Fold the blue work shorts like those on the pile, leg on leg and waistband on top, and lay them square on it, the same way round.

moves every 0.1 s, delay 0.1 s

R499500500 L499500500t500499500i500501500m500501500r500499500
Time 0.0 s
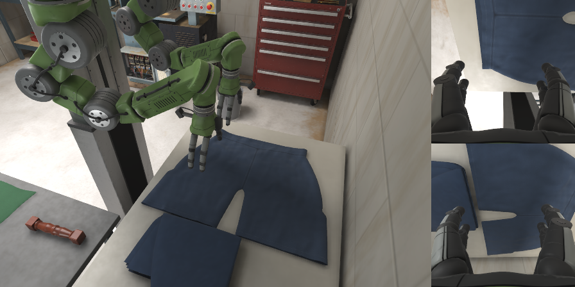C541 R492649416500600500535500594126t518426647i518574647m482574647r482426647e420614422 L512655480500600500465500406126t518574647i518426647m482426647r482574647e449616516

R503499498t500503501i500496501m500496501r500504501 L503499500500498500500t500497501i500504502m500504502r500496502
R509497494500499499500t500507502i500489503m500489503r500511503 L508497499500495500500t500493502i500511503m500511503r500489503
R515496490500497498500t500502501i500498501m500498501r500502501 L512495498500492500500t500499501i500502501m500502501r500498501
R518496487499497497500t500509502i500486503m500486503r500514503 L515494497500491500500t500491502i500513503m500513503r500487503
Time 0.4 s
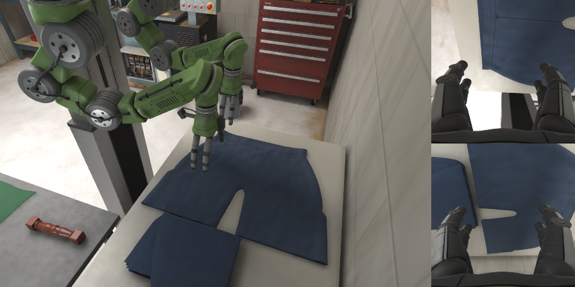C541 R495648414501600500533500594121t518431648i518567649m482567649r482433649e422613422 L515655479500600500470500405121t518569648i518433649m482433649r482567649e450616516

R520495485499497497500t500499498i500502498m500502498r500498498 L518494496500489500500t500501499i500497498m500497498r500503498
R522495484500497497500t500502500i500496501m500496501r500504501 L520494496500488500500t500496501i500506501m500506501r500494501
R525494483500496496500t500513502i500482502m500482502r500518502 L522493496500487499500t500487502i500521502m500521502r500479502
R527493480499496495500t500503499i500501498m500501498r500499498 L524492496500485499500t500498498i500499498m500499498r500501498
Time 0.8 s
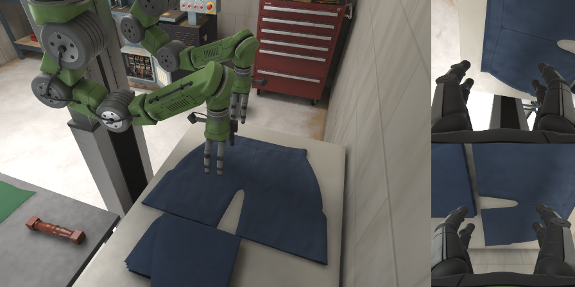C541 R505646408505600500529498596114t518433648i518563649m482563649r482437649e430613420 L523652478499600500487500401113t518566649i518437649m482437649r482563649e458614512

R529493479499496495500t500501498i500505497m500505497r500495497 L525491496500484500500t500501497i500494496m500494496r500506496
R531492478499495495500t500497497i500508496m500508496r500492496 L527490495500483500500t500503498i500491497m500491497r500509497
R533492477499495495500t500503499i500501498m500501498r500499498e528495488 L528490495500482499500t500489501i500515501m500515501r500485501
R534492476499495495500i500498499m500498499r500502499 L529490495500482499500t500497499i500500499m500500499r500500499
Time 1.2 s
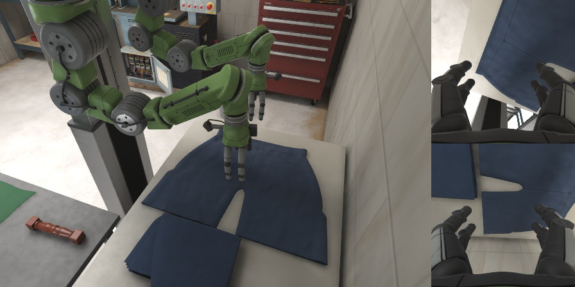C541 R519643398511599500521498598108t518438647i518562647m482562647r482438647e442613416 L536648475499600500513500401108t518562647i518438648m482438648r482562648e469612507

R535492475499495495500t500506500i500496500m500496500r500504500 L530490495500482499500t500495499i500500499m500500499r500500499
R536491475499494494500i500495500m500495500r500505500 L531489494500481499500t500499499i500498498m500498498r500502498e528489489
R536491475499494494500t500502500i500495500m500495500r500505500 L532489494500481499500e528486490
R535491475498495494500t500501500i500495500m500495500r500505500e516496491 L531489494499481499500t500497500i500504500m500504500r500496500e529487490
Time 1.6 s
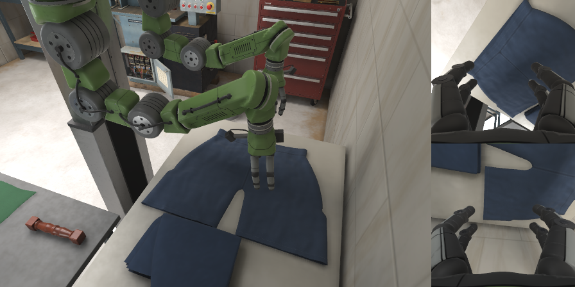C541 R533640389517599500514497599098t518444647i518558647m482558647r482442647e456610410 L548645473499600500537501407097t518555647i518442647m482442647r482558647e481608502

R535491475498495494500t500506500i500495500m500495500r500505500e525489484 L531490495499481499500t500496500i500504500m500504500r500496500e527485491
R535492475499495495500t500508500i500495500m500495500r500505500e516493490 L530489495500481499500t500495500i500505500m500505500r500495500e527484491
R535492476499495494500t500509500i500495500m500495500r500505500 L529490495500482499500t500492500i500509500m500509500r500491500
R534492477500495495500t500506500i500495500m500495500r500505500 L528490495500483499500t500495500i500511500m500511500r500489500e526485492
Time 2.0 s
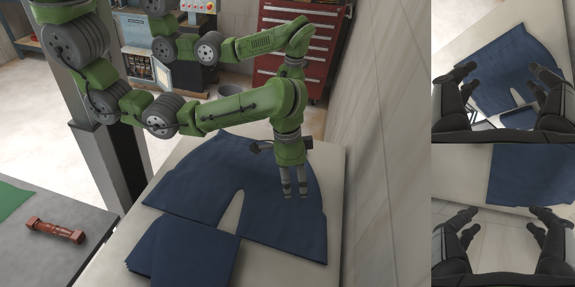C541 R552637376525597500505498600085t518451647i518552647m482552647r482448647e467605403 L564640471499600500565501424086t518550647i518448647m482448647r482552647e494601498

R532492478499495495500t500506500i500495500m500495500r500505500 L527490495500483499500t500485499i500525498m500525498r500475498
R529493480499495495500i500495500m500495500r500505500 L525491496500484499500t500502500i500502500m500502500r500498500
R526494481499496495500t500505500i500495500m500495500r500505500 L523492497499485499500t500499500i500501500m500501500r500499500
R525493482499497495500t500504500i500495500m500495500r500505500 L521491496499486499500t500498500i500501500m500501500r500499500
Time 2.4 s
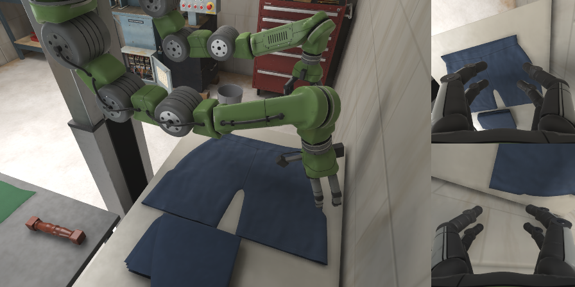C541 R566634366531595502497498600072t518458647i518546647m482546647r482454647e478597396 L576636468499600500582501443065t518543647i518463647m482463647r482537647e505595495

R522494485499497495500t500504500i500495500m500495500r500505500 L519492497500488499500t500488499i500515498m500515498r500485498
R520495486499497496500t500503500i500495500m500495500r500505500 L517494497500489499500t500499500i500501500m500501500r500499500
R517496488499497497500t500503500i500495500m500495500r500505500 L514495498500491499500t500498500i500498500m500498500r500502500
R514496490500498497500t500501500i500498500m500498500r500502500 L512495498500492499500
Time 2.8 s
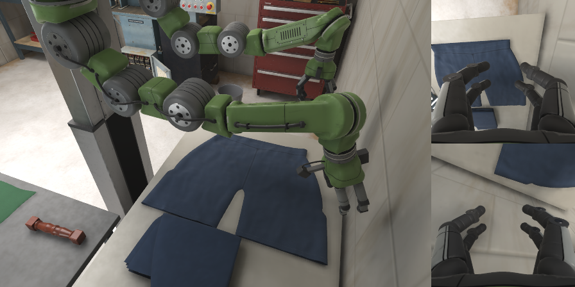C541 R577631359535594503492500600061t518463647i518540647m482540647r482460647e485588390 L585634467499600500591501459054t518538647i518468646m482468646r482532646e514591492

R508497494500499498500t500509498i500488498m500488498r500512498 L508496499500494499500i500498500m500498500
R502498499t500501500i500497500m500497500r500503500
Rt500505499i500491499m500491499r500509499
Rt500496501i500503501m500503501r500497501
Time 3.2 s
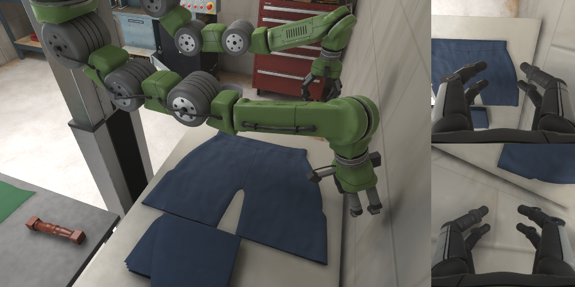C541 R581631357537593504490500600048t518468646i518533646m482533646r482467646e488582388 L589633466500600500594500466056t518536647i518465646m482465646r482535646e517589491

hold
hold
hold
R497499501 L497498501
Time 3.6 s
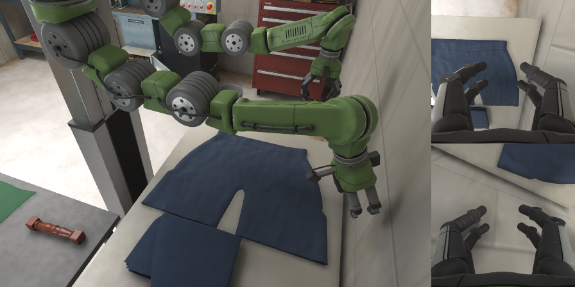C541 R581631357537593504490500600054t518464647i518535647m482535647r482465647e488583388 L588633466500600500594500466056t518536647i518465646m482465646r482535646e517589492

Ri500501500m500501500r500499500
hold
hold
R498499502
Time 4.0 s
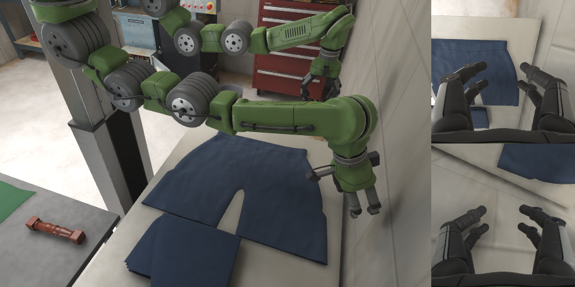C541 R580631357537593504490500600055t518464647i518536647m482536647r482464647e487583388 L588632466500600500594500466056t518536647i518465646m482465646r482535646e517589492

L499500501
R498502501 L499503501
R498507501e502507499 L498507501e502506500
R498513501e502513499 L498512501e502512500
R498517501e502516499 L498517501e503517499
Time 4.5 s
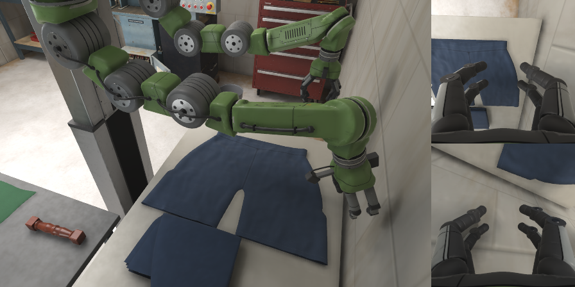C541 R580632357537593504490500600055t518464647i518536647m482536647r482464647e487585388 L588634466500600500594500466056t518536647i518465646m482465646r482535646e517591492

R499521501e501518500 L499521501e502520499
R498524501e501520500 L499525501e502523500
R498523501e501520500 L498523500e502522499
R498521501e501520499 L498521500e502522499
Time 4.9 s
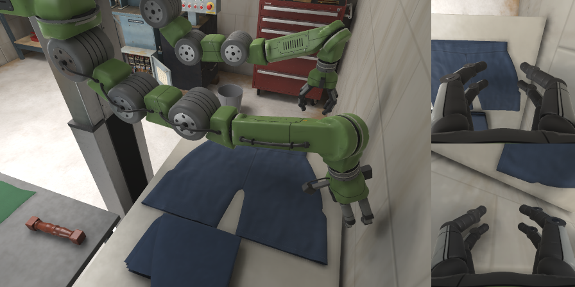C541 R580642357537593504490500600055t518464647i518536647m482536647r482464647e487594388 L588644467500600500594500465056t518536647i518465646m482465646r482535646e517600492

R498520501e502519499 L498520501e503521499
R498520501e502519499 L498520501e503520500
R498520501e501519499 L498520501e502520500
R498520501e501518500 L498521501e502521500
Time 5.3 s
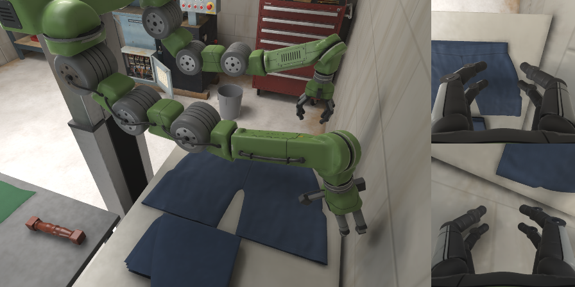C541 R580652357537593504490500600055t518464647i518536647m482536647r482464647e487604388 L588654466500600500594500466056t518536647i518465646m482465646r482535646e517609492

R498518501e501517500 L499519501e503519499
R498519501e501517499 L499519501e503519499
R498518501e502517499 L498517501e502519499
R498518501e502518499 L498518500e502519499
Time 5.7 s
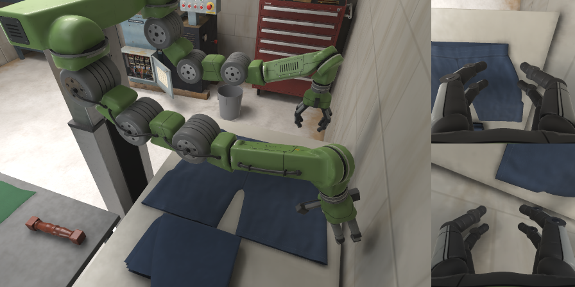C541 R580661357537593504490500600055t518464647i518536647m482536647r482464647e487613388 L588663467500600500594500466056t518536647i518465646m482465646r482535646e517619492

R498520501e501519500 L499520500e502520499
R498521501e501518500 L499520501e502520500
R498518501e501517499 L498518501e502519500
R498517501e502517499 L498518501e502518500
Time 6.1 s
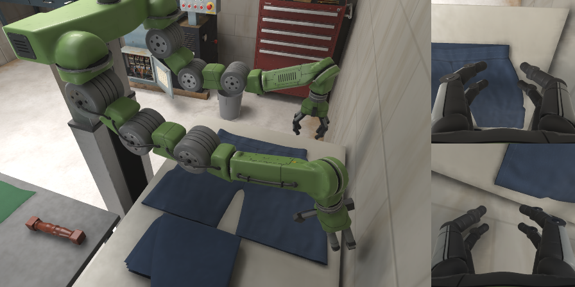C541 R580670357537593504490500600055t518464647i518536647m482536647r482464647e487622388 L588672466500600500594500465056t518536647i518465646m482465646r482535646e517628492

R498518501e502517499 L498519501e502519500
R499519501e502517500 L499519501e503519499
R499517501e502517500 L499517500e503518499
R498514501e501515499 L499514500e503516499
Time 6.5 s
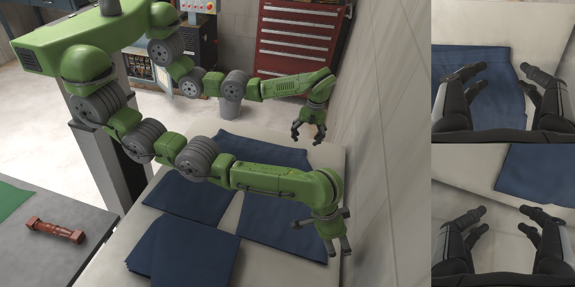C541 R580677357537593504490500600055t518464647i518536647m482536647r482464647e488630388 L588679467500600500594500466056t518536647i518465646m482465646r482535646e517636492

R498508501e501510499 L498509501e503511499
R498504501e501504499 Le502505500
R498500501
hold
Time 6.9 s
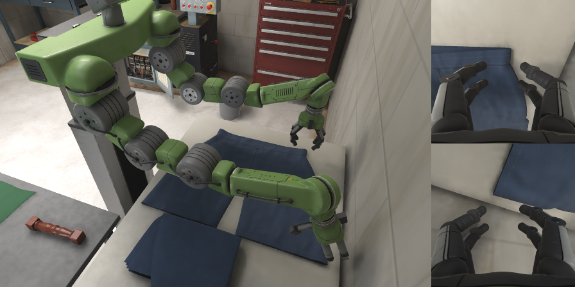C541 R580683357537593504490500600055t518464647i518536647m482536647r482464647e488636388 L588685466500600500594500466056t518536647i518465646m482465646r482535646e517641492

hold
hold
R499502501 L499502500
R499505501 L499505501
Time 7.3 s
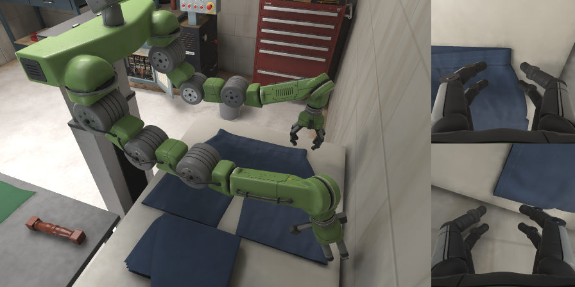C541 R580683357537593504490500600055t518464647i518536647m482536647r482464647e488636388 L588685466500600500594500466056t518536647i518465646m482465646r482535646e517641492

R499508501 L499508501
R499512501 L499512502
R499516500 L499516502
R499518500 L500518502
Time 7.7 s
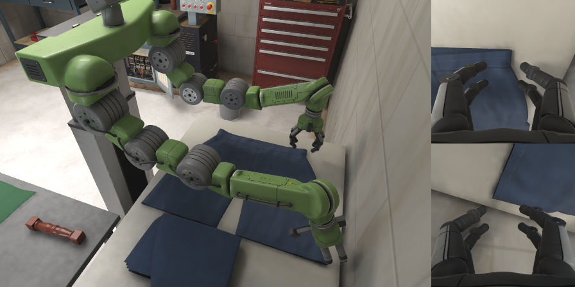C541 R581688357537593504490500600055t518464647i518536647m482536647r482464647e488637388 L588690467500600500594500466056t518536647i518465646m482465646r482535646e517644492

R499518501 L500518501
R499518501 L499518502
R499516501 L499516502
R499513501 L499513502
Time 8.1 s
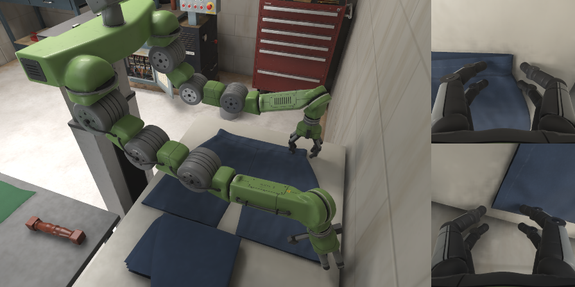C541 R581696357537593504490500600055t518464647i518536647m482536647r482464647e488640388 L588698467500600500594500466056t518536647i518465646m482465646r482535646e516649492

R499510501 L499509501
R499506501 L499506501
Re501502501
hold
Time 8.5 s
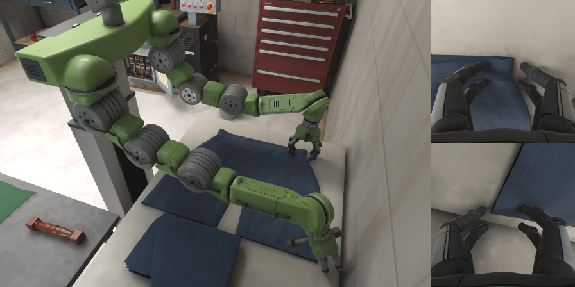C541 R581700357537593504490500600055t518464647i518536646m482536647r482464647e488640388 L589701467500600500594500466056t518536647i518464646m482464646r482535646e516651492

Li500499501m500499501
hold
hold
R498503501 L499504501i500499501
R498504501t500502500i500498501m500498500r500502500 L499505501t500497500i500502500m500502500r500498500
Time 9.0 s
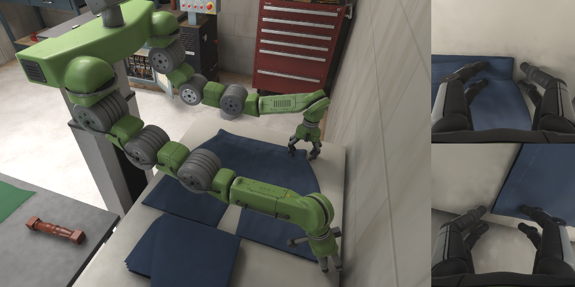C541 R581700357537593504490500600055t518464647i518536646m482536647r482464647e488641388 L589701467500600500594500466056t518536647i518464646m482464646r482535646e516651492

Rt500505499i500493499m500493499r500507499 L498505502t500495499i500508499m500508499r500492499
R498504502t500502500i500498500m500498500r500502500 L497505502t500498500i500502500m500502500r500498500
R499504503t500504499i500494499m500494499r500506499 L497505502t500496500i500506500m500506500r500495500
R499504503t500513497i500481496m500482496r500518496 L498504502t500487497i500518496m500518496r500483496
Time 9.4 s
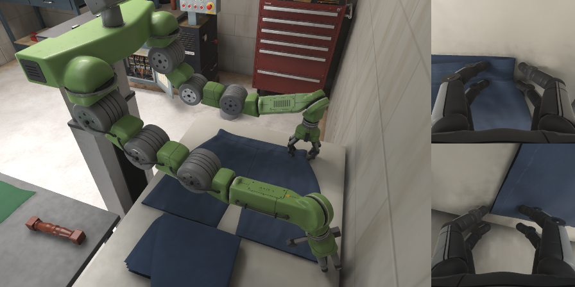C541 R581700357537593504490499600050t518467646i518534646m482532646r482468646e488642388 L588701468500600500594500466050t518533646i518467646m482467646r482531646e516651492

R498504503t500524493i500467490m500468489r500532489 L497504502t500496501i500503501m500503501r500497501
R498503503t500533486i500454478m500457478r500543478 L497504502t500494499i500508499m500508499r500492499
Rt500526489i500464482m500468483r500532483 L497503502t500485496i500521494m500521494r500479493
R499498503t500514495i500481492m500481492r500519492 L496503502t500474489i500534485m500535485r500465483
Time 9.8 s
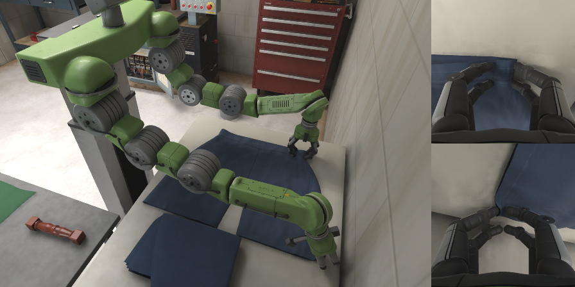C541 R581701358537593504490499600000t518490640i518505637m482505638r482495638e488643389 L587701468500600500594500466033t518525646i518476645m482476645r482523645e515652493

Rt500508499i500489497m500489497r500511497 L496502502t500475489i500534484m500534484r500467483
R498499503t500498503i500503504m500503504r500497504 L497500502t500488496i500517493m500519492r500482492
R498500504t500490504i500514507m500514506r500486506 L497500502t500494499i500509498m500511497r500489497
R498501504t500493503i500514507m500512505r500488505 L496500502t500493499
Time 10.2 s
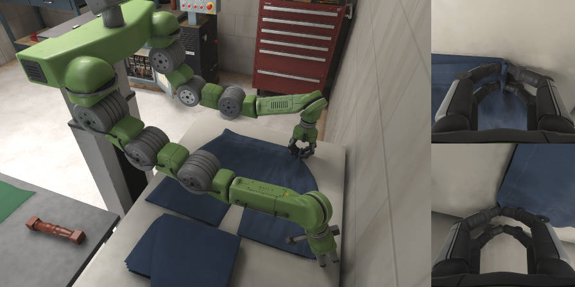C541 R581700359537593504490500600000t518489643i518505640m482506641r482494641e487644390 L586702468500600500594500466003t518511642i518492641m482491641r482509641e514654493

R498501504t500493503i500512504 Lt500493499i500509498m500510497r500489497
Rt500498502i500505503m500501501r500499501 L497502501t500491497i500511496m500513495r500487495
R498503503t500503499i500496499m500493498r500507498 L497502502t500487495i500517492m500519492r500481492
R498503504t500511496i500484494m500482493r500518493 L496502502t500484493i500521490m500522489r500478489
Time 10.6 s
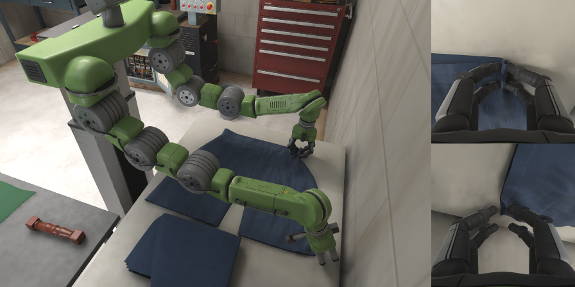C541 R581700360537593503490500600015t518483646i518515645m482517646r482483646e487645390 L586702469501600500594499466003t518511644i518492643m482490643r482509643e513654493

R498504504t500521490i500472485m500470484r500530484 L496502502t500480489i500527484m500528483r500471483
R499502504t500522489i500471483m500471483r500529483 L496503502t500476486i500532480m500533479r500467479
R499501504t500526485i500466476m500467477r500533477 L496503502t500474484i500535476m500536475r500464475
R498501504m500467477r500533477 L496502502t500473484i500536475r500463475
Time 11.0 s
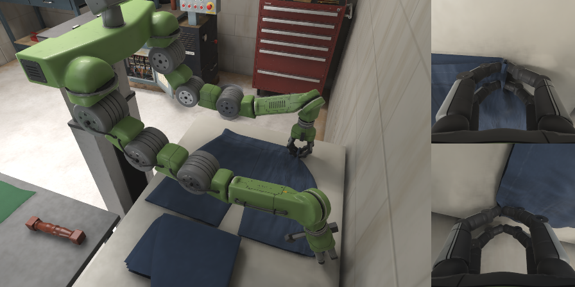C541 R581700361537593503490500600000t518490643i518505642m482505642r482495642e487646391 L585702469501600500594499465002t518510644i518492643m482491643r482508643e512655494

Lm500536475
Rt500526484i500465475m500467476r500533476
Lt500473483m500537474
Lr500463474
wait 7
R497497502 L498500501
R495493502500501501500 L497496501499500500500
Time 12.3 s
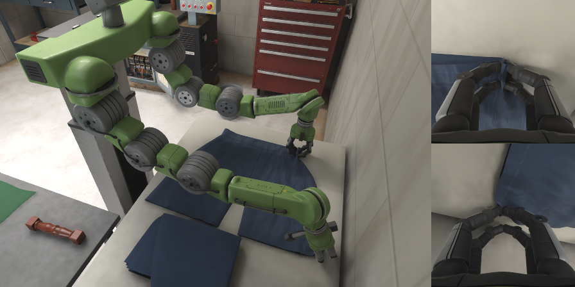C541 R581700362537593504490500600000t519491643i518505642m482505642r482495642e487646391 L584702469501600500594499466002t519509644i518491643m482491643r482508643e512655494

R493487502t500524486i500468478m500469479r500531479 L496492501
R491482503500502501500t500518491i500474485m500476486r500524486 L495488502499500499500
R488480503500503502500t500512495i500482491m500484492r500516492e499500502 L494484502500500498500
R487478504500502503500t500510496i500485493m500487494r500513494e499500501 L493483502500500498500
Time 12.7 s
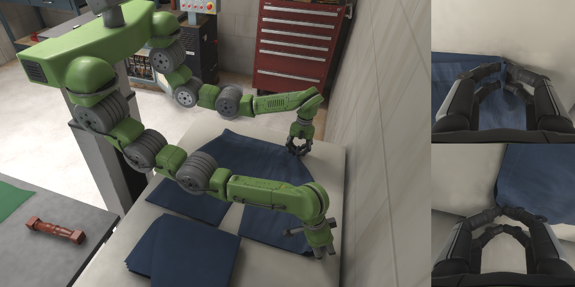C541 R578696362536593503492500600000t519491644i518506643m482505642r482495642e485647392 L583699469501600499594498466002t519509644i518491643m482491643r482508643e511655495

R484477505500502503500t500513494i500483491m500484492r500516492 L492482503499500498500
R481477505500503503500t500516492i500478488m500479489r500521489 L491483504499500498500
R479477506500504503500t500520490i500474484m500475485r500525485 L489482504499500498500
R477477507500504504500t500523487i500470480m500471481r500529481 L487482504499501498500
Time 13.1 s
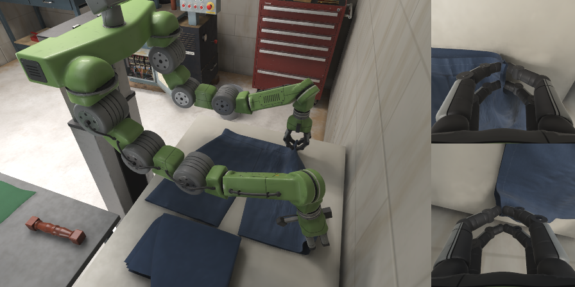C541 R572686364533594501496500600000t518491644i518506643m482505643r482495643e483649393 L580692470505600498594495466002t519509644i518491643m482491643r482508643e507653496

R475479507501503504500t500525484i500466476m500468477r500532477 L486483505499500498500
R474482507501503504500t500528482i500462472m500464473r500536473 L486485506499500498500
R473485507500503504500 L485487506500500498500
R473487508500503504500 L484489506500500498500
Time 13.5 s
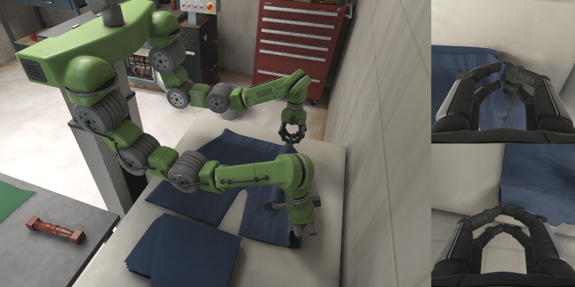C541 R561677367528596500502499600000t518492644i518506643m482505643r482495643e479649395 L575684472509600497593491466002t519509644i518491643m482491643r482508643e502652498

R474489508500503504500 L484491505499500498500
R475491508500503504500 L485492505
R478494507500502503500 L487493505500500499500
R481496506500502503500 L489495505500500499500
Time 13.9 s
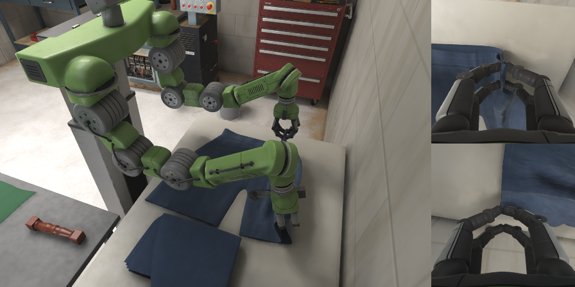C541 R550672370524597498507500600000t518492644i518506643m482505643r482495643e473649398 L568680474512599496593487466002t519509644i518492643m482491643r482508643e495652500

R484497504 L491496504
R489498503501501502500 L493497503499500500500
R494499502t500526484i500465475m500467476r500533476e495492502 Le494494503
Rt500520489i500472483m500474484r500526484 Le496493502
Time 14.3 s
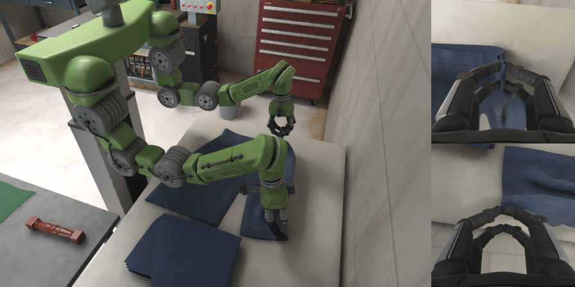C541 R543671372521598498509500600000t518492644i518506643m482505643r482495643e469649400 L564679476513599495593486466002t519509644i518492643m482491643r482508643e492652501

Rt500514493i500480489m500482490r500518490
Rt500512495i500484492m500485493r500515493 L499499500
Ri500483492
hold
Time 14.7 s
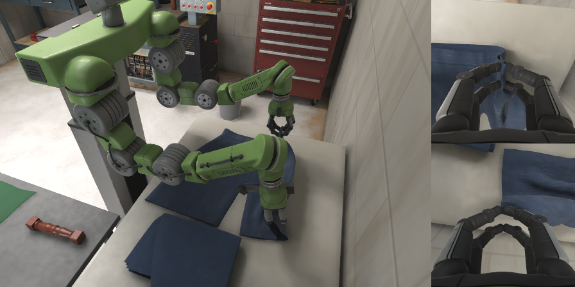C541 R543671372521598498509500600000t518491645i518506644m482505644r482495644e468647400 L564679476513599495593486466002t519509644i518492643m482491643r482508643e491651502

Rt500513494m500484492r500516492
Ri500482491
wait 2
L499500501
Re500500500 Le499499500
Re500499500 Le498497501
R498500500e499498501 Le499497500
Re499498501 Le499499500
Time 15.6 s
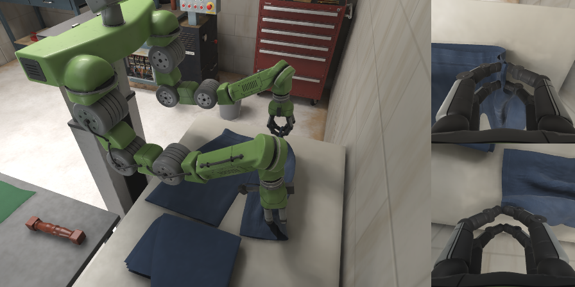C541 R543671372521598498509500600000t518491645i518506644m482505644r482495644e468647400 L564679476513599495593486466002t519509644i518492643m482491643r482508643e490650502

Re500499501 L499500500e500499500
Le500498500
hold
R499499501
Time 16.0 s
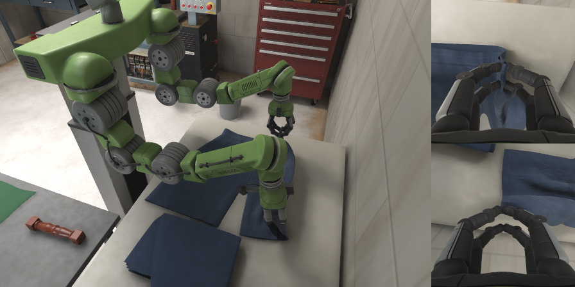C541 R543672372521598498509500600000t518491645i518506644m482505644r482495644e467646400 L564679476513599495593486466002t519509644i518492643m482491643r482508643e490649502

hold
hold
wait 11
R499497501
R499494501e501494499 L499500500e501499500
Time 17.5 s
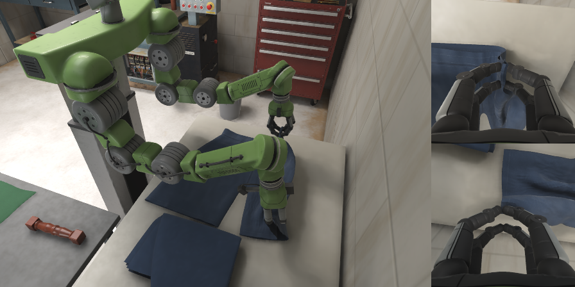C541 R543672372521598498509500600000t518491645i518506644m482505644r482495644e467646400 L564679476513599495593486466002t519509644i518492643m482491643r482508643e490649502

R499490500e501490500 Le500497500
R499487500e501488500 Le499496501
R498485500e501487500 Le499497501
R498484501e502486500 Le500498501
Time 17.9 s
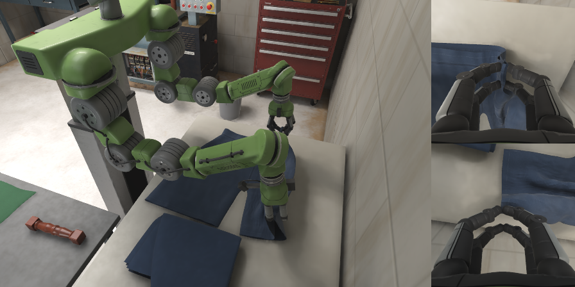C541 R543667372521598498509500600000t518491645i518506644m482505644r482495644e467642400 L564679476513599495593486466002t519509644i518492643m482491643r482508643e489648502

R499487501e502489500 L499500501e500498500
R499492500e502493500 Le500498500
R499495500e501495500 Le500499500
R499495500e501496500 Le501499500
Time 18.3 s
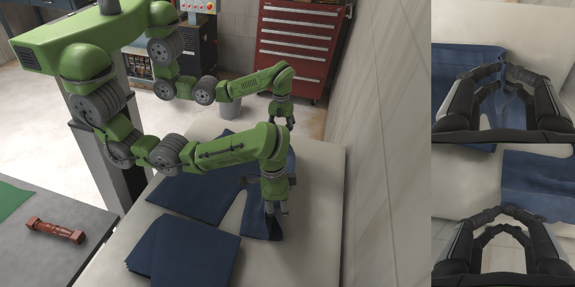C541 R543662372521598498509500600000t518491645i518506644m482505644r482495644e467638400 L564679476513599495593486466002t519509644i518492643m482491643r482508643e489647502

R499496501e501496500
R499495501
hold
hold
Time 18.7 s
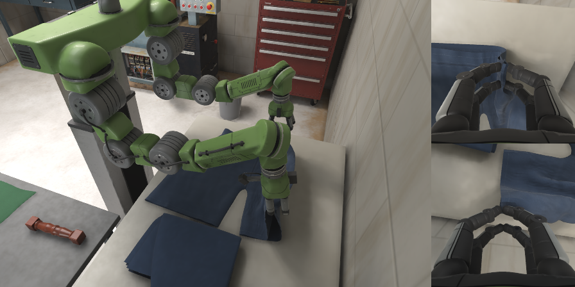C541 R543661372521598498509500600000t518491645i518506644m482505644r482495644e467636400 L564679476513599495593486466002t519509644i518492643m482491643r482508643e489646502

hold
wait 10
R496498502499499500500 L498498501
R492497504498497500500 L496498502500500499500
R490496505497496500500 L495497502500500498500
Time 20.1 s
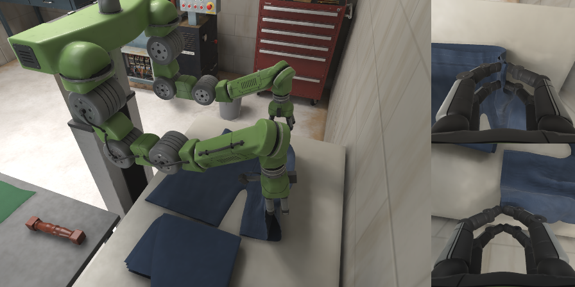C541 R543661372521598498509500600000t518491645i518506644m482505644r482495644e467636401 L564679476513599495593486466002t519509644i518492643m482491643r482508643e488646502

R489495505496496499500 L494497503500500498500
R487495506496496499500 L494496503500500498500
R486496506496495500500 L494497503499500497500
R485495507496494500500 L493496503499500497500
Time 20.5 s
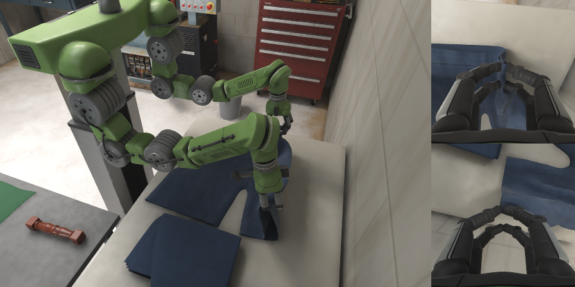C541 R538659374522597494503506600000t518491645i518506644m482505644r482495644e462637404 L562678477516599495593484466002t519509644i518492643m482491643r482508643e486647503

R484495508495494500500 L493495504500500497500
R482494508494494500500 L492495504500500497500e493507502
R480494509494493500500 L491496504500500497500
R480494510494492500500t500515492i500480489m500481490r500519490 L491496504500500497500
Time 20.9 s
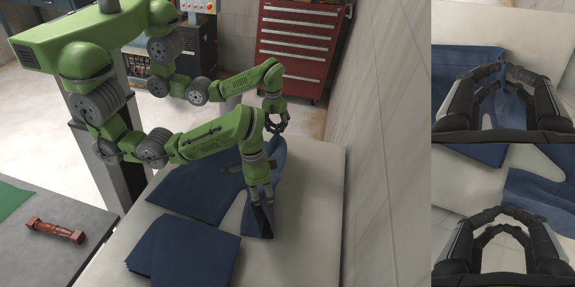C541 R532657377523597490495512599000t518491645i518506644m482505644r482495644e456638408 L560677478520598495592480466002t519509644i518492643m482491643r482508643e482650504

R479495510493492500500t500519490i500475486m500477487r500523487 L490496504499500497500e491508503
R478496510493492500500t500522488i500471482m500473483r500527483 L490497505500500496500e491513503
R478497509493492500500t500525485i500468478m500469479r500531479e485516508 L490496505500500496500
R486499506496494500500t500527483i500464474m500466475r500534475e492512504
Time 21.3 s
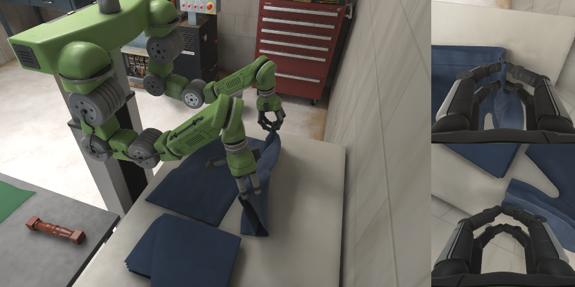C541 R522655381527595482482524595000t519491645i518506644m482505644r482495644e448643412 L556675480526596494590474466002t519509644i518492643m482492643r482508643e477654506

Rt500530480i500461470m500463471r500537471 L497499501
Rt500527482i500463473m500465474r500535474 L500499500
Rt500522487i500470481m500472482r500528482
Rt500516492i500478488m500480489r500520489
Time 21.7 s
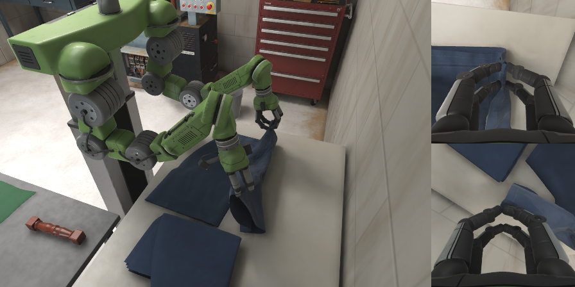C541 R519654382528594480477527593000t519492645i518506644m482505644r482495644e446646413 L554675480527596494590473466002t519509644i518492643m482492643r482508643e476655506

Rt500513494i500482491m500484492r500516492
hold
R498500501m500483491r500517491e500500501 L499500501500500499500e498499501
Rt500514493e499499501 Le497497501
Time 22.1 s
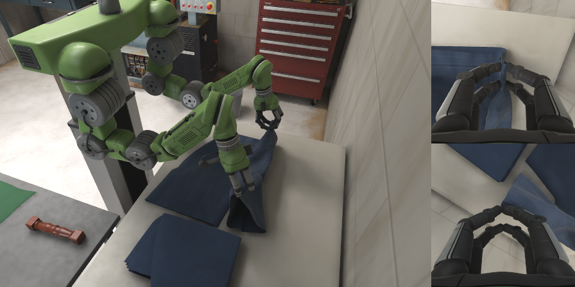C541 R519655382528594480477527594000t518491646i518506644m482505644r482495644e446645413 L554674480527596494590473466002t519509644i518492643m482492643r482508643e476655506

Re500499501 Le498497501
hold
hold
hold
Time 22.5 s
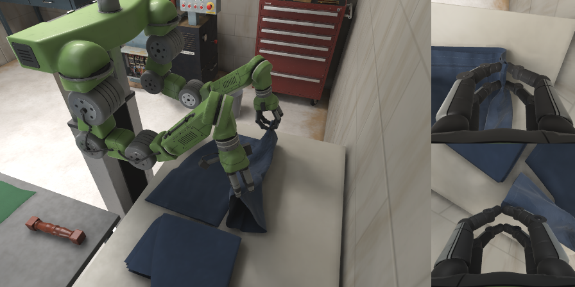C541 R519655382528594480477527594000t518491646i518506644m482505644r482495644e445645413 L554675480528596494590472466002t519509644i518492643m482492643r482508643e475654507

hold
hold
hold
hold
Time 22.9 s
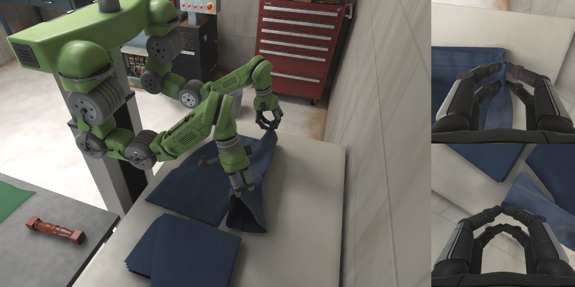C541 R519655382528594480477527594000t518491646i518506644m482505644r482495644e445645413 L554675480528596494590472466002t519509644i518492643m482492643r482508643e475654507

hold
hold
hold
hold
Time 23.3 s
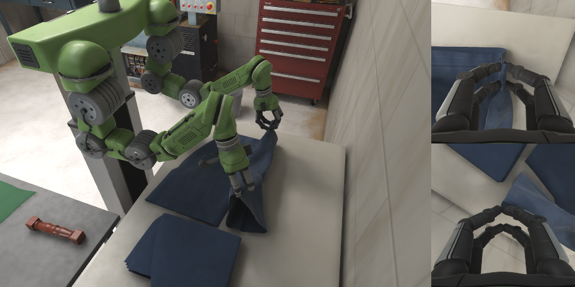C541 R519655382528594480477527594000t518491646i518506644m482505644r482495644e445645413 L554675480528596494590472466002t519509644i518492643m482492643r482508643e475654507

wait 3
L499500500
R499500500e501501500 Le499499501
Re500500500 Le498496501
Re500500501 Le498496501
L499500501
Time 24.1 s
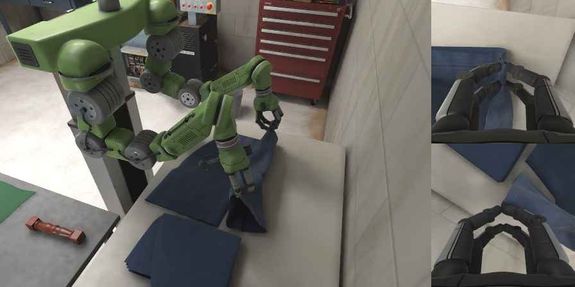C541 R519655382528594480477527594000t518491646i518506644m482505644r482495644e445645413 L554675480528596494590472466002t519509644i518492643m482492643r482508643e474653507

R499500501e500500500 Le500500500
hold
hold
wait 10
R488497505496496500500 L494497502500500498500
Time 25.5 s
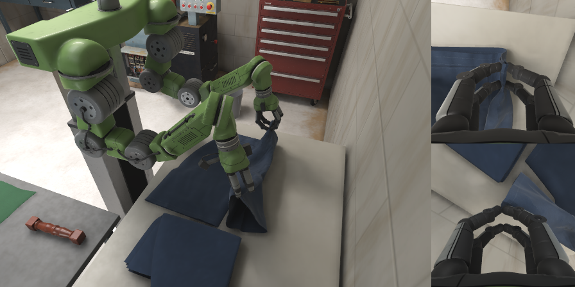C541 R519655382528594480477527594000t518491646i518506644m482505644r482495644e445645413 L554675481528596494590472466002t519509644i518492643m482492643r482508643e474653507

R477496510493492499500 L489494504499500496500
R471497512492490499500t500516492i500479489m500481489r500520489 L487494506499500495500e488510504
R473499512493491500500t500519490i500475486m500476486r500524486 L488496506500500495500e489511504
R484500507496495500500t500522487i500471481m500472482r500528482 L493498504e493506502
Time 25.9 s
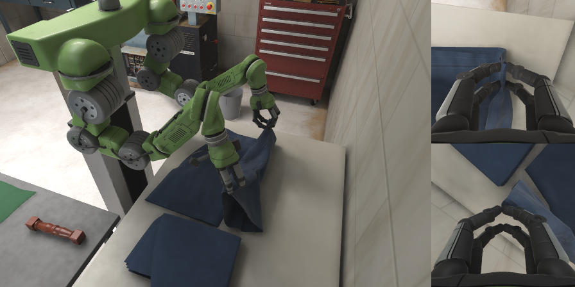C541 R511654385531592475468535588000t518491646i518506644m482505644r482495644e437649417 L551674482532594493588468467002t519509644i518492643m482492643r482509643e469655508

R495500502t500525485i500467478m500469479r500531479
Rt500524486i500468479
R500500500500500501500t500518490i500476486m500478487r500523487 L500500500
Rt500514493i500481490m500483491r500517491
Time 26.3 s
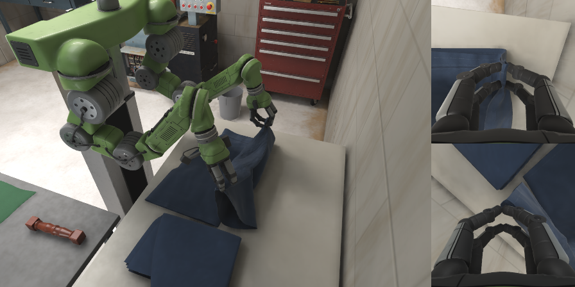C541 R507654387532591473465538585000t519492645i518506644m482505644r482495644e433651418 L550673483534594494588466466002t519509644i518492643m482492643r482509643e468657509

hold
hold
hold
hold
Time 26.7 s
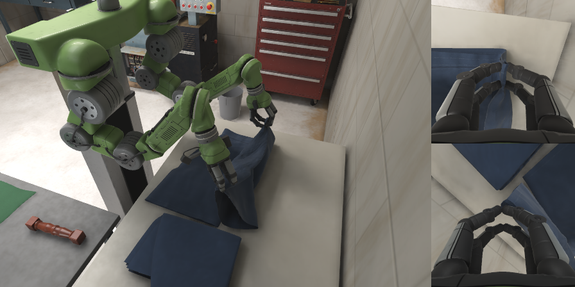C541 R507654387532591473464538585000t518491646i518506645m482505644r482495644e433651418 L549673483534594494588466466002t519509644i518492643m482492643r482509643e467657509

R500499500
hold
hold
hold
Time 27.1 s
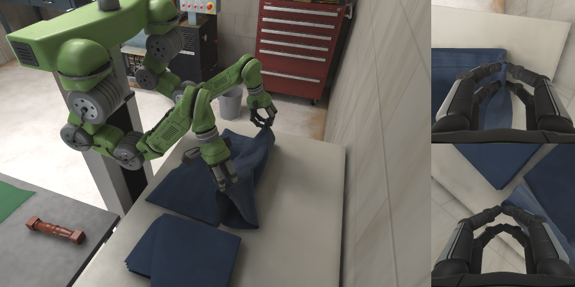C541 R507654387532591473464538585000t518491646i518506645m482505644r482495644e434651418 L550673483534594494588466466002t519509644i518492643m482492643r482509643e468657509

R498499500 L499500500
Re500500500 Le499499501
Re499500501 Le498497501
Re499500501 Le498497501
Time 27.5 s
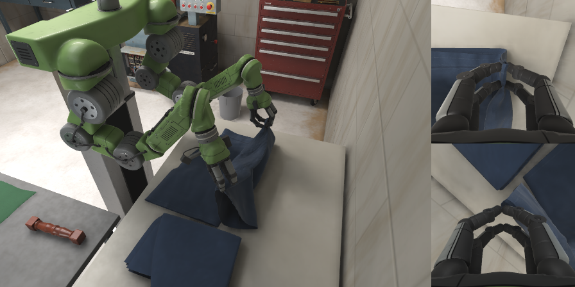C541 R507654387532591473464538585000t518491646i518506645m482505644r482495644e434651418 L550674483534594494588466466002t519509644i518492643m482492643r482509643e467656509

hold
hold
hold
hold
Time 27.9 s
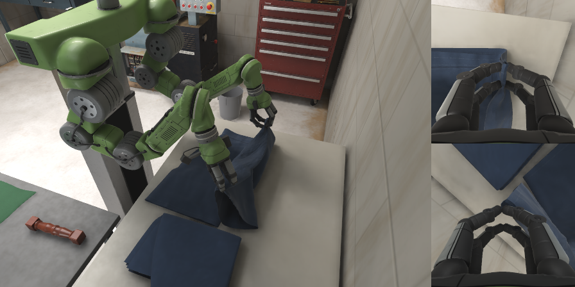C541 R507654387532591473465538585000t518491646i518506645m482505644r482495644e433650418 L550674483534594494588466466002t519509644i518492643m482492643r482509643e467656509

hold
hold
hold
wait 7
R492502503499498501500 L494499503500500498500
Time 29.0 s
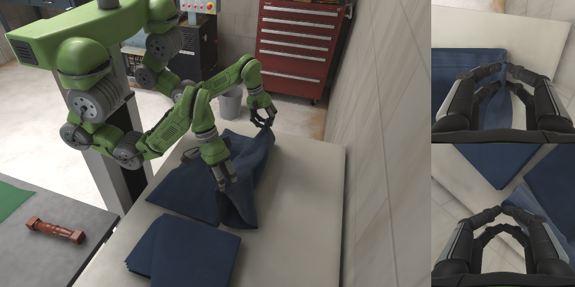C541 R507654387532591473464538585000t518491646i518506645m482505644r482495644e433650418 L550674483534594494588466466002t519509644i518492643m482492643r482509643e467656509

L489498505500500496500
R495500502 L491498504
R498499501 L496499502
hold
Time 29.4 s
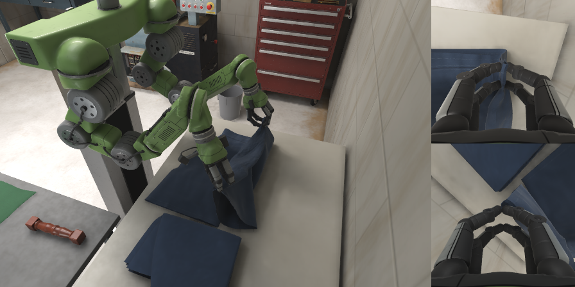C541 R505655388532591472463539584000t518491646i518506645m482505644r482495644e431651419 L547673484538592494586463466002t519509644i518492643m482492643r482509643e463657511

hold
hold
hold
hold
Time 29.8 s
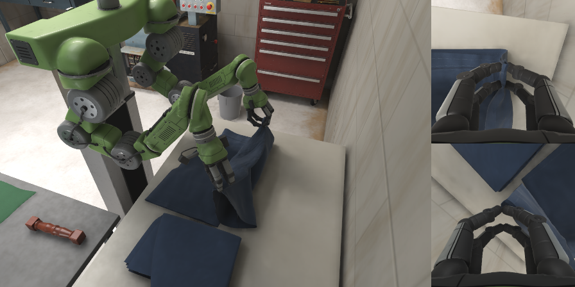C541 R505655388532591473463538584000t518491646i518506645m482505644r482495644e431651419 L547673484537593494587463466002t519509644i518492643m482492643r482509643e463657511

hold
hold
hold
hold
hold
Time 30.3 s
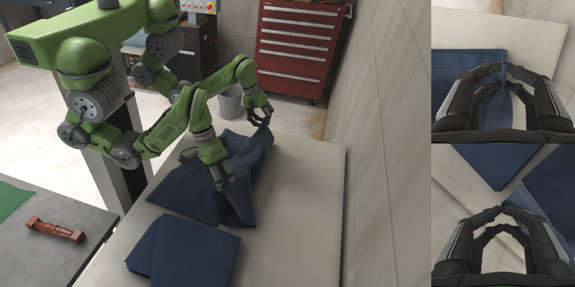C541 R505655388532591473463539584000t518491646i518506645m482505644r482495644e431651419 L547673484537593494587463466002t519509644i518492643m482492643r482509643e463657511

hold
hold
R496501501499499500500 L498499501
R493503502498498500500 L496500502500500499500
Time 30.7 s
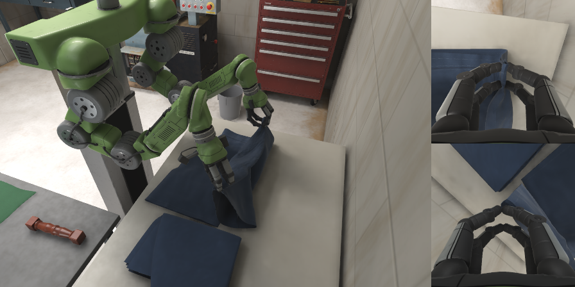C541 R505655388532591472463539584000t518491646i518506645m482505644r482495644e431651419 L547673484537593494587463466002t519509644i518492643m482492643r482509643e463657511

R491505504498497500500 L495500502
R489507505497497500500 L494501502500500499500
R487508505496496500500 L494501503501500499500
R486509505496496499500 L493501504501500498500
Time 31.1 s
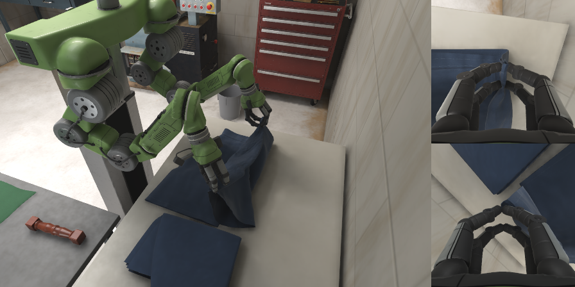C541 R501658389533589470459542581000t519491646i518506645m482505644r482495644e427654420 L545674485538592494586462466002t519509644i518492643m482492643r482509643e461658511

R485510506496496499500 L493501504
R483511507496495500500 L492501503501500499500i500536475
R482512507495494500500 L491501504501499498500r500462473
R480513507495494500500 L491502504501499498500
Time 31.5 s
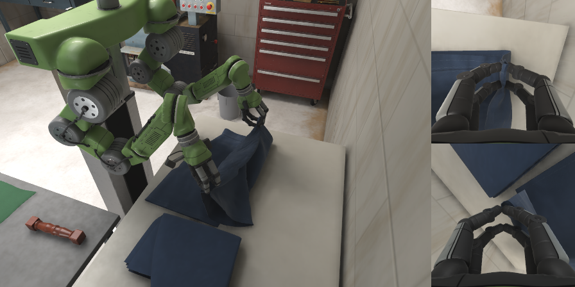C541 R495662392537587467454548575000t519491646i518506645m482505644r482495644e419661422 L542674486540591495585461466002t519509644i518492643m482492643r482509643e457659513

R479513508496495501500 L490503504501500498500
R478514509496495503500 L490502505501500498500
R477514509497494504500 L490504505501500498500
R476514509498494505500 L490505505501499498500
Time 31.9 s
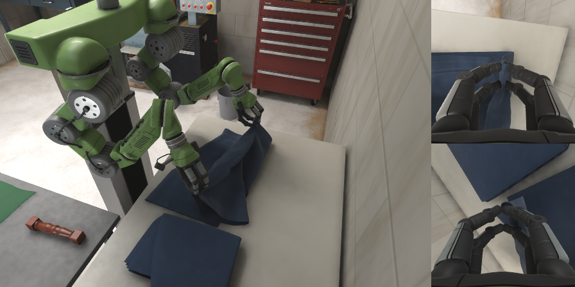C541 R485668395538585464447552567000t519491646i518506644m482505644r482495644e407667424 L538676488543590497584458466002t519509644i518492643m482492643r482509643e452661515

R476515509498494506500 L490505505501499498500
R476515509498494507500 L490505505502500498500
R475515509498495506500 L490506504501500498500
R475515509498495506500t500518491i500477487m500478487r500522487 L491507504501500498500
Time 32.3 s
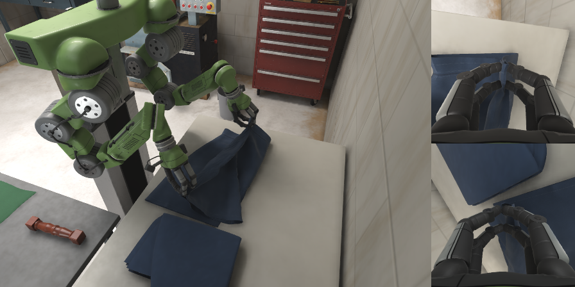C541 R475675399534587465436549560000t519491646i518506645m482505644r482495644e394667424 L534678490546589499583457465002t518509644i518492643m482492643r482509643e446663517

R476515509500495507500t500521489i500473484m500474484r500526484 L491508505
R477515508501495508500t500524486i500469479m500470480r500530480 L491508505
R477514507502496508500t500527483i500465475m500467476r500533476 L492509505e491507504
R478513506503496508500t499529481i500462471m500464472r500537472 L493509504
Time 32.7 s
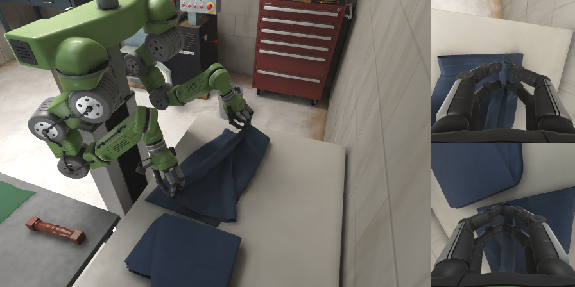C541 R464681403528590467428542555000t519492646i518506644m482505644r482495644e382665421 L529682491547588499583456465002t518509644i518492643m482492643r482509643e440665520

R479513506503496508500t499530480i500460469m500462470r500538470 L493509504
R480513506502497507500 L494509505
R482513505502497507500 L495509505
R483511504502497507500 L495508504
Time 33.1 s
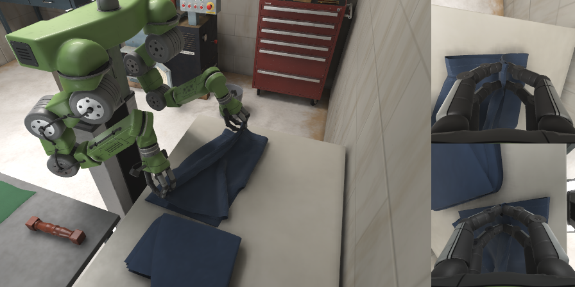C541 R455687406520594472421532552000t519492645i518506644m482504644r482495644e375663421 L526686493547588499583456465002t518509644i518492643m482491643r482508643e436667522

R484510503502497506500m500463471 L496508504
R485510503502498506500 L497507504
R487509503501498505500 L498506504
R489508502501498505500e495497499 L499505504e499510500
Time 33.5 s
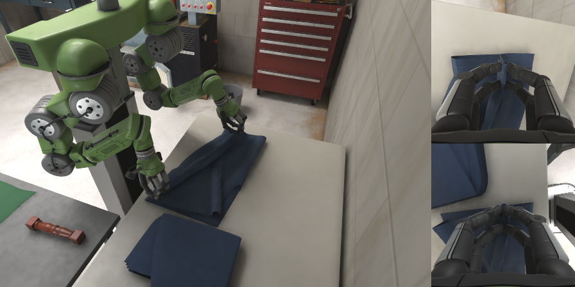C541 R449691408513596476417524550000t519492645i518506644m482504644r482495644e371663422 L523689493546589499583456465002t518509644i518492643m482491643r482508643e432668524

R490507500501498504500e494496503 L500505504
R492506500501499503500 L501503503
R494504499
L503500503
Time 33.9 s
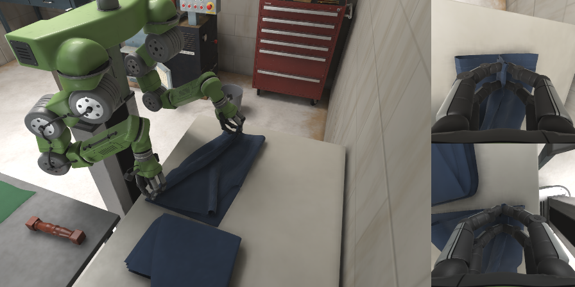C541 R445694409510597478415520548000t519492645i518506644m482504644r482495644e368662422 L522691494546589498583456465002t518509644i518492643m482491643r482508643e431670525

hold
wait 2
R497502499500500502500 L502501503501498500500
R495504500501500504500 L501503504
R493505500502500505500 L500505505501499501500
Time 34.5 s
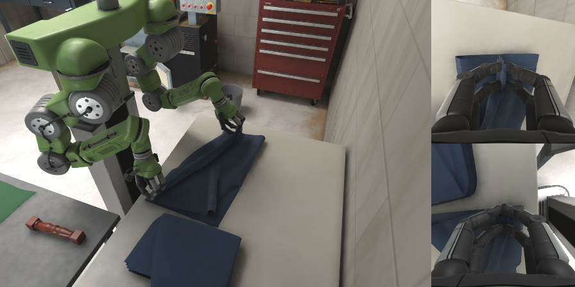C541 R445694409509597479414519548000t519492645i518505644m482504644r482495644e367661422 L521692494546589499583457465002t518509644i518492643m482491643r482508643e431670525

R492506501504501505500 L499506505501499501500
R491506501504501505500 L498507505501498502500
R492506502504500504500i500464472 L497508504
R495505503504500503500t501529481 L497507502500499502500
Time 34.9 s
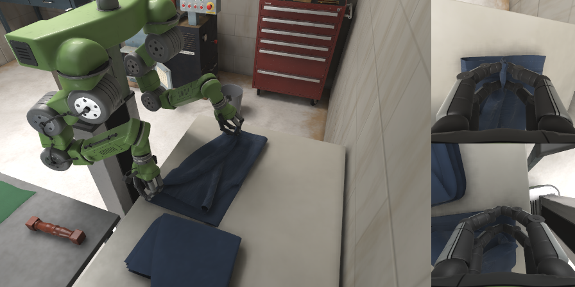C541 R441696410503599484414510550000t518493645i518502643m482504644r482495644e368661427 L520694495544590500585459466002t518509644i518492643m482492643r482508643e430670525

R496504502503500503500t501498502i500504504m500503503r500498503 L497505502501499502500
R498502501t500501502i500502504m500500503r500501503 L497502501501500503500
Rt500502501r500502502 L497500500500500504500t500475485i500534478m500534477r500464476
Rt500506497i500493497m500492496r500508496 L497500501500500505500t500478488i500529483m500530482r500469481
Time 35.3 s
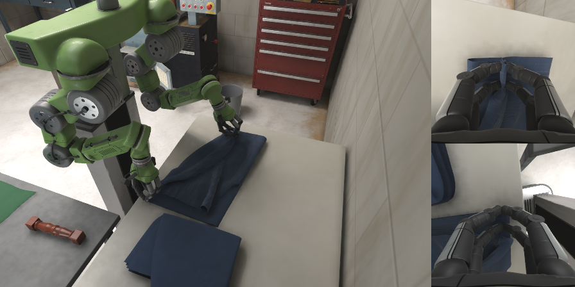C541 R439698411499599488413505550000t519491647i518505646m482507647r482493647e369661431 L519697496540591501586462466002t518509644i518492643m482492643r482508643e429670525

Rt500520489i500474484m500472483r500528483 L497500501501500505500t500480489i500527485m500528484r500471483
Rt500515493i500480490m500479489r500521489 L498500501t500485493i500520490m500521490r500478489
Rt500507497i500492497m500491496r500509496 L499500500500500501500t500496499i500505499m500506498r500494498
Rt500503499i500496499m500495498r500505498 L500500500t500504502i500494503m500495502r500505502
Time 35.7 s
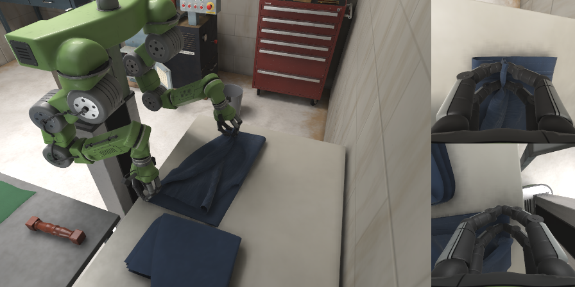C541 R439698411499599488413505550000t518493646i518504646m482505646r482495646e369661431 L517697497535594502588468466002t518510645i518492643m482491644r482509644e431669524

Rt500503498i500496498m500495498r500505498 Lt500505502i500493504m500493503r500507503
Rt500503498i500496498m500495498r500505498 L500500500t500505501i500493502m500493502r500507502
Lm500496501r500504501
Rr500505497 Lt500501500i500499500m500499500r500501500
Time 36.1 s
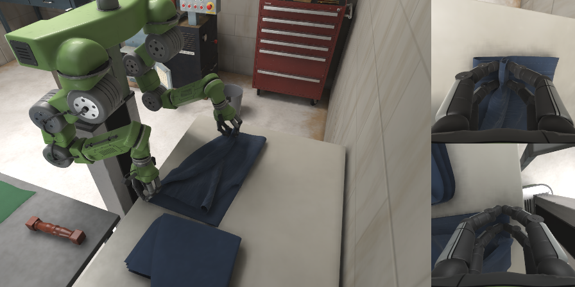C541 R439698411499599488413505550000t518492647i518504646m482506647r482494647e369661431 L517697497535594501588468466014t518515647i518485647m482485647r482515647e431669524

Rm500495497 Lt500499500r500499500
Lt500501500r500500499
Rt500503498i500497498m500496498r500505498 L499500500500500502500t500501500r500500499
Rr500504498 L498500500500500503500i500499500m500499500r500501500
L498500500501500504500t500502500i500498500m500498500r500503501
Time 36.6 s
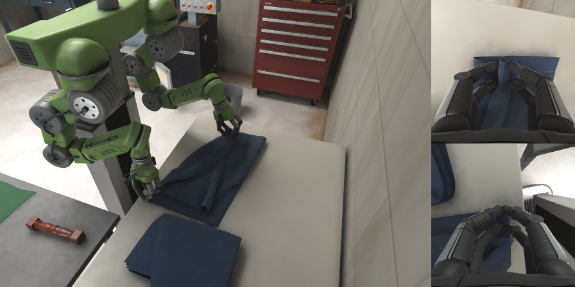C541 R439698411499599488413505550000t518492646i518504646m482506646r482494646e369661430 L517697497533594501589469466017t518516647i518484647m482484647r482516646e431669524

L497500500501500505500t500501500m500499500r500502501
L497500500500500505500t500503500i500496500m500496500r500504500
Rm500496498 L497501501500500505500t500501500i500499500m500499500r500501500
L497501501501501505500t500504500i500495500m500495500r500505500
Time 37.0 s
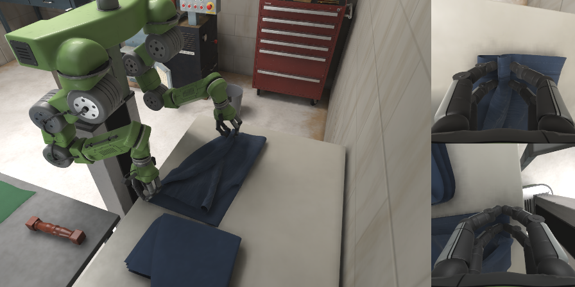C541 R439698411499599488413505550000t518492646i518505646m482506646r482493646e369661430 L515697497527596502591475466021t518518647i518482647m482482647r482518647e433667523

L497500501501501505500t500501500i500499500m500499500r500501500
L497500500500500505500t500505500i500495500m500494500r500505500
L497500500500500505500t500501500i500499500m500499500r500501500
L495500501500500504500t500504500i500495500m500495500r500505500
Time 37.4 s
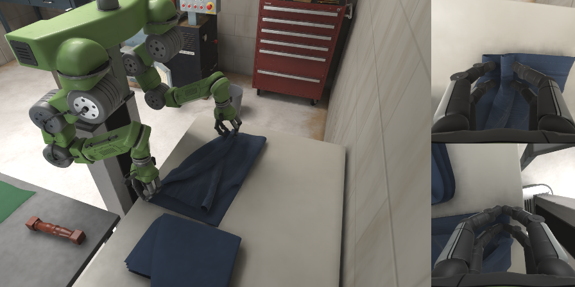C541 R439698411499599488413505550000t518492646i518505646m482506646r482493646e369661430 L514697497520598502592482465027t518522647i518478647m482479647r482522647e435665521

Ri500497499 L493500502500500504500t500501500i500499500m500499500r500501500
L491500503500500504500t500504500i500496500m500496500r500504500
Rm500497498 L489500504499500505500t500501500i500499500m500499500r500501500
L488500504499500505500t500504500i500496500m500496500r500504500
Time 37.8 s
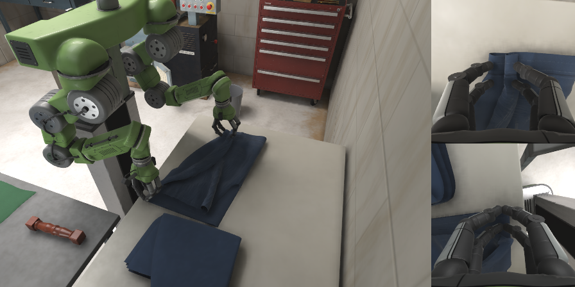C541 R439698411499599488413505550000t518492646i518505646m482506646r482493646e369661430 L511697498513599502593488465034t518525647i518475647m482475647r482525647e435663521

L487500504499500505500t500501500i500499500m500499500r500501500
L488500505499500505500t500504500i500496500m500496500r500504500
L488500504500500505500t500501500i500499500m500499500r500501500
Rt500502499 L489500503500500505500t500504500i500497500m500497500r500503500
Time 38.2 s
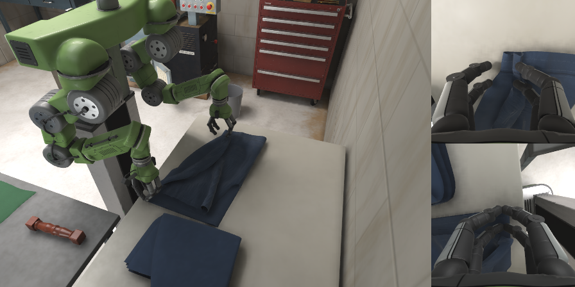C541 R439698411499599488413505550000t518492646i518505646m482507646r482494646e369661430 L506697499507600501593493465039t518528647i518473647m482473647r482527647e432660521

L490501503499500505500
L494500502t500502500
L498500501
Lt500499500
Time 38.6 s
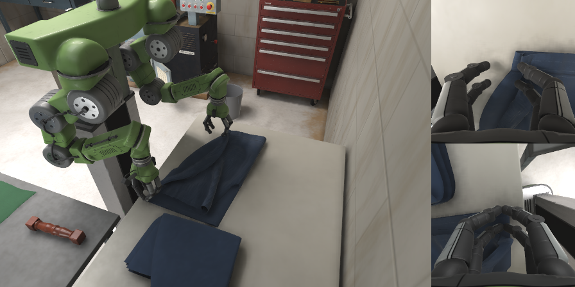C541 R439698411499599488413505550000t518492646i518505646m482507646r482494646e369661430 L501697501500600500594500465046t518532647i518470647m482470647r482530647e430659521

Rr500503499
Rt500503499
hold
hold
L502501499
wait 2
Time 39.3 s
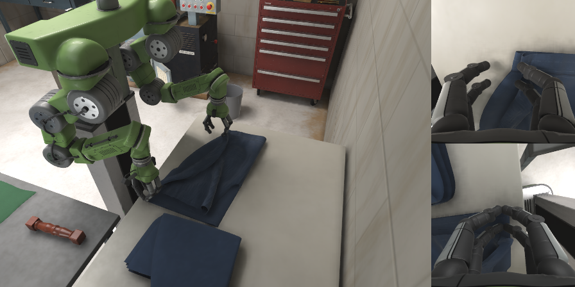C541 R439698411499599488413505550000t518492646i518505646m482507646r482494646e369661430 L501697501500600500594500465046t518531647i518469647m482469647r482531647e431659521

hold
R500499500 L500499500
R500495500e500495500 L500495500e501498500
R500489500e500488500 L500488500e501491500
R500482500e500482500 L500482500e501483500
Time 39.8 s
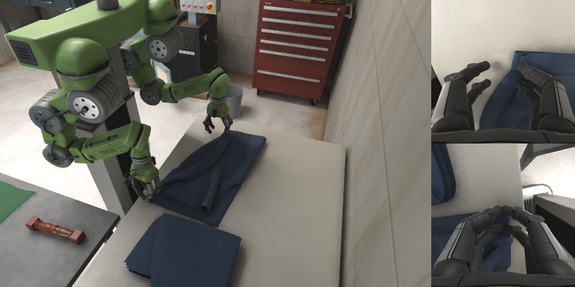C541 R439697411499599488413505550000t518492646i518505646m482507646r482494646e369661431 L501696501500600500594500465046t518531647i518469647m482469647r482531647e431659521

R500476500e502480500 L500477500e501477500
R501472500e503479499 L500472500e501474500
R501475500e502479499 L500475500e500475500
R500478500e500479500 L501478500e500477500
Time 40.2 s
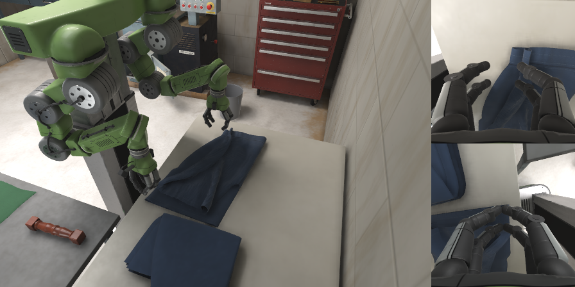C541 R439687411499599488413505550000t518492646i518505646m482507646r482494646e369652430 L501686501500600500594500465046t518531647i518469647m482469647r482531647e431649521

R500478500e500479500 L501478500e501478500
R500479500e500478500 L500479500e500479500
R500480500e500479500 L500480500e500480500
R500480500e500479500 L500480500e500480500
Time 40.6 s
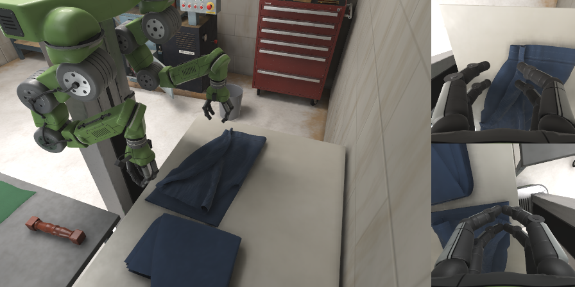C541 R439677411499599488413505550000t518492646i518505646m482507646r482494646e369642430 L501676501500600500594500465046t518531647i518469647m482469647r482531647e431639521

R501479500e500480500 L500479500e500479500
R500480500e500479500 L500479500e500479500
R500484500e498479500 L501484500e500483500
R500490500e498483500 L501491500e500489500
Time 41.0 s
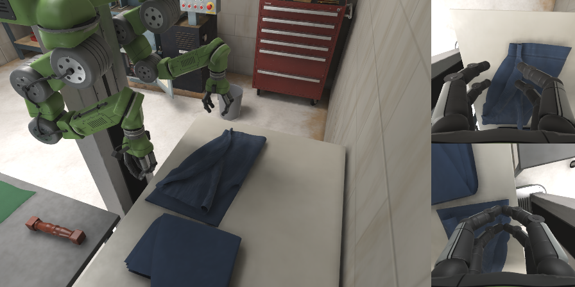C541 R439668411499599488413505550000t518492646i518505646m482507646r482494646e369633430 L501667501500600500594500465046t518531647i518469647m482469647r482531647e431630521

hold
hold
L500499500
hold
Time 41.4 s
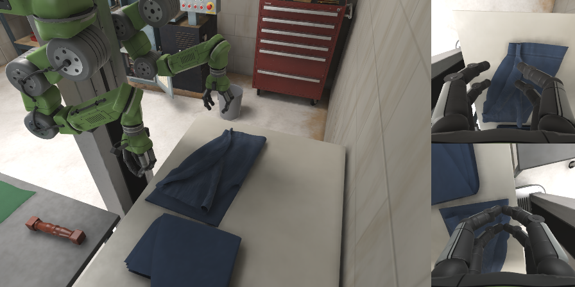C541 R439666411499599488413505550000t518492646i518505646m482507646r482494646e369629430 L501665501500600500594500465046t518531647i518469647m482469647r482531647e431628521

hold
R502502501t500502499i500498499m500497499 L500500498t500501500i500498500m500498500r500502500
R503505502t500499499i500502500m500501500r500499499 L500501495500501501500t500502500
R504508503500501499500t500493500i500509501m500508501r500492500 L500502493t500503500i500497500m500497500r500503500
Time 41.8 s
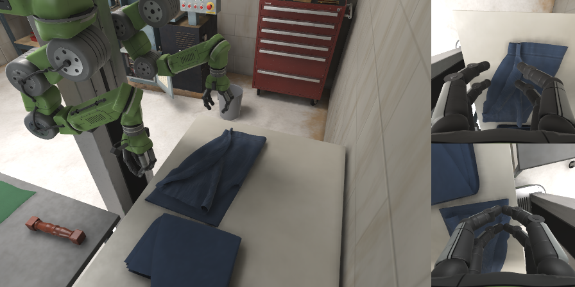C541 R439666411499599488413505550000t518492646i518505646m482507646r482494646e369629430 L501665500500600500594500465046t518531647i518469647m482469647r482531647e431627521

R506509505t500494500i500509501 L501502491501501501500t500502500
R507510506500500499500t500491501i500512501m500511501r500489501 L501502490501502501500t500503500i500496500m500496500r500504500
R507512506500501498500t500496500i500507500m500506500r500494500e499505487 L501502489i500498500m500498500r500502500
R508512506t500494500i500508500m500507500r500492500 L500502488500502501500t500505500i500495500m500495500r500505500
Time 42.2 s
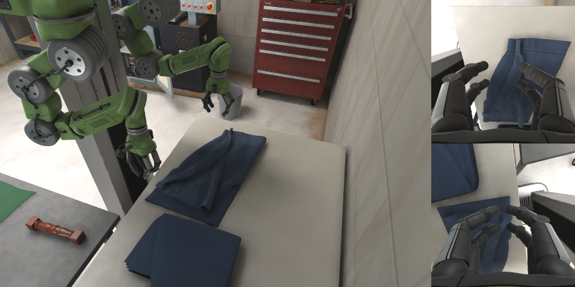C541 R442670413500599488414506550014t518484646i518514647m482515647r482486646e369633425 L501666497498600501593502463052t518534647i518466647m482466647r482534647e434628522

R508513507499501498500t500497500i500504500m500504500r500496500 L500503487500503501500t500502500i500498500m500498500r500502500
R510513508499501498500t500494500i500506500m500506500r500494500 L501503486501503501500t500505500i500494500m500494500r500506500
R512512510500501498500t500496500 L501504485501503501500t500502500i500497500m500497500r500503500
R515510511501501498500t500494500i500506500m500506500r500494500 L501505484500503501500t500506500i500494500m500494500r500506500
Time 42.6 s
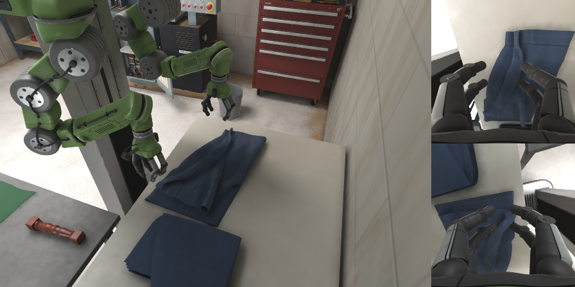C541 R445676416503599487415509552027t518478646i518521647m482521647r482479646e371636419 L501667491497600502591504460060t518538647i518462647m482462647r482538647e437628522

R516508512502502499500t500497500i500504500m500504500r500496500 L500506484500503502500t500502500i500498500m500498500r500502500
R518506514503502501500t500495500i500505500m500505500r500495500 L500505484500503502500t500506500i500494500m500494500r500506500
R520504515503502502500t500497500i500503500m500503500 L501506485501503501500t500502500i500497500m500497500r500503500
R521501516504502503500t500495500i500506500m500506500r500494500 L501507485501503501500t500506500i500494500m500494500r500506500
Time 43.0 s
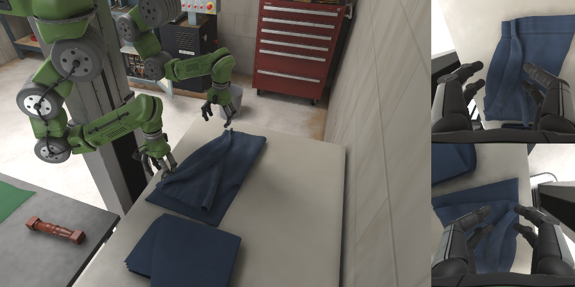C541 R452680422503599489416508554038t518473646i518527647m482527647r482473646e379641415 L501670484495600503589506455070t518543647i518457647m482457647r482543647e442629521

R522499516504503503500t500498500i500503500m500503500r500497500e529501505 L500508485500503502500t500503500i500497500m500497500r500503500
R523498517504503502500t500494500i500506500m500506500r500494500 L500509486500504502500t500505500i500495500m500495500r500505500
R523498517505502502500t500497500i500503500m500503500r500497500 L500510487500504502500
R522498516505502502500t500493500i500507500m500507500r500493500 L500511488500503502500t500504500i500496500m500496500r500504500
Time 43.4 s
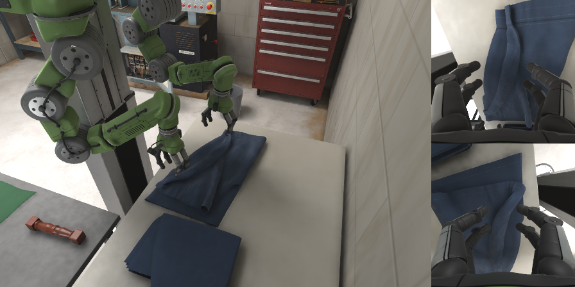C541 R462680429498600494418502558048t518468646i518532647m482532647r482468646e392642417 L502673477493600505587509451080t518548647i518452647m482452647r482548647e447631518

R521498515504503502500t500498500i500503500m500503500r500497500 L500511489501503501500t500502500
R519499515504503502500t500493500i500507500m500507500r500493500 L500512491501504501500t500502500i500497500m500497500r500503500
R517501513504502502500t500498500i500503500m500503500r500497500 L500513493500503501500
R514504511504502502500t500493500i500508500m500507500r500493500 L500513494500503501500
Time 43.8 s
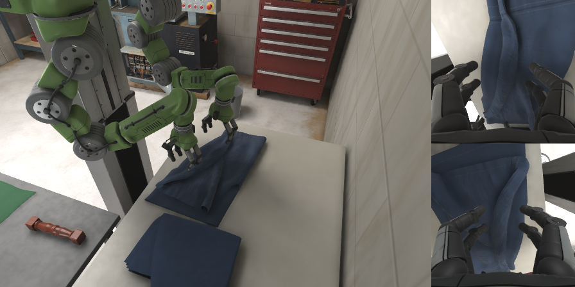C541 R471680437494600501421495561059t518462646i518538647m482538647r482462646e404642419 L502679472490599507583512446088t518552647i518448647m482448647r482552647e450633516

R512507509504503502500t500498500i500503500m500503500r500497500 L500514495501503501500
R510509507504502502500t500493500i500507500m500507500r500493500 L499515497500502501500
R507511505503502502500t500498500i500502500m500503500r500498500 L499515498
R504513504502502501500t500493500i500507500m500507500r500493500 L499514499
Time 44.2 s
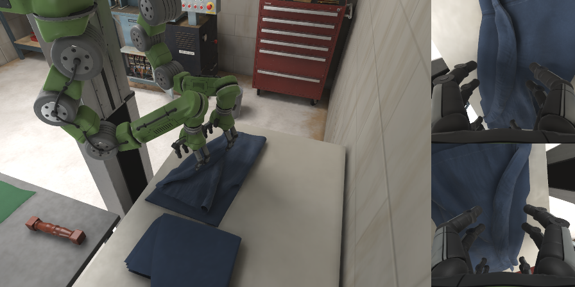C541 R477683441490599507423488563071t518456646i518544647m482544647r482456646e411643421 L502685470489599508581514443089t518552647i518447647m482447647r482553647e452637515

R502515503t500498500i500503500m500502500r500497500 L499513500500500500500
R500515501t500494500i500507500m500507500r500493500 L499512501
R499515500m500505500 L499512501
R499515500t500496500 L499511501
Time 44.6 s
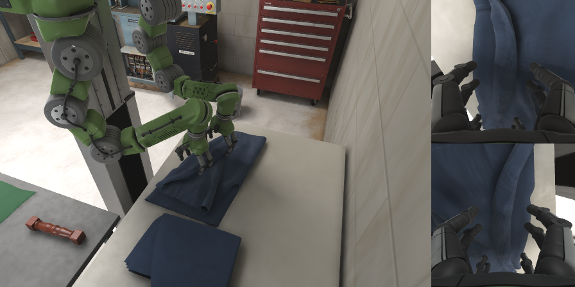C541 R478690442489599508425486564082t518451647i518549647m482549647r482451646e412648422 L502692470488599508581514443089t518552647i518447647m482447647r482553647e452640515

R499513500 L499510501
R499510500 L500507501
R499509499 L500505500
R499505499 L499503500
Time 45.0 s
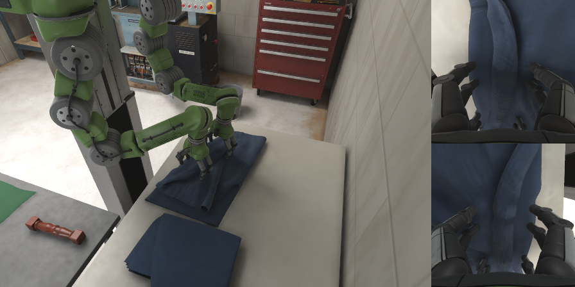C541 R478695442489599508424486564090t518447647i518553647m482553647r482447646e411650421 L502696470488599508581514443089t518552647i518447647m482447647r482553647e451642515

hold
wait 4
R500500500 L499499501
hold
hold
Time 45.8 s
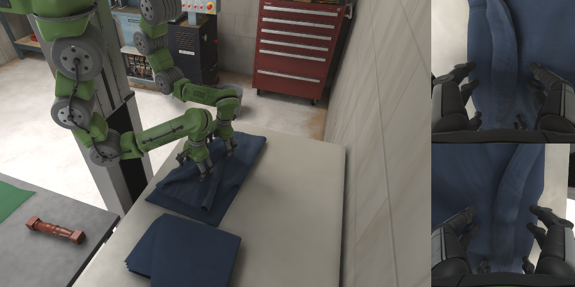C541 R478697442489599508424486564090t518447647i518553647m482553647r482447646e411650421 L502697470488599508581514443089t518552647i518447647m482447647r482553647e451643515

R499500501
hold
R498500501 L498500501
R496499503 L495499503
R493499505 L493499505
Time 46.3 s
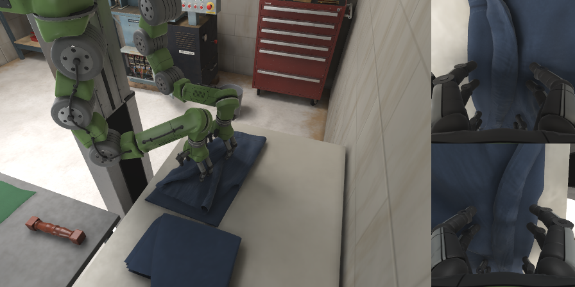C541 R478697442489599508425486564090t518447647i518553647m482553647r482447646e411650421 L502697470488599508581514443089t518552647i518447647m482447647r482553647e451643515

R492499506 L491499506
R491499507 L490499506
R490499509 L489499507
R489499509 L488499509
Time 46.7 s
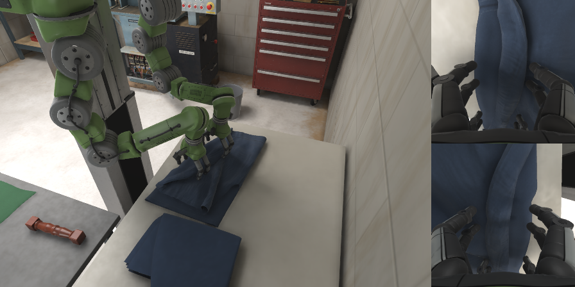C541 R475697444490599508424487564090t518447647i518553647m482553647r482447646e409650420 L498697473489599508581514443089t518552647i518447647m482447647r482553647e448642518

R488500510 L487499509
R487499511501500500500 L486499509
R487499511 L486499510
R487499511 L486499511
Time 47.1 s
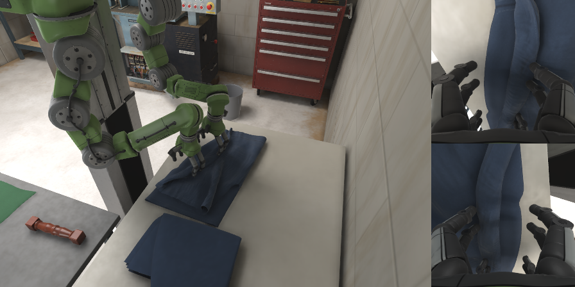C541 R470697449490599509425486564090t518447647i518553647m482553647r482447646e405650419 L493696476489599508581514443090t518553647i518447647m482447647r482553647e443642523

R487499511 L486500511
R487499510 L486500510
R488499510 L486499509
R489499510 L487499509
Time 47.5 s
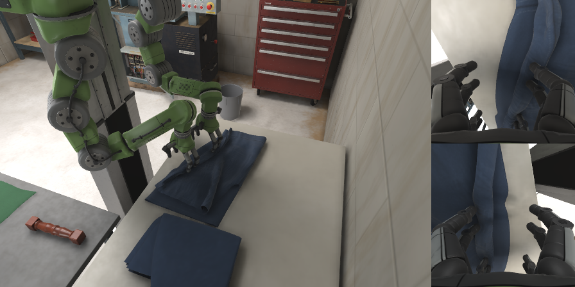C541 R464696453490599509425486564090t518447647i518553647m482553647r482447646e403650416 L487696481489599508581514443090t518553647i518447647m482447647r482553647e437641528

R489499509 L488499509
R489499509 L489499508
R491500508 L490500507
R493500506 L491500506
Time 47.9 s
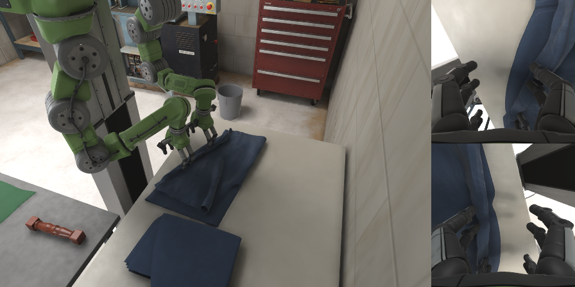C541 R460696458490599509424486564090t518447647i518553647m482553647r482447646e402650413 L481695485489599508581514443090t518553647i518447647m482447647r482553647e433639533

R494500505 L493500504
R495500503 L495500503
hold
hold
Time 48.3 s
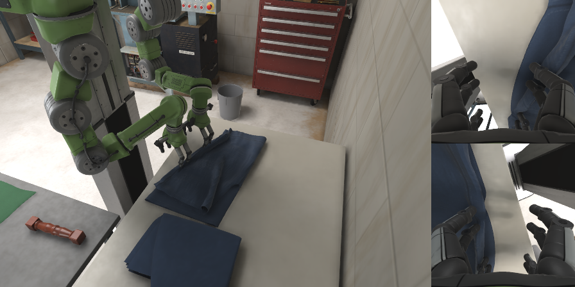C541 R457696460490599509424486564090t518447647i518553647m482553647r482447646e401650412 L478696487489599508581514443090t518553647i518447647m482447647r482553647e431638535

hold
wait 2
R501500500
L501500500
hold
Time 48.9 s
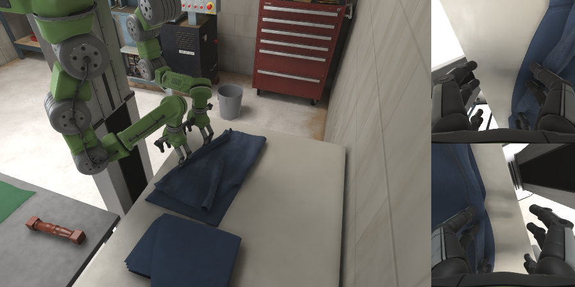C541 R457696460489599509425486564090t518447647i518553647m482553647r482447646e401650412 L478696487488599508581514443090t518553647i518447647m482447647r482553647e431638535

L500500499
hold
R499499500t500501500i500499500m500499500r500501500 Lt500499500i500501500m500501500r500499500
R499496499 L500496500
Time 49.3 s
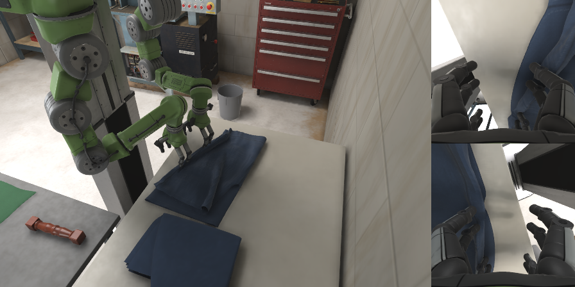C541 R457696460489599509425486564090t518447647i518553647m482553647r482447646e401650412 L478696487488599508581514443090t518553647i518447647m482447647r482553647e431639535

R498492497t500503500i500498500m500498500r500503500 L501492500t500498500
R498489494t500505500i500495500m500494500r500507500 L502488500t500497500i500503500m500503500r500497500
R497486492t500516499i500479499m500479499r500522499 L503486499t500489500i500514500m500515500r500485500
R496486490499499500500t500528496i500461493m500461493r500539493 L504486499500501500500t500498500i500503500m500503500r500497500
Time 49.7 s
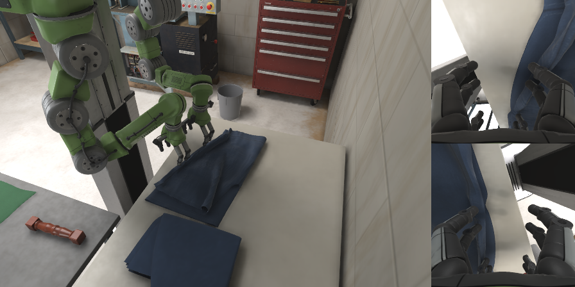C541 R456692458490599509424486564081t518452646i518549647m482548647r482452646e401649412 L479692486488599508581514443084t518549647i518450647m482450647r482551647e431637535

R496486488499498500500t500498500i500501500m500501500r500499500 L506486499499502499500t500495500i500509500m500509500r500491500
R496488485500497500500t500493501i500509501m500509501r500490501 L509488498499503498500t500485498i500522497m500522497r500478497
R495491482500497499500t500498502i500508502m500509502r500490503 L512490497498503498500t500500499i500501499m500501499r500499499
R495495479499497499500t500501500i500503500m500504500r500496500 L515494497498504498500t500501500i500498500m500498500r500502500
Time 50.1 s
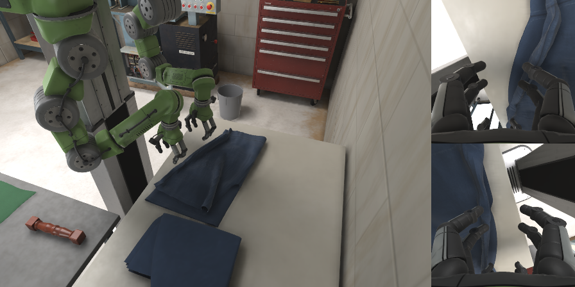C541 R455686452490599509422487562063t518459646i518538647m482538647r482462646e397646411 L482686486491599507579512440053t518536646i518467646m482468646r482533646e432635533

R494498477499496500500m500502500r500498500 L517497497498504497500t500501501i500495501m500494501r500506501
R495500476499496500500m500502500 L518500496498504497500t500500501i500496500m500496500r500504500
R495502476499497499500t500501500i500499500m500499500r500501500 L519502496499504498500t500499500i500499500m500499500r500501500
R495504477499497499500i500499500 L519504496499503498500
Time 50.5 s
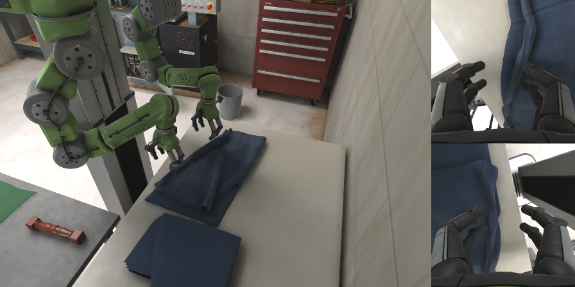C541 R453686442490599507419488557062t518460646i518539647m482539647r482461646e389643412 L490685484494600504576507435064t518540647i518461647m482460647r482540647e434636529

R495505477499497499500t500503500i500498500m500498500r500503500e483489510 L518505496498503498500i500501500m500501500r500499500e504504495
R496505480499498500500t500503500i500495500m500495500r500505500e486490511 L516505497498503498500t500495499i500507499m500507499r500493499e505506493
R497505483499498500500t500508499i500488498m500488498r500512498 L514505498499502498500t500498500i500502500m500502500r500498500e506506494
R497504486499498499500t500502500i500497500m500497500r500503500 L512504498499502498500t500495499i500506499m500506499r500494499e505505495
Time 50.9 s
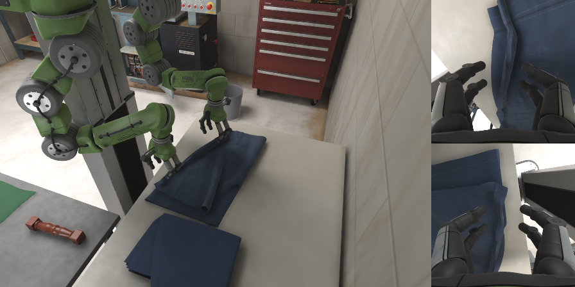C541 R451688432491599507417488554055t518464646i518535647m482536647r482465646e382639417 L498688483497600502573504432058t518537646i518464646m482464646r482537646e437638525

R497503490t500499500i500503500m500503500r500497500 L509503498t500501500i500498500m500498500r500502500e503503497
R499502495r500494501 Le502501498
R500500498 L501500500
hold
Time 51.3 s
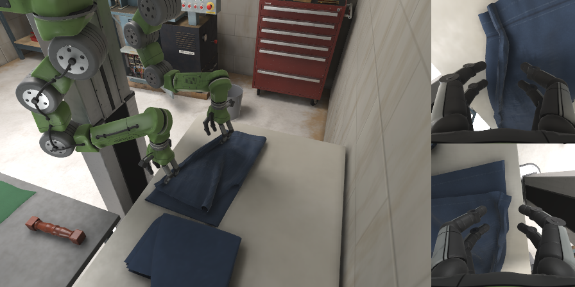C541 R450689428491599506416489553054t518465646i518535646m482535646r482465646e380639420 L501689482498600502572502431058t518537646i518463646m482463646r482537646e439640523

hold
R500503501 L500503500
R501507501 L500507500
R501511500 L499511501501500501500
R500513500 L499513501
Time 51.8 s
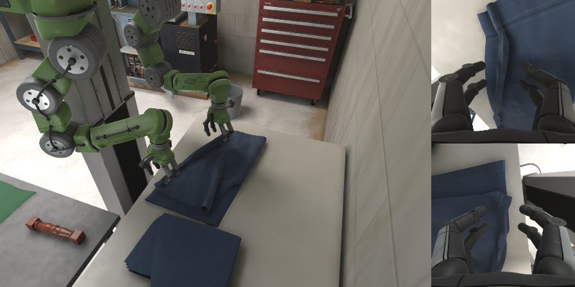C541 R450690428491599506416490553055t518465646i518536646m482536646r482464646e380639420 L501690482498600502572502431059t518537646i518462646m482462646r482538646e439640523

R500514501 L499513500501500501500
R500513501 L500513501
R500511501 L499511501501500501500
R500509500 L500508500
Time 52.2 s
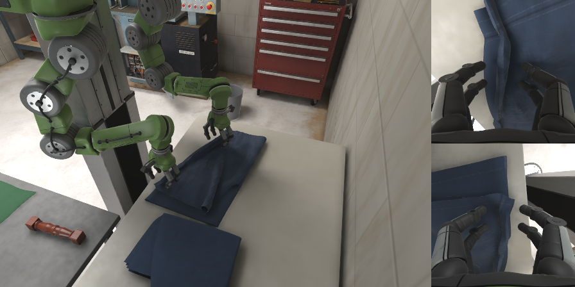C541 R450696429491599506416489553055t518465646i518536646m482536646r482464646e379641420 L501696482497600503572505431059t518538646i518462646m482462646r482538646e439642523

L500505500
R500501500
hold
Rt500502500i500498500m500498500r500502500 Lt500498500i500502500m500502500r500498500
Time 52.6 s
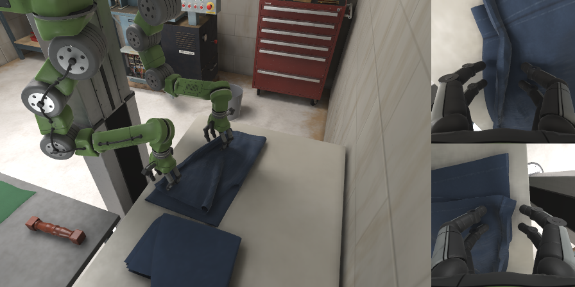C541 R450699429491599506416490553055t518465646i518536646m482536646r482464646e379641420 L501698482496600504572505431059t518537646i518462646m482462646r482538646e440642523

R499500501t500507499i500489498m500489498r500511498 Lt500495499i500508499m500508499r500492499
Rt500516497i500477495m500477495r500523495 Lt500498500i500502500m500502500r500498500
Rt500520495i500471492m500472492r500529492 Lt500494499i500509499m500509499r500491499
Rt500494501i500508502m500508502r500492502 Lt500501501i500498501m500498501r500502501
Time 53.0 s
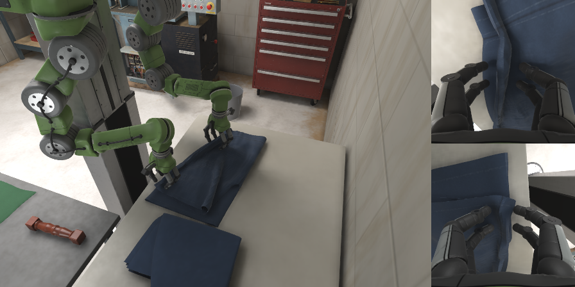C541 R450699429491599506416490553028t518476644i518520643m482520643r482480643e379641420 L501698482496600504572505431052t518534646i518467646m482467646r482533646e440642523

Rt500489504i500516505m500515505r500484505 L499499501t500500501i500502500m500501500r500499500
R499500500t500489504 Lt500500501i500498501m500498501r500502501
Rt500497501i500506501r500494501
hold
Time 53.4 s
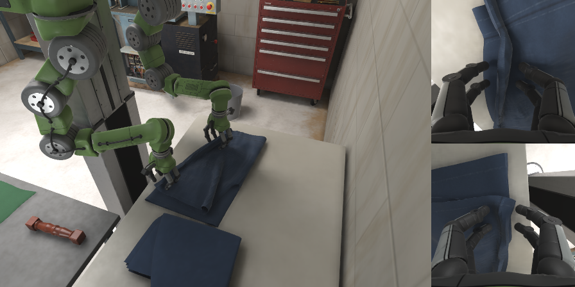C541 R450699429491599506416490553045t518469647i518530647m482530647r482470647e379641420 L501698483496600504572505431049t518533647i518468646m482467646r482533646e439642523

Rt500502500i500499500m500499500r500501500 Lt500497500i500503500m500503500r500497500
Rt500507498i500492498m500492498r500508498 Lt500496499i500506499m500505499r500494499
R499499501t500512497i500484496m500484496r500516496 Lt500489497i500516496m500516496r500484496
Rt500514496i500480494m500480494r500521494 Lt500499500i500501500m500501500r500499500
R500500500t500496502i500505502m500506502r500495502 Lt500503501i500496501r500504501
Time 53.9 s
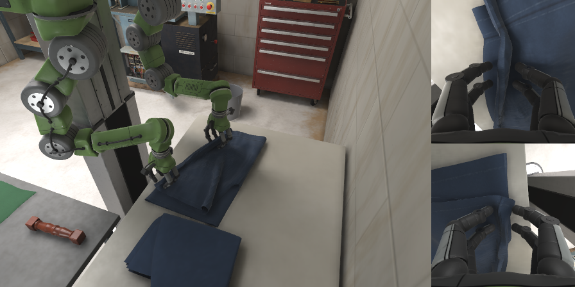C541 R450699429491599506416490553025t518478645i518520644m482519644r482480644e379641420 L501698483496600504572505431032t518525645i518477645m482477645r482523645e439642523

Rt500493502i500509503m500510503r500490503 Lt500502502i500496502m500496502r500504502
Rt500493502 L499500501
R499500501t500499500i500502501m500501501r500499501 Lt500498500i500502500m500502500r500498500
Rt500507499i500491498m500490498r500510498 Lt500497499i500504499m500504499r500496499
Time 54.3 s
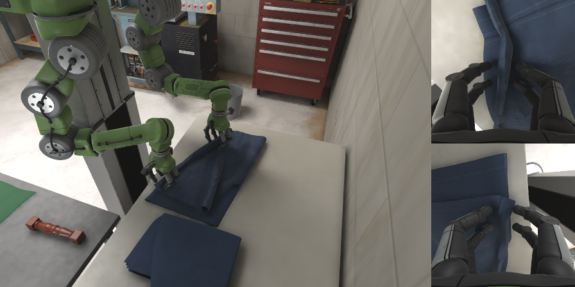C541 R450699429491599506416490553034t518474646i518524646m482525646r482475646e379641420 L500698483496600504572505431039t518527647i518473647m482472647r482528647e439642523

Rt500516496i500478493m500478493r500523493 Lt500489497i500515496m500515496r500485496
Rt500501500i500499500m500499500r500502500 Lt500498500i500503500m500503500r500497500
Rt500506498i500491498m500491498r500509498 Lt500492498i500511497m500511497r500489497
Rt500511496i500486495m500486495r500514495 Lt500501501i500497502m500497502r500503502
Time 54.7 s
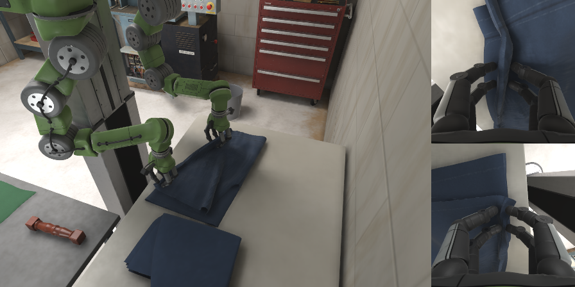C541 R449699429491599506416490553015t518482645i518514644m482514644r482487644e378641419 L500698483496600504572505431024t518521646i518481645m482481645r482519645e439642523

R499500501t500499502i500504503m500504503r500495503 L499500501t500496499i500506499m500506499r500494499
Rm500510504r500489504 Lt500502501i500497502m500497502r500503502
Rt500492504i500513505m500512504r500488504 Lt500496499i500506498m500506498r500494498
Rt500498501i500505501m500505501r500495501 Lt500488496i500518493m500517493r500483493
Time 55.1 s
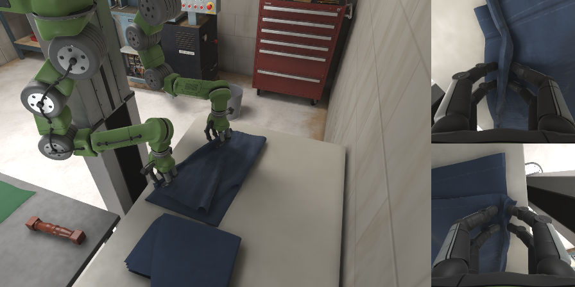C541 R449699429491599506416490553017t518483646i518515646m482516646r482484646e378641419 L500698483496600504572505431019t518519645i518484645m482483645r482517645e439642523

Rt500502500i500499500m500499500r500501500 Lt500479491i500529485m500529485r500471485
R499500500t500507498i500490497m500490497r500510497 Lt500476487i500533480m500533480r500467480
Rt500513494i500480492m500481492r500520492 Lt500483492i500523487m500526486r500474486
Rt500516493i500476489m500476489r500524489 Lt500487495i500517492m500520491r500479491
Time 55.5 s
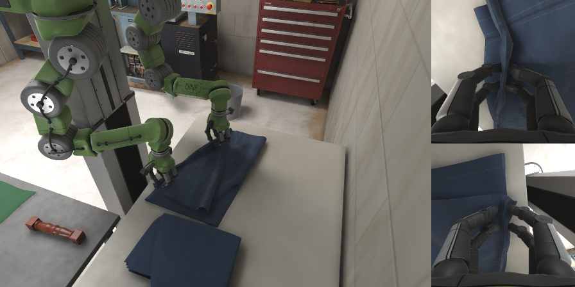C541 R449699429491599506416490553010t518486646i518512645m482513645r482487645e378641419 L500698483496600504572505431000t519510643i518496641m482492642r482508642e439642523

R500499501t500498502i500504503m500504503r500496503 Lt500485493i500519490m500523488r500477488
Rt500498501i500501501m500501501r500499501 Lt500482491i500522487m500527485r500473485
R499500501t500507498i500490496m500489496r500511496 L499500501t500483492i500520489m500525487r500476487
Rt500514494i500480490m500480490r500520490 Lt500485493i500518491m500522489r500478489
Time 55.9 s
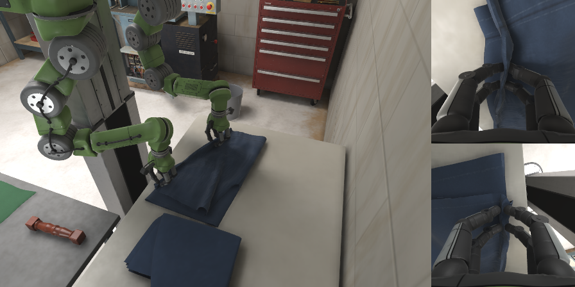C541 R449699430491599506416490553003t518489645i518508644m482510644r482491645e378641419 L500698483496600504572505431000t518510644i518496642m482492643r482508643e439642523

Rt500510496i500486493m500485493r500515493 Lt500487494i500516492m500519490r500480490
Rt500507497i500489495m500489495r500511495 Lt500490496i500513495m500516493r500483493
Rt500513494i500481491m500481491r500519491 Lt500482491i500522487m500526485r500474485
Rt500518491i500475486m500475486r500525486 Lt500478488i500527483m500531481r500469481
Rt500526484i500465475m500464475r500536475 Lt500473483i500533476m500537473r500463473
R499500500t500528482i500462471m500462472r500538471 Lt500472482i500535474m500539472r500462472
Rt500528482m500461472r500539471 Lm500539471r500461471
L500499501
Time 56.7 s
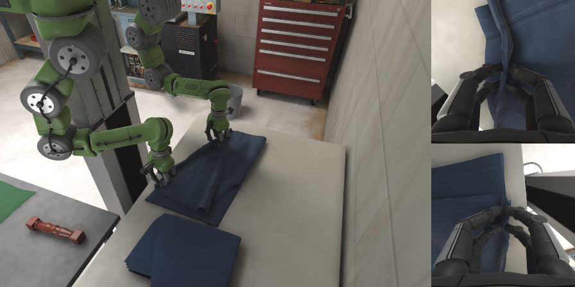C541 R449699430491599506416490553000t518491645i518507644m482508644r482493644e378641419 L500698483496600504572505431000t518509645i518496643m482492644r482508644e439642524

hold
Lt500471481
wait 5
R500498500
R500496500499499500500 L499499500
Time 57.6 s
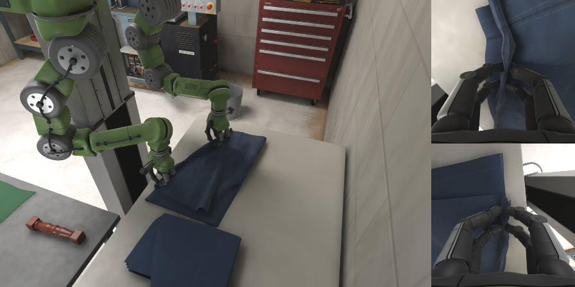C541 R449699430491599506416490553000t518491645i518507644m482508644r482493644e378640419 L500698484496600504572505431000t519509645i518496642m482492644r482508644e438642524

R500493500 L499497500499500499500
R501490499499499499500 L499496501498500498500
R500488497498499499500 L499496501498500498500
R500487497497498499500 L499495501498500497500
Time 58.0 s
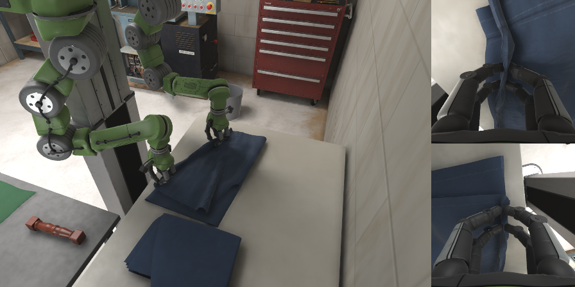C541 R449696429492600504415491553000t518491645i518507644m482508644r482493644e378640418 L500697484498600502572503431000t519509645i518496642m482492644r482508644e437642524

R500486496497498499500 L499494501498499497500
R500485495498498499500 L499494501498499497500
R498485493497498499500 L499494502498499497500
R498485492497498498500 L498493502498499496500
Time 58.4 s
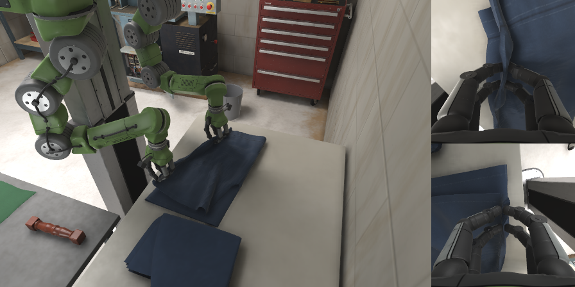C541 R449690427494600500414494550000t518491645i518507644m482508644r482493644e377638418 L499695484502600499573498431000t519509645i518496642m482492644r482508644e434641526

R498487491497498498500 L498493501498500496500
R497488490497498498500 L499493501497500496500
R496489489497498499500 L500493501497499497500
R496491489497498499500 L499494501498499497500
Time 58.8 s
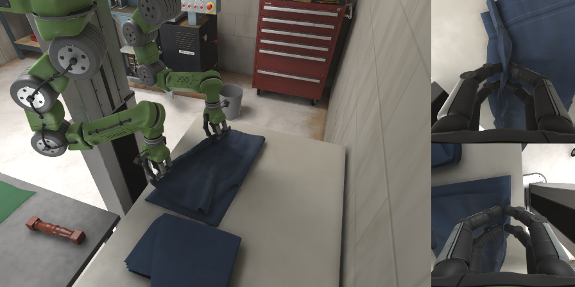C541 R448684423497600496412499548000t518491645i518507644m482508644r482493644e375636418 L499692484508600496573491432000t519509645i518496642m482492644r482508644e430640529

R497492489497498499500 L499495501498500497500
R496494489497498499500 L500495501498500497500
R496495490497499499500 L500495502499499497500
R496497492498499499500 L500496502499499498500
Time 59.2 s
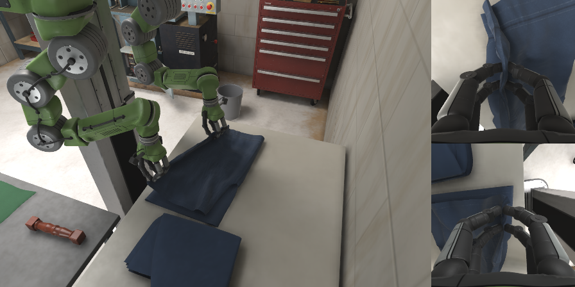C541 R447680418499600492411503545000t518491645i518507644m482508644r482492644e372633421 L499689484512599492573486433000t520509645i518496643m482492644r482508644e427640531

R497498494498499500500
R497499494 L502499502500500499500
hold
L502500502
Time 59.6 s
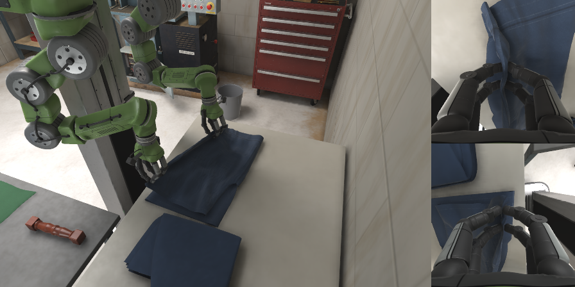C541 R446679416500599490410504544000t518491645i518507644m482508644r482492644e371632423 L498688484514599491573484434000t520509645i518496643m482492644r482508644e426639532

hold
hold
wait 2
R501498498 L504499502
R503495497499500499500 L505497501
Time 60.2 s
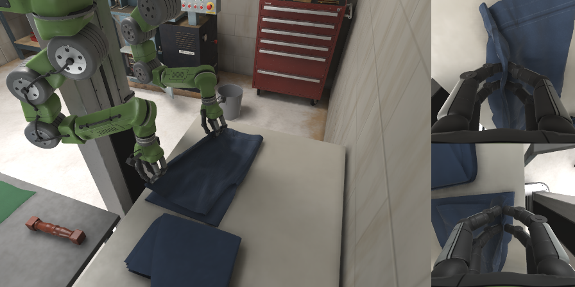C541 R446679416500599490410504544000t518491645i518507644m482508644r482492644e371632423 L498688484514599491573484434000t520509645i518496643m482492644r482508644e426639532

R506492496 L507495500501499499500
R508489495499499499500 L509492499
R511486495 L511490499501498500500
R514484494499500498500 L512488498
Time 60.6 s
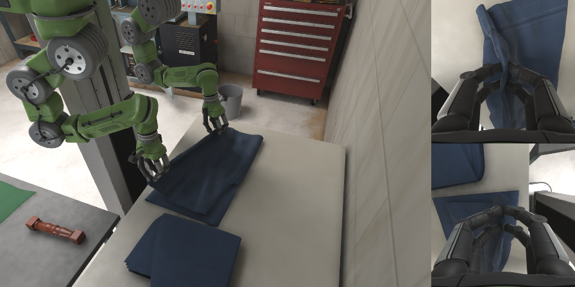C541 R449676415501599489410506544000t518491645i518507644m482508644r482492644e373632424 L500685483515599491573483434000t520509645i518496643m482492644r482508644e428639530

R518482492499500497500 L515486497501498500500
R521480492499499497500 L516485496500497500500
R523478491499499498500 L518484495500497500500
R525477490499499497500 L519483495501497500500
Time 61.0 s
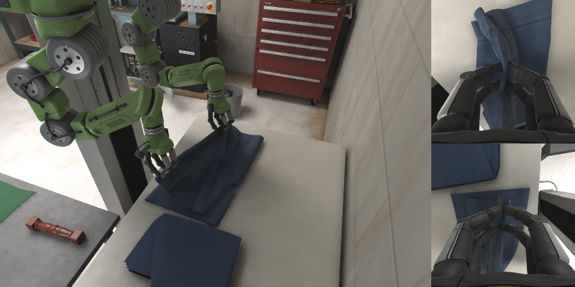C541 R458667412505599488410510543000t518491645i518507644m482508644r482492644e381632425 L506679481514599491576484437000t520510645i518496643m482492644r482508644e434639526

R527476490499499497500 L520482494501497500500
R529476489499499497500 L521483493501497500500
R531477488499500496500 L522483492501497500500
R532477488498500496500 L522483492501496500500
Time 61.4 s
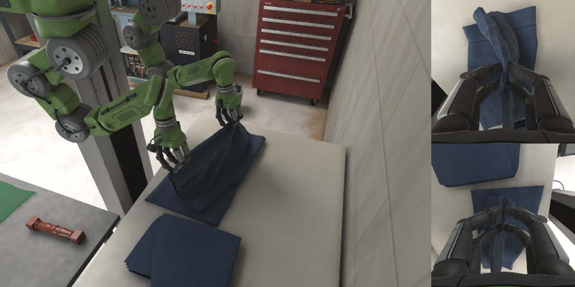C541 R470657407509599487410514542000t518491645i518507644m482508644r482492644e394629426 L515671478513599493579485440000t520510645i518496643m482492644r482508644e443638520

R532478488498499496500 L523484492500496500500
R532479488499499496500 L523485492500497500500
R531481488499499496500 L522485492500497500500
R530482489499499496500 L522486493501497500500
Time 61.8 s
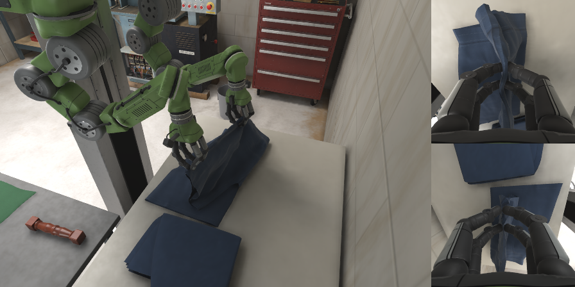C541 R484648402514598486411519541000t518491645i518507644m482508644r482492644e408625424 L524665474513599494582486444000t520510645i518496643m482492644r482508644e454635514

R529484489499500496500 L521488493501497500500
R527485490499500496500 L519489493500497500500
R524487491499499496500 L517491494
R521489492499499497500 L515492494500498499500
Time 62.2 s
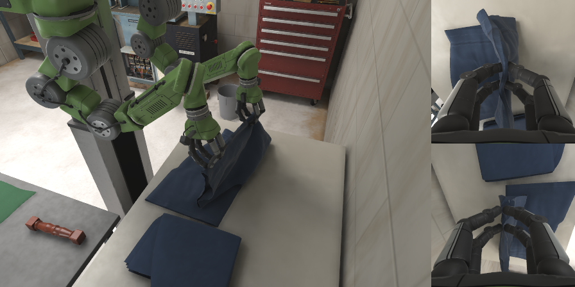C541 R497642398519597485411523540000t518491645i518507644m482508644r482492644e420622422 L533660471512599495584487448000t520509645i518496643m482492644r482508644e463631508

R518491493499500498500 L513493495
R515492494499500498500 L510494497500498500500
R511494496 L507496498
R507496498500500498500 L505497499
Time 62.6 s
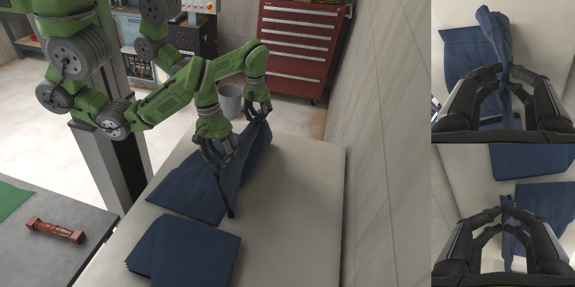C541 R505639395521596484412526539000t518491645i518507644m482508644r482492644e428621420 L539658469512599495585487450000t520509645i518496643m482492644r482508644e469629505

R503497499
hold
hold
hold
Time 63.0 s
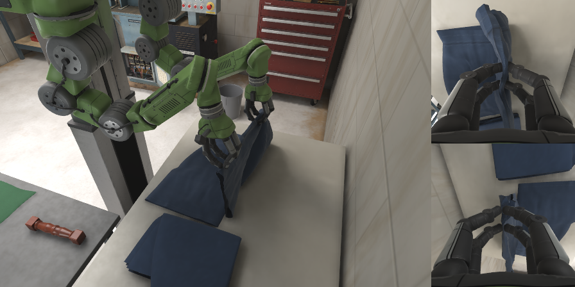C541 R506638394522596484412527539000t518491645i518507644m482508644r482492644e430621419 L540657469513599495585487450000t520509645i518496643m482492644r482508644e471628505

hold
L500500500
hold
hold
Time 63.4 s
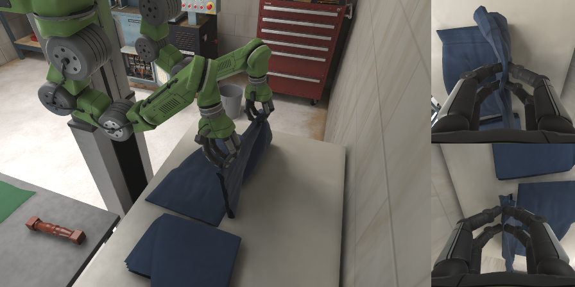C541 R506638394522596484412527539000t518491645i518507644m482508644r482492644e430621419 L540657468513599495585487450000t520509645i518496643m482492644r482508644e471628505

L499499501
hold
hold
hold
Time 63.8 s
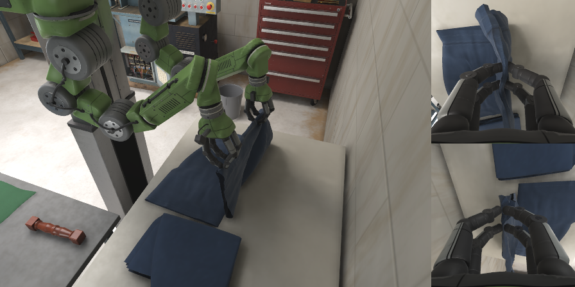C541 R506638394522596484412527539000t518491645i518507644m482508644r482492644e430621419 L540657468513599495585487450000t520509645i518496643m482492644r482508644e471628505

hold
hold
hold
hold
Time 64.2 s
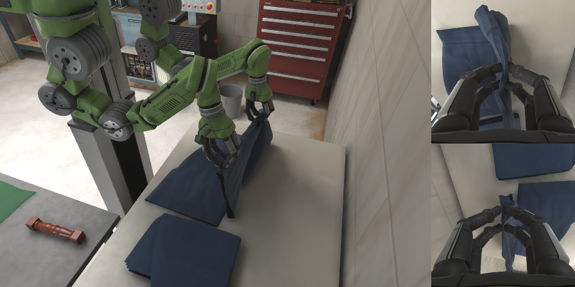C541 R506638394522596484412527539000t518491645i518507644m482508644r482492644e430621419 L540657468513599495585487450000t520509645i518496643m482492644r482508644e471628505

hold
hold
hold
hold
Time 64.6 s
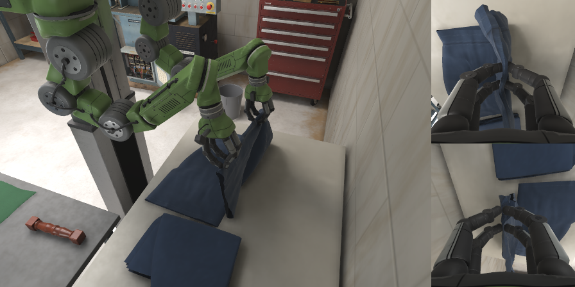C541 R506638394522596484412527539000t518491645i518507644m482508644r482492644e430621419 L540657468513599495585487450000t520509645i518496643m482492644r482508644e471628505

hold
hold
hold
hold
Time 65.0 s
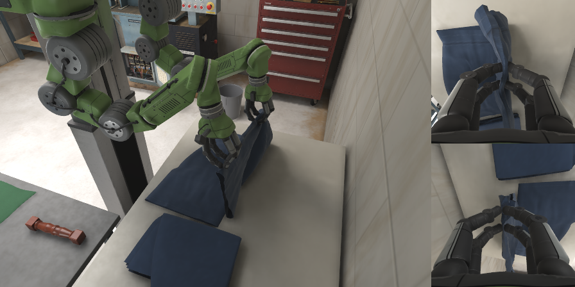C541 R506638394522596484412527539000t518491645i518507644m482508644r482492644e430621419 L540657468513599495585487450000t520509645i518496643m482492644r482508644e471628505

hold
hold
hold
hold
hold
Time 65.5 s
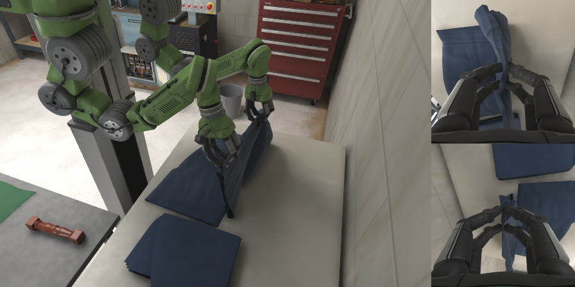C541 R506638394522596484412527539000t518491645i518507644m482508644r482492644e430621419 L540657468513599495585487450000t520509645i518496643m482492644r482508644e471628505

hold
hold
hold
hold
R495500501 L497500502500500499500
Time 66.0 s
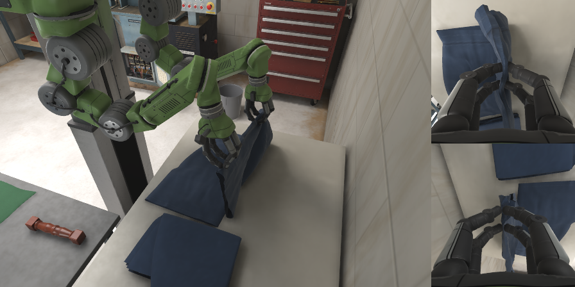C541 R506638394522596484412527539000t518491645i518507644m482508644r482492644e430621419 L540657468513599495585487450000t520509645i518496643m482492644r482508644e471628505

R492501502499500500500 L495501503
R490502503 L493502503500501499500
R488503504e496503501 L492502503500501498500e489498505
R486504504499500501500e490505503 L492502504500501498500
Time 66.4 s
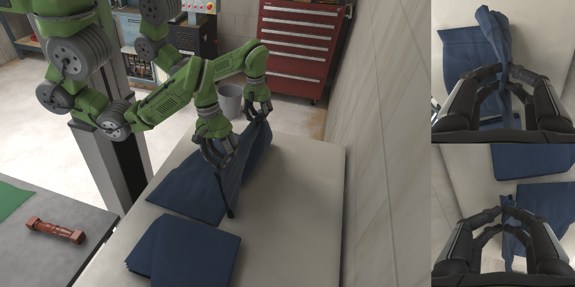C541 R504639395522596483412527539000t518491645i518507644m482508644r482492644e428622420 L538658469513599495585486449000t520509645i518496643m482492644r482508644e469629506

R485505505e487504504 L491503504500501498500
R484507505e483502504 L490505504500501497500
R483507505500500501500e483504504 L489505505499502497500e493505504
R482508506499500501500 L488505505499502498500
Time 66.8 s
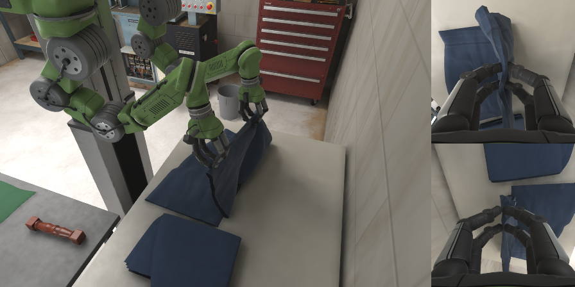C541 R498641397521596482412527539000t518491645i518507644m482508644r482492644e422624421 L535659470517598494584483448000t520509645i518496643m482492644r482508644e463631508

R481511506 L487507506499501498500
R480513506500501501500 L487508506499501498500
R480515506500501502500 L487509506499502498500
R480516506 L487511506499502498500
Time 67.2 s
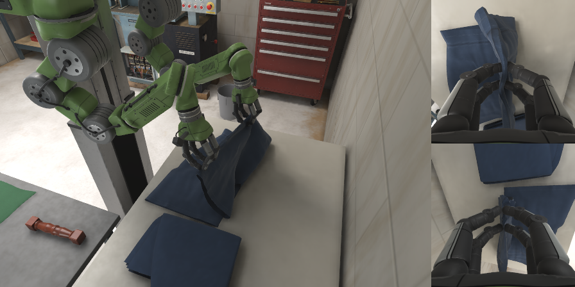C541 R490646400520596481412526539000t518491645i518507644m482508644r482492644e414628423 L530662472519598492582479446000t520509645i518496643m482492644r482508644e457634512

R480518506499500501500 L487512506499502498500
R480520507499501502500 L486512506499502498500
R480522507 L486513506499502498500
R480523507 L487514506499502497500
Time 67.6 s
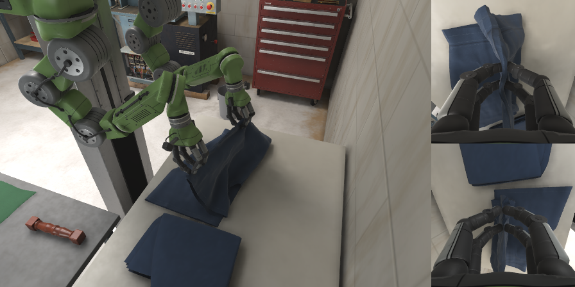C541 R482654402518596480411525539000t518491645i518507644m482508644r482492644e405632424 L524667474521597489580476444000t520509645i518496643m482492644r482508644e449637516

R481523507500501501500 L487515506
R481523506500501502500 L486515506499502498500
R481524506 L487515506499502498500
R481524506500500502500 L488515506499502498500
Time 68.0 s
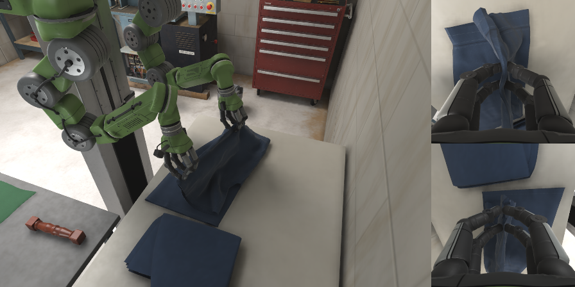C541 R475663405517596480412524540000t518491645i518507644m482508644r482492644e395637425 L519673476524596488578474443000t520509645i518496643m482492644r482508644e441640521

R481523506499501502500 L488515505499502498500
R482523506 L488515505499502498500
R483522505500501501500 L488514505499502498500
R483521505 L489514505499502498500
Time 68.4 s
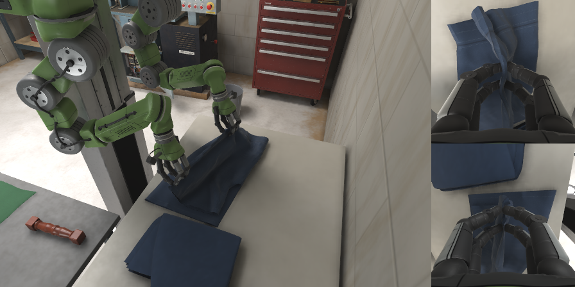C541 R466674408515597479411523541000t518491645i518507644m482508644r482492644e385639424 L513681478526595485575470441000t520509645i518496643m482492644r482508644e433641526

R484521505500500502500 L490514505499502498500
R485520505 L491512505498502498500
R485518505500501501500 L492511505499502498500
R486517504499501501500 L492511504499502498500
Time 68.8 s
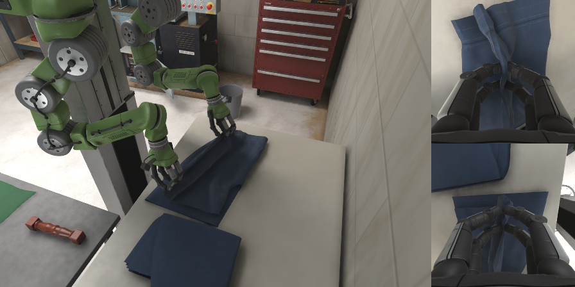C541 R460683410513597479411521541000t518491645i518507644m482508644r482492644e377639421 L508686480528594482572467439000t520509645i518496643m482492644r482508644e426641531

R487516503 L492510503
R488515503500500502500 L494509504499501499500
R489514503 L494509504499501499500
R490512502500501501500 L495508503
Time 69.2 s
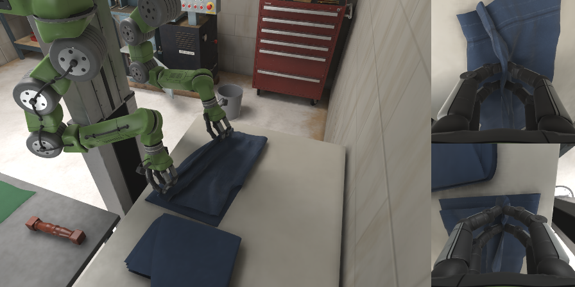C541 R455689412512597478411521541000t518491645i518507644m482508644r482492644e371637418 L505690481529594480570465438000t520509645i518496643m482492644r482508644e421640534

R490510502 L496506503500501499500
R492509501 L497505503500501499500
R493508501 L498504502499501499500
hold
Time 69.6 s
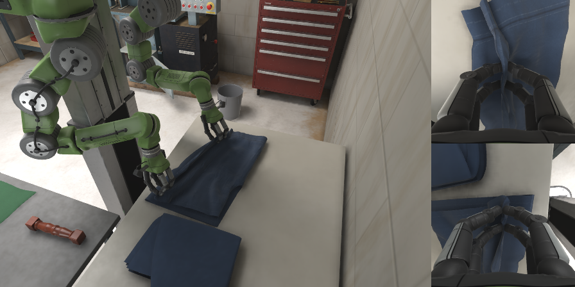C541 R451694413511597478411520542000t518491645i518507644m482508644r482492644e368636415 L502694482530593479569464437000t520509645i518496643m482492644r482508644e418639536

R497502499 L501501501
hold
hold
R497503499500500502500 L501500502501500500500
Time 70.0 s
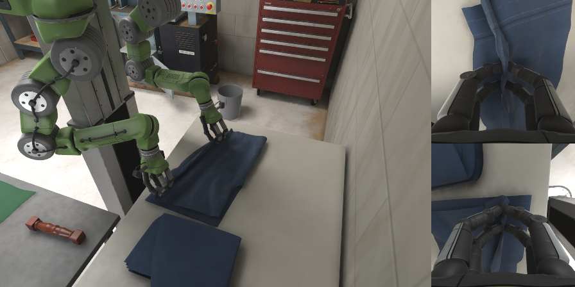C541 R450695413511597478411520542000t518491645i518507644m482508644r482492644e368636414 L502695482530593478569463437000t520509645i518496643m482492644r482508644e417638536

R495504500 L499501502
R493505500 L498503502502500501500
R492505500501500502500 L498504502502500502500
R492505500 L498503502502500502500
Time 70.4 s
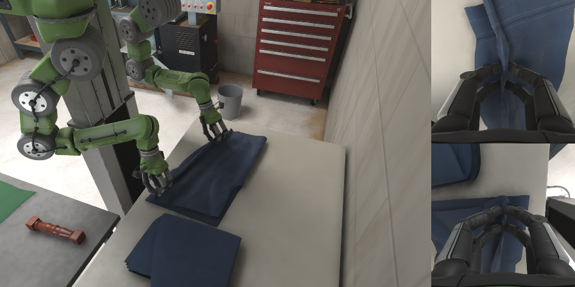C541 R449696414510597478411519542000t518491645i518507644m482508644r482492644e367635414 L501695483529594480569465437000t520509645i518496643m482492644r482508644e418638536

R492506500501501502500 L498503503502500502500
R493505500 L498503503
R494504500500500502500t500527483i500463473m500463474r500538473 L499502502501501501500t499473483i500533476m500537474r500462473
R494503500501500502500t500525485i500465476m500465477r500535476 L499501502502501502500t499475485i500530479m500535477r500465476
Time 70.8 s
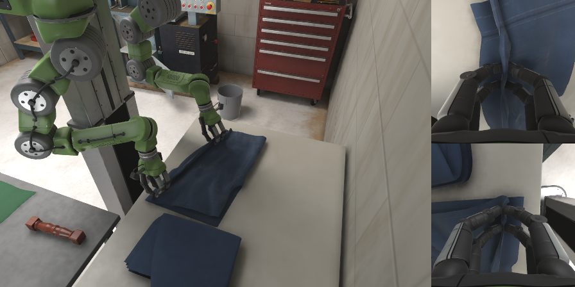C541 R447697414508598480411516543000t518491645i518507644m482508644r482492644e366635414 L499697483526595482570468436000t520509645i518496643m482492644r482508644e418638536

R495502500501500502500t500522488i500469480m500469481r500532480 L500500503503500503500t499476486i500529481m500533479r500467478
R495502500501500502500t500516491i500476486m500476487r500525486 L500500503503500503500t499482491i500521488m500526486r500474486
R496502499502500502500t500514493i500479489m500479489r500522488 L500500503503500503500t499494498i500504499m500508497r500492497
R496502499502500503500t500510496i500485493m500485493r500516493 L500500503502500503500t499504502i500491504m500495502r500505502
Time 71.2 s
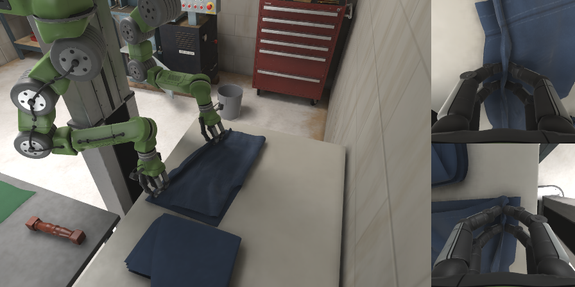C541 R446698415507598482411514543000t518491645i518507644m482508644r482492645e366634415 L498697484522596484571473435000t520510645i518496643m482492644r482508645e420639536

R495501500t500501500i500499499m500498499r500503499 L500500503502500503500t499505501i500488504m500492502r500508502
R496501500501500502500t500494502i500508502m500507502r500493502 L500500503503500503500t499507501i500486503m500489502r500510502
R498501501502501502500i500509502m500508502r500492501 L499500502503500503500t500503500i500494501m500495501r500505501
R498500501502501502500t500492501i500511502m500510502r500488502 L498500501502500503500t500504500i500495500m500496500r500504500
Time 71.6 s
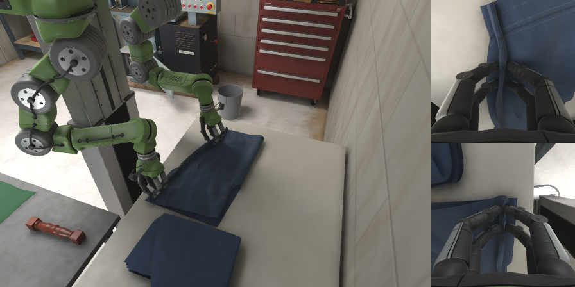C541 R444698415504599484410511543001t518490645i518507644m482509645r482492645e365634418 L497698485518598487572478434010t519514646i518488646m482487646r482513646e422639534

R498500501502500501500t500497500i500505501m500504501r500495501 L498501501502500503500i500498500m500498500
R499500501502500501500t500496500i500505500m500505500r500495500 L499501501502500504500t500504500i500496500m500496500r500504500
R499500502502500501500i500503500m500503500r500498500 L499500502503500504500i500498500
R499500501502500502500t500496500i500504500m500504500r500496500 L498500502503500503500t500504500i500496500m500496500r500504500
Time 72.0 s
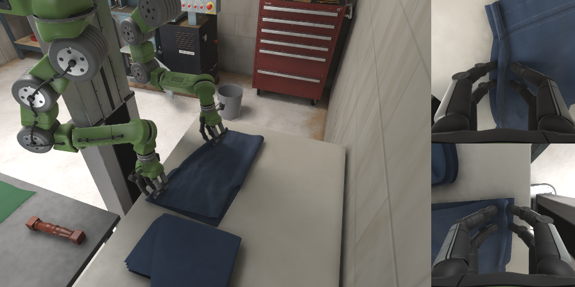C541 R443698415502599487410507544019t518482647i518518647m482518647r482482647e366634421 L496698486512599491573485434023t518519647i518481647m482481647r482519647e424640532

R498500501r500498500 L498500502502500503500t500502500i500498500
R497500502501500501500t500497500i500503500m500503500r500497500 L497500503502500503500t500502500i500497500m500497500r500503500
R495500504501500501500i500503500 L494500505502500503500t500502500i500497500
R494500505501500502500t500498500m500502500r500498500 L492500507502500503500m500498500r500502500
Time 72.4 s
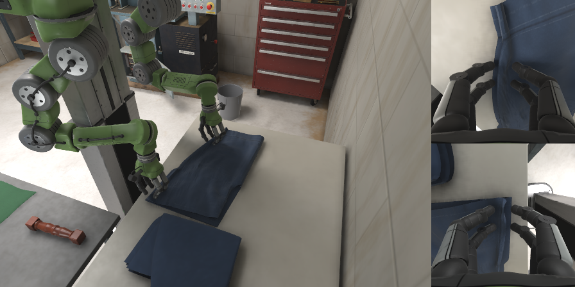C541 R442698416500599489410504544027t518478647i518521647m482522647r482479647e366634422 L495698487508600494574491433029t518522647i518478647m482477647r482523647e426640531

R493500505501500502500t500498500i500502500m500502500r500498500 L492500508502500503500t500502500i500498500m500498500r500502500
R493499505501500502500 L493499508502500503500
R494499505501500501500i500501500m500502500r500498500 L493499508502500503500t500502500i500499500m500498500r500502500
R495500504501500501500t500499500i500501500m500501500 L493500507502500503500
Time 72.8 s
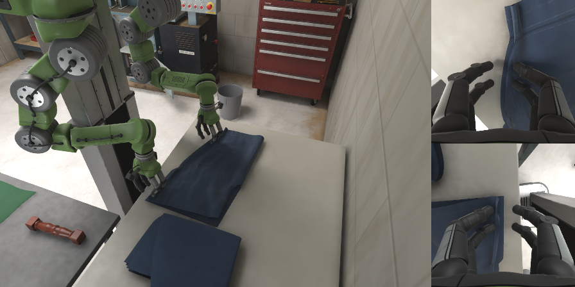C541 R439698418497600491410501544032t518476647i518524647m482524647r482476647e365633419 L491698490503600497574496433034t518525647i518475647m482475647r482525647e424639532

R495500504501500501500i500501500m500501500 L494500505502500502500i500499500
R498496503501500501500i500501500e498498497 L497496504e500502500
R501492502t500499500i500502500m500502500r500499500 L500490502501500501500t500501500i500499500m500499500r500501500e501503499
R503489502500500500500 L501486501
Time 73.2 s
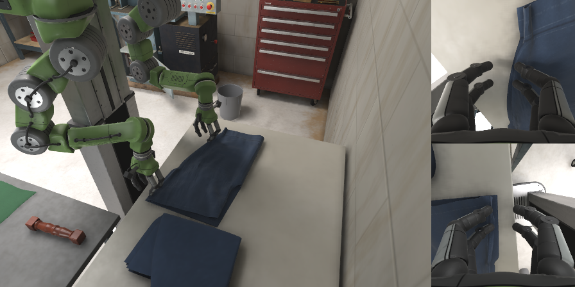C541 R437698420496600492410500544034t518475647i518525647m482525647r482475647e364632417 L489697493501600500574499433036t518526647i518474647m482474647r482526647e423638532

R504487502t500498500i500502500m500502500r500498500e503503495 L502484501t500501500i500498500m500499500r500501500
R504486502 L502483501
R504486502t500498500m500501500r500498500 L502482500t500501500m500499500r500501500
R503488502500500499500i500501500 L501485500
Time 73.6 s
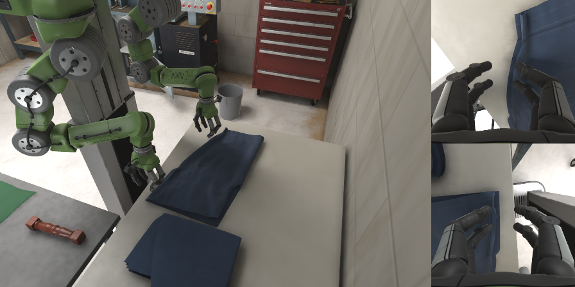C541 R439692421496600492410500544038t518473647i518527647m482527647r482473647e365633415 L489690493500600500574500433039t518527647i518473647m482473647r482527647e423638531

R502491501 L501489501
R501495500 L501494501
hold
hold
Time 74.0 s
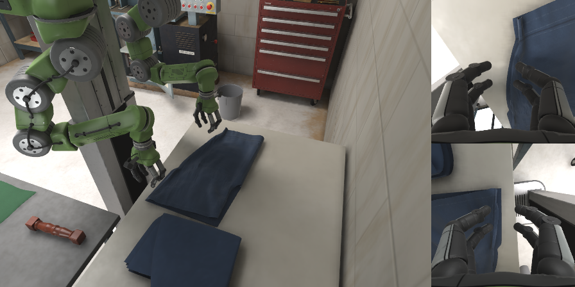C541 R439688421497600492410501544040t518472647i518528647m482528647r482472647e366632414 L490685493500600500574500433040t518528647i518472647m482472647r482528647e424636530

R507499500500498500500m500501500 L502500499500497500500m500499500
R514497501500495500500t500499500i500501500r500499500 L505500499500494500500t500501500i500499500r500501500
R517496501500493500500m500501500 L506499499500492499500
R519496501500492499500t500499500i500502500m500502500r500498500 L506499499500491499500t500501500m500499500r500501500
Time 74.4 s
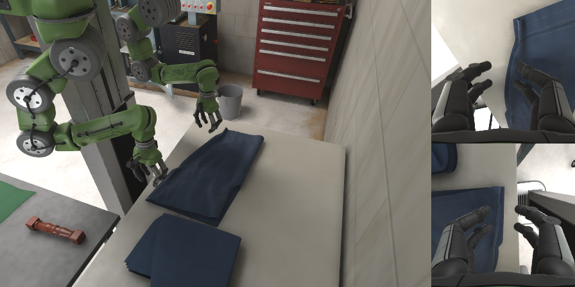C541 R442687422498600492409501541040t518472647i518528647m482528647r482472647e369634415 L491685493500600500577500436040t518528647i518472647m482472647r482528647e425636530

R522496500500491499500i500501500r500499500 L507499499499490500500
R523496501500490500500t500499500i500502500r500499500 L507498499499489500500t500501500i500499500m500499500r500501500
R526495501500489499500i500501500r500499500 L507498499500489499500
R527495502500489499500t500498500i500502500m500502500r500498500 L508499499500488499500t500501500i500498500m500499500r500502500
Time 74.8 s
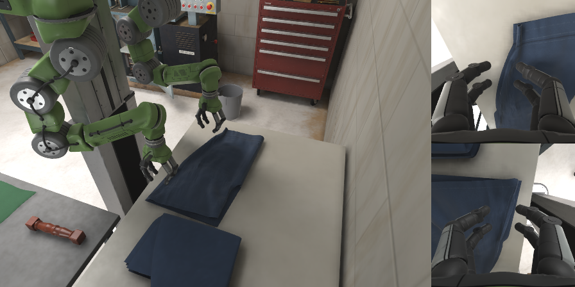C541 R452686422499600492404502528043t518471647i518530647m482530647r482471647e377638417 L493684493501600499586499449042t518529647i518471647m482471647r482529647e427638528

R529495502501488499500i500501500 L509498499500487499500m500499500
R531495503501487499500t500498500i500502500r500498500 L509498499500487499500t500501500m500498500
R532495504500486498500i500501500 L509498499500486499500
R533495505500486498500t500499500i500501500m500501500 L508499499500485500500t500501500i500499500r500501500
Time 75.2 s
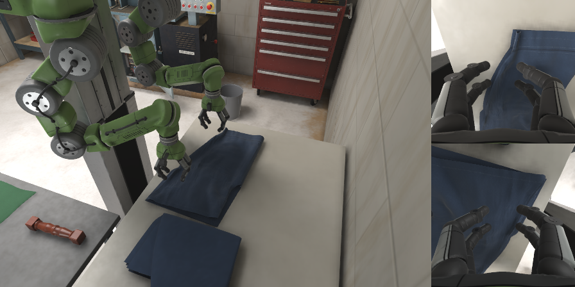C541 R464684423502600493401502510046t518469647i518531647m482531647r482469647e389640420 L497683492502600500594498466045t518530647i518470647m482470647r482530647e429639526

R534495506501485499500i500501500r500499500 L509499499499485500500t500501500
R534495508501485499500t500499500m500501500 L509499500499485499500t500501500i500499500m500499500r500501500
R534495510501484498500i500501500m500501500 L509499500500484499500t500501500
R534496512501484498500 L509499500500484499500t500501500i500499500m500499500r500501500
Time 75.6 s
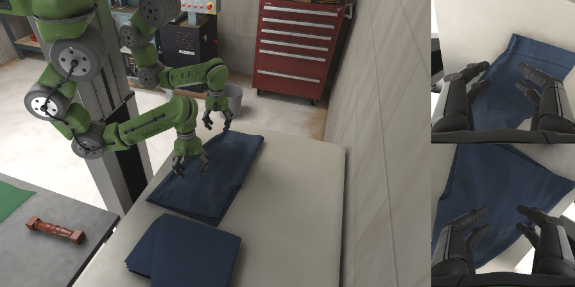C541 R480682426505600494401504487048t518468647i518532647m482532647r482468647e404642421 L501683492503600499599497489047t518531647i518469647m482469647r482531647e432641524

R534497514500484499500 L509499500500484499500
R534498517500485499500 L508499501500483499500t500501500i500499500m500499500r500501500
R533499520500486500500 L508500501500483499500
R532500522500486501500 L507501502499483499500
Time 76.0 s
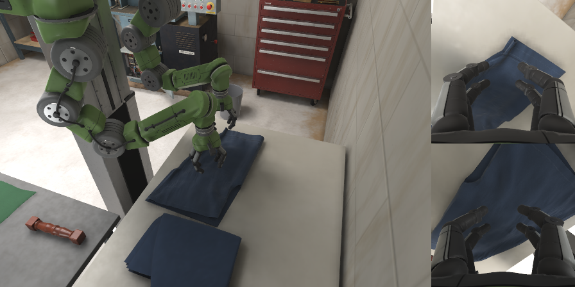C541 R495681433507600496407505463049t518467647i518533647m482533647r482468647e418642423 L505683492504600501599496515048t518532647i518468647m482468647r482532647e436642522

R531501524500487501500 L507501503499484499500
R530502526500487501500 L507501503500484499500
R529503528500487501500 L506502503500483499500
R527504529500487501500 L505502504499484499500
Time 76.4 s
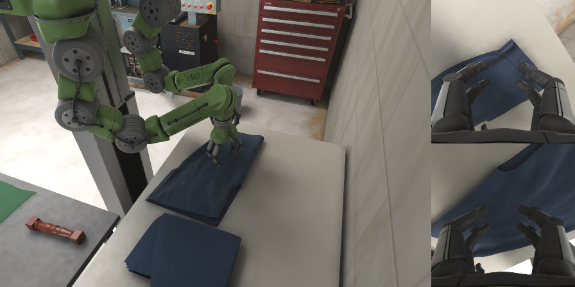C541 R509681443505600497417502445049t518467647i518533647m482533647r482468647e434640427 L509683493505600501592495539049t518533647i518468647m482468647r482532647e438644521

R526504530500487501500 L504502505498484500500
R525504530500488501500 L504502505497485500500
R524505530500488501500 L504503505497485500500
R522505531500489501500 L503503505497486500500
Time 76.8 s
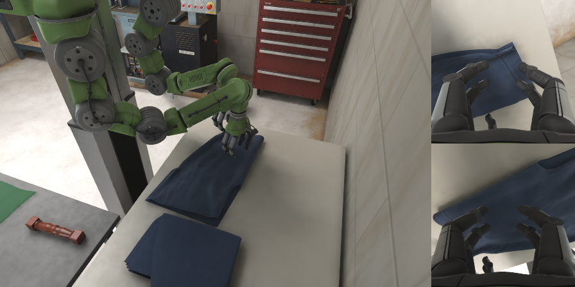C541 R521683457502600496429499430049t518467647i518533647m482533647r482468647e449636434 L512685495506600500579496561049t518533647i518468647m482468647r482532647e439646519

R521505530500489501500 L503503505497486500500
R520505528500490501500 L502504506497487500500
R518505527500490500500 L502503505497487500500
R517505526501491500500 L502503505498488500500
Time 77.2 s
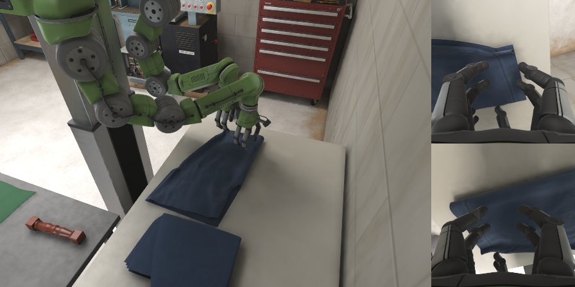C541 R530685469500600496441496420049t518467647i518533647m482533647r482468647e461631442 L513686497506600496566499575049t518533647i518468647m482468647r482532647e439648518

R515505525501492500500 L501504505498489500500
R514505522500492500500 L501503504498490499500
R513505520500493500500 L501502504498490499500
R511503518500494500500 L500502504498491500500
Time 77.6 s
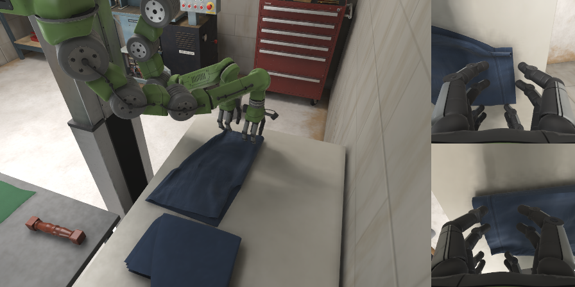C541 R538688481499600495454495411049t518467647i518533647m482533647r482468647e470625450 L515688500507600494550502586049t518533647i518468647m482468647r482532647e438649518

R510503516500495500500 L500503504498492500500
R508502513501496500500 L500502502499493500500
R504501507501497500500 L500500501499496500500
hold
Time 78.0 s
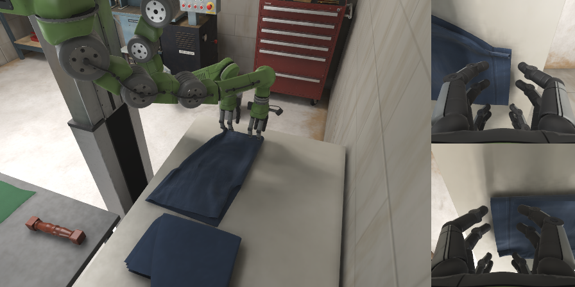C541 R543690489498600495461494408049t518467647i518533647m482533647r482468647e477617455 L515690502508599492539505592049t518533647i518468647m482468647r482532647e437649517

hold
hold
hold
hold
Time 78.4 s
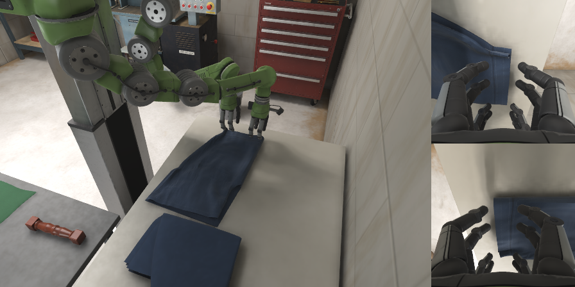C541 R544690489498600495462495407049t518467647i518533647m482533647r482468647e478616456 L515689502508599491538505592049t518533647i518468647m482468647r482532647e437649517

R498498499 L498500500
hold
L498499499
hold
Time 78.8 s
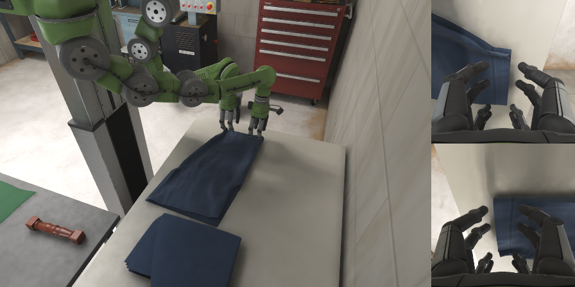C541 R543690489498600495462495408049t518467647i518533647m482533647r482468647e477617455 L515690502508599491538505592049t518533647i518468647m482468647r482532647e437649517

hold
R498501499 L499501499
R499504499 L500504499
R499508500 L500508499
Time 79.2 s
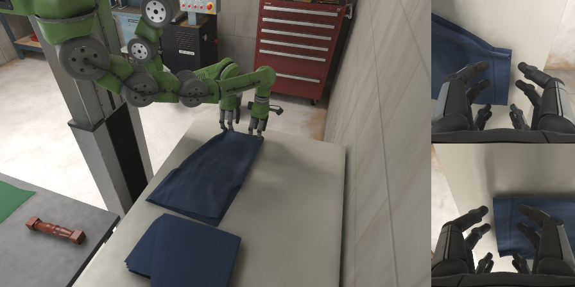C541 R543690489498600495462495408049t518467647i518533647m482533647r482468647e477617455 L515690502508599491538505592049t518533647i518468647m482468647r482532647e437649517

R499511500 L500511499
R499514499 L500513499
R500514499 L499515499
R499514499 L500514498
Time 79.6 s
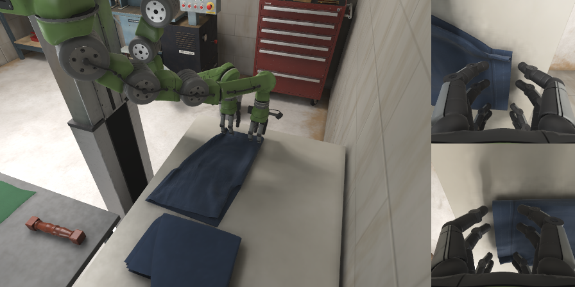C541 R543696489498600495462494408049t518467647i518533647m482533647r482468647e478617456 L516695501508599491538505592049t518533647i518468647m482468647r482532647e436650517

R499513499 L500512498
R499509499e504490503 L499509499
R499505499t500501500i500499500m500499500r500501500e503491502 L499505499t500499500i500501500m500501500r500499500
Rt500505499i500493499m500493499r500507499e500498500 L499503499t500496499i500507499m500506499r500493499
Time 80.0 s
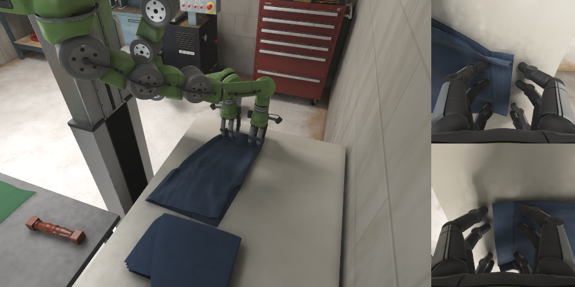C541 R544701489498600495462494408049t518467647i518533647m482533647r482468647e480614457 L516700501508599491538505592049t518533647i518468647m482468647r482532647e436651517

R498502498t500502500i500498500m500498500r500503500 Lt500498500i500503500m500502500r500497500
R498502497t500505499i500492499m500492499r500508499 L499501498t500495499i500507499m500507499r500493499
Rt500514497i500480495m500480495r500519495 L499501498t500487497i500519495m500518495r500483495
R498502498t500503500i500497500m500497500r500501500 Lt500497500i500503500m500503500r500499500
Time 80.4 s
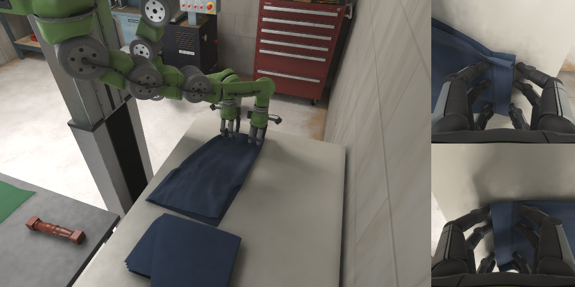C541 R543701488498600495462494408039t518472646i518528646m482528646r482474646e481614457 L516701500508599491538506592040t518528646i518472646m482473646r482526646e436651517

R498502498t500508498i500487497m500487497r500512497 L498501499t500491498i500514497m500513497r500486496
R498501497t500519493i500474489m500474489r500527488 L498501498t500480493i500528489m500526489r500472488
Rt500526489i500466483m500466483r500536481 L498501498t500473488i500536482m500536481r500463480
R498501497t500518492i500475488m500475488r500527486 L498501498t500481492i500526487m500525487r500474487
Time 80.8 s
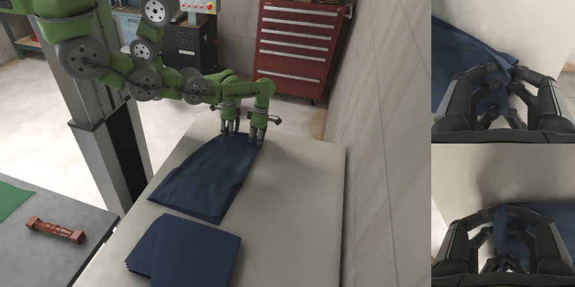C541 R543701488498600495462494408002t518489642i518507640m482509641r482492641e480615456 L516701500508599491538505592003t518511642i518492640m482491641r482508641e436651518

Rt500508498i500487496m500485495r500516494 L498501498t500491497i500514495m500516494r500484494
R498501497t500504500i500493499m500491498r500511497 L498501498t500495500i500508499m500510498r500490498
R498501496t500506499i500492498m500490497r500512496 L497501497r500489497
R497501496m500490497r500512496 Lt500493498m500511496
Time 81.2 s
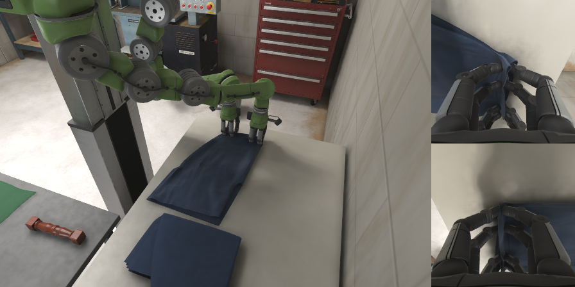C541 R543701487498600495462495408002t518489643i518507642m482508642r482491643e479616456 L515701499508599491538505592003t518512644i518493642m482492643r482508643e436651518

Rt500508498i500491497m500489496r500514495 L497501497t500491497i500510497m500513495r500487495
R498502497t500511496i500486494m500484493r500518492 Lt500490496i500512495m500515493r500485493
R498502496t500515494i500482491m500480490r500523489 L498501498t500486495i500516493m500519491r500481491
R497502496t500519490i500476486m500474485r500529484 L498502498t500480490i500524486m500527484r500472484
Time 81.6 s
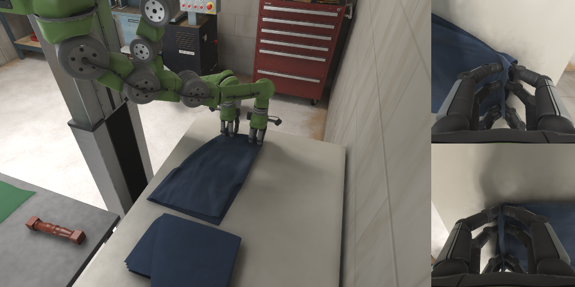C541 R543701487498600495462495408001t518490644i518507643m482508643r482491644e479617455 L515701498508599491538505592002t518511644i518493642m482492644r482508643e435651518

R497502496t500522487i500471482m500469481r500533479 L497502497t500477487i500529482m500532480r500468480
R497502496t501526484i500466476m500464475r500538473 L497501497t500473484i500534477m500537474r500463474
R497502495t501527483i500465475m500463474r500538472 L497502497t500472483i500534476m500537473r500462473
Rr500539472 Lm500537473
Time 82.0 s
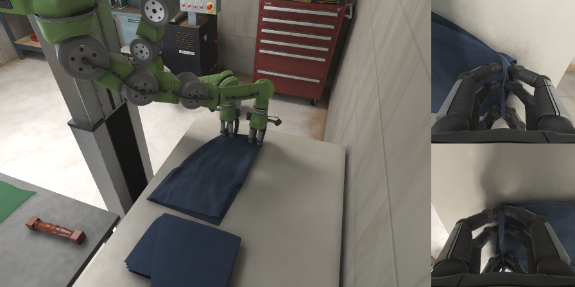C541 R543701486498600495462495408000t518491644i518507643m482508643r482492644e478618454 L515701497508599491538505592000t519510644i518494642m482492644r482508643e435651519

R498503496 L497501498i500535475
Ri500464475 Lr500462472
Lm500538472
L498502499
Ri500464474m500463473
hold
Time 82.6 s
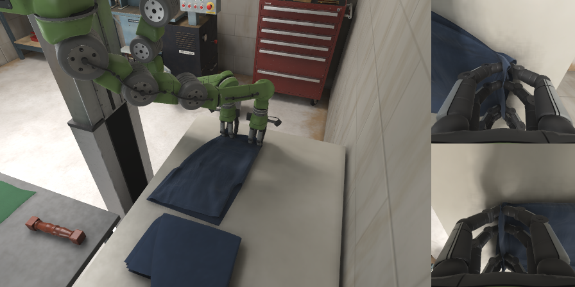C541 R542701485498600495462495408000t518491644i518507643m482508643r482492644e477619454 L515701497508599491538505592000t519510644i518494642m482492644r482508643e435651519

hold
R497499494500500500500e494509495 L497498496
R495495491501500499500e489516491 L495494493501500500500
R495491489502500499500e487516489 L494491491
R494487488503500499500 L494488490
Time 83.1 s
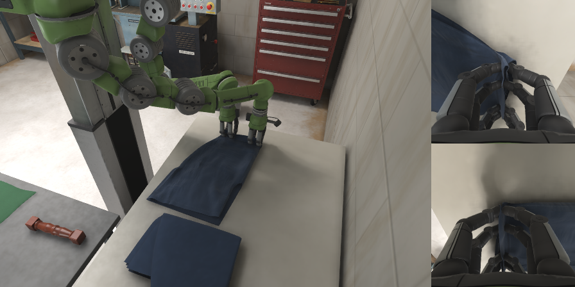C541 R542700483499600496462496408000t518491644i518506643m482508643r482493644e475622452 L514699495508599492538504592000t519509644i518494642m482492644r482507643e435651519

R493484487503500499500 L493485488
R493482486503500499500m500462473 L492482486501500500500
R492480484504500498500 L492480485
R492479482505500498500 L492480484
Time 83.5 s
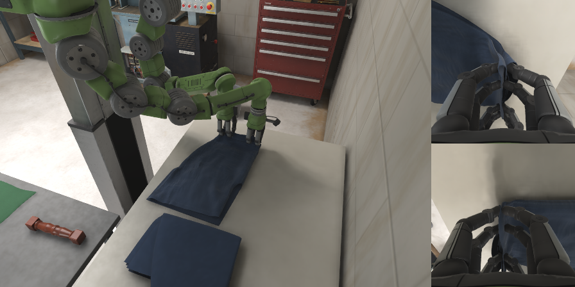C541 R539693478501600502462502408000t518491644i518506643m482508643r482493644e469628446 L511692490508599493538503593000t519509644i518494642m482492644r482507643e436650521

R491477480505500498500r500539471 L491479482500500500500
R490476479505500499500 L491478480501500500500
R490476478505500499500 L490477479
R490475477505500498500t500527483 L489476478501500500500
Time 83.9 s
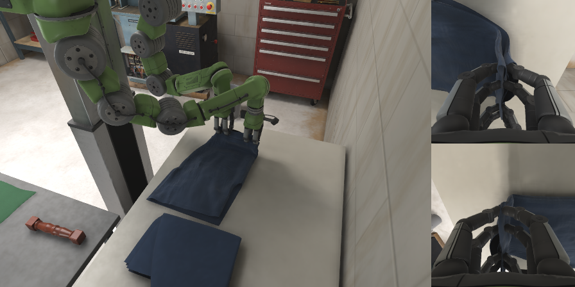C541 R536683469504599510462510408000t518491644i518506643m482508643r482493644e462632439 L508683482509599494538502593000t519509644i518494642m482492644r482507643e439648522

R489476476506500498500 L489477477
R488476476506500498500 L489478476
R488477475506500498500 L488478476
R489478475506500498500 L488478476
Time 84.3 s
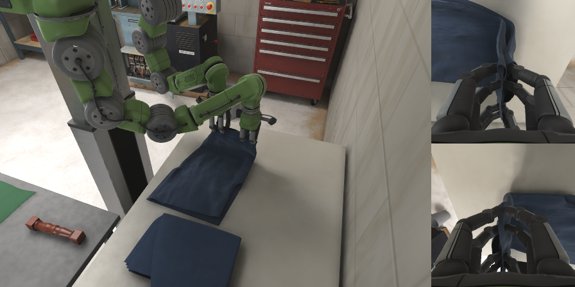C541 R531673459507598518463520409000t518491644i518506643m482508643r482493644e456634432 L504673472509599495538501593000t519509644i518494642m482492644r482507643e445645520

R489480475506500498500 L489480476
R489481476506500498500 L489481476499500500500
R489482478506500498500 L489482478
R489483479505500498500 L489484479
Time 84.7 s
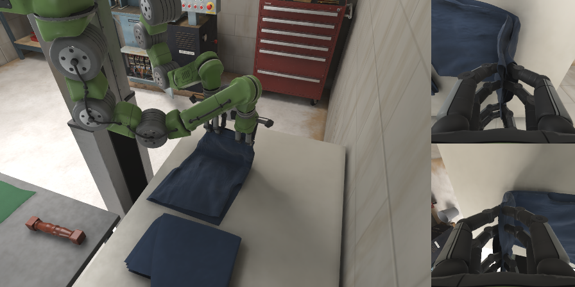C541 R527665449511596528464530412000t518491644i518506643m482508643r482493644e450634426 L499664461509599495538502593000t519509644i518494642m482492644r482507643e449638517

R490486480505500499500 L490486481
R492487482504499499500 L492487483
R493489485504499499500 L493488485499500501500
R493491487503500499500 L493490487
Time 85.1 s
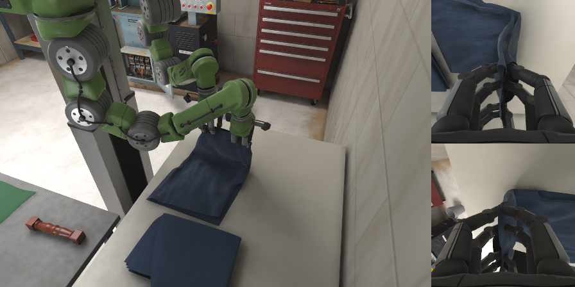C541 R523658441513593534465537414000t518491644i518506643m482508643r482493644e446634422 L496658453509599494538502593000t519509644i518494642m482492644r482507643e452631514

R494492489503500499500e497500497 L494492489499500500500e501484498
R496493492 L495493492
R497496496501500500500 L497496496
hold
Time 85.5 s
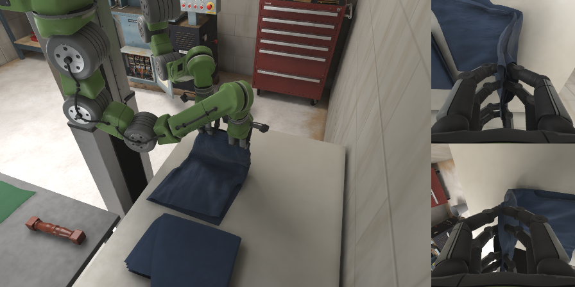C541 R521655436514592538465540415000t518491644i518506643m482508643r482493644e445633420 L494655448509599494538503593000t519509644i518494642m482492644r482507643e453625512

L499499500
hold
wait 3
R499500501
hold
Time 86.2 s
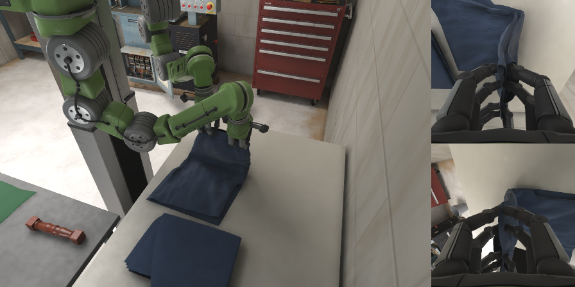C541 R521655436514591538465540415000t518491644i518506643m482508643r482493644e444633420 L494655448509599493538503593000t519509644i518494642m482492644r482507643e453626512

hold
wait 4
R498499497 L497500497
R496499493501500499500 L496500493
R494500489 L494500489499500501500
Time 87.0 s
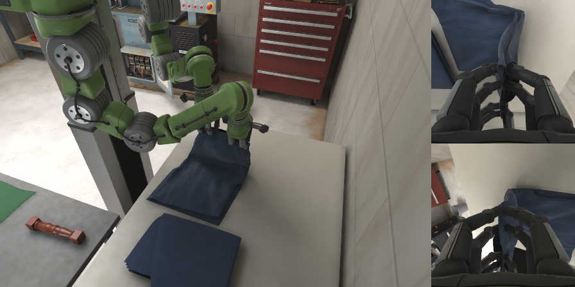C541 R521656436514591538465540415000t518491644i518506643m482508643r482493644e444633420 L494655448509599493538503593000t519509644i518494642m482492644r482507643e453626512

R493501487501500500500 L493500487
R492501485502500500500 L492500485499500500500
R492501483502500499500 L491501483498500500500
R491503481502500499500 L490504481
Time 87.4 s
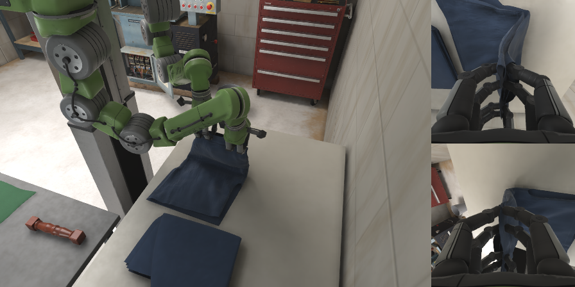C541 R519656430514591540465542416000t518491644i518506643m482508643r482493644e442633418 L491655442508599492537504593000t519509644i518494642m482492644r482507643e455626508

R490505480502500499500 L490505480498500501500
R489507479 L490507479
R490509479501500500500 L490510478
R490513478501500500500 L489514478499500500500
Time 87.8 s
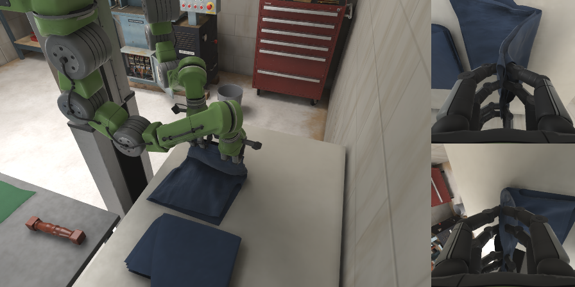C541 R515658421516589543466545418000t518491644i518506643m482508643r482493644e438634416 L487658432507599490537506593000t519509644i518494642m482492644r482507643e456629503

R490516478501500499500 L489517478
R489518479 L490519479
R489520478501500500500 L490521480
R490521479501500500500 L489521480498500500500
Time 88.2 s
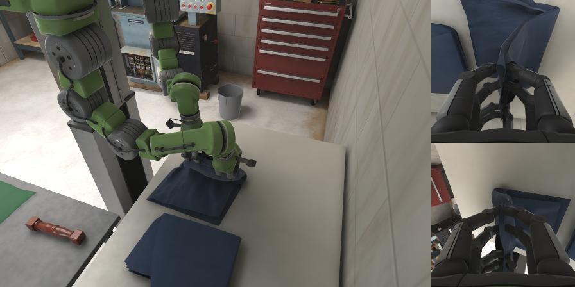C541 R511665411516588544466547418000t518491644i518506643m482508643r482493644e435635414 L483665422507599490537507593000t519509644i518494642m482492644r482507643e457635496

R490521480 L490522480
R490520481 L491521481
R490519481500500500500 L491520482
R491518482 L491519484
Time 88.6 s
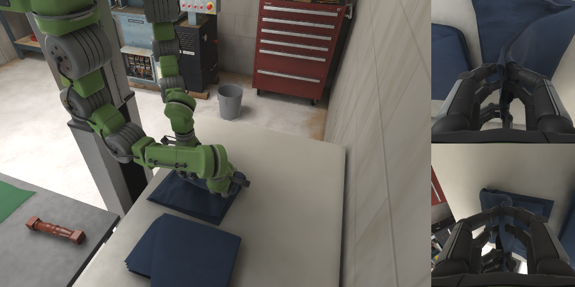C541 R507675402516588545466548419000t518491644i518506643m482508643r482493644e432638413 L479675413507599489537507593000t519509644i518494642m482492644r482507643e457639490

R492517483 L491518485
R492515485 L492516486
R493513487 L494513487
R494512489 L494512489
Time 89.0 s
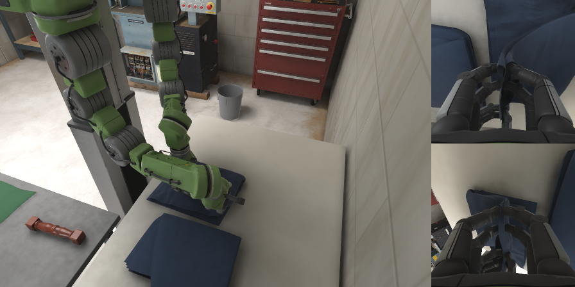C541 R503683394516587546467549419000t518491644i518506643m482508643r482493644e432639411 L475684405507599489537507593000t519509644i518494642m482492644r482507643e457641486

R495510490 L495510491
R495508493 L496508493
R496506495 L496506495
R498502497 L497503498
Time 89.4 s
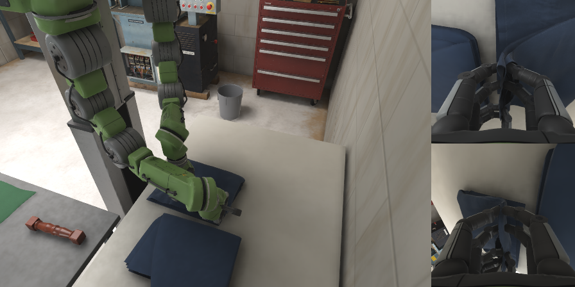C541 R501688389516587546466549419000t518491644i518506643m482508643r482493644e432640410 L473689400507599489537508592000t519509644i518494642m482492644r482507643e456641482

hold
R500499501
hold
hold
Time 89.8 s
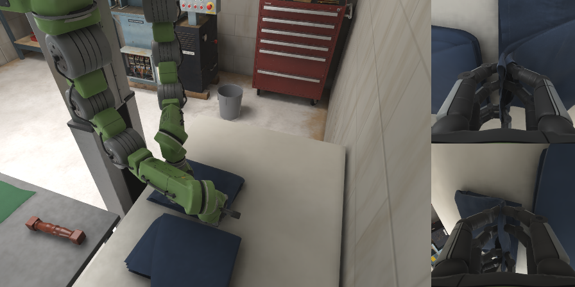C541 R501688388516588545466548419000t518491644i518506643m482508643r482493644e432640410 L473689400507599489537508592000t519509644i518494642m482492644r482507643e456641482

hold
hold
R500499502 L500500502
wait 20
R499499500499500500500 L498500500499500501500
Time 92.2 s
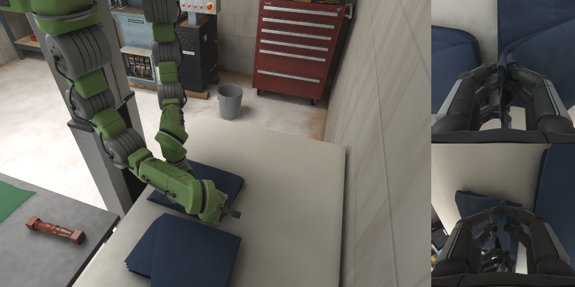C541 R501688388516588545466548419000t518491644i518506643m482508643r482493644e432640410 L473690400507599489537508592000t519509644i518494642m482492644r482507643e456641482

R498500498497500501500 L498501499
R498501497495500502500 L497503497499500501500
R498501496494500502500 L497504496498500501500
R498501496494500502500 L496503496497500501500
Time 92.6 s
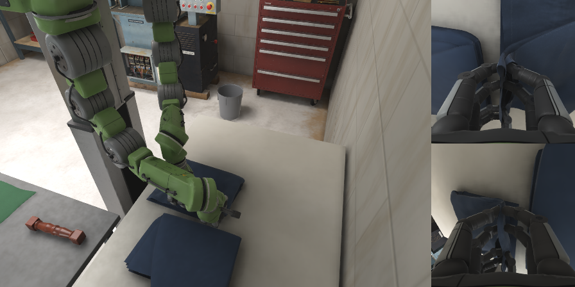C541 R500689387515590541466543417000t518491644i518506643m482508643r482493644e432640410 L472691398506599487537510592000t519509644i518494642m482492644r482507643e456641482

R498501496494500502500 L496503496
R498501497495500502500 L497503497498500501500
R498501498496500502500 L498502498
R499499499497500501500i500465475 L498500499498500500500
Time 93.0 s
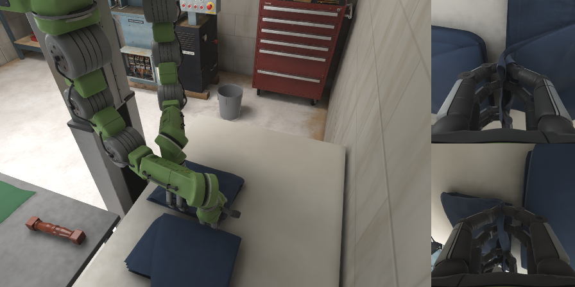C541 R499690385512593534465536414000t518491644i518506643m482508643r482493644e431640411 L471692396505599484537513592000t519509644i518494642m482492644r482507643e456642482

R499498499t501525485i500467478m500465476r500536475 L498498499498500500500t500474484i500533477m500536475r500464475
R499498499498500501500t501522488i500471482m500469481r500532479 L498498500498500501500t500477487i500530481m500533479r500467479
R499498499497500501500t501520489i500473484m500470482r500530481 L498498500498500501500t500480489i500526485m500528483r500471483
R499498499t500515493i500480490m500478489r500523488 L498498500498500501500t500486493i500519491m500521489r500478489
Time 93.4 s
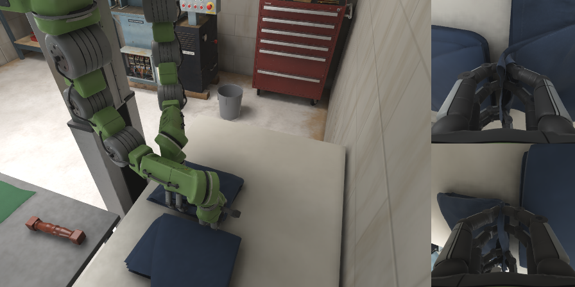C541 R499690384511595530464532412000t518491644i518506643m482508644r482493644e431640411 L471692395504598481537516592000t519510644i518494643m482492644r482507644e456642482

R499497498498500500500t500503499i500496499m500494498r500506498 L498498499498500501500t500488495i500516493m500519491r500481491
R499497498498500501500t500495502i500508503m500506502r500494502 L499498499498500501500t500492496i500510496m500513494r500487494
R499497499498500501500t501494502i500511504m500508503r500491502 L499498499498500501500t500499500i500499501m500501500r500499500
R499498499498500501500t501492502i500512503m500510503r500489502 L498498499498500501500t500506501i500490503m500492502r500509502
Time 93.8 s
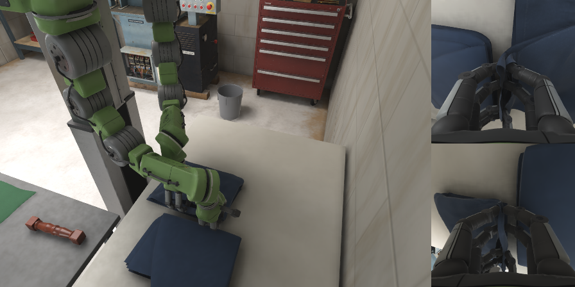C541 R499689383510596528464529411006t518488646i518510645m482510645r482490645e431639412 L471691394503598479537519591002t519511645i518494644m482491645r482507644e456643483

R499498500498500501500t500496500i500506501m500505501r500494501 L499497499i500490503r500509502
R499498500498500500500t500497500i500504500m500504500r500496500 L499497499498500500500t500508501i500488502m500490502r500512502
R499498500498500500500i500501500m500501500 L499497499498500501500t500503501i500495501m500495501r500505501
R498498499498500501500t500497500i500503500m500503500r500497500 L499498500498500501500t500504500i500495500m500495500r500505500
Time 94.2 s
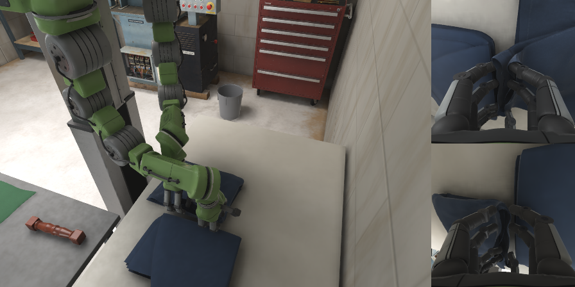C541 R498689382509596525464527411021t518482647i518519647m482518647r482482647e431639412 L470690393502597476537521590021t519518646i518482647m482483647r482517646e456643483

R498498499t500498500i500502500 L499497499498500500500i500498500r500503500
R499495499t500497500i500503500m500503500r500497500 L499495500498500500500t500503500i500497500m500497500r500504500
R499491498 L498491500t500502500m500497500
R498487497499500500500t500497500i500503500m500503500r500497500 L498487500t500502500i500497500m500497500r500503500
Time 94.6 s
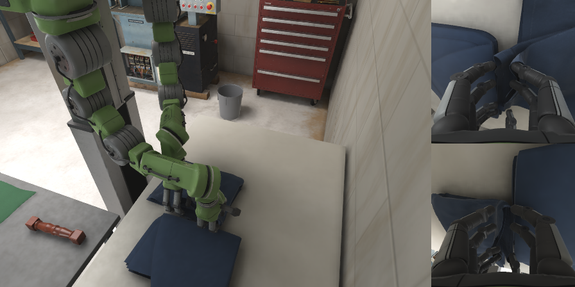C541 R498688381508597523464525410026t518479647i518521647m482521647r482479647e431639412 L470689393502597474537524590026t519521646i518479647m482479647r482521646e456643484

R498484496 L498483499499500501500t500502500m500497500r500503500
R498481496t500497500i500503500m500503500r500497500 L498481499t500503500i500497500m500497500r500503500
R498481496t500499500e503485496 L498481499499500500500r500503500e500498497
R498482495t500497500i500503500m500503500r500497500e502490498 L497481499499500500500t500503500i500497500m500497500r500503500e500496496
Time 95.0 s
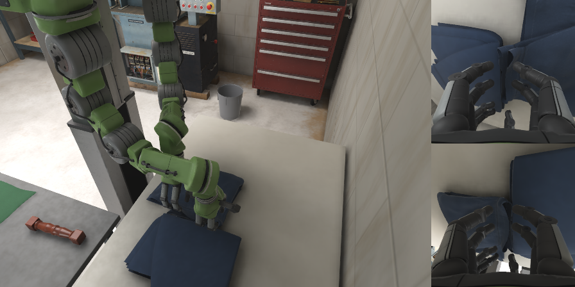C541 R497680378509597523463524410033t518475647i518524647m482524647r482476647e432636411 L469682392501596473536525590033t519525647i518476647m482475647r482525646e456642483

R498483495t500498500 L497482499499500500500i500497500
R499486496t500497500i500503500m500503500r500497500 L498485500t500502500m500498500r500502500
R499490498 L499489500499500501500
R499494500 L499494500t500501500m500499500
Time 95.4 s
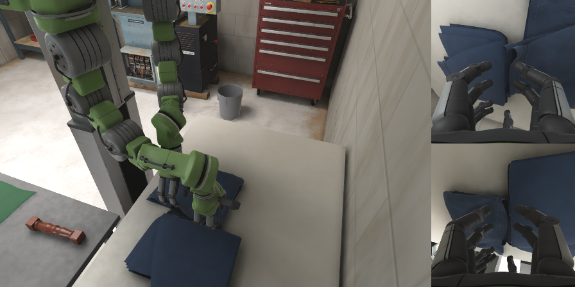C541 R497674376509597523464524410038t518473647i518527647m482527647r482473647e433632409 L468675391501596471536527589039t519527647i518473647m482473647r482527647e456640481

L499498501500500500500
hold
hold
R496499502499507501500t500499500r500499500 L502499507500504499500t500501500i500499500m500499500r500501500
R493499504499514502500i500501500m500501500e492500507 L504498512501509498500e501502504
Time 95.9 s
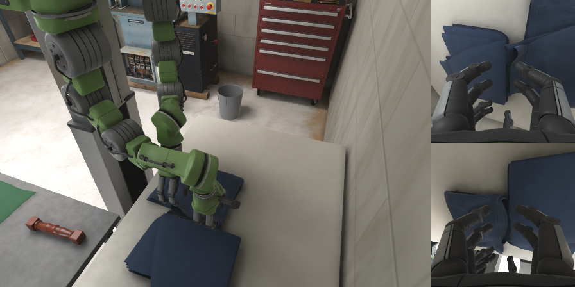C541 R497673376508597523464524410040t518472647i518528647m482528647r482472647e433631409 L468674391500596471536527589040t519528647i518472647m482472647r482528647e456640481

R492500505499516502500r500499500e490499509 L505498515501511497500e501502506
R492499504498516502500t500499500i500502500m500502500r500498500e490500509 L505498515501511497500t500501500i500499500m500499500r500501500e501501507
R491500505498516502500e490502508 L505499514502511497500e501499508
R491500505498517502500t500498500 L505499514502511498500t500501500i500499500m500499500r500501500
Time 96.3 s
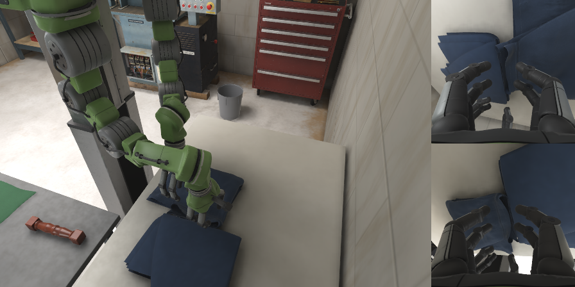C541 R494673377510598519443521420042t518471647i518529647m482529647r482471647e429631412 L470673396500596472550524583042t519529647i518472647m482471647r482529647e457641485

R492501504498517502500m500501500r500499500 L506499514501511498500r500501500
R492500505499517502500i500502500m500502500r500499500 L506500515501511497500t500501500i500499500m500499500r500501500
R492500506499517503500r500499500 L506498515502511497500r500501500
R491500506498517503500t500499500r500498500 L506498515502511497500t500501500i500498500m500499500r500501500
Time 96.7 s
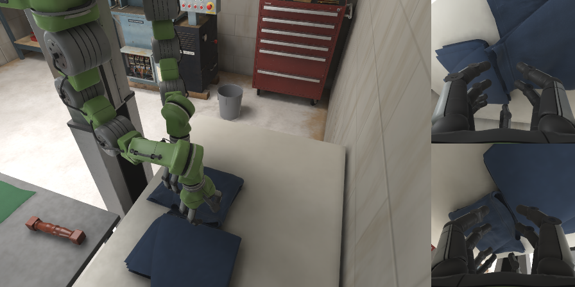C541 R490673378512598513424518437045t518469647i518530647m482530647r482469647e425633416 L473673402499597474565520573043t519530647i518471647m482471647r482530647e457641488

R491500507498517502500 L506499515502511497500m500499500r500501500
R491500507498517502500t500498500i500501500m500502500r500498500 L506499516502512497500t500501500m500499500r500501500
R491501508498518503500 L507499516501512497500m500499500r500501500
R491501509499518503500i500502500 L507499516501512497500t500501500i500499500m500498500r500501500
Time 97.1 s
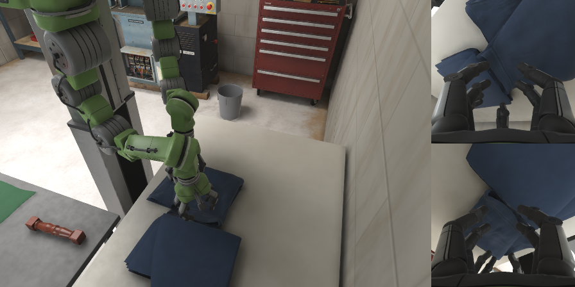C541 R486674381511599508410513459048t518468647i518532647m482532647r482468647e421635420 L476673409499597478578515561046t519531647i518469647m482470647r482530647e457641492

R492501509499516501500r500499500 L507499515502512497500m500499500r500501500
R491501509499515501500t500499500m500501500r500499500 L508499516502512497500t500501500i500499500m500499500r500502500
R491501510500514501500 L508499516502512497500m500499500
R491501511500514501500t500498500i500502500m500502500r500498500 L508499516502512497500t500501500i500499500
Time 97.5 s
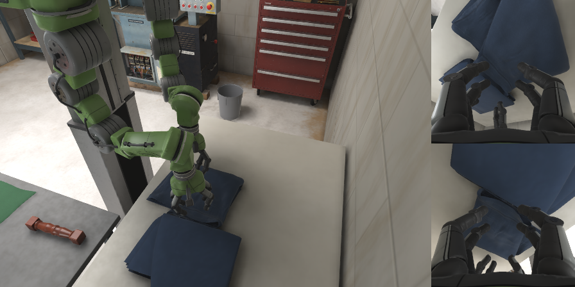C541 R483674384510599503402510484050t518467647i518533647m482533647r482467647e416637423 L479673416499598480588510546048t519532647i518468647m482468647r482532647e457640496

R491501512500514500500 L509500517502512497500m500499500
R490502513500515500500 L509500517502513497500t500501500i500498500m500499500r500501500
R491502513500515501500e490509505 L510499516501514497500i500499500m500499500
R492501513500515501500t500499500i500501500m500501500r500499500e491510504 L511499517500515497500t500501500i500499500m500498500r500501500e498497511
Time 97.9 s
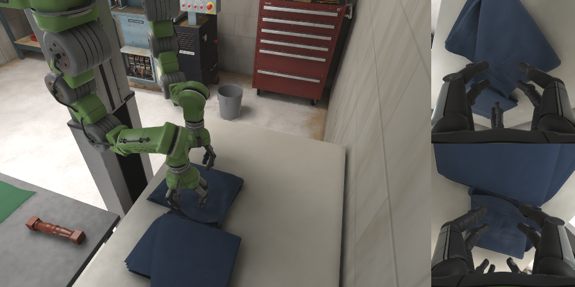C541 R479675389510600501401510506053t518465647i518535647m482535647r482465647e411639426 L483672423499598483596506528049t519533647i518467647m482468647r482533647e457639500

R492502514500515501500e490507504 L511500517500515497500t500501500r500501500e498494512
R492502515500514501500t500498500i500502500m500502500r500498500e489504504 L511500516501515498500t500502500i500498500r500501500
R492502515500514501500 L511501517501516498500t500501500r500501500
R492502515500515501500 L512500516500516497500t500501500m500499500r500502500
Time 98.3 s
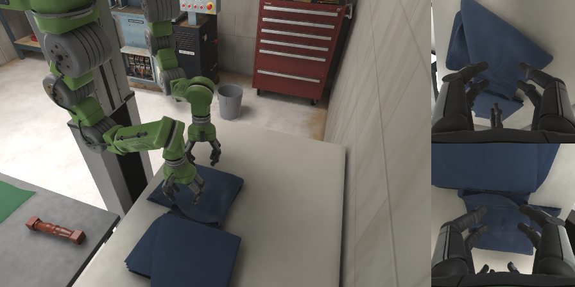C541 R476676394509600499404509526055t518464647i518535647m482535647r482465647e406642428 L488672429499599483600502508051t519534647i518467647m482466647r482533646e456638505

R493503516500515500500 L512500515500516497500t500501500
R493503516500515500500t500499500m500501500r500499500 L512501515501516498500i500499500m500498500
R494502516501515501500 L512501515501516498500t500501500r500501500
R495502516501515501500i500501500r500499500 L512501514500515498500t500501500i500498500r500501500
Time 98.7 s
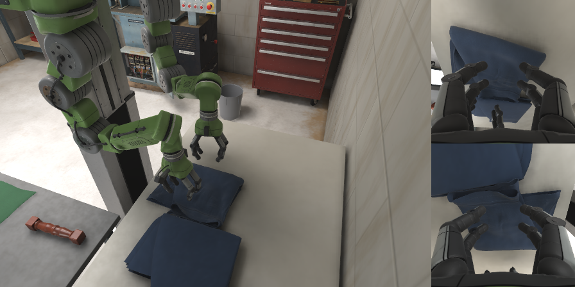C541 R472677400508600497412508547057t518463647i518537647m482536647r482463647e400643429 L493673436499599484599499483054t519535646i518465647m482465647r482535646e456637508

R495503517500515501500 L512501513500515497500t500501500
R495503517500515501500 L512501511500516497500t500502500m500499500r500502500
R496502516500515500500 L511502510500516498500t500501500
R497502516500515500500t500499500i500501500m500501500r500499500 L511502510501516498500t500501500i500499500m500499500
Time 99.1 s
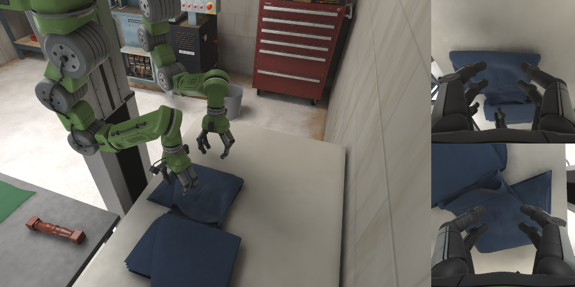C541 R470679408505600495427507568058t518463647i518537647m482537647r482463647e397644427 L499673442498599484590495458057t519536646i518464647m482464647r482536646e455635510

R497503517500514500500e495499493 L511502508501515497500m500499500
R498503517500513500500e495499493 L510502507500515497500t500501500i500499500m500499500
R498502516500513500500e498499492 L509502505500516497500m500499500
R499502516500514500500e499498492 L509503504500516498500e501499499
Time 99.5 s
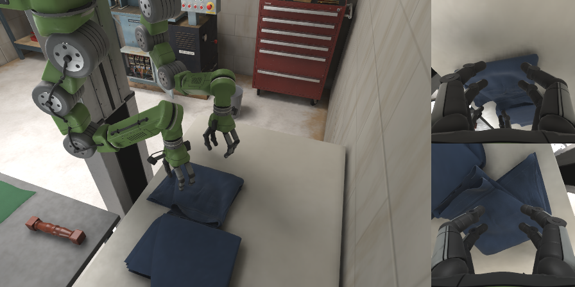C541 R469680415504600493444508582060t518462647i518538647m482538647r482462647e394644424 L504674446497599485577493437058t519537646i518463647m482463647r482537646e456634510

R500503516500514500500 L508503502500515498500e503498497
R500503516500514500500m500501500 L507503501500515498500t500501500i500499500m500499500r500501500
R500502516499513500500 L507503499500516498500
R501502516499513500500 L506503498499516497500
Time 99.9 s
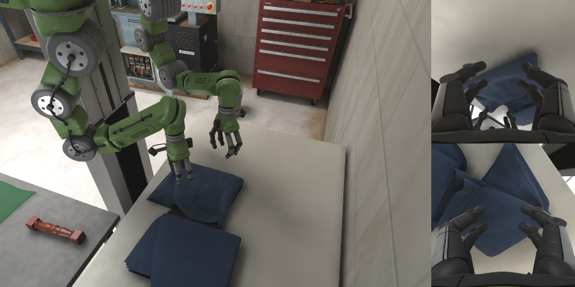C541 R468681422502600492462508592060t518462647i518538647m482538647r482462647e395644420 L508676447497599486560491420059t519538646i518463647m482463647r482537646e457633509

R501502516500513500500 L505503496499517497500
R501502516500513500500 L504504495499517498500i500499500m500499500r500501500
R502502515500513500500 L504504493499517498500
R502502515500513499500 L503504492499517498500
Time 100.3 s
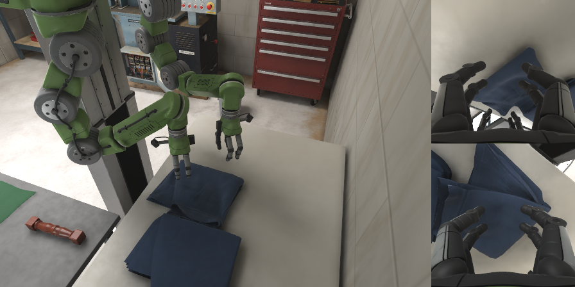C541 R469682429501600490482510598060t518462647i518538647m482538647r482462647e398645418 L511678445497599486537488408060t519538646i518462647m482462647r482538646e459632507

R502502515500512499500 L503505491499517498500
R502501515500512500500 L502505491499516498500
R502501515500512500500 L502504490499516498500
R502502514500512500500 L501504490499516498500t500501500
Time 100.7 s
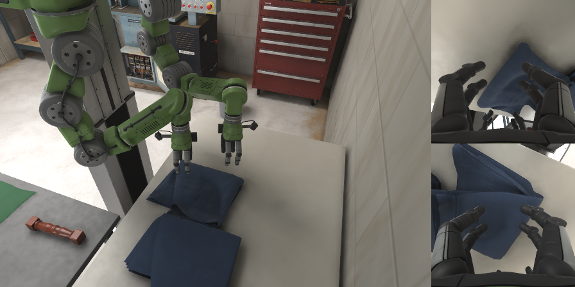C541 R470683435499599489501511599060t518462647i518538647m482538647r482462647e402646417 L512680441496599486512487402061t519538646i518462647m482462647r482538646e462632504

R503502514500512500500 L501504490499515498500
R503501514500512500500t500499500i500501500r500499500 L501504489499515498500
R502501514500512500500 L500505488499516499500
R502502514500511500500 L501505488498516498500
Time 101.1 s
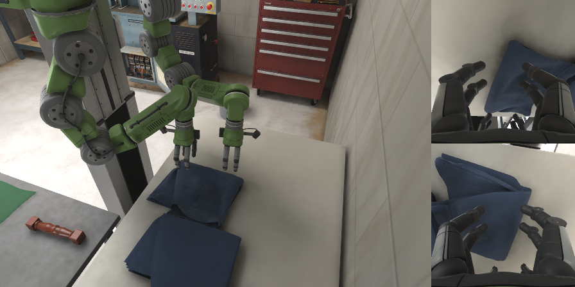C541 R472684441497599489520511597060t518462647i518538647m482538647r482462647e407645418 L513682436495599486488486402061t519539646i518462647m482462647r482538646e464631501

R503502514500511499500 L501504489498514498500
R502501513499510499500 L500504490499513498500
R501500508500506500500 L499502494499508499500
L499500498500503500500
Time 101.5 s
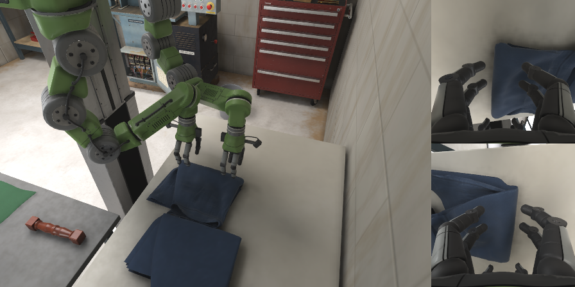C541 R473685447496599488536512593061t518461647i518538647m482538647r482461647e411644419 L514684431494599486465485407061t519539646i518462647m482462647r482538646e467631497

hold
hold
hold
hold
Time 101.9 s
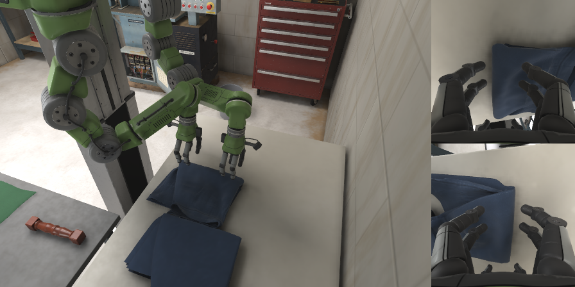C541 R473685448495599489537512592061t518461647i518538647m482538647r482461647e411644419 L514685430494599486463485408061t519539646i518462647m482462647r482538646e467631497

R499500500
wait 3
Le500506500
Le500514500
Le500516499
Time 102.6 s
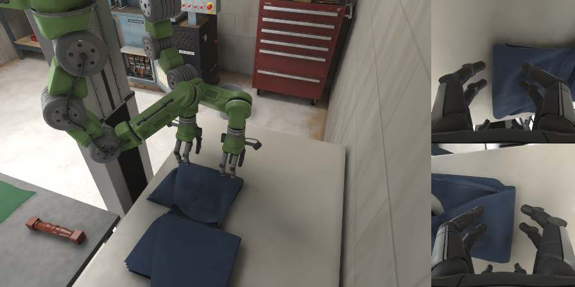C541 R473685448495599489537512592061t518461647i518538647m482538647r482461647e411644419 L514685430494599486463485408061t519539646i518462647m482462647r482538646e467632497

Le501516499
R499500500 L499500501
hold
Le501520498
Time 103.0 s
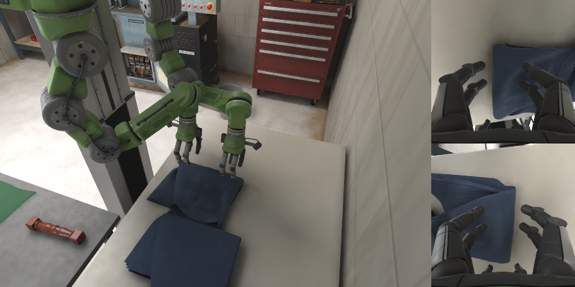C541 R473685448495599489537512592061t518461647i518538647m482538647r482461647e411644419 L514685431494599486463485408061t519539646i518462647m482462647r482538646e467635496

R499502501 L499502500
R500505500499501500500 L499505500
R500508500e499500500 L500508500
R500511500500501500500e498501499 L500511499499501500500
R500515501 L500515499
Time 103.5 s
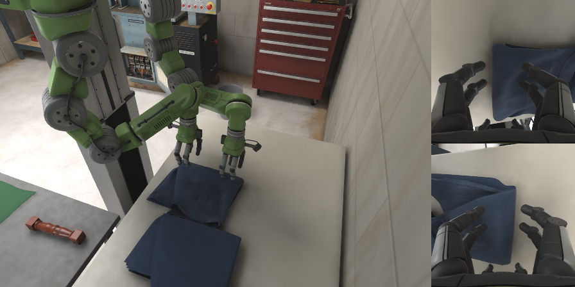C541 R473687447495599488538512592061t518461647i518538647m482538647r482461647e411645419 L514686430494599486463485408061t519539646i518462647m482462647r482538646e467635496

R499517501500501500500e498504499 L500517500500501499500
R499516500 L500517500500501499500
R499516500500501500500 L499516499500501500500
R500514500 L500514499500501500500
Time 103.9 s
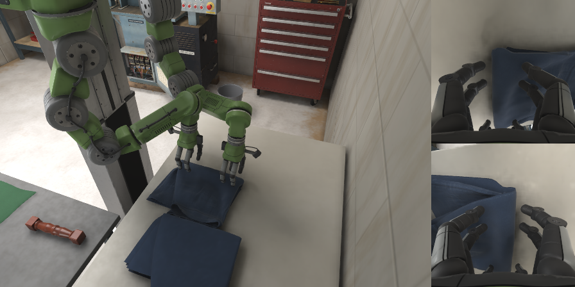C541 R473694447495599488539513591061t518461647i518538647m482538647r482461647e410646419 L514694430494599486461485409061t519539646i518462647m482462647r482538646e467637496

R500512500500501499500 L500512500
R499508500 L500508500
R499504500t500501500i500498500m500498500r500502500 L499504500t500499500i500501500m500501500r500499500
R499502500500500500500t500509499i500487498m500487498r500513498 L498502499500501500500t500491499i500513498m500513498r500487498
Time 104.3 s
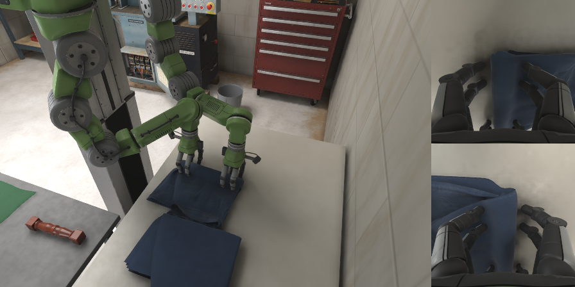C541 R473700447495599488541513591061t518461647i518538647m482538647r482461647e409648418 L514700429493599486460485409061t519539646i518462647m482462647r482538646e468639496

R498501499t500519496i500473493m500473493r500527494 L498501499t500481497i500527494m500526494r500474494
R498500498t500531490i500459484m500459484r500542484 L499500499t500470491i500542485m500541485r500459485
Rt500528490i500465485m500465485r500537485 L499500499t500471490i500537484m500537484r500462484
R499500499t500515496i500484495m500483495r500517494 L498500499t500483495i500519493m500519493r500480493
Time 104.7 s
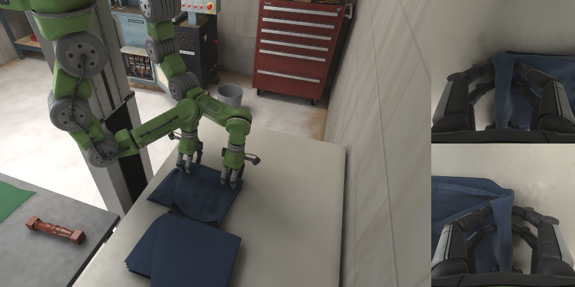C541 R473700447495599488541513591016t518481643i518513640m482513641r482486641e409648418 L514700429493599486460485410017t519520643i518487641m482486641r482514641e468639496

R498500499t500508500i500493501m500490499r500512498 L499500499t500490498i500510498m500512497r500487497
R498500499t500501502i500501503m500498502r500504501 L499500499t500498501i500501502m500504501r500496501
R497502498t500493503i500512505m500509504r500493503 L498500499t500507503i500490505m500492504r500508504
R497502497t500489503i500518506m500515505r500486504 L498500498t500512503i500484505m500486504r500515505
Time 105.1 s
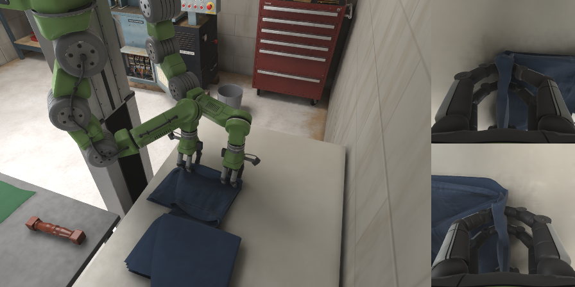C541 R473700446495599489541512591006t518486644i518508641m482511642r482488643e409648418 L514700428493599486460485410008t519514643i518491642m482489642r482511642e468638495

R498501497t500492502i500514504m500512503r500488503 L498501497t500509503i500487504m500488504r500513504
R498500497t500494502i500507502m500508502r500491503 Lt500506502i500492502m500492502r500510503
R498500498t500499500i500499500m500499500r500498501 L498499498t500498501i500501501m500501501r500501502
R498500498t500510497i500484495m500484495r500513496 L498499498t500493498i500511497m500510497r500491498
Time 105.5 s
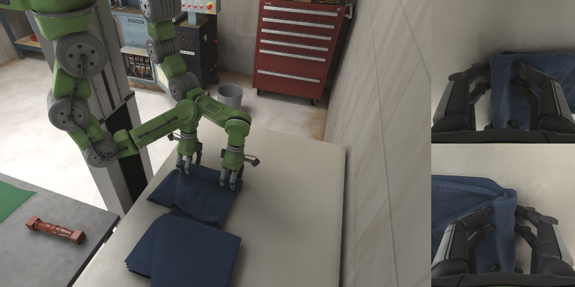C541 R472700445495599489541513591032t518476646i518524647m482524647r482477646e408648418 L513700427493599486460485410033t519524647i518476647m482476647r482523646e468638495

R498500498t500521492i500470487m500469487r500528488 L499500498t500482493i500527489m500526490r500475490
R498500498t500529486i500460477m500459477r500540477 L499500498t500472487i500539479m500539479r500461479
Rt500527486i500465478m500464477r500536477 L498500498t500472485i500538476m500538476r500462476
R498501499i500468480m500466479r500535478 Lt500476487i500532480m500534479r500465478
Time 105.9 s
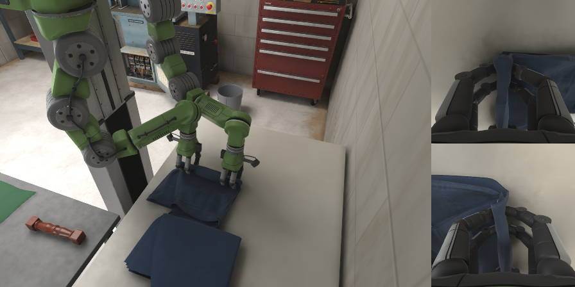C541 R472700444495599488541513591004t518488643i518507641m482509642r482489642e407648418 L513700426493599486460485410004t519512643i518492641m482490642r482511642e468638494

R498501499r500536478 L499501499t500476486i500533479m500535478r500464477
R498501499t500525486i500467479m500465478 L499501499t500475485i500534477m500535477r500463476
R498501498i500466478r500537477 L499502499m500536477
R498502498t500526485r500537476 L499502498
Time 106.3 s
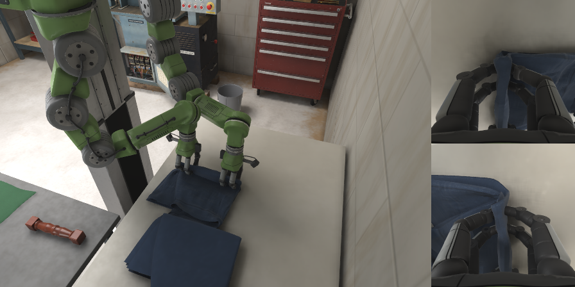C541 R472700444495599488541513591003t518489643i518508642m482509642r482489642e406648417 L513700425493599486460485410003t519511643i518492642m482491642r482511643e468638494

R498502498i500466477m500464476 L498502498
R498502497 L498502498
Le499516501
R498502498 Lr500462475
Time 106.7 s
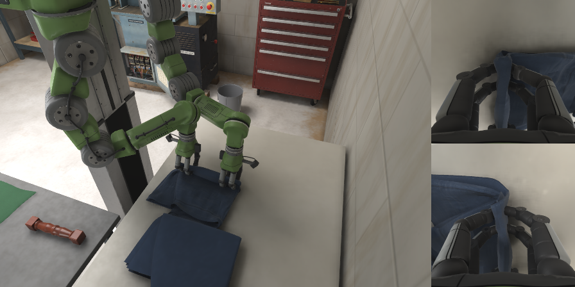C541 R471700443495599489541512591003t518489643i518508642m482509642r482490643e406648417 L512700425493599486460485410002t519511643i518492642m482491642r482511643e469638493

R498502499 Lm500535476
hold
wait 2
R497497496499500500500e498506500 L499497497499499499500e499507500
R496492492498499500500e496504499 L498492493
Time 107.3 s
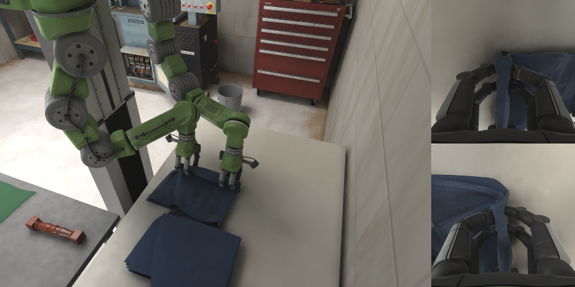C541 R471700443495599489541512591003t518489643i518508642m482509642r482490643e405648417 L512700424493599486460485410002t519511643i518492642m482491642r482511643e469638493

R496486488498498499500e493497498 L496485489498498499500e501501497
R496481486498498498500e495496499 L496480486497498498500e500496496
R494479483497498498500 L495478484497498498500
R494476482496497498500 L495474483497497499500
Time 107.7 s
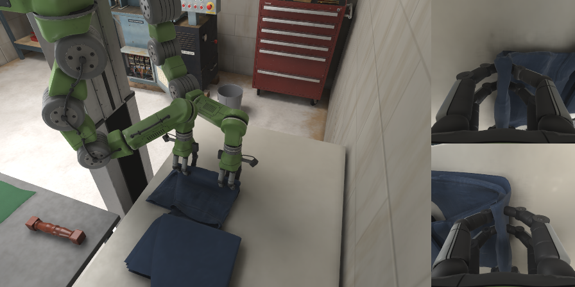C541 R470694437497599486539514591003t518489644i518507642m482509642r482490643e403648416 L511694420495598483462483409002t519511643i518492642m482491643r482511643e468639492

R495472480496497498500 L496471480496496499500
R496471478496497497500r500538475 L496470479496496498500
R496470476495496497500 L496469477496496498500
R496469476495496497500 L497468477496496498500
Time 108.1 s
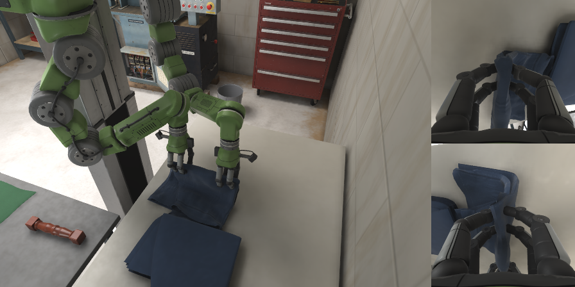C541 R468682428502598481536517592003t518489644i518507642m482509642r482490643e398643416 L509682411498598478466479408002t519511643i518493642m482491643r482511643e469636488

R497470475495496495500m500463475 L498469477496495498500
R498471476496496493500 L499470477496493497500
R499471477496496493500r500538474 L500471477496493496500
R500473478496497493500t500527484e486488507 L502473479496493497500e501496492
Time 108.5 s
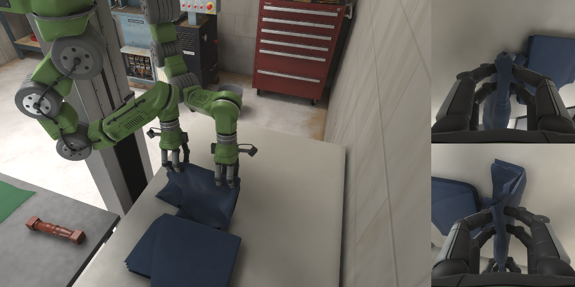C541 R468669417511597476531520593003t518489644i518507642m482509643r482490644e392638417 L509669400504596473473475407002t519511643i518493642m482491643r482511643e470631481

R501475479497497493500 L502475481496494497500
R501477482497497493500 L502477482497494497500
R501480485497497494500i500465477 L502480485497495497500
R501483487498497495500 L502482487497495498500
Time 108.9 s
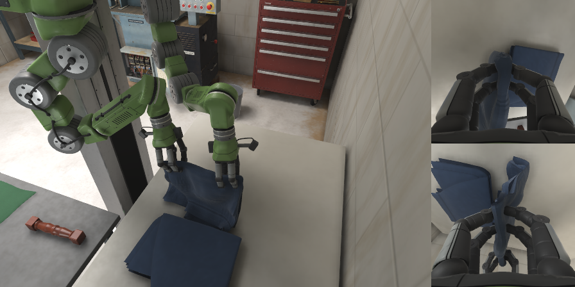C541 R468658407522594473529520594003t519489644i518508642m482509643r482490644e387635421 L510658391511594469481471406002t518511643i518493642m482491643r482511643e471628474

R501486489498498496500 L502486490497496498500i500534477
R500490493498499497500 L502490493498497498500
R500494498499499498500 L501495497
hold
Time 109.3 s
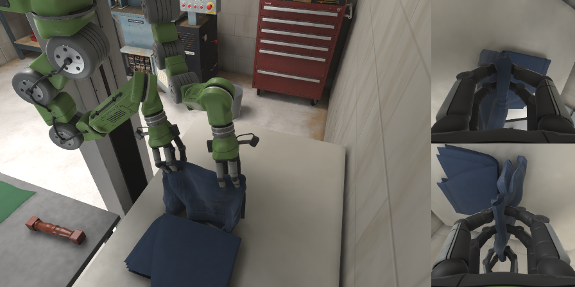C541 R469652401528592472527521594003t519489644i518507642m482509643r482489644e387635425 L511652385515593467486469406002t518511643i518493642m482491643r482511643e472625470

R499499502i500465476
hold
hold
R499496503 L500497502
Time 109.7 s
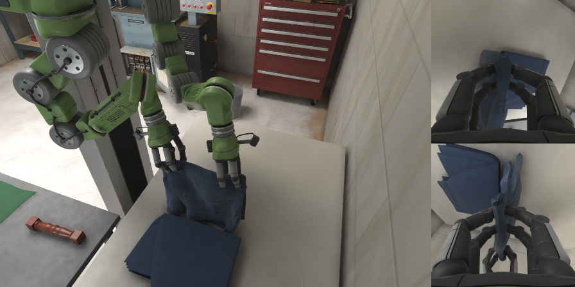C541 R469652400528592471527521594002t519489644i518507642m482509643r482489644e387635426 L511651385515593467486469406002t518511643i518493642m482491643r482511643e472624470

R499490503e498490499 L500490502e499488502
R499482503e498482499 L500482502e500479502
R499475503e498475499 L500476502e500475501
R499473503e499474499 L500474502e500475500
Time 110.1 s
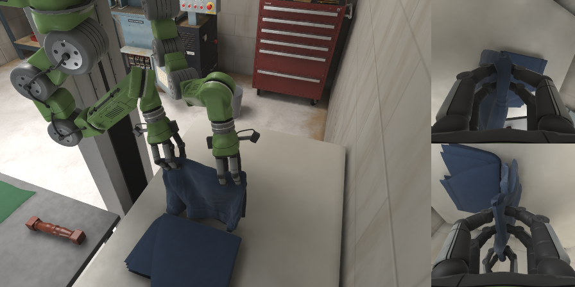C541 R469647400528592471527521594002t519489644i518507642m482509643r482489644e387631426 L511647385515593467486468406002t518511643i518493642m482491643r482511643e472619470

R499472503e500475499 L500472502e500474500
R499474503e500476499 L501475502e500476500
R500478503e499478499 L501479502e500479501
R500485503e497483499 L501486502e500484502
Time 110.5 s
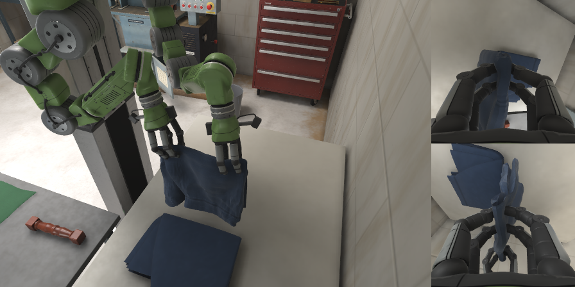C541 R469635401528592471527521594002t519489644i518507642m482509643r482489644e387619426 L511635385515593466486468406002t518511643i518493642m482491643r482511643e472608470

L500494502
hold
hold
hold
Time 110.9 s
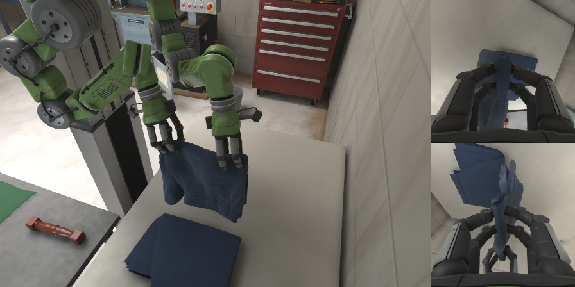C541 R470632401528592471527521594003t519489644i518507642m482509643r482489644e387615426 L511631385515593467486469406002t518511643i518493642m482491643r482511643e472604470

hold
hold
hold
hold
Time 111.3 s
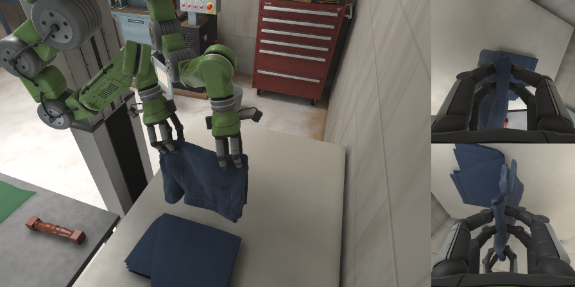C541 R470632401528592471527521594003t519489644i518507642m482509643r482489644e387615426 L511631385515593466486468406002t518511643i518493642m482491643r482511643e472604470

hold
hold
hold
hold
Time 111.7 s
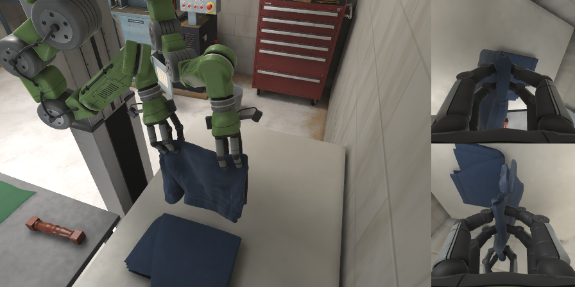C541 R470632401528592471527521594002t519489644i518507642m482509643r482489644e387615426 L511631385515593466486468406002t518511643i518493642m482491643r482511643e472604470

hold
Re501504499 Le500500501
hold
R499499502
hold
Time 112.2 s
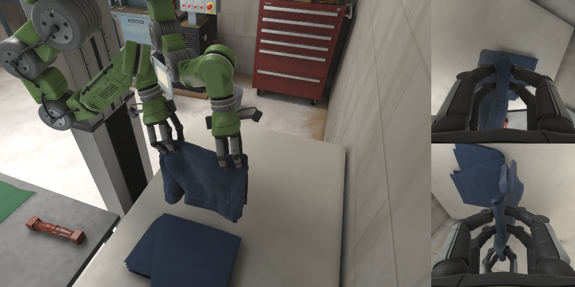C541 R469632401528592471527521594003t519489644i518507642m482509643r482489644e387616425 L511631385515593466486468406002t518511643i518493642m482491643r482511643e472604470

R499499503
hold
R499499501499500500500 L501500499499499500500
R500498496498500501500 L501500495498499499500
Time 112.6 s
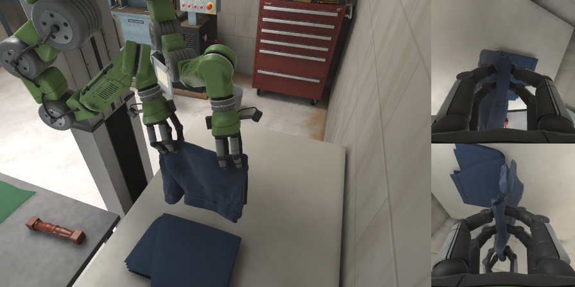C541 R469632400528592471527521594003t519489644i518507642m482509643r482489644e387616426 L511631385515593466486468406002t518511643i518493642m482491643r482511643e472603470

R501498492498500502500 L502500492496499499500
R501499489497501502500r500539473 L502500489495498499500
R501499486496501502500 L503500486494497498500
R501499483496501503500 L502500483493497498500
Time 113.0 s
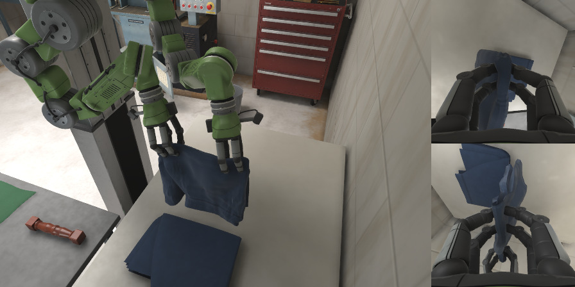C541 R470631396525591468527525593002t519489644i518507642m482509643r482489644e390615427 L512631381516591463488464407002t518511643i518493642m482491643r482511643e472604469

R501498481496501504500 L502499480492497498500
R501498479495502504500 L502499478492497498500
R501499477494502504500 L501499476491496498500
R500499475493502505500 L500499474490496498500
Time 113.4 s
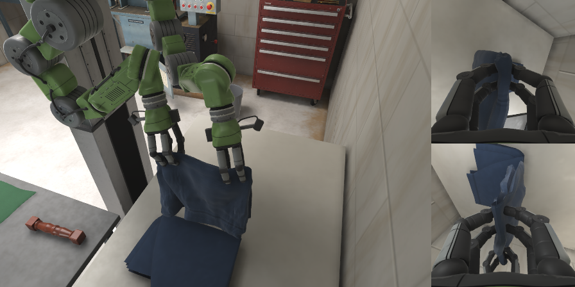C541 R471631387519591462528532591002t519489644i518507642m482509643r482489644e396615429 L512631371520587454491455411002t518511643i518493642m482491642r482511643e472604466

R498498474493502505500 L499500473490496498500r500461474
R496498472493502506500 L497500472489495497500i500534477
R493499470495500505500 L495500471490496498500
R499499502500500500500 L499499502500500500500
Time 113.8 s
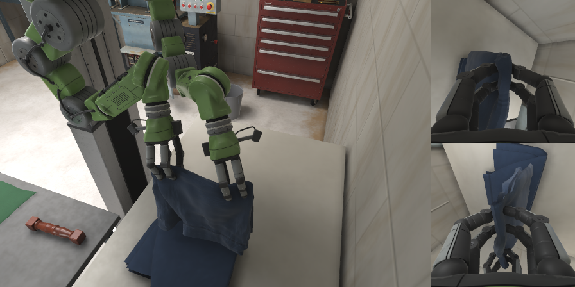C541 R470631374510588453527543586002t519488644i518507642m482509643r482489644e403615428 L512631358525579444495444418002t518511643i518493642m482491642r482511643e470605462

L502498515
hold
hold
hold
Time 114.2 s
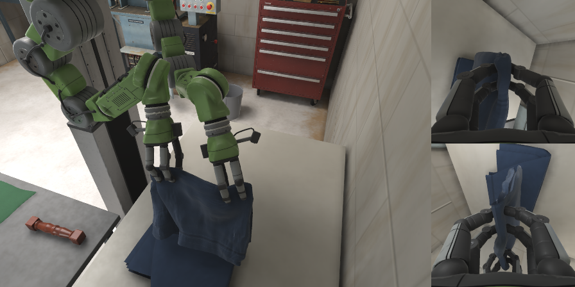C541 R470631373510588453527543586002t519488644i518507642m482509643r482489644e403615428 L512630358525579444495444417002t518511643i518493642m482491642r482511643e470605462

hold
hold
hold
hold
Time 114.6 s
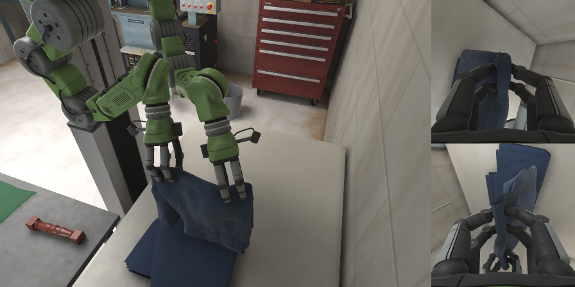C541 R470631373510588453527543586002t519488644i518507642m482509643r482489644e403615428 L512631358525579444495444417002t518511643i518493642m482491642r482511643e471605462

hold
hold
hold
hold
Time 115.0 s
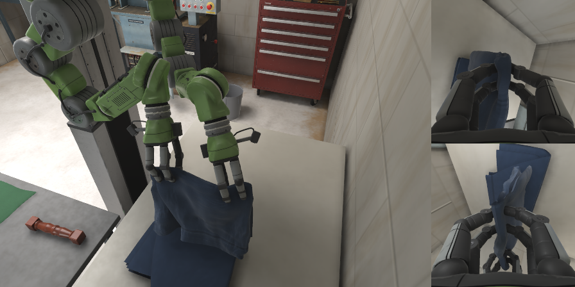C541 R470631373510588453527543586002t519488644i518507642m482509643r482489644e403615428 L512630358525579444495444417002t518511643i518493642m482491642r482511643e471605462

hold
hold
hold
hold
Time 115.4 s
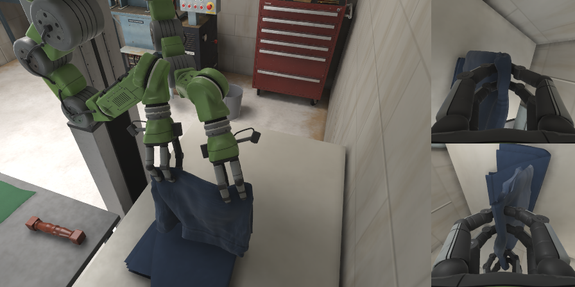C541 R470631373510588453527543586002t519488644i518507642m482509643r482489644e403615428 L512630358525579444495444417002t518511643i518493642m482491642r482511643e471605462

hold
hold
hold
hold
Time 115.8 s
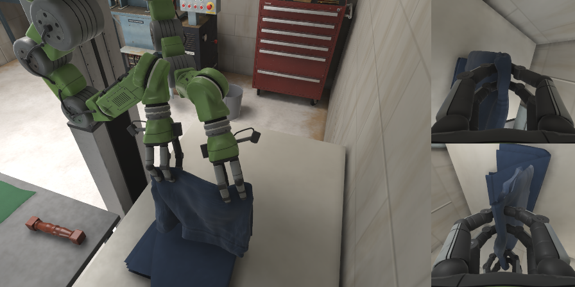C541 R470631373510588453527543586002t519488644i518507642m482509643r482489644e403615428 L512630358525579444495444417002t518511643i518493642m482491642r482511643e471605462

hold
hold
hold
hold
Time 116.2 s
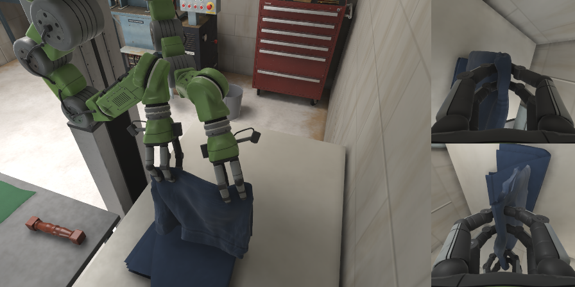C541 R470631373510588453527543586002t519488644i518507642m482509643r482489644e403615428 L512630358525579444495444417002t518511643i518493642m482491642r482511643e471605462

hold
hold
hold
hold
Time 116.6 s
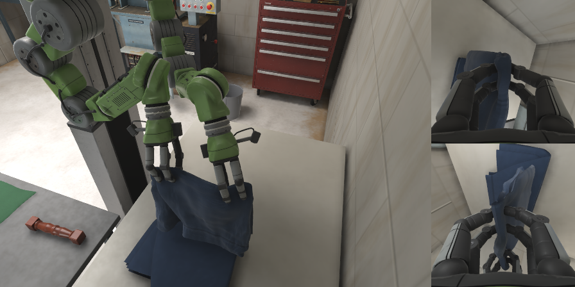C541 R470631373510588453527543586002t519488644i518507642m482509643r482489644e403615428 L512630358525579444495444417002t518511643i518493642m482491642r482511643e471605462

hold
hold
hold
hold
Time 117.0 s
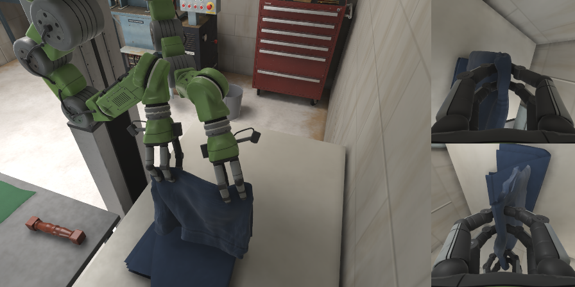C541 R470631373510588453527543586002t519488644i518507642m482509643r482489644e403615428 L512630358525579444495444417002t518511643i518493642m482491642r482511643e471605462

hold
hold
hold
hold
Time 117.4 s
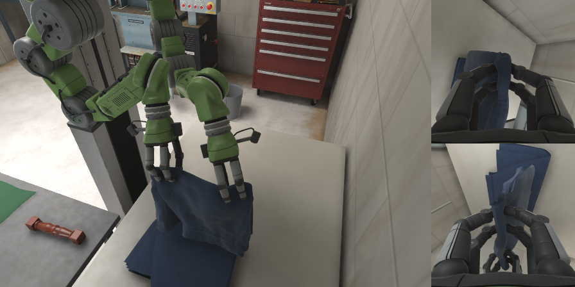C541 R470631373510588453527543586002t519488644i518507642m482509643r482489644e403615428 L512630358525579444495444417002t518511643i518493642m482491642r482511643e471605462

hold
hold
hold
hold
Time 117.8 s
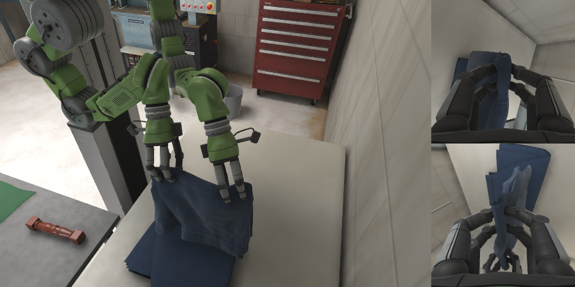C541 R470631373510588453527543586002t519488644i518507642m482509643r482489644e403615428 L512630358525579444495444417002t518511643i518493642m482491642r482511643e471605462

hold
Re501503499
hold
hold
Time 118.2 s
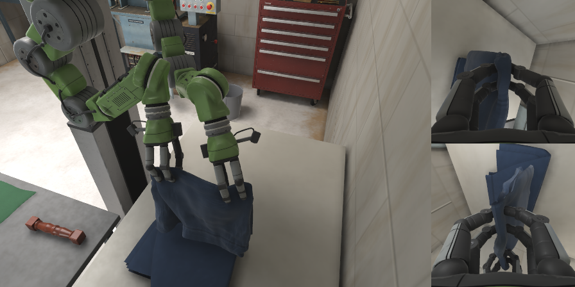C541 R470631373510588453527543586002t519488644i518507642m482509643r482489644e403616428 L512631358525579444495444417002t518511643i518493642m482491642r482511643e471605462

hold
hold
hold
hold
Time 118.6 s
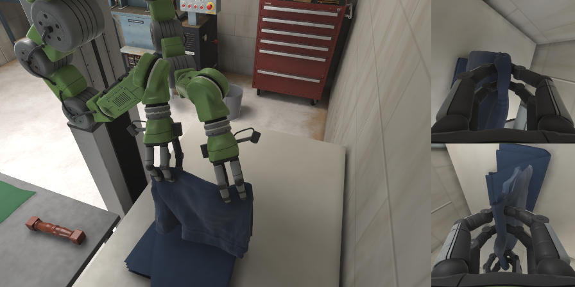C541 R470631373510588453527543586002t519488644i518507642m482509643r482489644e403616428 L512630358525579444495444417002t518511643i518493642m482491642r482511643e471605462

Re504508498 Le500499500
hold
hold
hold
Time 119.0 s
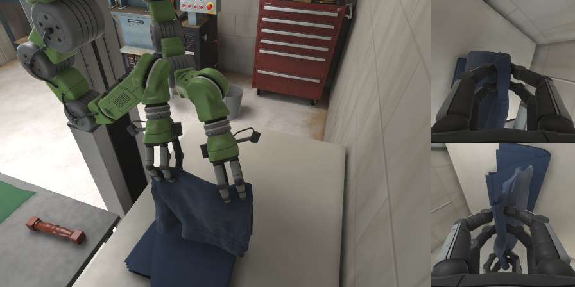C541 R470631373510588453527543586002t519488644i518507642m482509643r482489644e404618428 L512631358525579444495444417002t518511643i518493642m482491642r482511643e471605462

R499500499499500500500 L500500498499500499500
R498500495498499500500 L499500495497499499500
R497499491498499500500 L498500492496499500500
R497499489498499500500 L498501489496499500500
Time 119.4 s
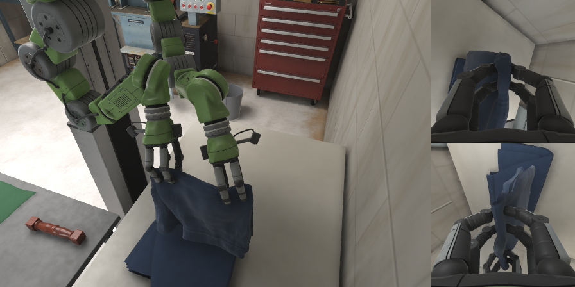C541 R470631372510587452527544586002t519488644i518507642m482509643r482489644e405618428 L511630357525578443495442418002t518511643i518493642m482491642r482511643e470605462

R497500487497499500500 L498501486496499499500
R499499501500500500500 L499499501500500500500
hold
L501499506
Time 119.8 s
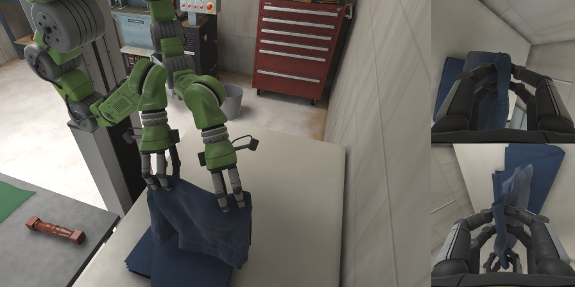C541 R469631367510587451526545585002t519488644i518507642m482509643r482489644e406619428 L511631353525577441495440420002t518511643i518493642m482491642r482511644e470604460

R500499504
hold
hold
hold
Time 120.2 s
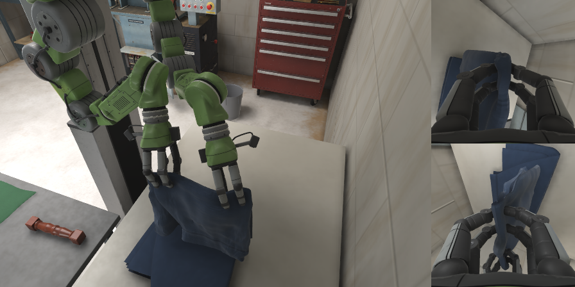C541 R469631369510587451526545585002t519488644i518507642m482509643r482489644e406619428 L511630354525577441495440420002t518511643i518493642m482491642r482511644e470604461

hold
hold
hold
hold
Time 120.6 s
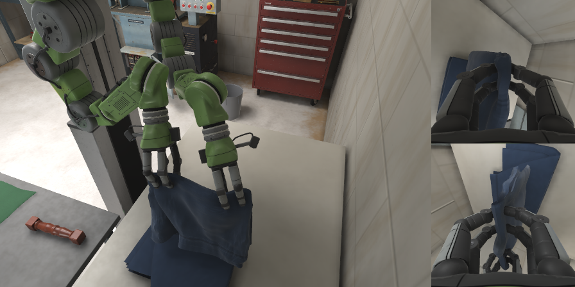C541 R469631369510587451526545585002t519488644i518507642m482509643r482489644e406619428 L511630354525577441495440420002t518511643i518493642m482491642r482511644e470604461

hold
hold
hold
hold
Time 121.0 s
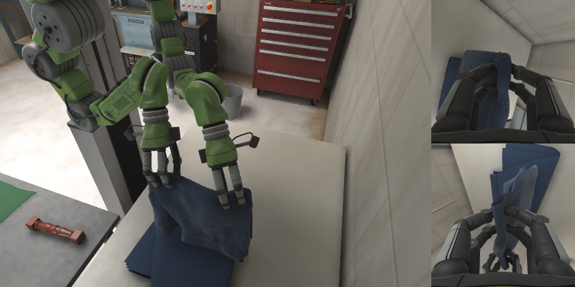C541 R469631369510587451526545585002t519488644i518507642m482509643r482489644e406619428 L511630354525577441495440420002t518511643i518493642m482491642r482511644e470604461

hold
hold
hold
hold
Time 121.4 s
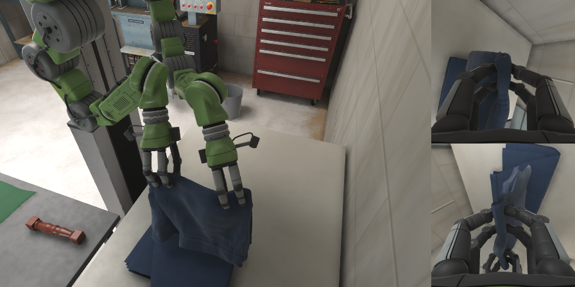C541 R469631369510587451526545585002t519488644i518507642m482509643r482489644e406619428 L511630354525577441495440420002t518511643i518493642m482491642r482511644e470604461

hold
hold
hold
hold
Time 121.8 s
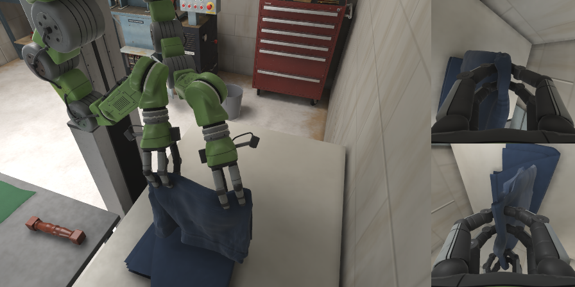C541 R469631369510587451526545585002t519488644i518507642m482509643r482489644e406619428 L511630354525577441495440420002t518511643i518493642m482491642r482511644e470604461

hold
hold
hold
hold
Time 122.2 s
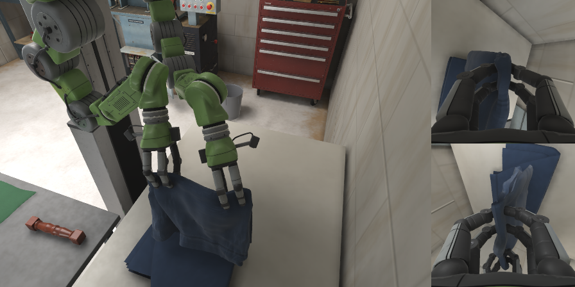C541 R469631369510587451526545585002t519488644i518507642m482509643r482489644e406619428 L511630354525577441495440420002t518511643i518493642m482491642r482511644e470604461

hold
hold
hold
hold
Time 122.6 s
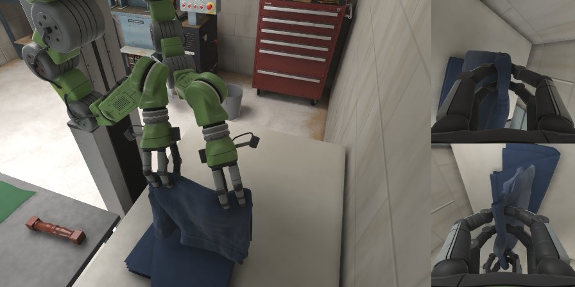C541 R469631369510587451526545585002t519488644i518507642m482509643r482489644e406619428 L511630354525577441495440420002t518511643i518493642m482491642r482511644e470604461

hold
hold
Le500495503
Re500502500 Le500494502
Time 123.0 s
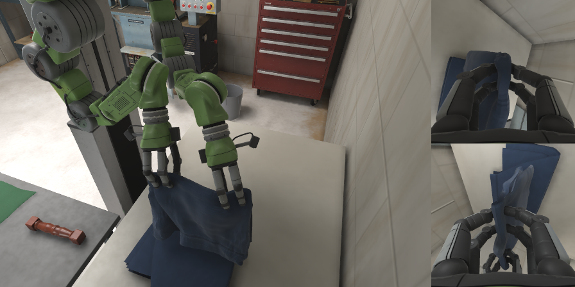C541 R469631369510587451526545585002t519488644i518507642m482509643r482489644e406619428 L511630354525577441495440420002t518511643i518493642m482491642r482511644e470604461

hold
R500500500 L501501501
R500499497499500499500 L501499498498500499500
R500499495498501499500 L501500496498499499500
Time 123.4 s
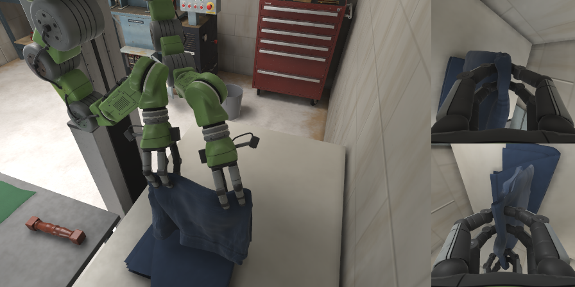C541 R469631368510587451526545585002t519488644i518507642m482509643r482489644e406619428 L511630354525577441495440420002t518511643i518493642m482491642r482511644e470603461

R499499502500500500500 L499499502500500500500
R499499505
hold
hold
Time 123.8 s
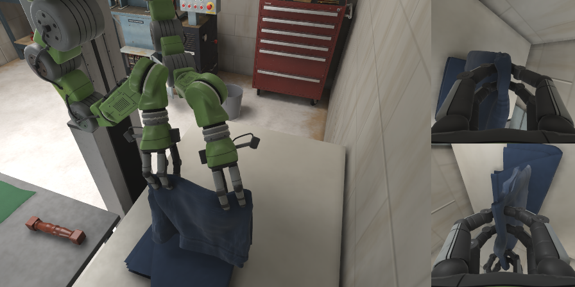C541 R469631367510587451527545585002t519488644i518507642m482509643r482489644e406619428 L511630353525577441495440420002t518511643i518493642m482491642r482511644e470603461

hold
hold
hold
L500499501
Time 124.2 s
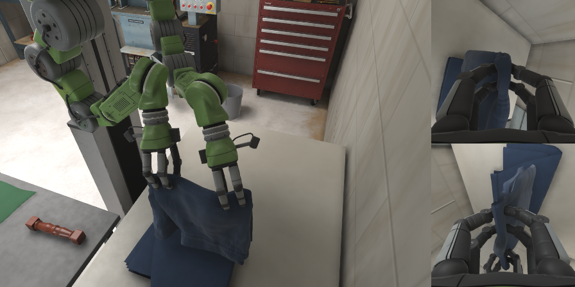C541 R470631368510587451527545585002t519488644i518507642m482509643r482489644e406620428 L511630353525577441495440420002t518511643i518493642m482491642r482511644e470603461

hold
hold
hold
hold
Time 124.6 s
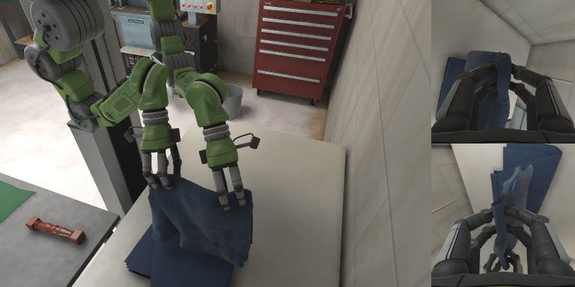C541 R470631368510587451527545585002t519488644i518507642m482509643r482489644e406620428 L511630353525577441495440420002t518511643i518493642m482491642r482511644e470603461

hold
hold
hold
hold
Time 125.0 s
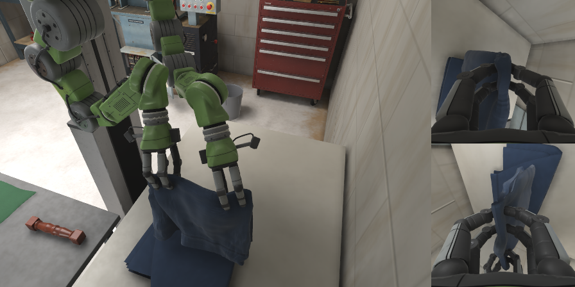C541 R470631368510587451527545585002t519488644i518507642m482509643r482489644e406620428 L511630353525577441495440420002t518511643i518493642m482491642r482511644e470603461

hold
hold
hold
hold
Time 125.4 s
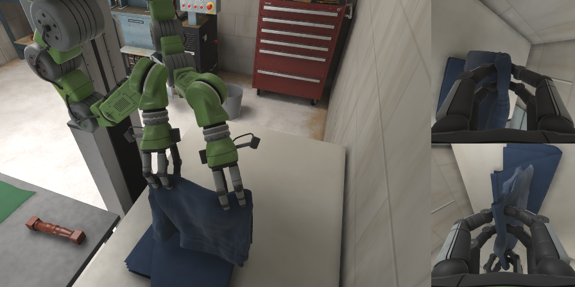C541 R470631368510587451527545585002t519488644i518507642m482509643r482489644e406620428 L511630353525577441495440420002t518511643i518493642m482491642r482511644e470603461

hold
hold
hold
hold
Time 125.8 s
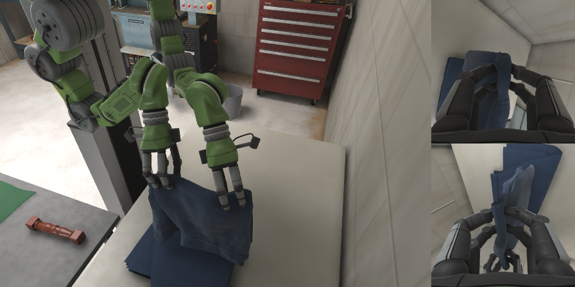C541 R470631368510587451527545585002t519488644i518507642m482509643r482489644e406620428 L511630353525577441495440420002t518511643i518493642m482491642r482511644e470603461

hold
hold
hold
hold
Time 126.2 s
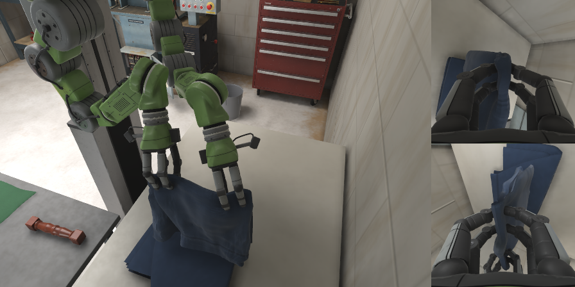C541 R470631368510587451527545585002t519488644i518507642m482509643r482489644e406620428 L511630353525577441495440420002t518511643i518493642m482491642r482511644e470603461

hold
hold
hold
hold
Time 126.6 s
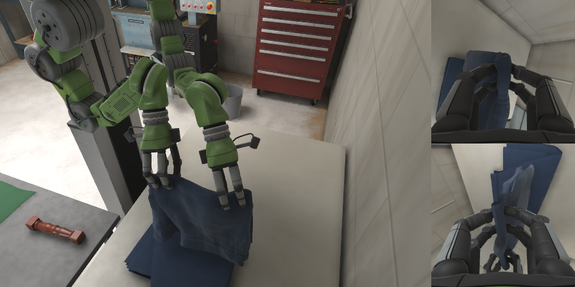C541 R470631368510587451527545585002t519488644i518507642m482509643r482489644e406620428 L511630353525577441495440420002t518511643i518493642m482491642r482511644e470603461

hold
hold
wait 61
R499499500498499500500 L500499500
R500499499497499500500 L501499498498499499500
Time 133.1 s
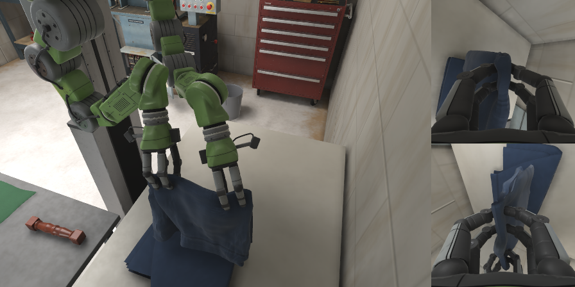C541 R470631368510587451527545585002t519488644i518507642m482509643r482489644e406620428 L511630353525577441495440420002t518511643i518493642m482491642r482511644e470603461

R501499497496498500500 L501499496497499499500
R501499496494498500500 L501500495497499499500
R501499496493498500500 L502500495497499499500
R501499495493497500500 L503500495497499499500
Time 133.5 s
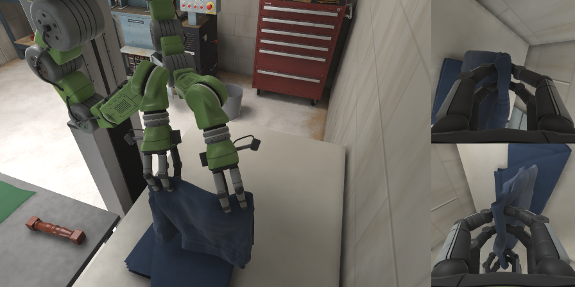C541 R470631365511584446525550583002t519488644i518507642m482509643r482489644e406621428 L512630351526575439495438422002t518511643i518493642m482491642r482511644e470603460

R500499496494497501500 L503499494497499499500
R500498496494498500500 L502499495497499499500
R500498497495498500500 L502499496497499499500t500474485
R500498499496498500500r500540472 L502500497
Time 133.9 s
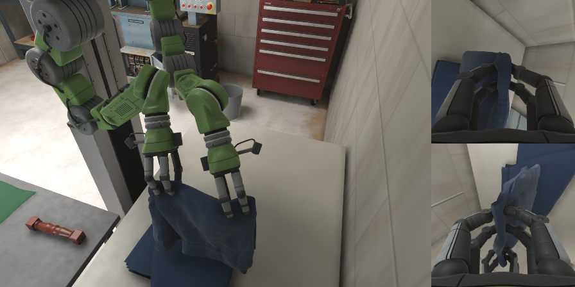C541 R471631362512579440521557579002t519488644i518507642m482508643r482489645e404623428 L513631348527572436495435424002t518511643i518493642m482491642r482511644e471603459

R500498500 Lm500536476
hold
L501498501499500499500i500535476
hold
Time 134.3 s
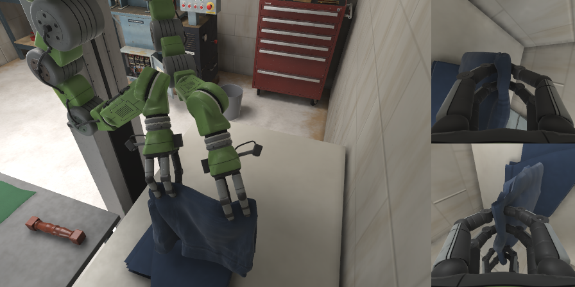C541 R472631361513577437520560578002t519488644i518507642m482508643r482489645e404624428 L513631347527571435495434425002t518510644i518493642m482491642r482511644e471603459

hold
Re501505499 Le500499499
hold
hold
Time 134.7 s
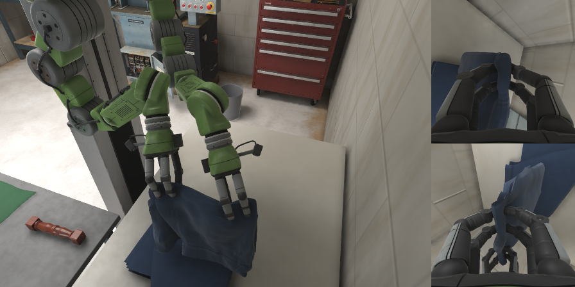C541 R472631361513577437520560578002t519488644i518507642m482508643r482489645e404624428 L513631347527571435495433426002t518511644i518493642m482491642r482511644e471603459

R498498502
hold
hold
hold
hold
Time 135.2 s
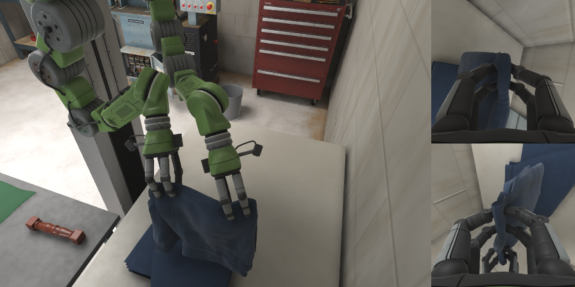C541 R472631361513577437520560578002t519488644i518507642m482508643r482489645e405625428 L513631347527571435495433426002t518511644i518493642m482491642r482511644e471603459

hold
R499498501499500500500 L501499500499499500500
R500498499 L502500498498499499500
R501499497498500499500 L503500497498498499500
R501499495 L503500496497498499500
R501499494497500498500 L503499494497498499500
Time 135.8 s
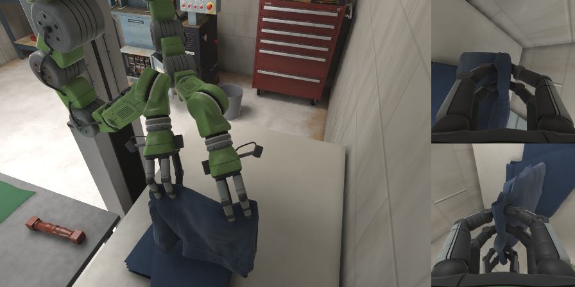C541 R472631360513576436521561577002t519488644i518507642m482508643r482489645e405625428 L514631346528570434495432427002t518511644i518493642m482491642r482511644e471603459

R502498493497500498500 L503499493497498498500
R501498492497500498500 L503500492496498498500
R501499490497500498500 L503501491495498499500
R500498488496500498500 L502500489495498499500
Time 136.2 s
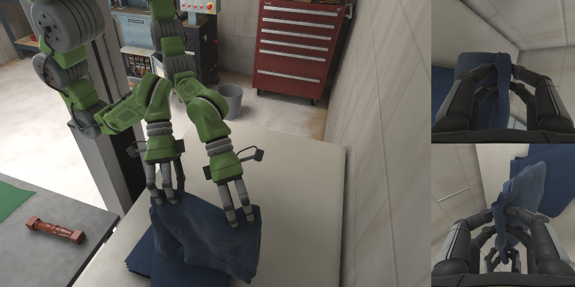C541 R473632356514574434522563575002t519488644i518507642m482508643r482489645e407626428 L515631342530566432496429430002t518511644i518493642m482491642r482511644e471602458

R498498488 L501500488495498498500
R495498487 L499499488495498498500r500460473
R492498485499499501500 L496499487496499499500
R489498485500498501500 L493500486496500500500
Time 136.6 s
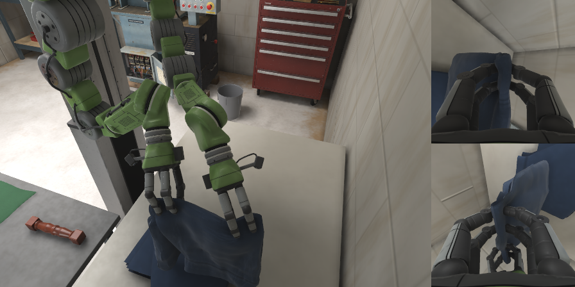C541 R473632349515572432523564573002t519488644i518507642m482508643r482489645e409627428 L515631337533561428496425434002t518511644i518493642m482492642r482511644e471602455

R486498485500498501500 L491499485496500500500
R484497485500498501500 L489499485496500500500
R482497486500498502500 L488498485496500500500
R481498487501499502500 L486499486496500500500
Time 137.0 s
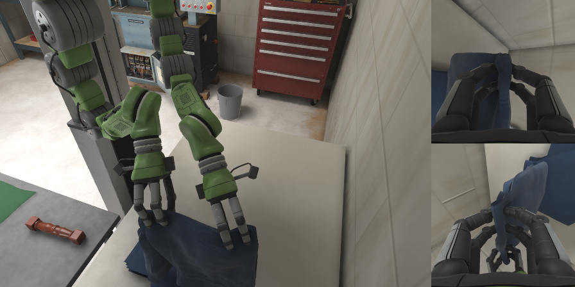C541 R469632341515572433520564574002t519488644i518507642m482508643r482489645e411628428 L511632329531558425496421438002t518511644i518493642m482492642r482511644e470599451

R480498487501499502500 L486498486496500499500
R480497489502499502500 L486499487498500500500
R480497490502499501500 L485499488499500501500
R480498491502500501500 L485498490499500500500
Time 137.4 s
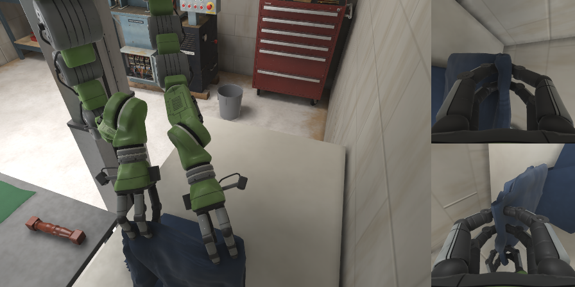C541 R461632335514575435517563576002t519488644i518507642m482508643r482489645e413627427 L504632323530555422496419441002t518511644i518493642m482492642r482511644e467596447

R481498492502500502500 L486498491499500500500
R482498494502500502500 L487499491499500501500
R483498495502500502500 L487499492499500501500
R484498495502499502500 L488498493499500500500
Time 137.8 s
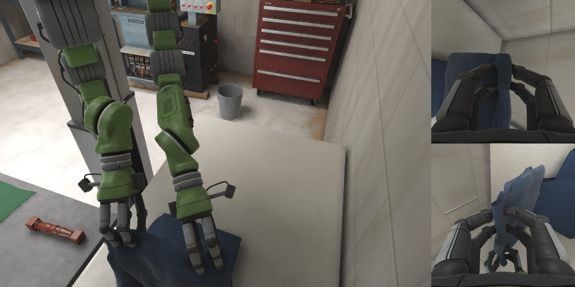C541 R455632331513577438515561578002t519488644i518507642m482508643r482489645e415627425 L498632318528555421497419442002t518511644i518493642m482492642r482511644e465591443

R485498496 L489498494499500500500
R486498497501500501500 L490499495
R487499498502500501500 L491498497499500500500
R488499499 L493498497
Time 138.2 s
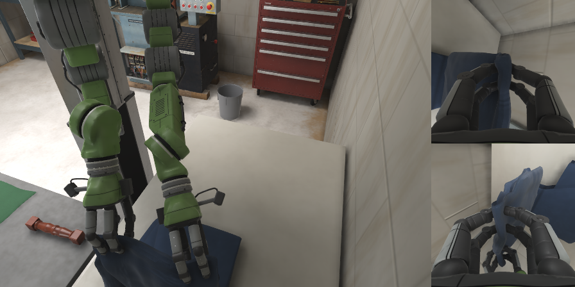C541 R449632327512579440514558580002t519488644i518507642m482508643r482489645e417626423 L491632314527555421497418443002t518511644i518493642m482492642r482511644e463587440

R490498499500499501500 L494499498
R492498499500500502500 L496497499
R493498500501500501500 L498498500500499500500
hold
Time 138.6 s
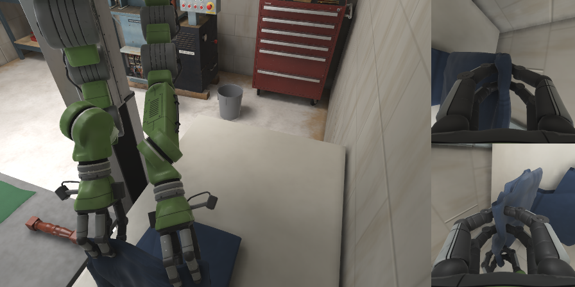C541 R446632326510580442513557581002t519488644i518507642m482508643r482489645e417626422 L488632312526554420497418443002t518511644i518493642m482492642r482511644e461585438

L501497502499500500500
hold
hold
hold
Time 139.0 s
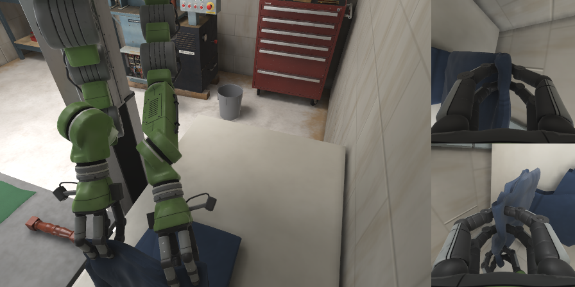C541 R445632325510581442513556582002t519488644i518507642m482508643r482489645e417626422 L487632312525554420497418443002t518511644i518493642m482492642r482511644e461584438

hold
hold
hold
hold
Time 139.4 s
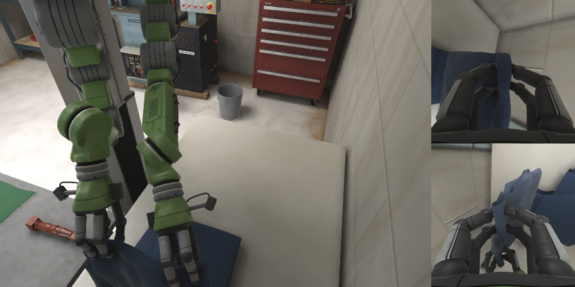C541 R445632326510581442513556582002t519488644i518507642m482508643r482489645e417626422 L487632312525554420497418443002t518511644i518493642m482492642r482511644e461584438

hold
hold
hold
hold
hold
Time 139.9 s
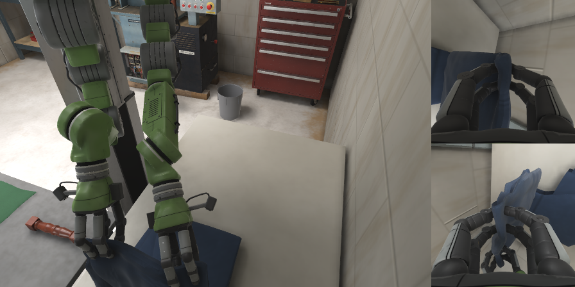C541 R445632326510581442513557582002t519488644i518507642m482508643r482489645e417626422 L487632312525554420497418443002t518511644i518493642m482492642r482511644e461584438

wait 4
R498502503501500501500 L502503503
R498507503503500501500 L503509504498499499500
R498510503504500501500 L503513504497499499500
R498512504505500501500 L503514504497499499500
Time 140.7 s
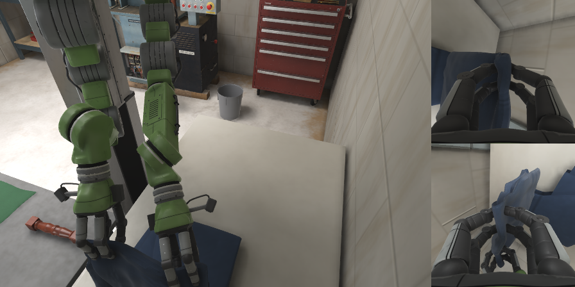C541 R445634326510582444513555583002t519488644i518507642m482508643r482489645e417626421 L487635312525554419496417444002t518511644i518493642m482492642r482511644e461584438

R498514505506500501500 L503514506497499499500e501491496
R498515507507501502500 L503516509497499499500e501499499
R499515509507501502500 L505516511e501508503
R501515511507501501500 L506515512500498499500e501515506
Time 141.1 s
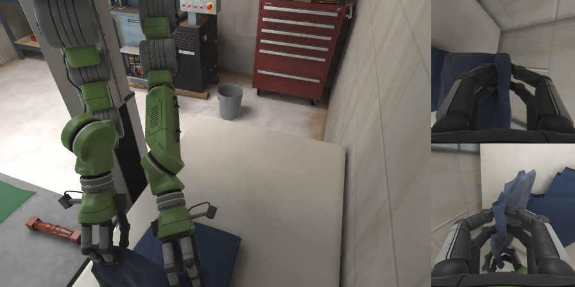C541 R445640327508586450512549587002t519488644i518507642m482508643r482489645e418625420 L487641313525551418496415447002t518511644i518493642m482492642r482512644e462581436

R502514513507501500500m500463474 L508514514503498499500e501519509
R503514515507502500500 L509512517505498499500
R503513518507502501500 L509510519505498499500
R504513520507502501500 L509510521505499500500
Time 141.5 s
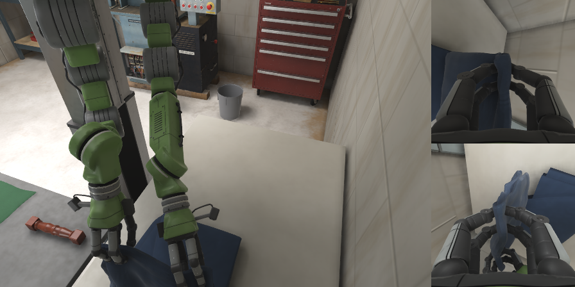C541 R447648331506592461514538591002t519488644i518507642m482508643r482489645e418625420 L489649317527554420496418444002t518511644i518493642m482492642r482512644e462590440

R504512520507502500500 L509508519505499500500
R504512520506502500500 L509509518506499500500
R504511518506501500500 L508508516506499499500
R504511517506501500500 L508508514505498499500
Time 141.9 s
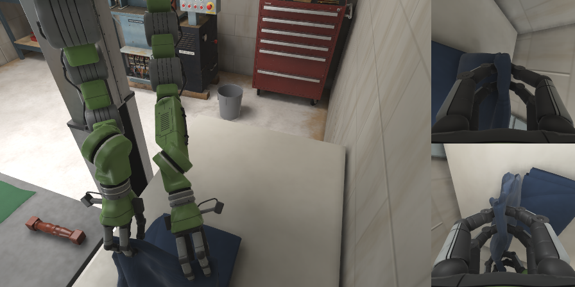C541 R449653338504595468517531594002t519488644i518507642m482508644r482489645e417625423 L492654324526559424496422438002t518511644i518493642m482492642r482511644e463600447

R503510516505502500500 L507507513504498500500
R502509514504502500500 L507506512504499500500
R502508513504501500500 L506505510504499499500
R501507512504500501500 L505503508503499499500
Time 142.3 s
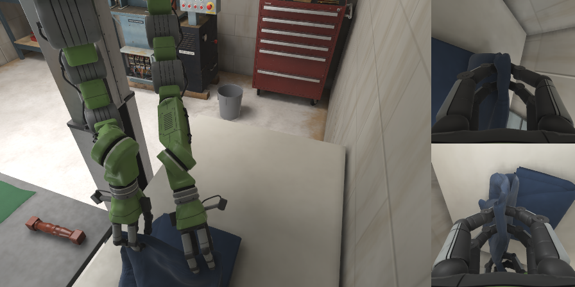C541 R452658345504597475519523595002t519489644i518507642m482508644r482489645e416626424 L494659331527566430497428431002t518511644i518493642m482491642r482511644e463603450

R499504508 L504501505
R498501504501500500500
R498500503
hold
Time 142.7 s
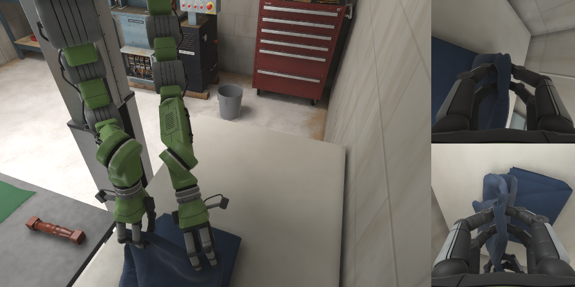C541 R453660348503598479520520596002t519489644i518507642m482509644r482489645e416626425 L495661333527568432497430429002t518511644i518493642m482491642r482511644e463603450

hold
R499502506501501500500 L504500504501499500500
R500505509502501500500 L505503507502499500500
R501508511502501501500 L506506509503500499500
R502509512503501501500 L507508511504500499500
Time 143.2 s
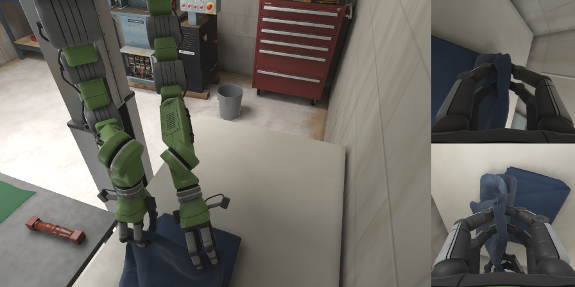C541 R453661349503598480521519596002t519489644i518507642m482509644r482489645e415626425 L495662334526569433498431428002t518511644i518493642m482491642r482511644e464604451

R502511514503501500500 L507509513504499500500
R502512516503501500500 L508510514504499500500
R503513517503501500500 L508512515505499500500
R504515518504502500500 L509513516506499500500
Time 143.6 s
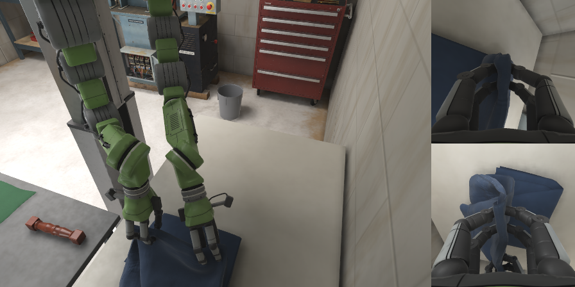C541 R456667355503599483522516596002t519489644i518507642m482509644r482489644e414627427 L498668340526574438497437423002t518511644i518493642m482491643r482511644e465606453

R504516519504502501500 L509513516506500500500
R504517519504502501500 L509514516506500500500
R504517520504502500500 L509515517507500500500m500537475
R504517520504502500500 L509514518507500500500
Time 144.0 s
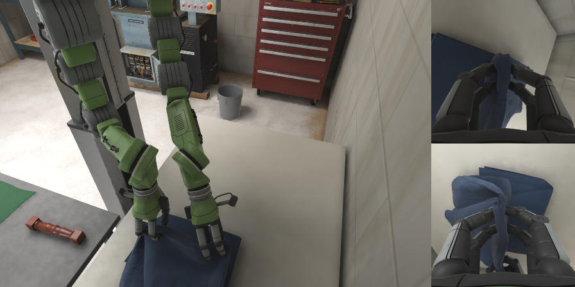C541 R458673361502599488525511596003t519489644i518507643m482509644r482489644e412628429 L500674346525579444497443418002t518511644i518493642m482491643r482511644e466607454

R504516519503502500500 L508513517506500500500
R504516519503502500500 L508513516506500500500
R504515518503502500500 L508512515506500500500
R503515517503501500500 L508512514506500500500i500536475
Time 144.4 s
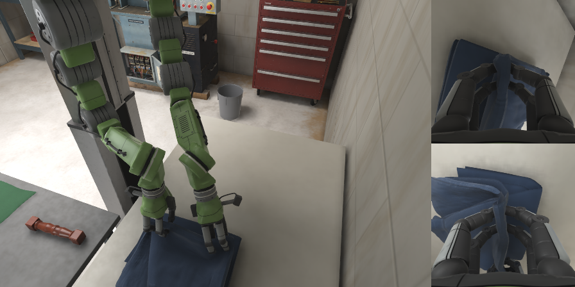C541 R461681369501600492528507596003t518489644i518507643m482509644r482489644e409629431 L503681354523585453497452412002t518510644i518493642m482491643r482511644e468607455

R503513516503501500500 L507511512505500501500
R502512514 L505508511505500500500t500474484
R501510512502501500500t500528484 L505506510504500500500
R500508511502501500500 L504505508503500500500
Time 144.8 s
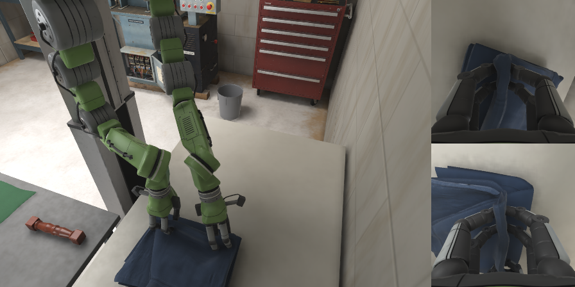C541 R463686374501600495529505595003t518489644i518507643m482509644r482489644e408630432 L505686359522589459496459409002t518511644i518493643m482491643r482511644e470607455

Ri500464475m500462473 L503503505
R498502505t500528483i500464474 L502500503
hold
R498501504
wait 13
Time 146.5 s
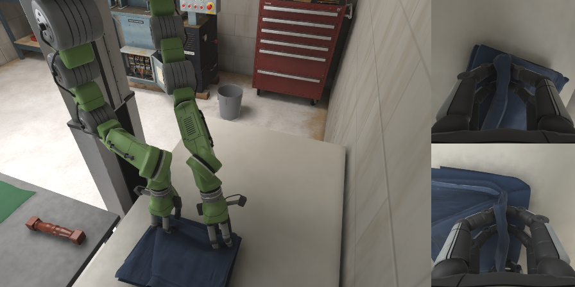C541 R463687376502600495530504595003t518489644i518508643m482509644r482489644e407630432 L505688360521590461496461408002t518511644i518493643m482491643r482510644e470606454

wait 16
R498500504 L502498502
R498500505t500523487i500470481m500468479r500533479 L502498503t501479488i500529482m500531481r500467480
R498500506t500506497i500491495m500489494r500513494 L502498503t501495498i500509496m500511496r500488495
R499500506t500496501i500506502m500505501r500497501 L502497503t500506502i500492503m500495502r500504502
R499499505t500487502i500516503m500515502r500487502 L502497503t500514503i500482504m500485503r500514503
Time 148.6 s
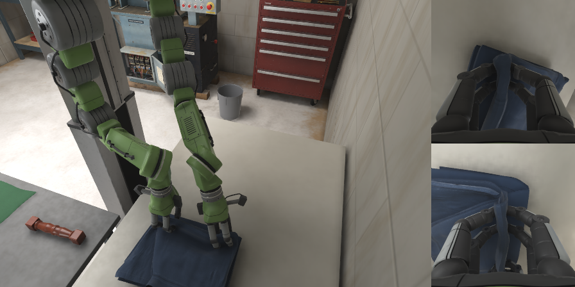C541 R464687376502600496530504595005t518488644i518509643m482510644r482489644e407630432 L506687361521590461496461408004t518512644i518492643m482490644r482511644e470607455

R499499505t500491502i500513503m500511502r500490502 L502498503t500508502i500487503m500489503r500511503
Rt500489502i500514502m500514502r500486502 L500498504t500510501i500487501m500487502r500512501
R500498503t500497501i500505501m500505501r500495501 Lt500502500i500496500m500496500r500504500
Rt500493500i500507500m500507500r500493500 L499498503t500506500i500494500m500494500r500507500
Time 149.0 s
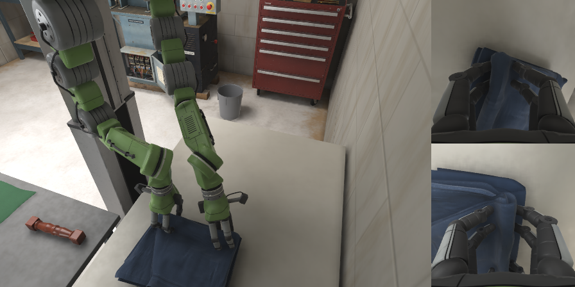C541 R464687378501600496530503595033t518475647i518524647m482525647r482476647e406630432 L507687362521590461496461408033t518525647i518476647m482475647r482524647e470608456

R500498503t500498500i500502500m500501500r500498500 L500498503t500502500i500498500m500499500r500502500
R501498505t500493500i500506500m500506500r500493500 L501497506t500507500i500494500m500494500r500507500
R503497507500501500500t500498500i500502500m500502500r500498500 L502496508t500502500i500498500m500498500r500502500
R504496509t500494500i500507500m500507500r500493500 L503496510501500500500t500506500i500493500m500493500r500507500
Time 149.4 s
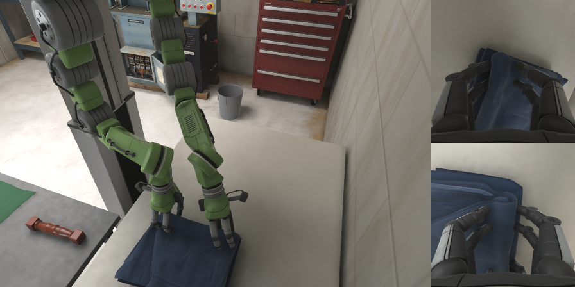C541 R464687379501600496530503595043t518470647i518529647m482529647r482470647e406630432 L507686363521590461497461408043t518530647i518471647m482471647r482529647e470609458

R504496511t500499500i500502500m500502500r500498500 L504496511t500501500i500498500m500498500r500502500
R505496512t500494500i500507500m500507500r500493500 L505496512501501500500t500506500i500493500m500493500r500507500
R506495513t500498500i500502500m500502500r500498500 L505495512t500502500i500498500m500498500r500502500
R507495514500500499500t500493500i500507500m500507500r500493500 L505495514501500500500t500507500i500493500m500493500r500507500
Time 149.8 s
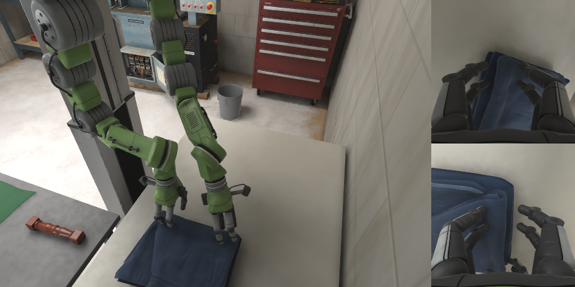C541 R466685383501600496531503595053t518465647i518535647m482535647r482465647e404629432 L509684367521590462496462407053t518534647i518466647m482466647r482534647e470612462

R507495516t500498500i500502500m500502500r500498500 L506495515502500499500t500502500i500498500m500498500r500502500
R508494517500500499500t500493500i500507500m500507500r500493500 L506495516502501499500t500506500i500493500m500493500r500507500
R509493516t500498500i500502500m500502500r500498500 L506494517502501500500t500502500i500498500m500498500r500503500
R509493516500500499500t500493500i500507500m500507500r500493500 L507493517502501500500t500507500i500493500m500493500r500507500
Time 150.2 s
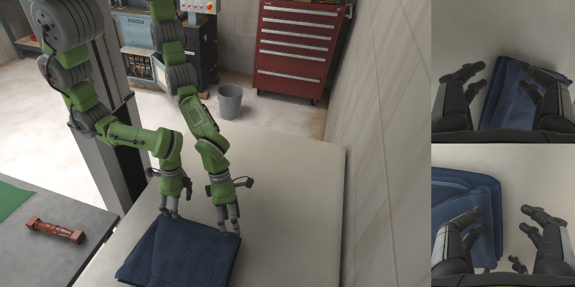C541 R470683390502600496531503595064t518460647i518540647m482540647r482460647e402629431 L512682374521591464495465407063t518540647i518460647m482461647r482539647e470615467

R509492517500500498500t500498500i500503500m500503500r500497500 L507492516502501500500t500502500i500498500m500498500r500502500
R508490516t500493500i500508500m500508500r500492500 L506491516502501500500t500507500i500493500m500493500r500507500
R506488515499500498500t500498500i500503500m500503500r500497500 L505489515502501500500t500503500i500497500m500497500r500503500
R505487514498500498500t500493500i500507500m500507500r500493500 L504487514502501500500t500507500i500492500m500492500r500508500
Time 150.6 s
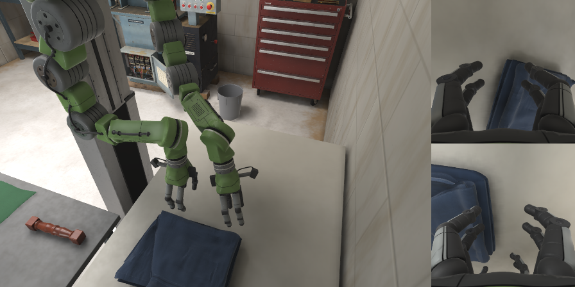C541 R474679396504600495531503595076t518454647i518546647m482546647r482454647e401629429 L514679381521592467493467406075t518546647i518455647m482455647r482545647e470617472

R504486513499500498500t500497500i500503500m500503500r500497500 L503485513502501500500t500503500i500497500m500497500r500503500
R503484511499500498500t500493500i500507500m500507500r500493500 L503484512502500501500t500507500i500492500m500492500r500508500
R502484511499500498500t500498500i500503500m500503500r500497500 L503484510502500501500t500502500i500497500m500497500r500503500
R501484510499500498500t500493499i500507499m500507499r500493499 L502483509502501500500t500507499i500493499m500493499r500507499
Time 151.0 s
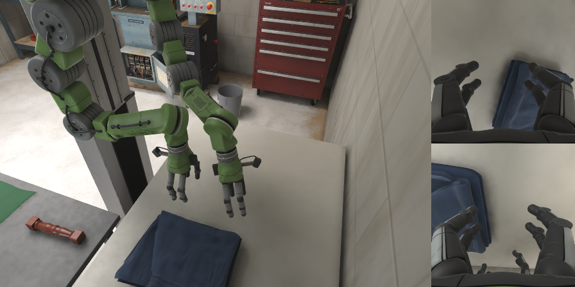C541 R476672401507599493532505595088t518448647i518552647m482552647r482448647e400628428 L516672386520593469493470405088t518552647i518449647m482449647r482552647e470617475

R500483509499500498500t500498499i500502499m500502499r500498499 L501483509502501500500t500502499i500498499m500498499r500502499
R500483507498500498500t500494500i500507500m500507500r500493500 L501483508502500501500t500507500i500493500m500493500r500507500
R499484507498500498500t500499500i500501500m500501500r500499500 L501484507502500501500t500501500i500499500m500499500r500501500
R499485507t500495500i500506500m500506500r500494500 L501483506502501500500t500505500i500495500m500494500r500505500
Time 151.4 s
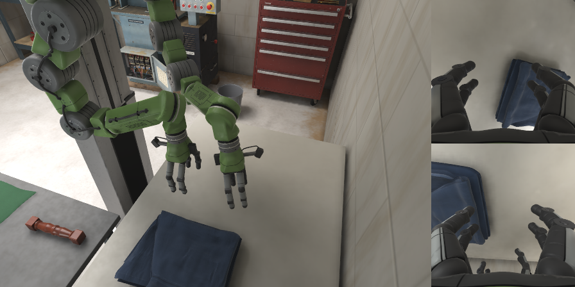C541 R476665405510599490532506595099t518442647i518557647m482557647r482443647e398627427 L517665389519594471492472404099t518558647i518443647m482443647r482557647e471616476

R499486506499500499500t500499500i500501500m500501500r500499500 L501485505t500501500i500499500m500499500r500501500
R499487505499499498500t500494500i500507500m500507500r500493500 L501486505501500501500t500506500i500493500m500493500r500507500
R499489505t500499500i500501500m500501500r500499500 L500488505501500501500t500501500i500498500m500499500r500502500
R499490504t500494500i500506500m500506500r500494500 L499490504501500500500t500505500i500494500m500494500r500506500
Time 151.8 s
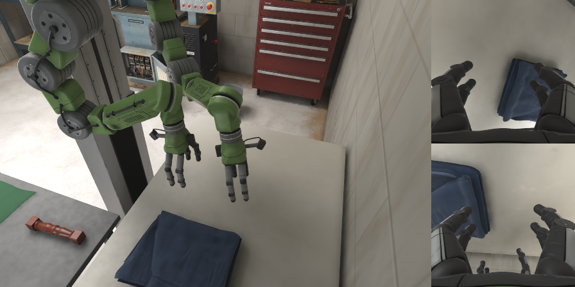C541 R476659407513599489531506595108t518438647i518562647m482562647r482438647e397625426 L517659391518595473491474404107t518562647i518439647m482438647r482561647e471614476

R499492503499500499500t500494500i500506500m500506500r500494500 L499491503501500500500t500506500i500494500m500494500r500506500
R499495503 L500494502
hold
hold
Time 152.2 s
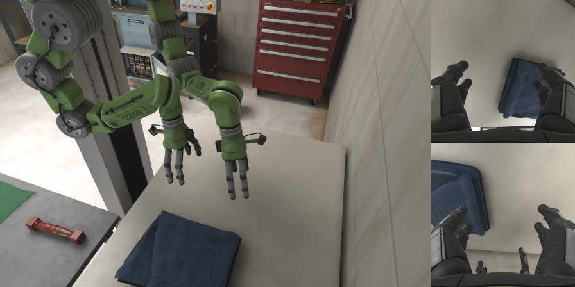C541 R476657408514598488531507595120t518432647i518568647m482568647r482432647e397624426 L517656392518595474491475404120t518568647i518432647m482432647r482568647e472613476

hold
hold
hold
hold
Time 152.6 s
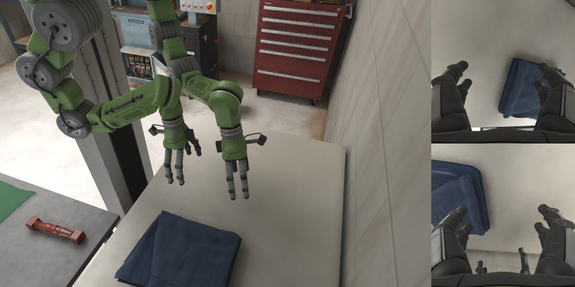C541 R476657408514598489531507595120t518432647i518568647m482568647r482432647e397624426 L518656392518595474491475404120t518568647i518432647m482432647r482568647e472613475

R499499502
hold
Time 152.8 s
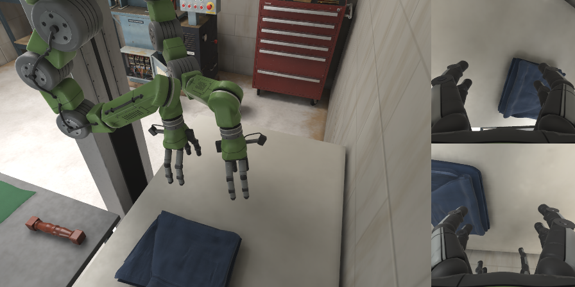C541 R476657408514598489531507595120t518432647i518568647m482568647r482432647e397624426 L518656392518595474491475404120t518568647i518432647m482432647r482568647e472613476

hold
hold
hold
hold
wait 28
done
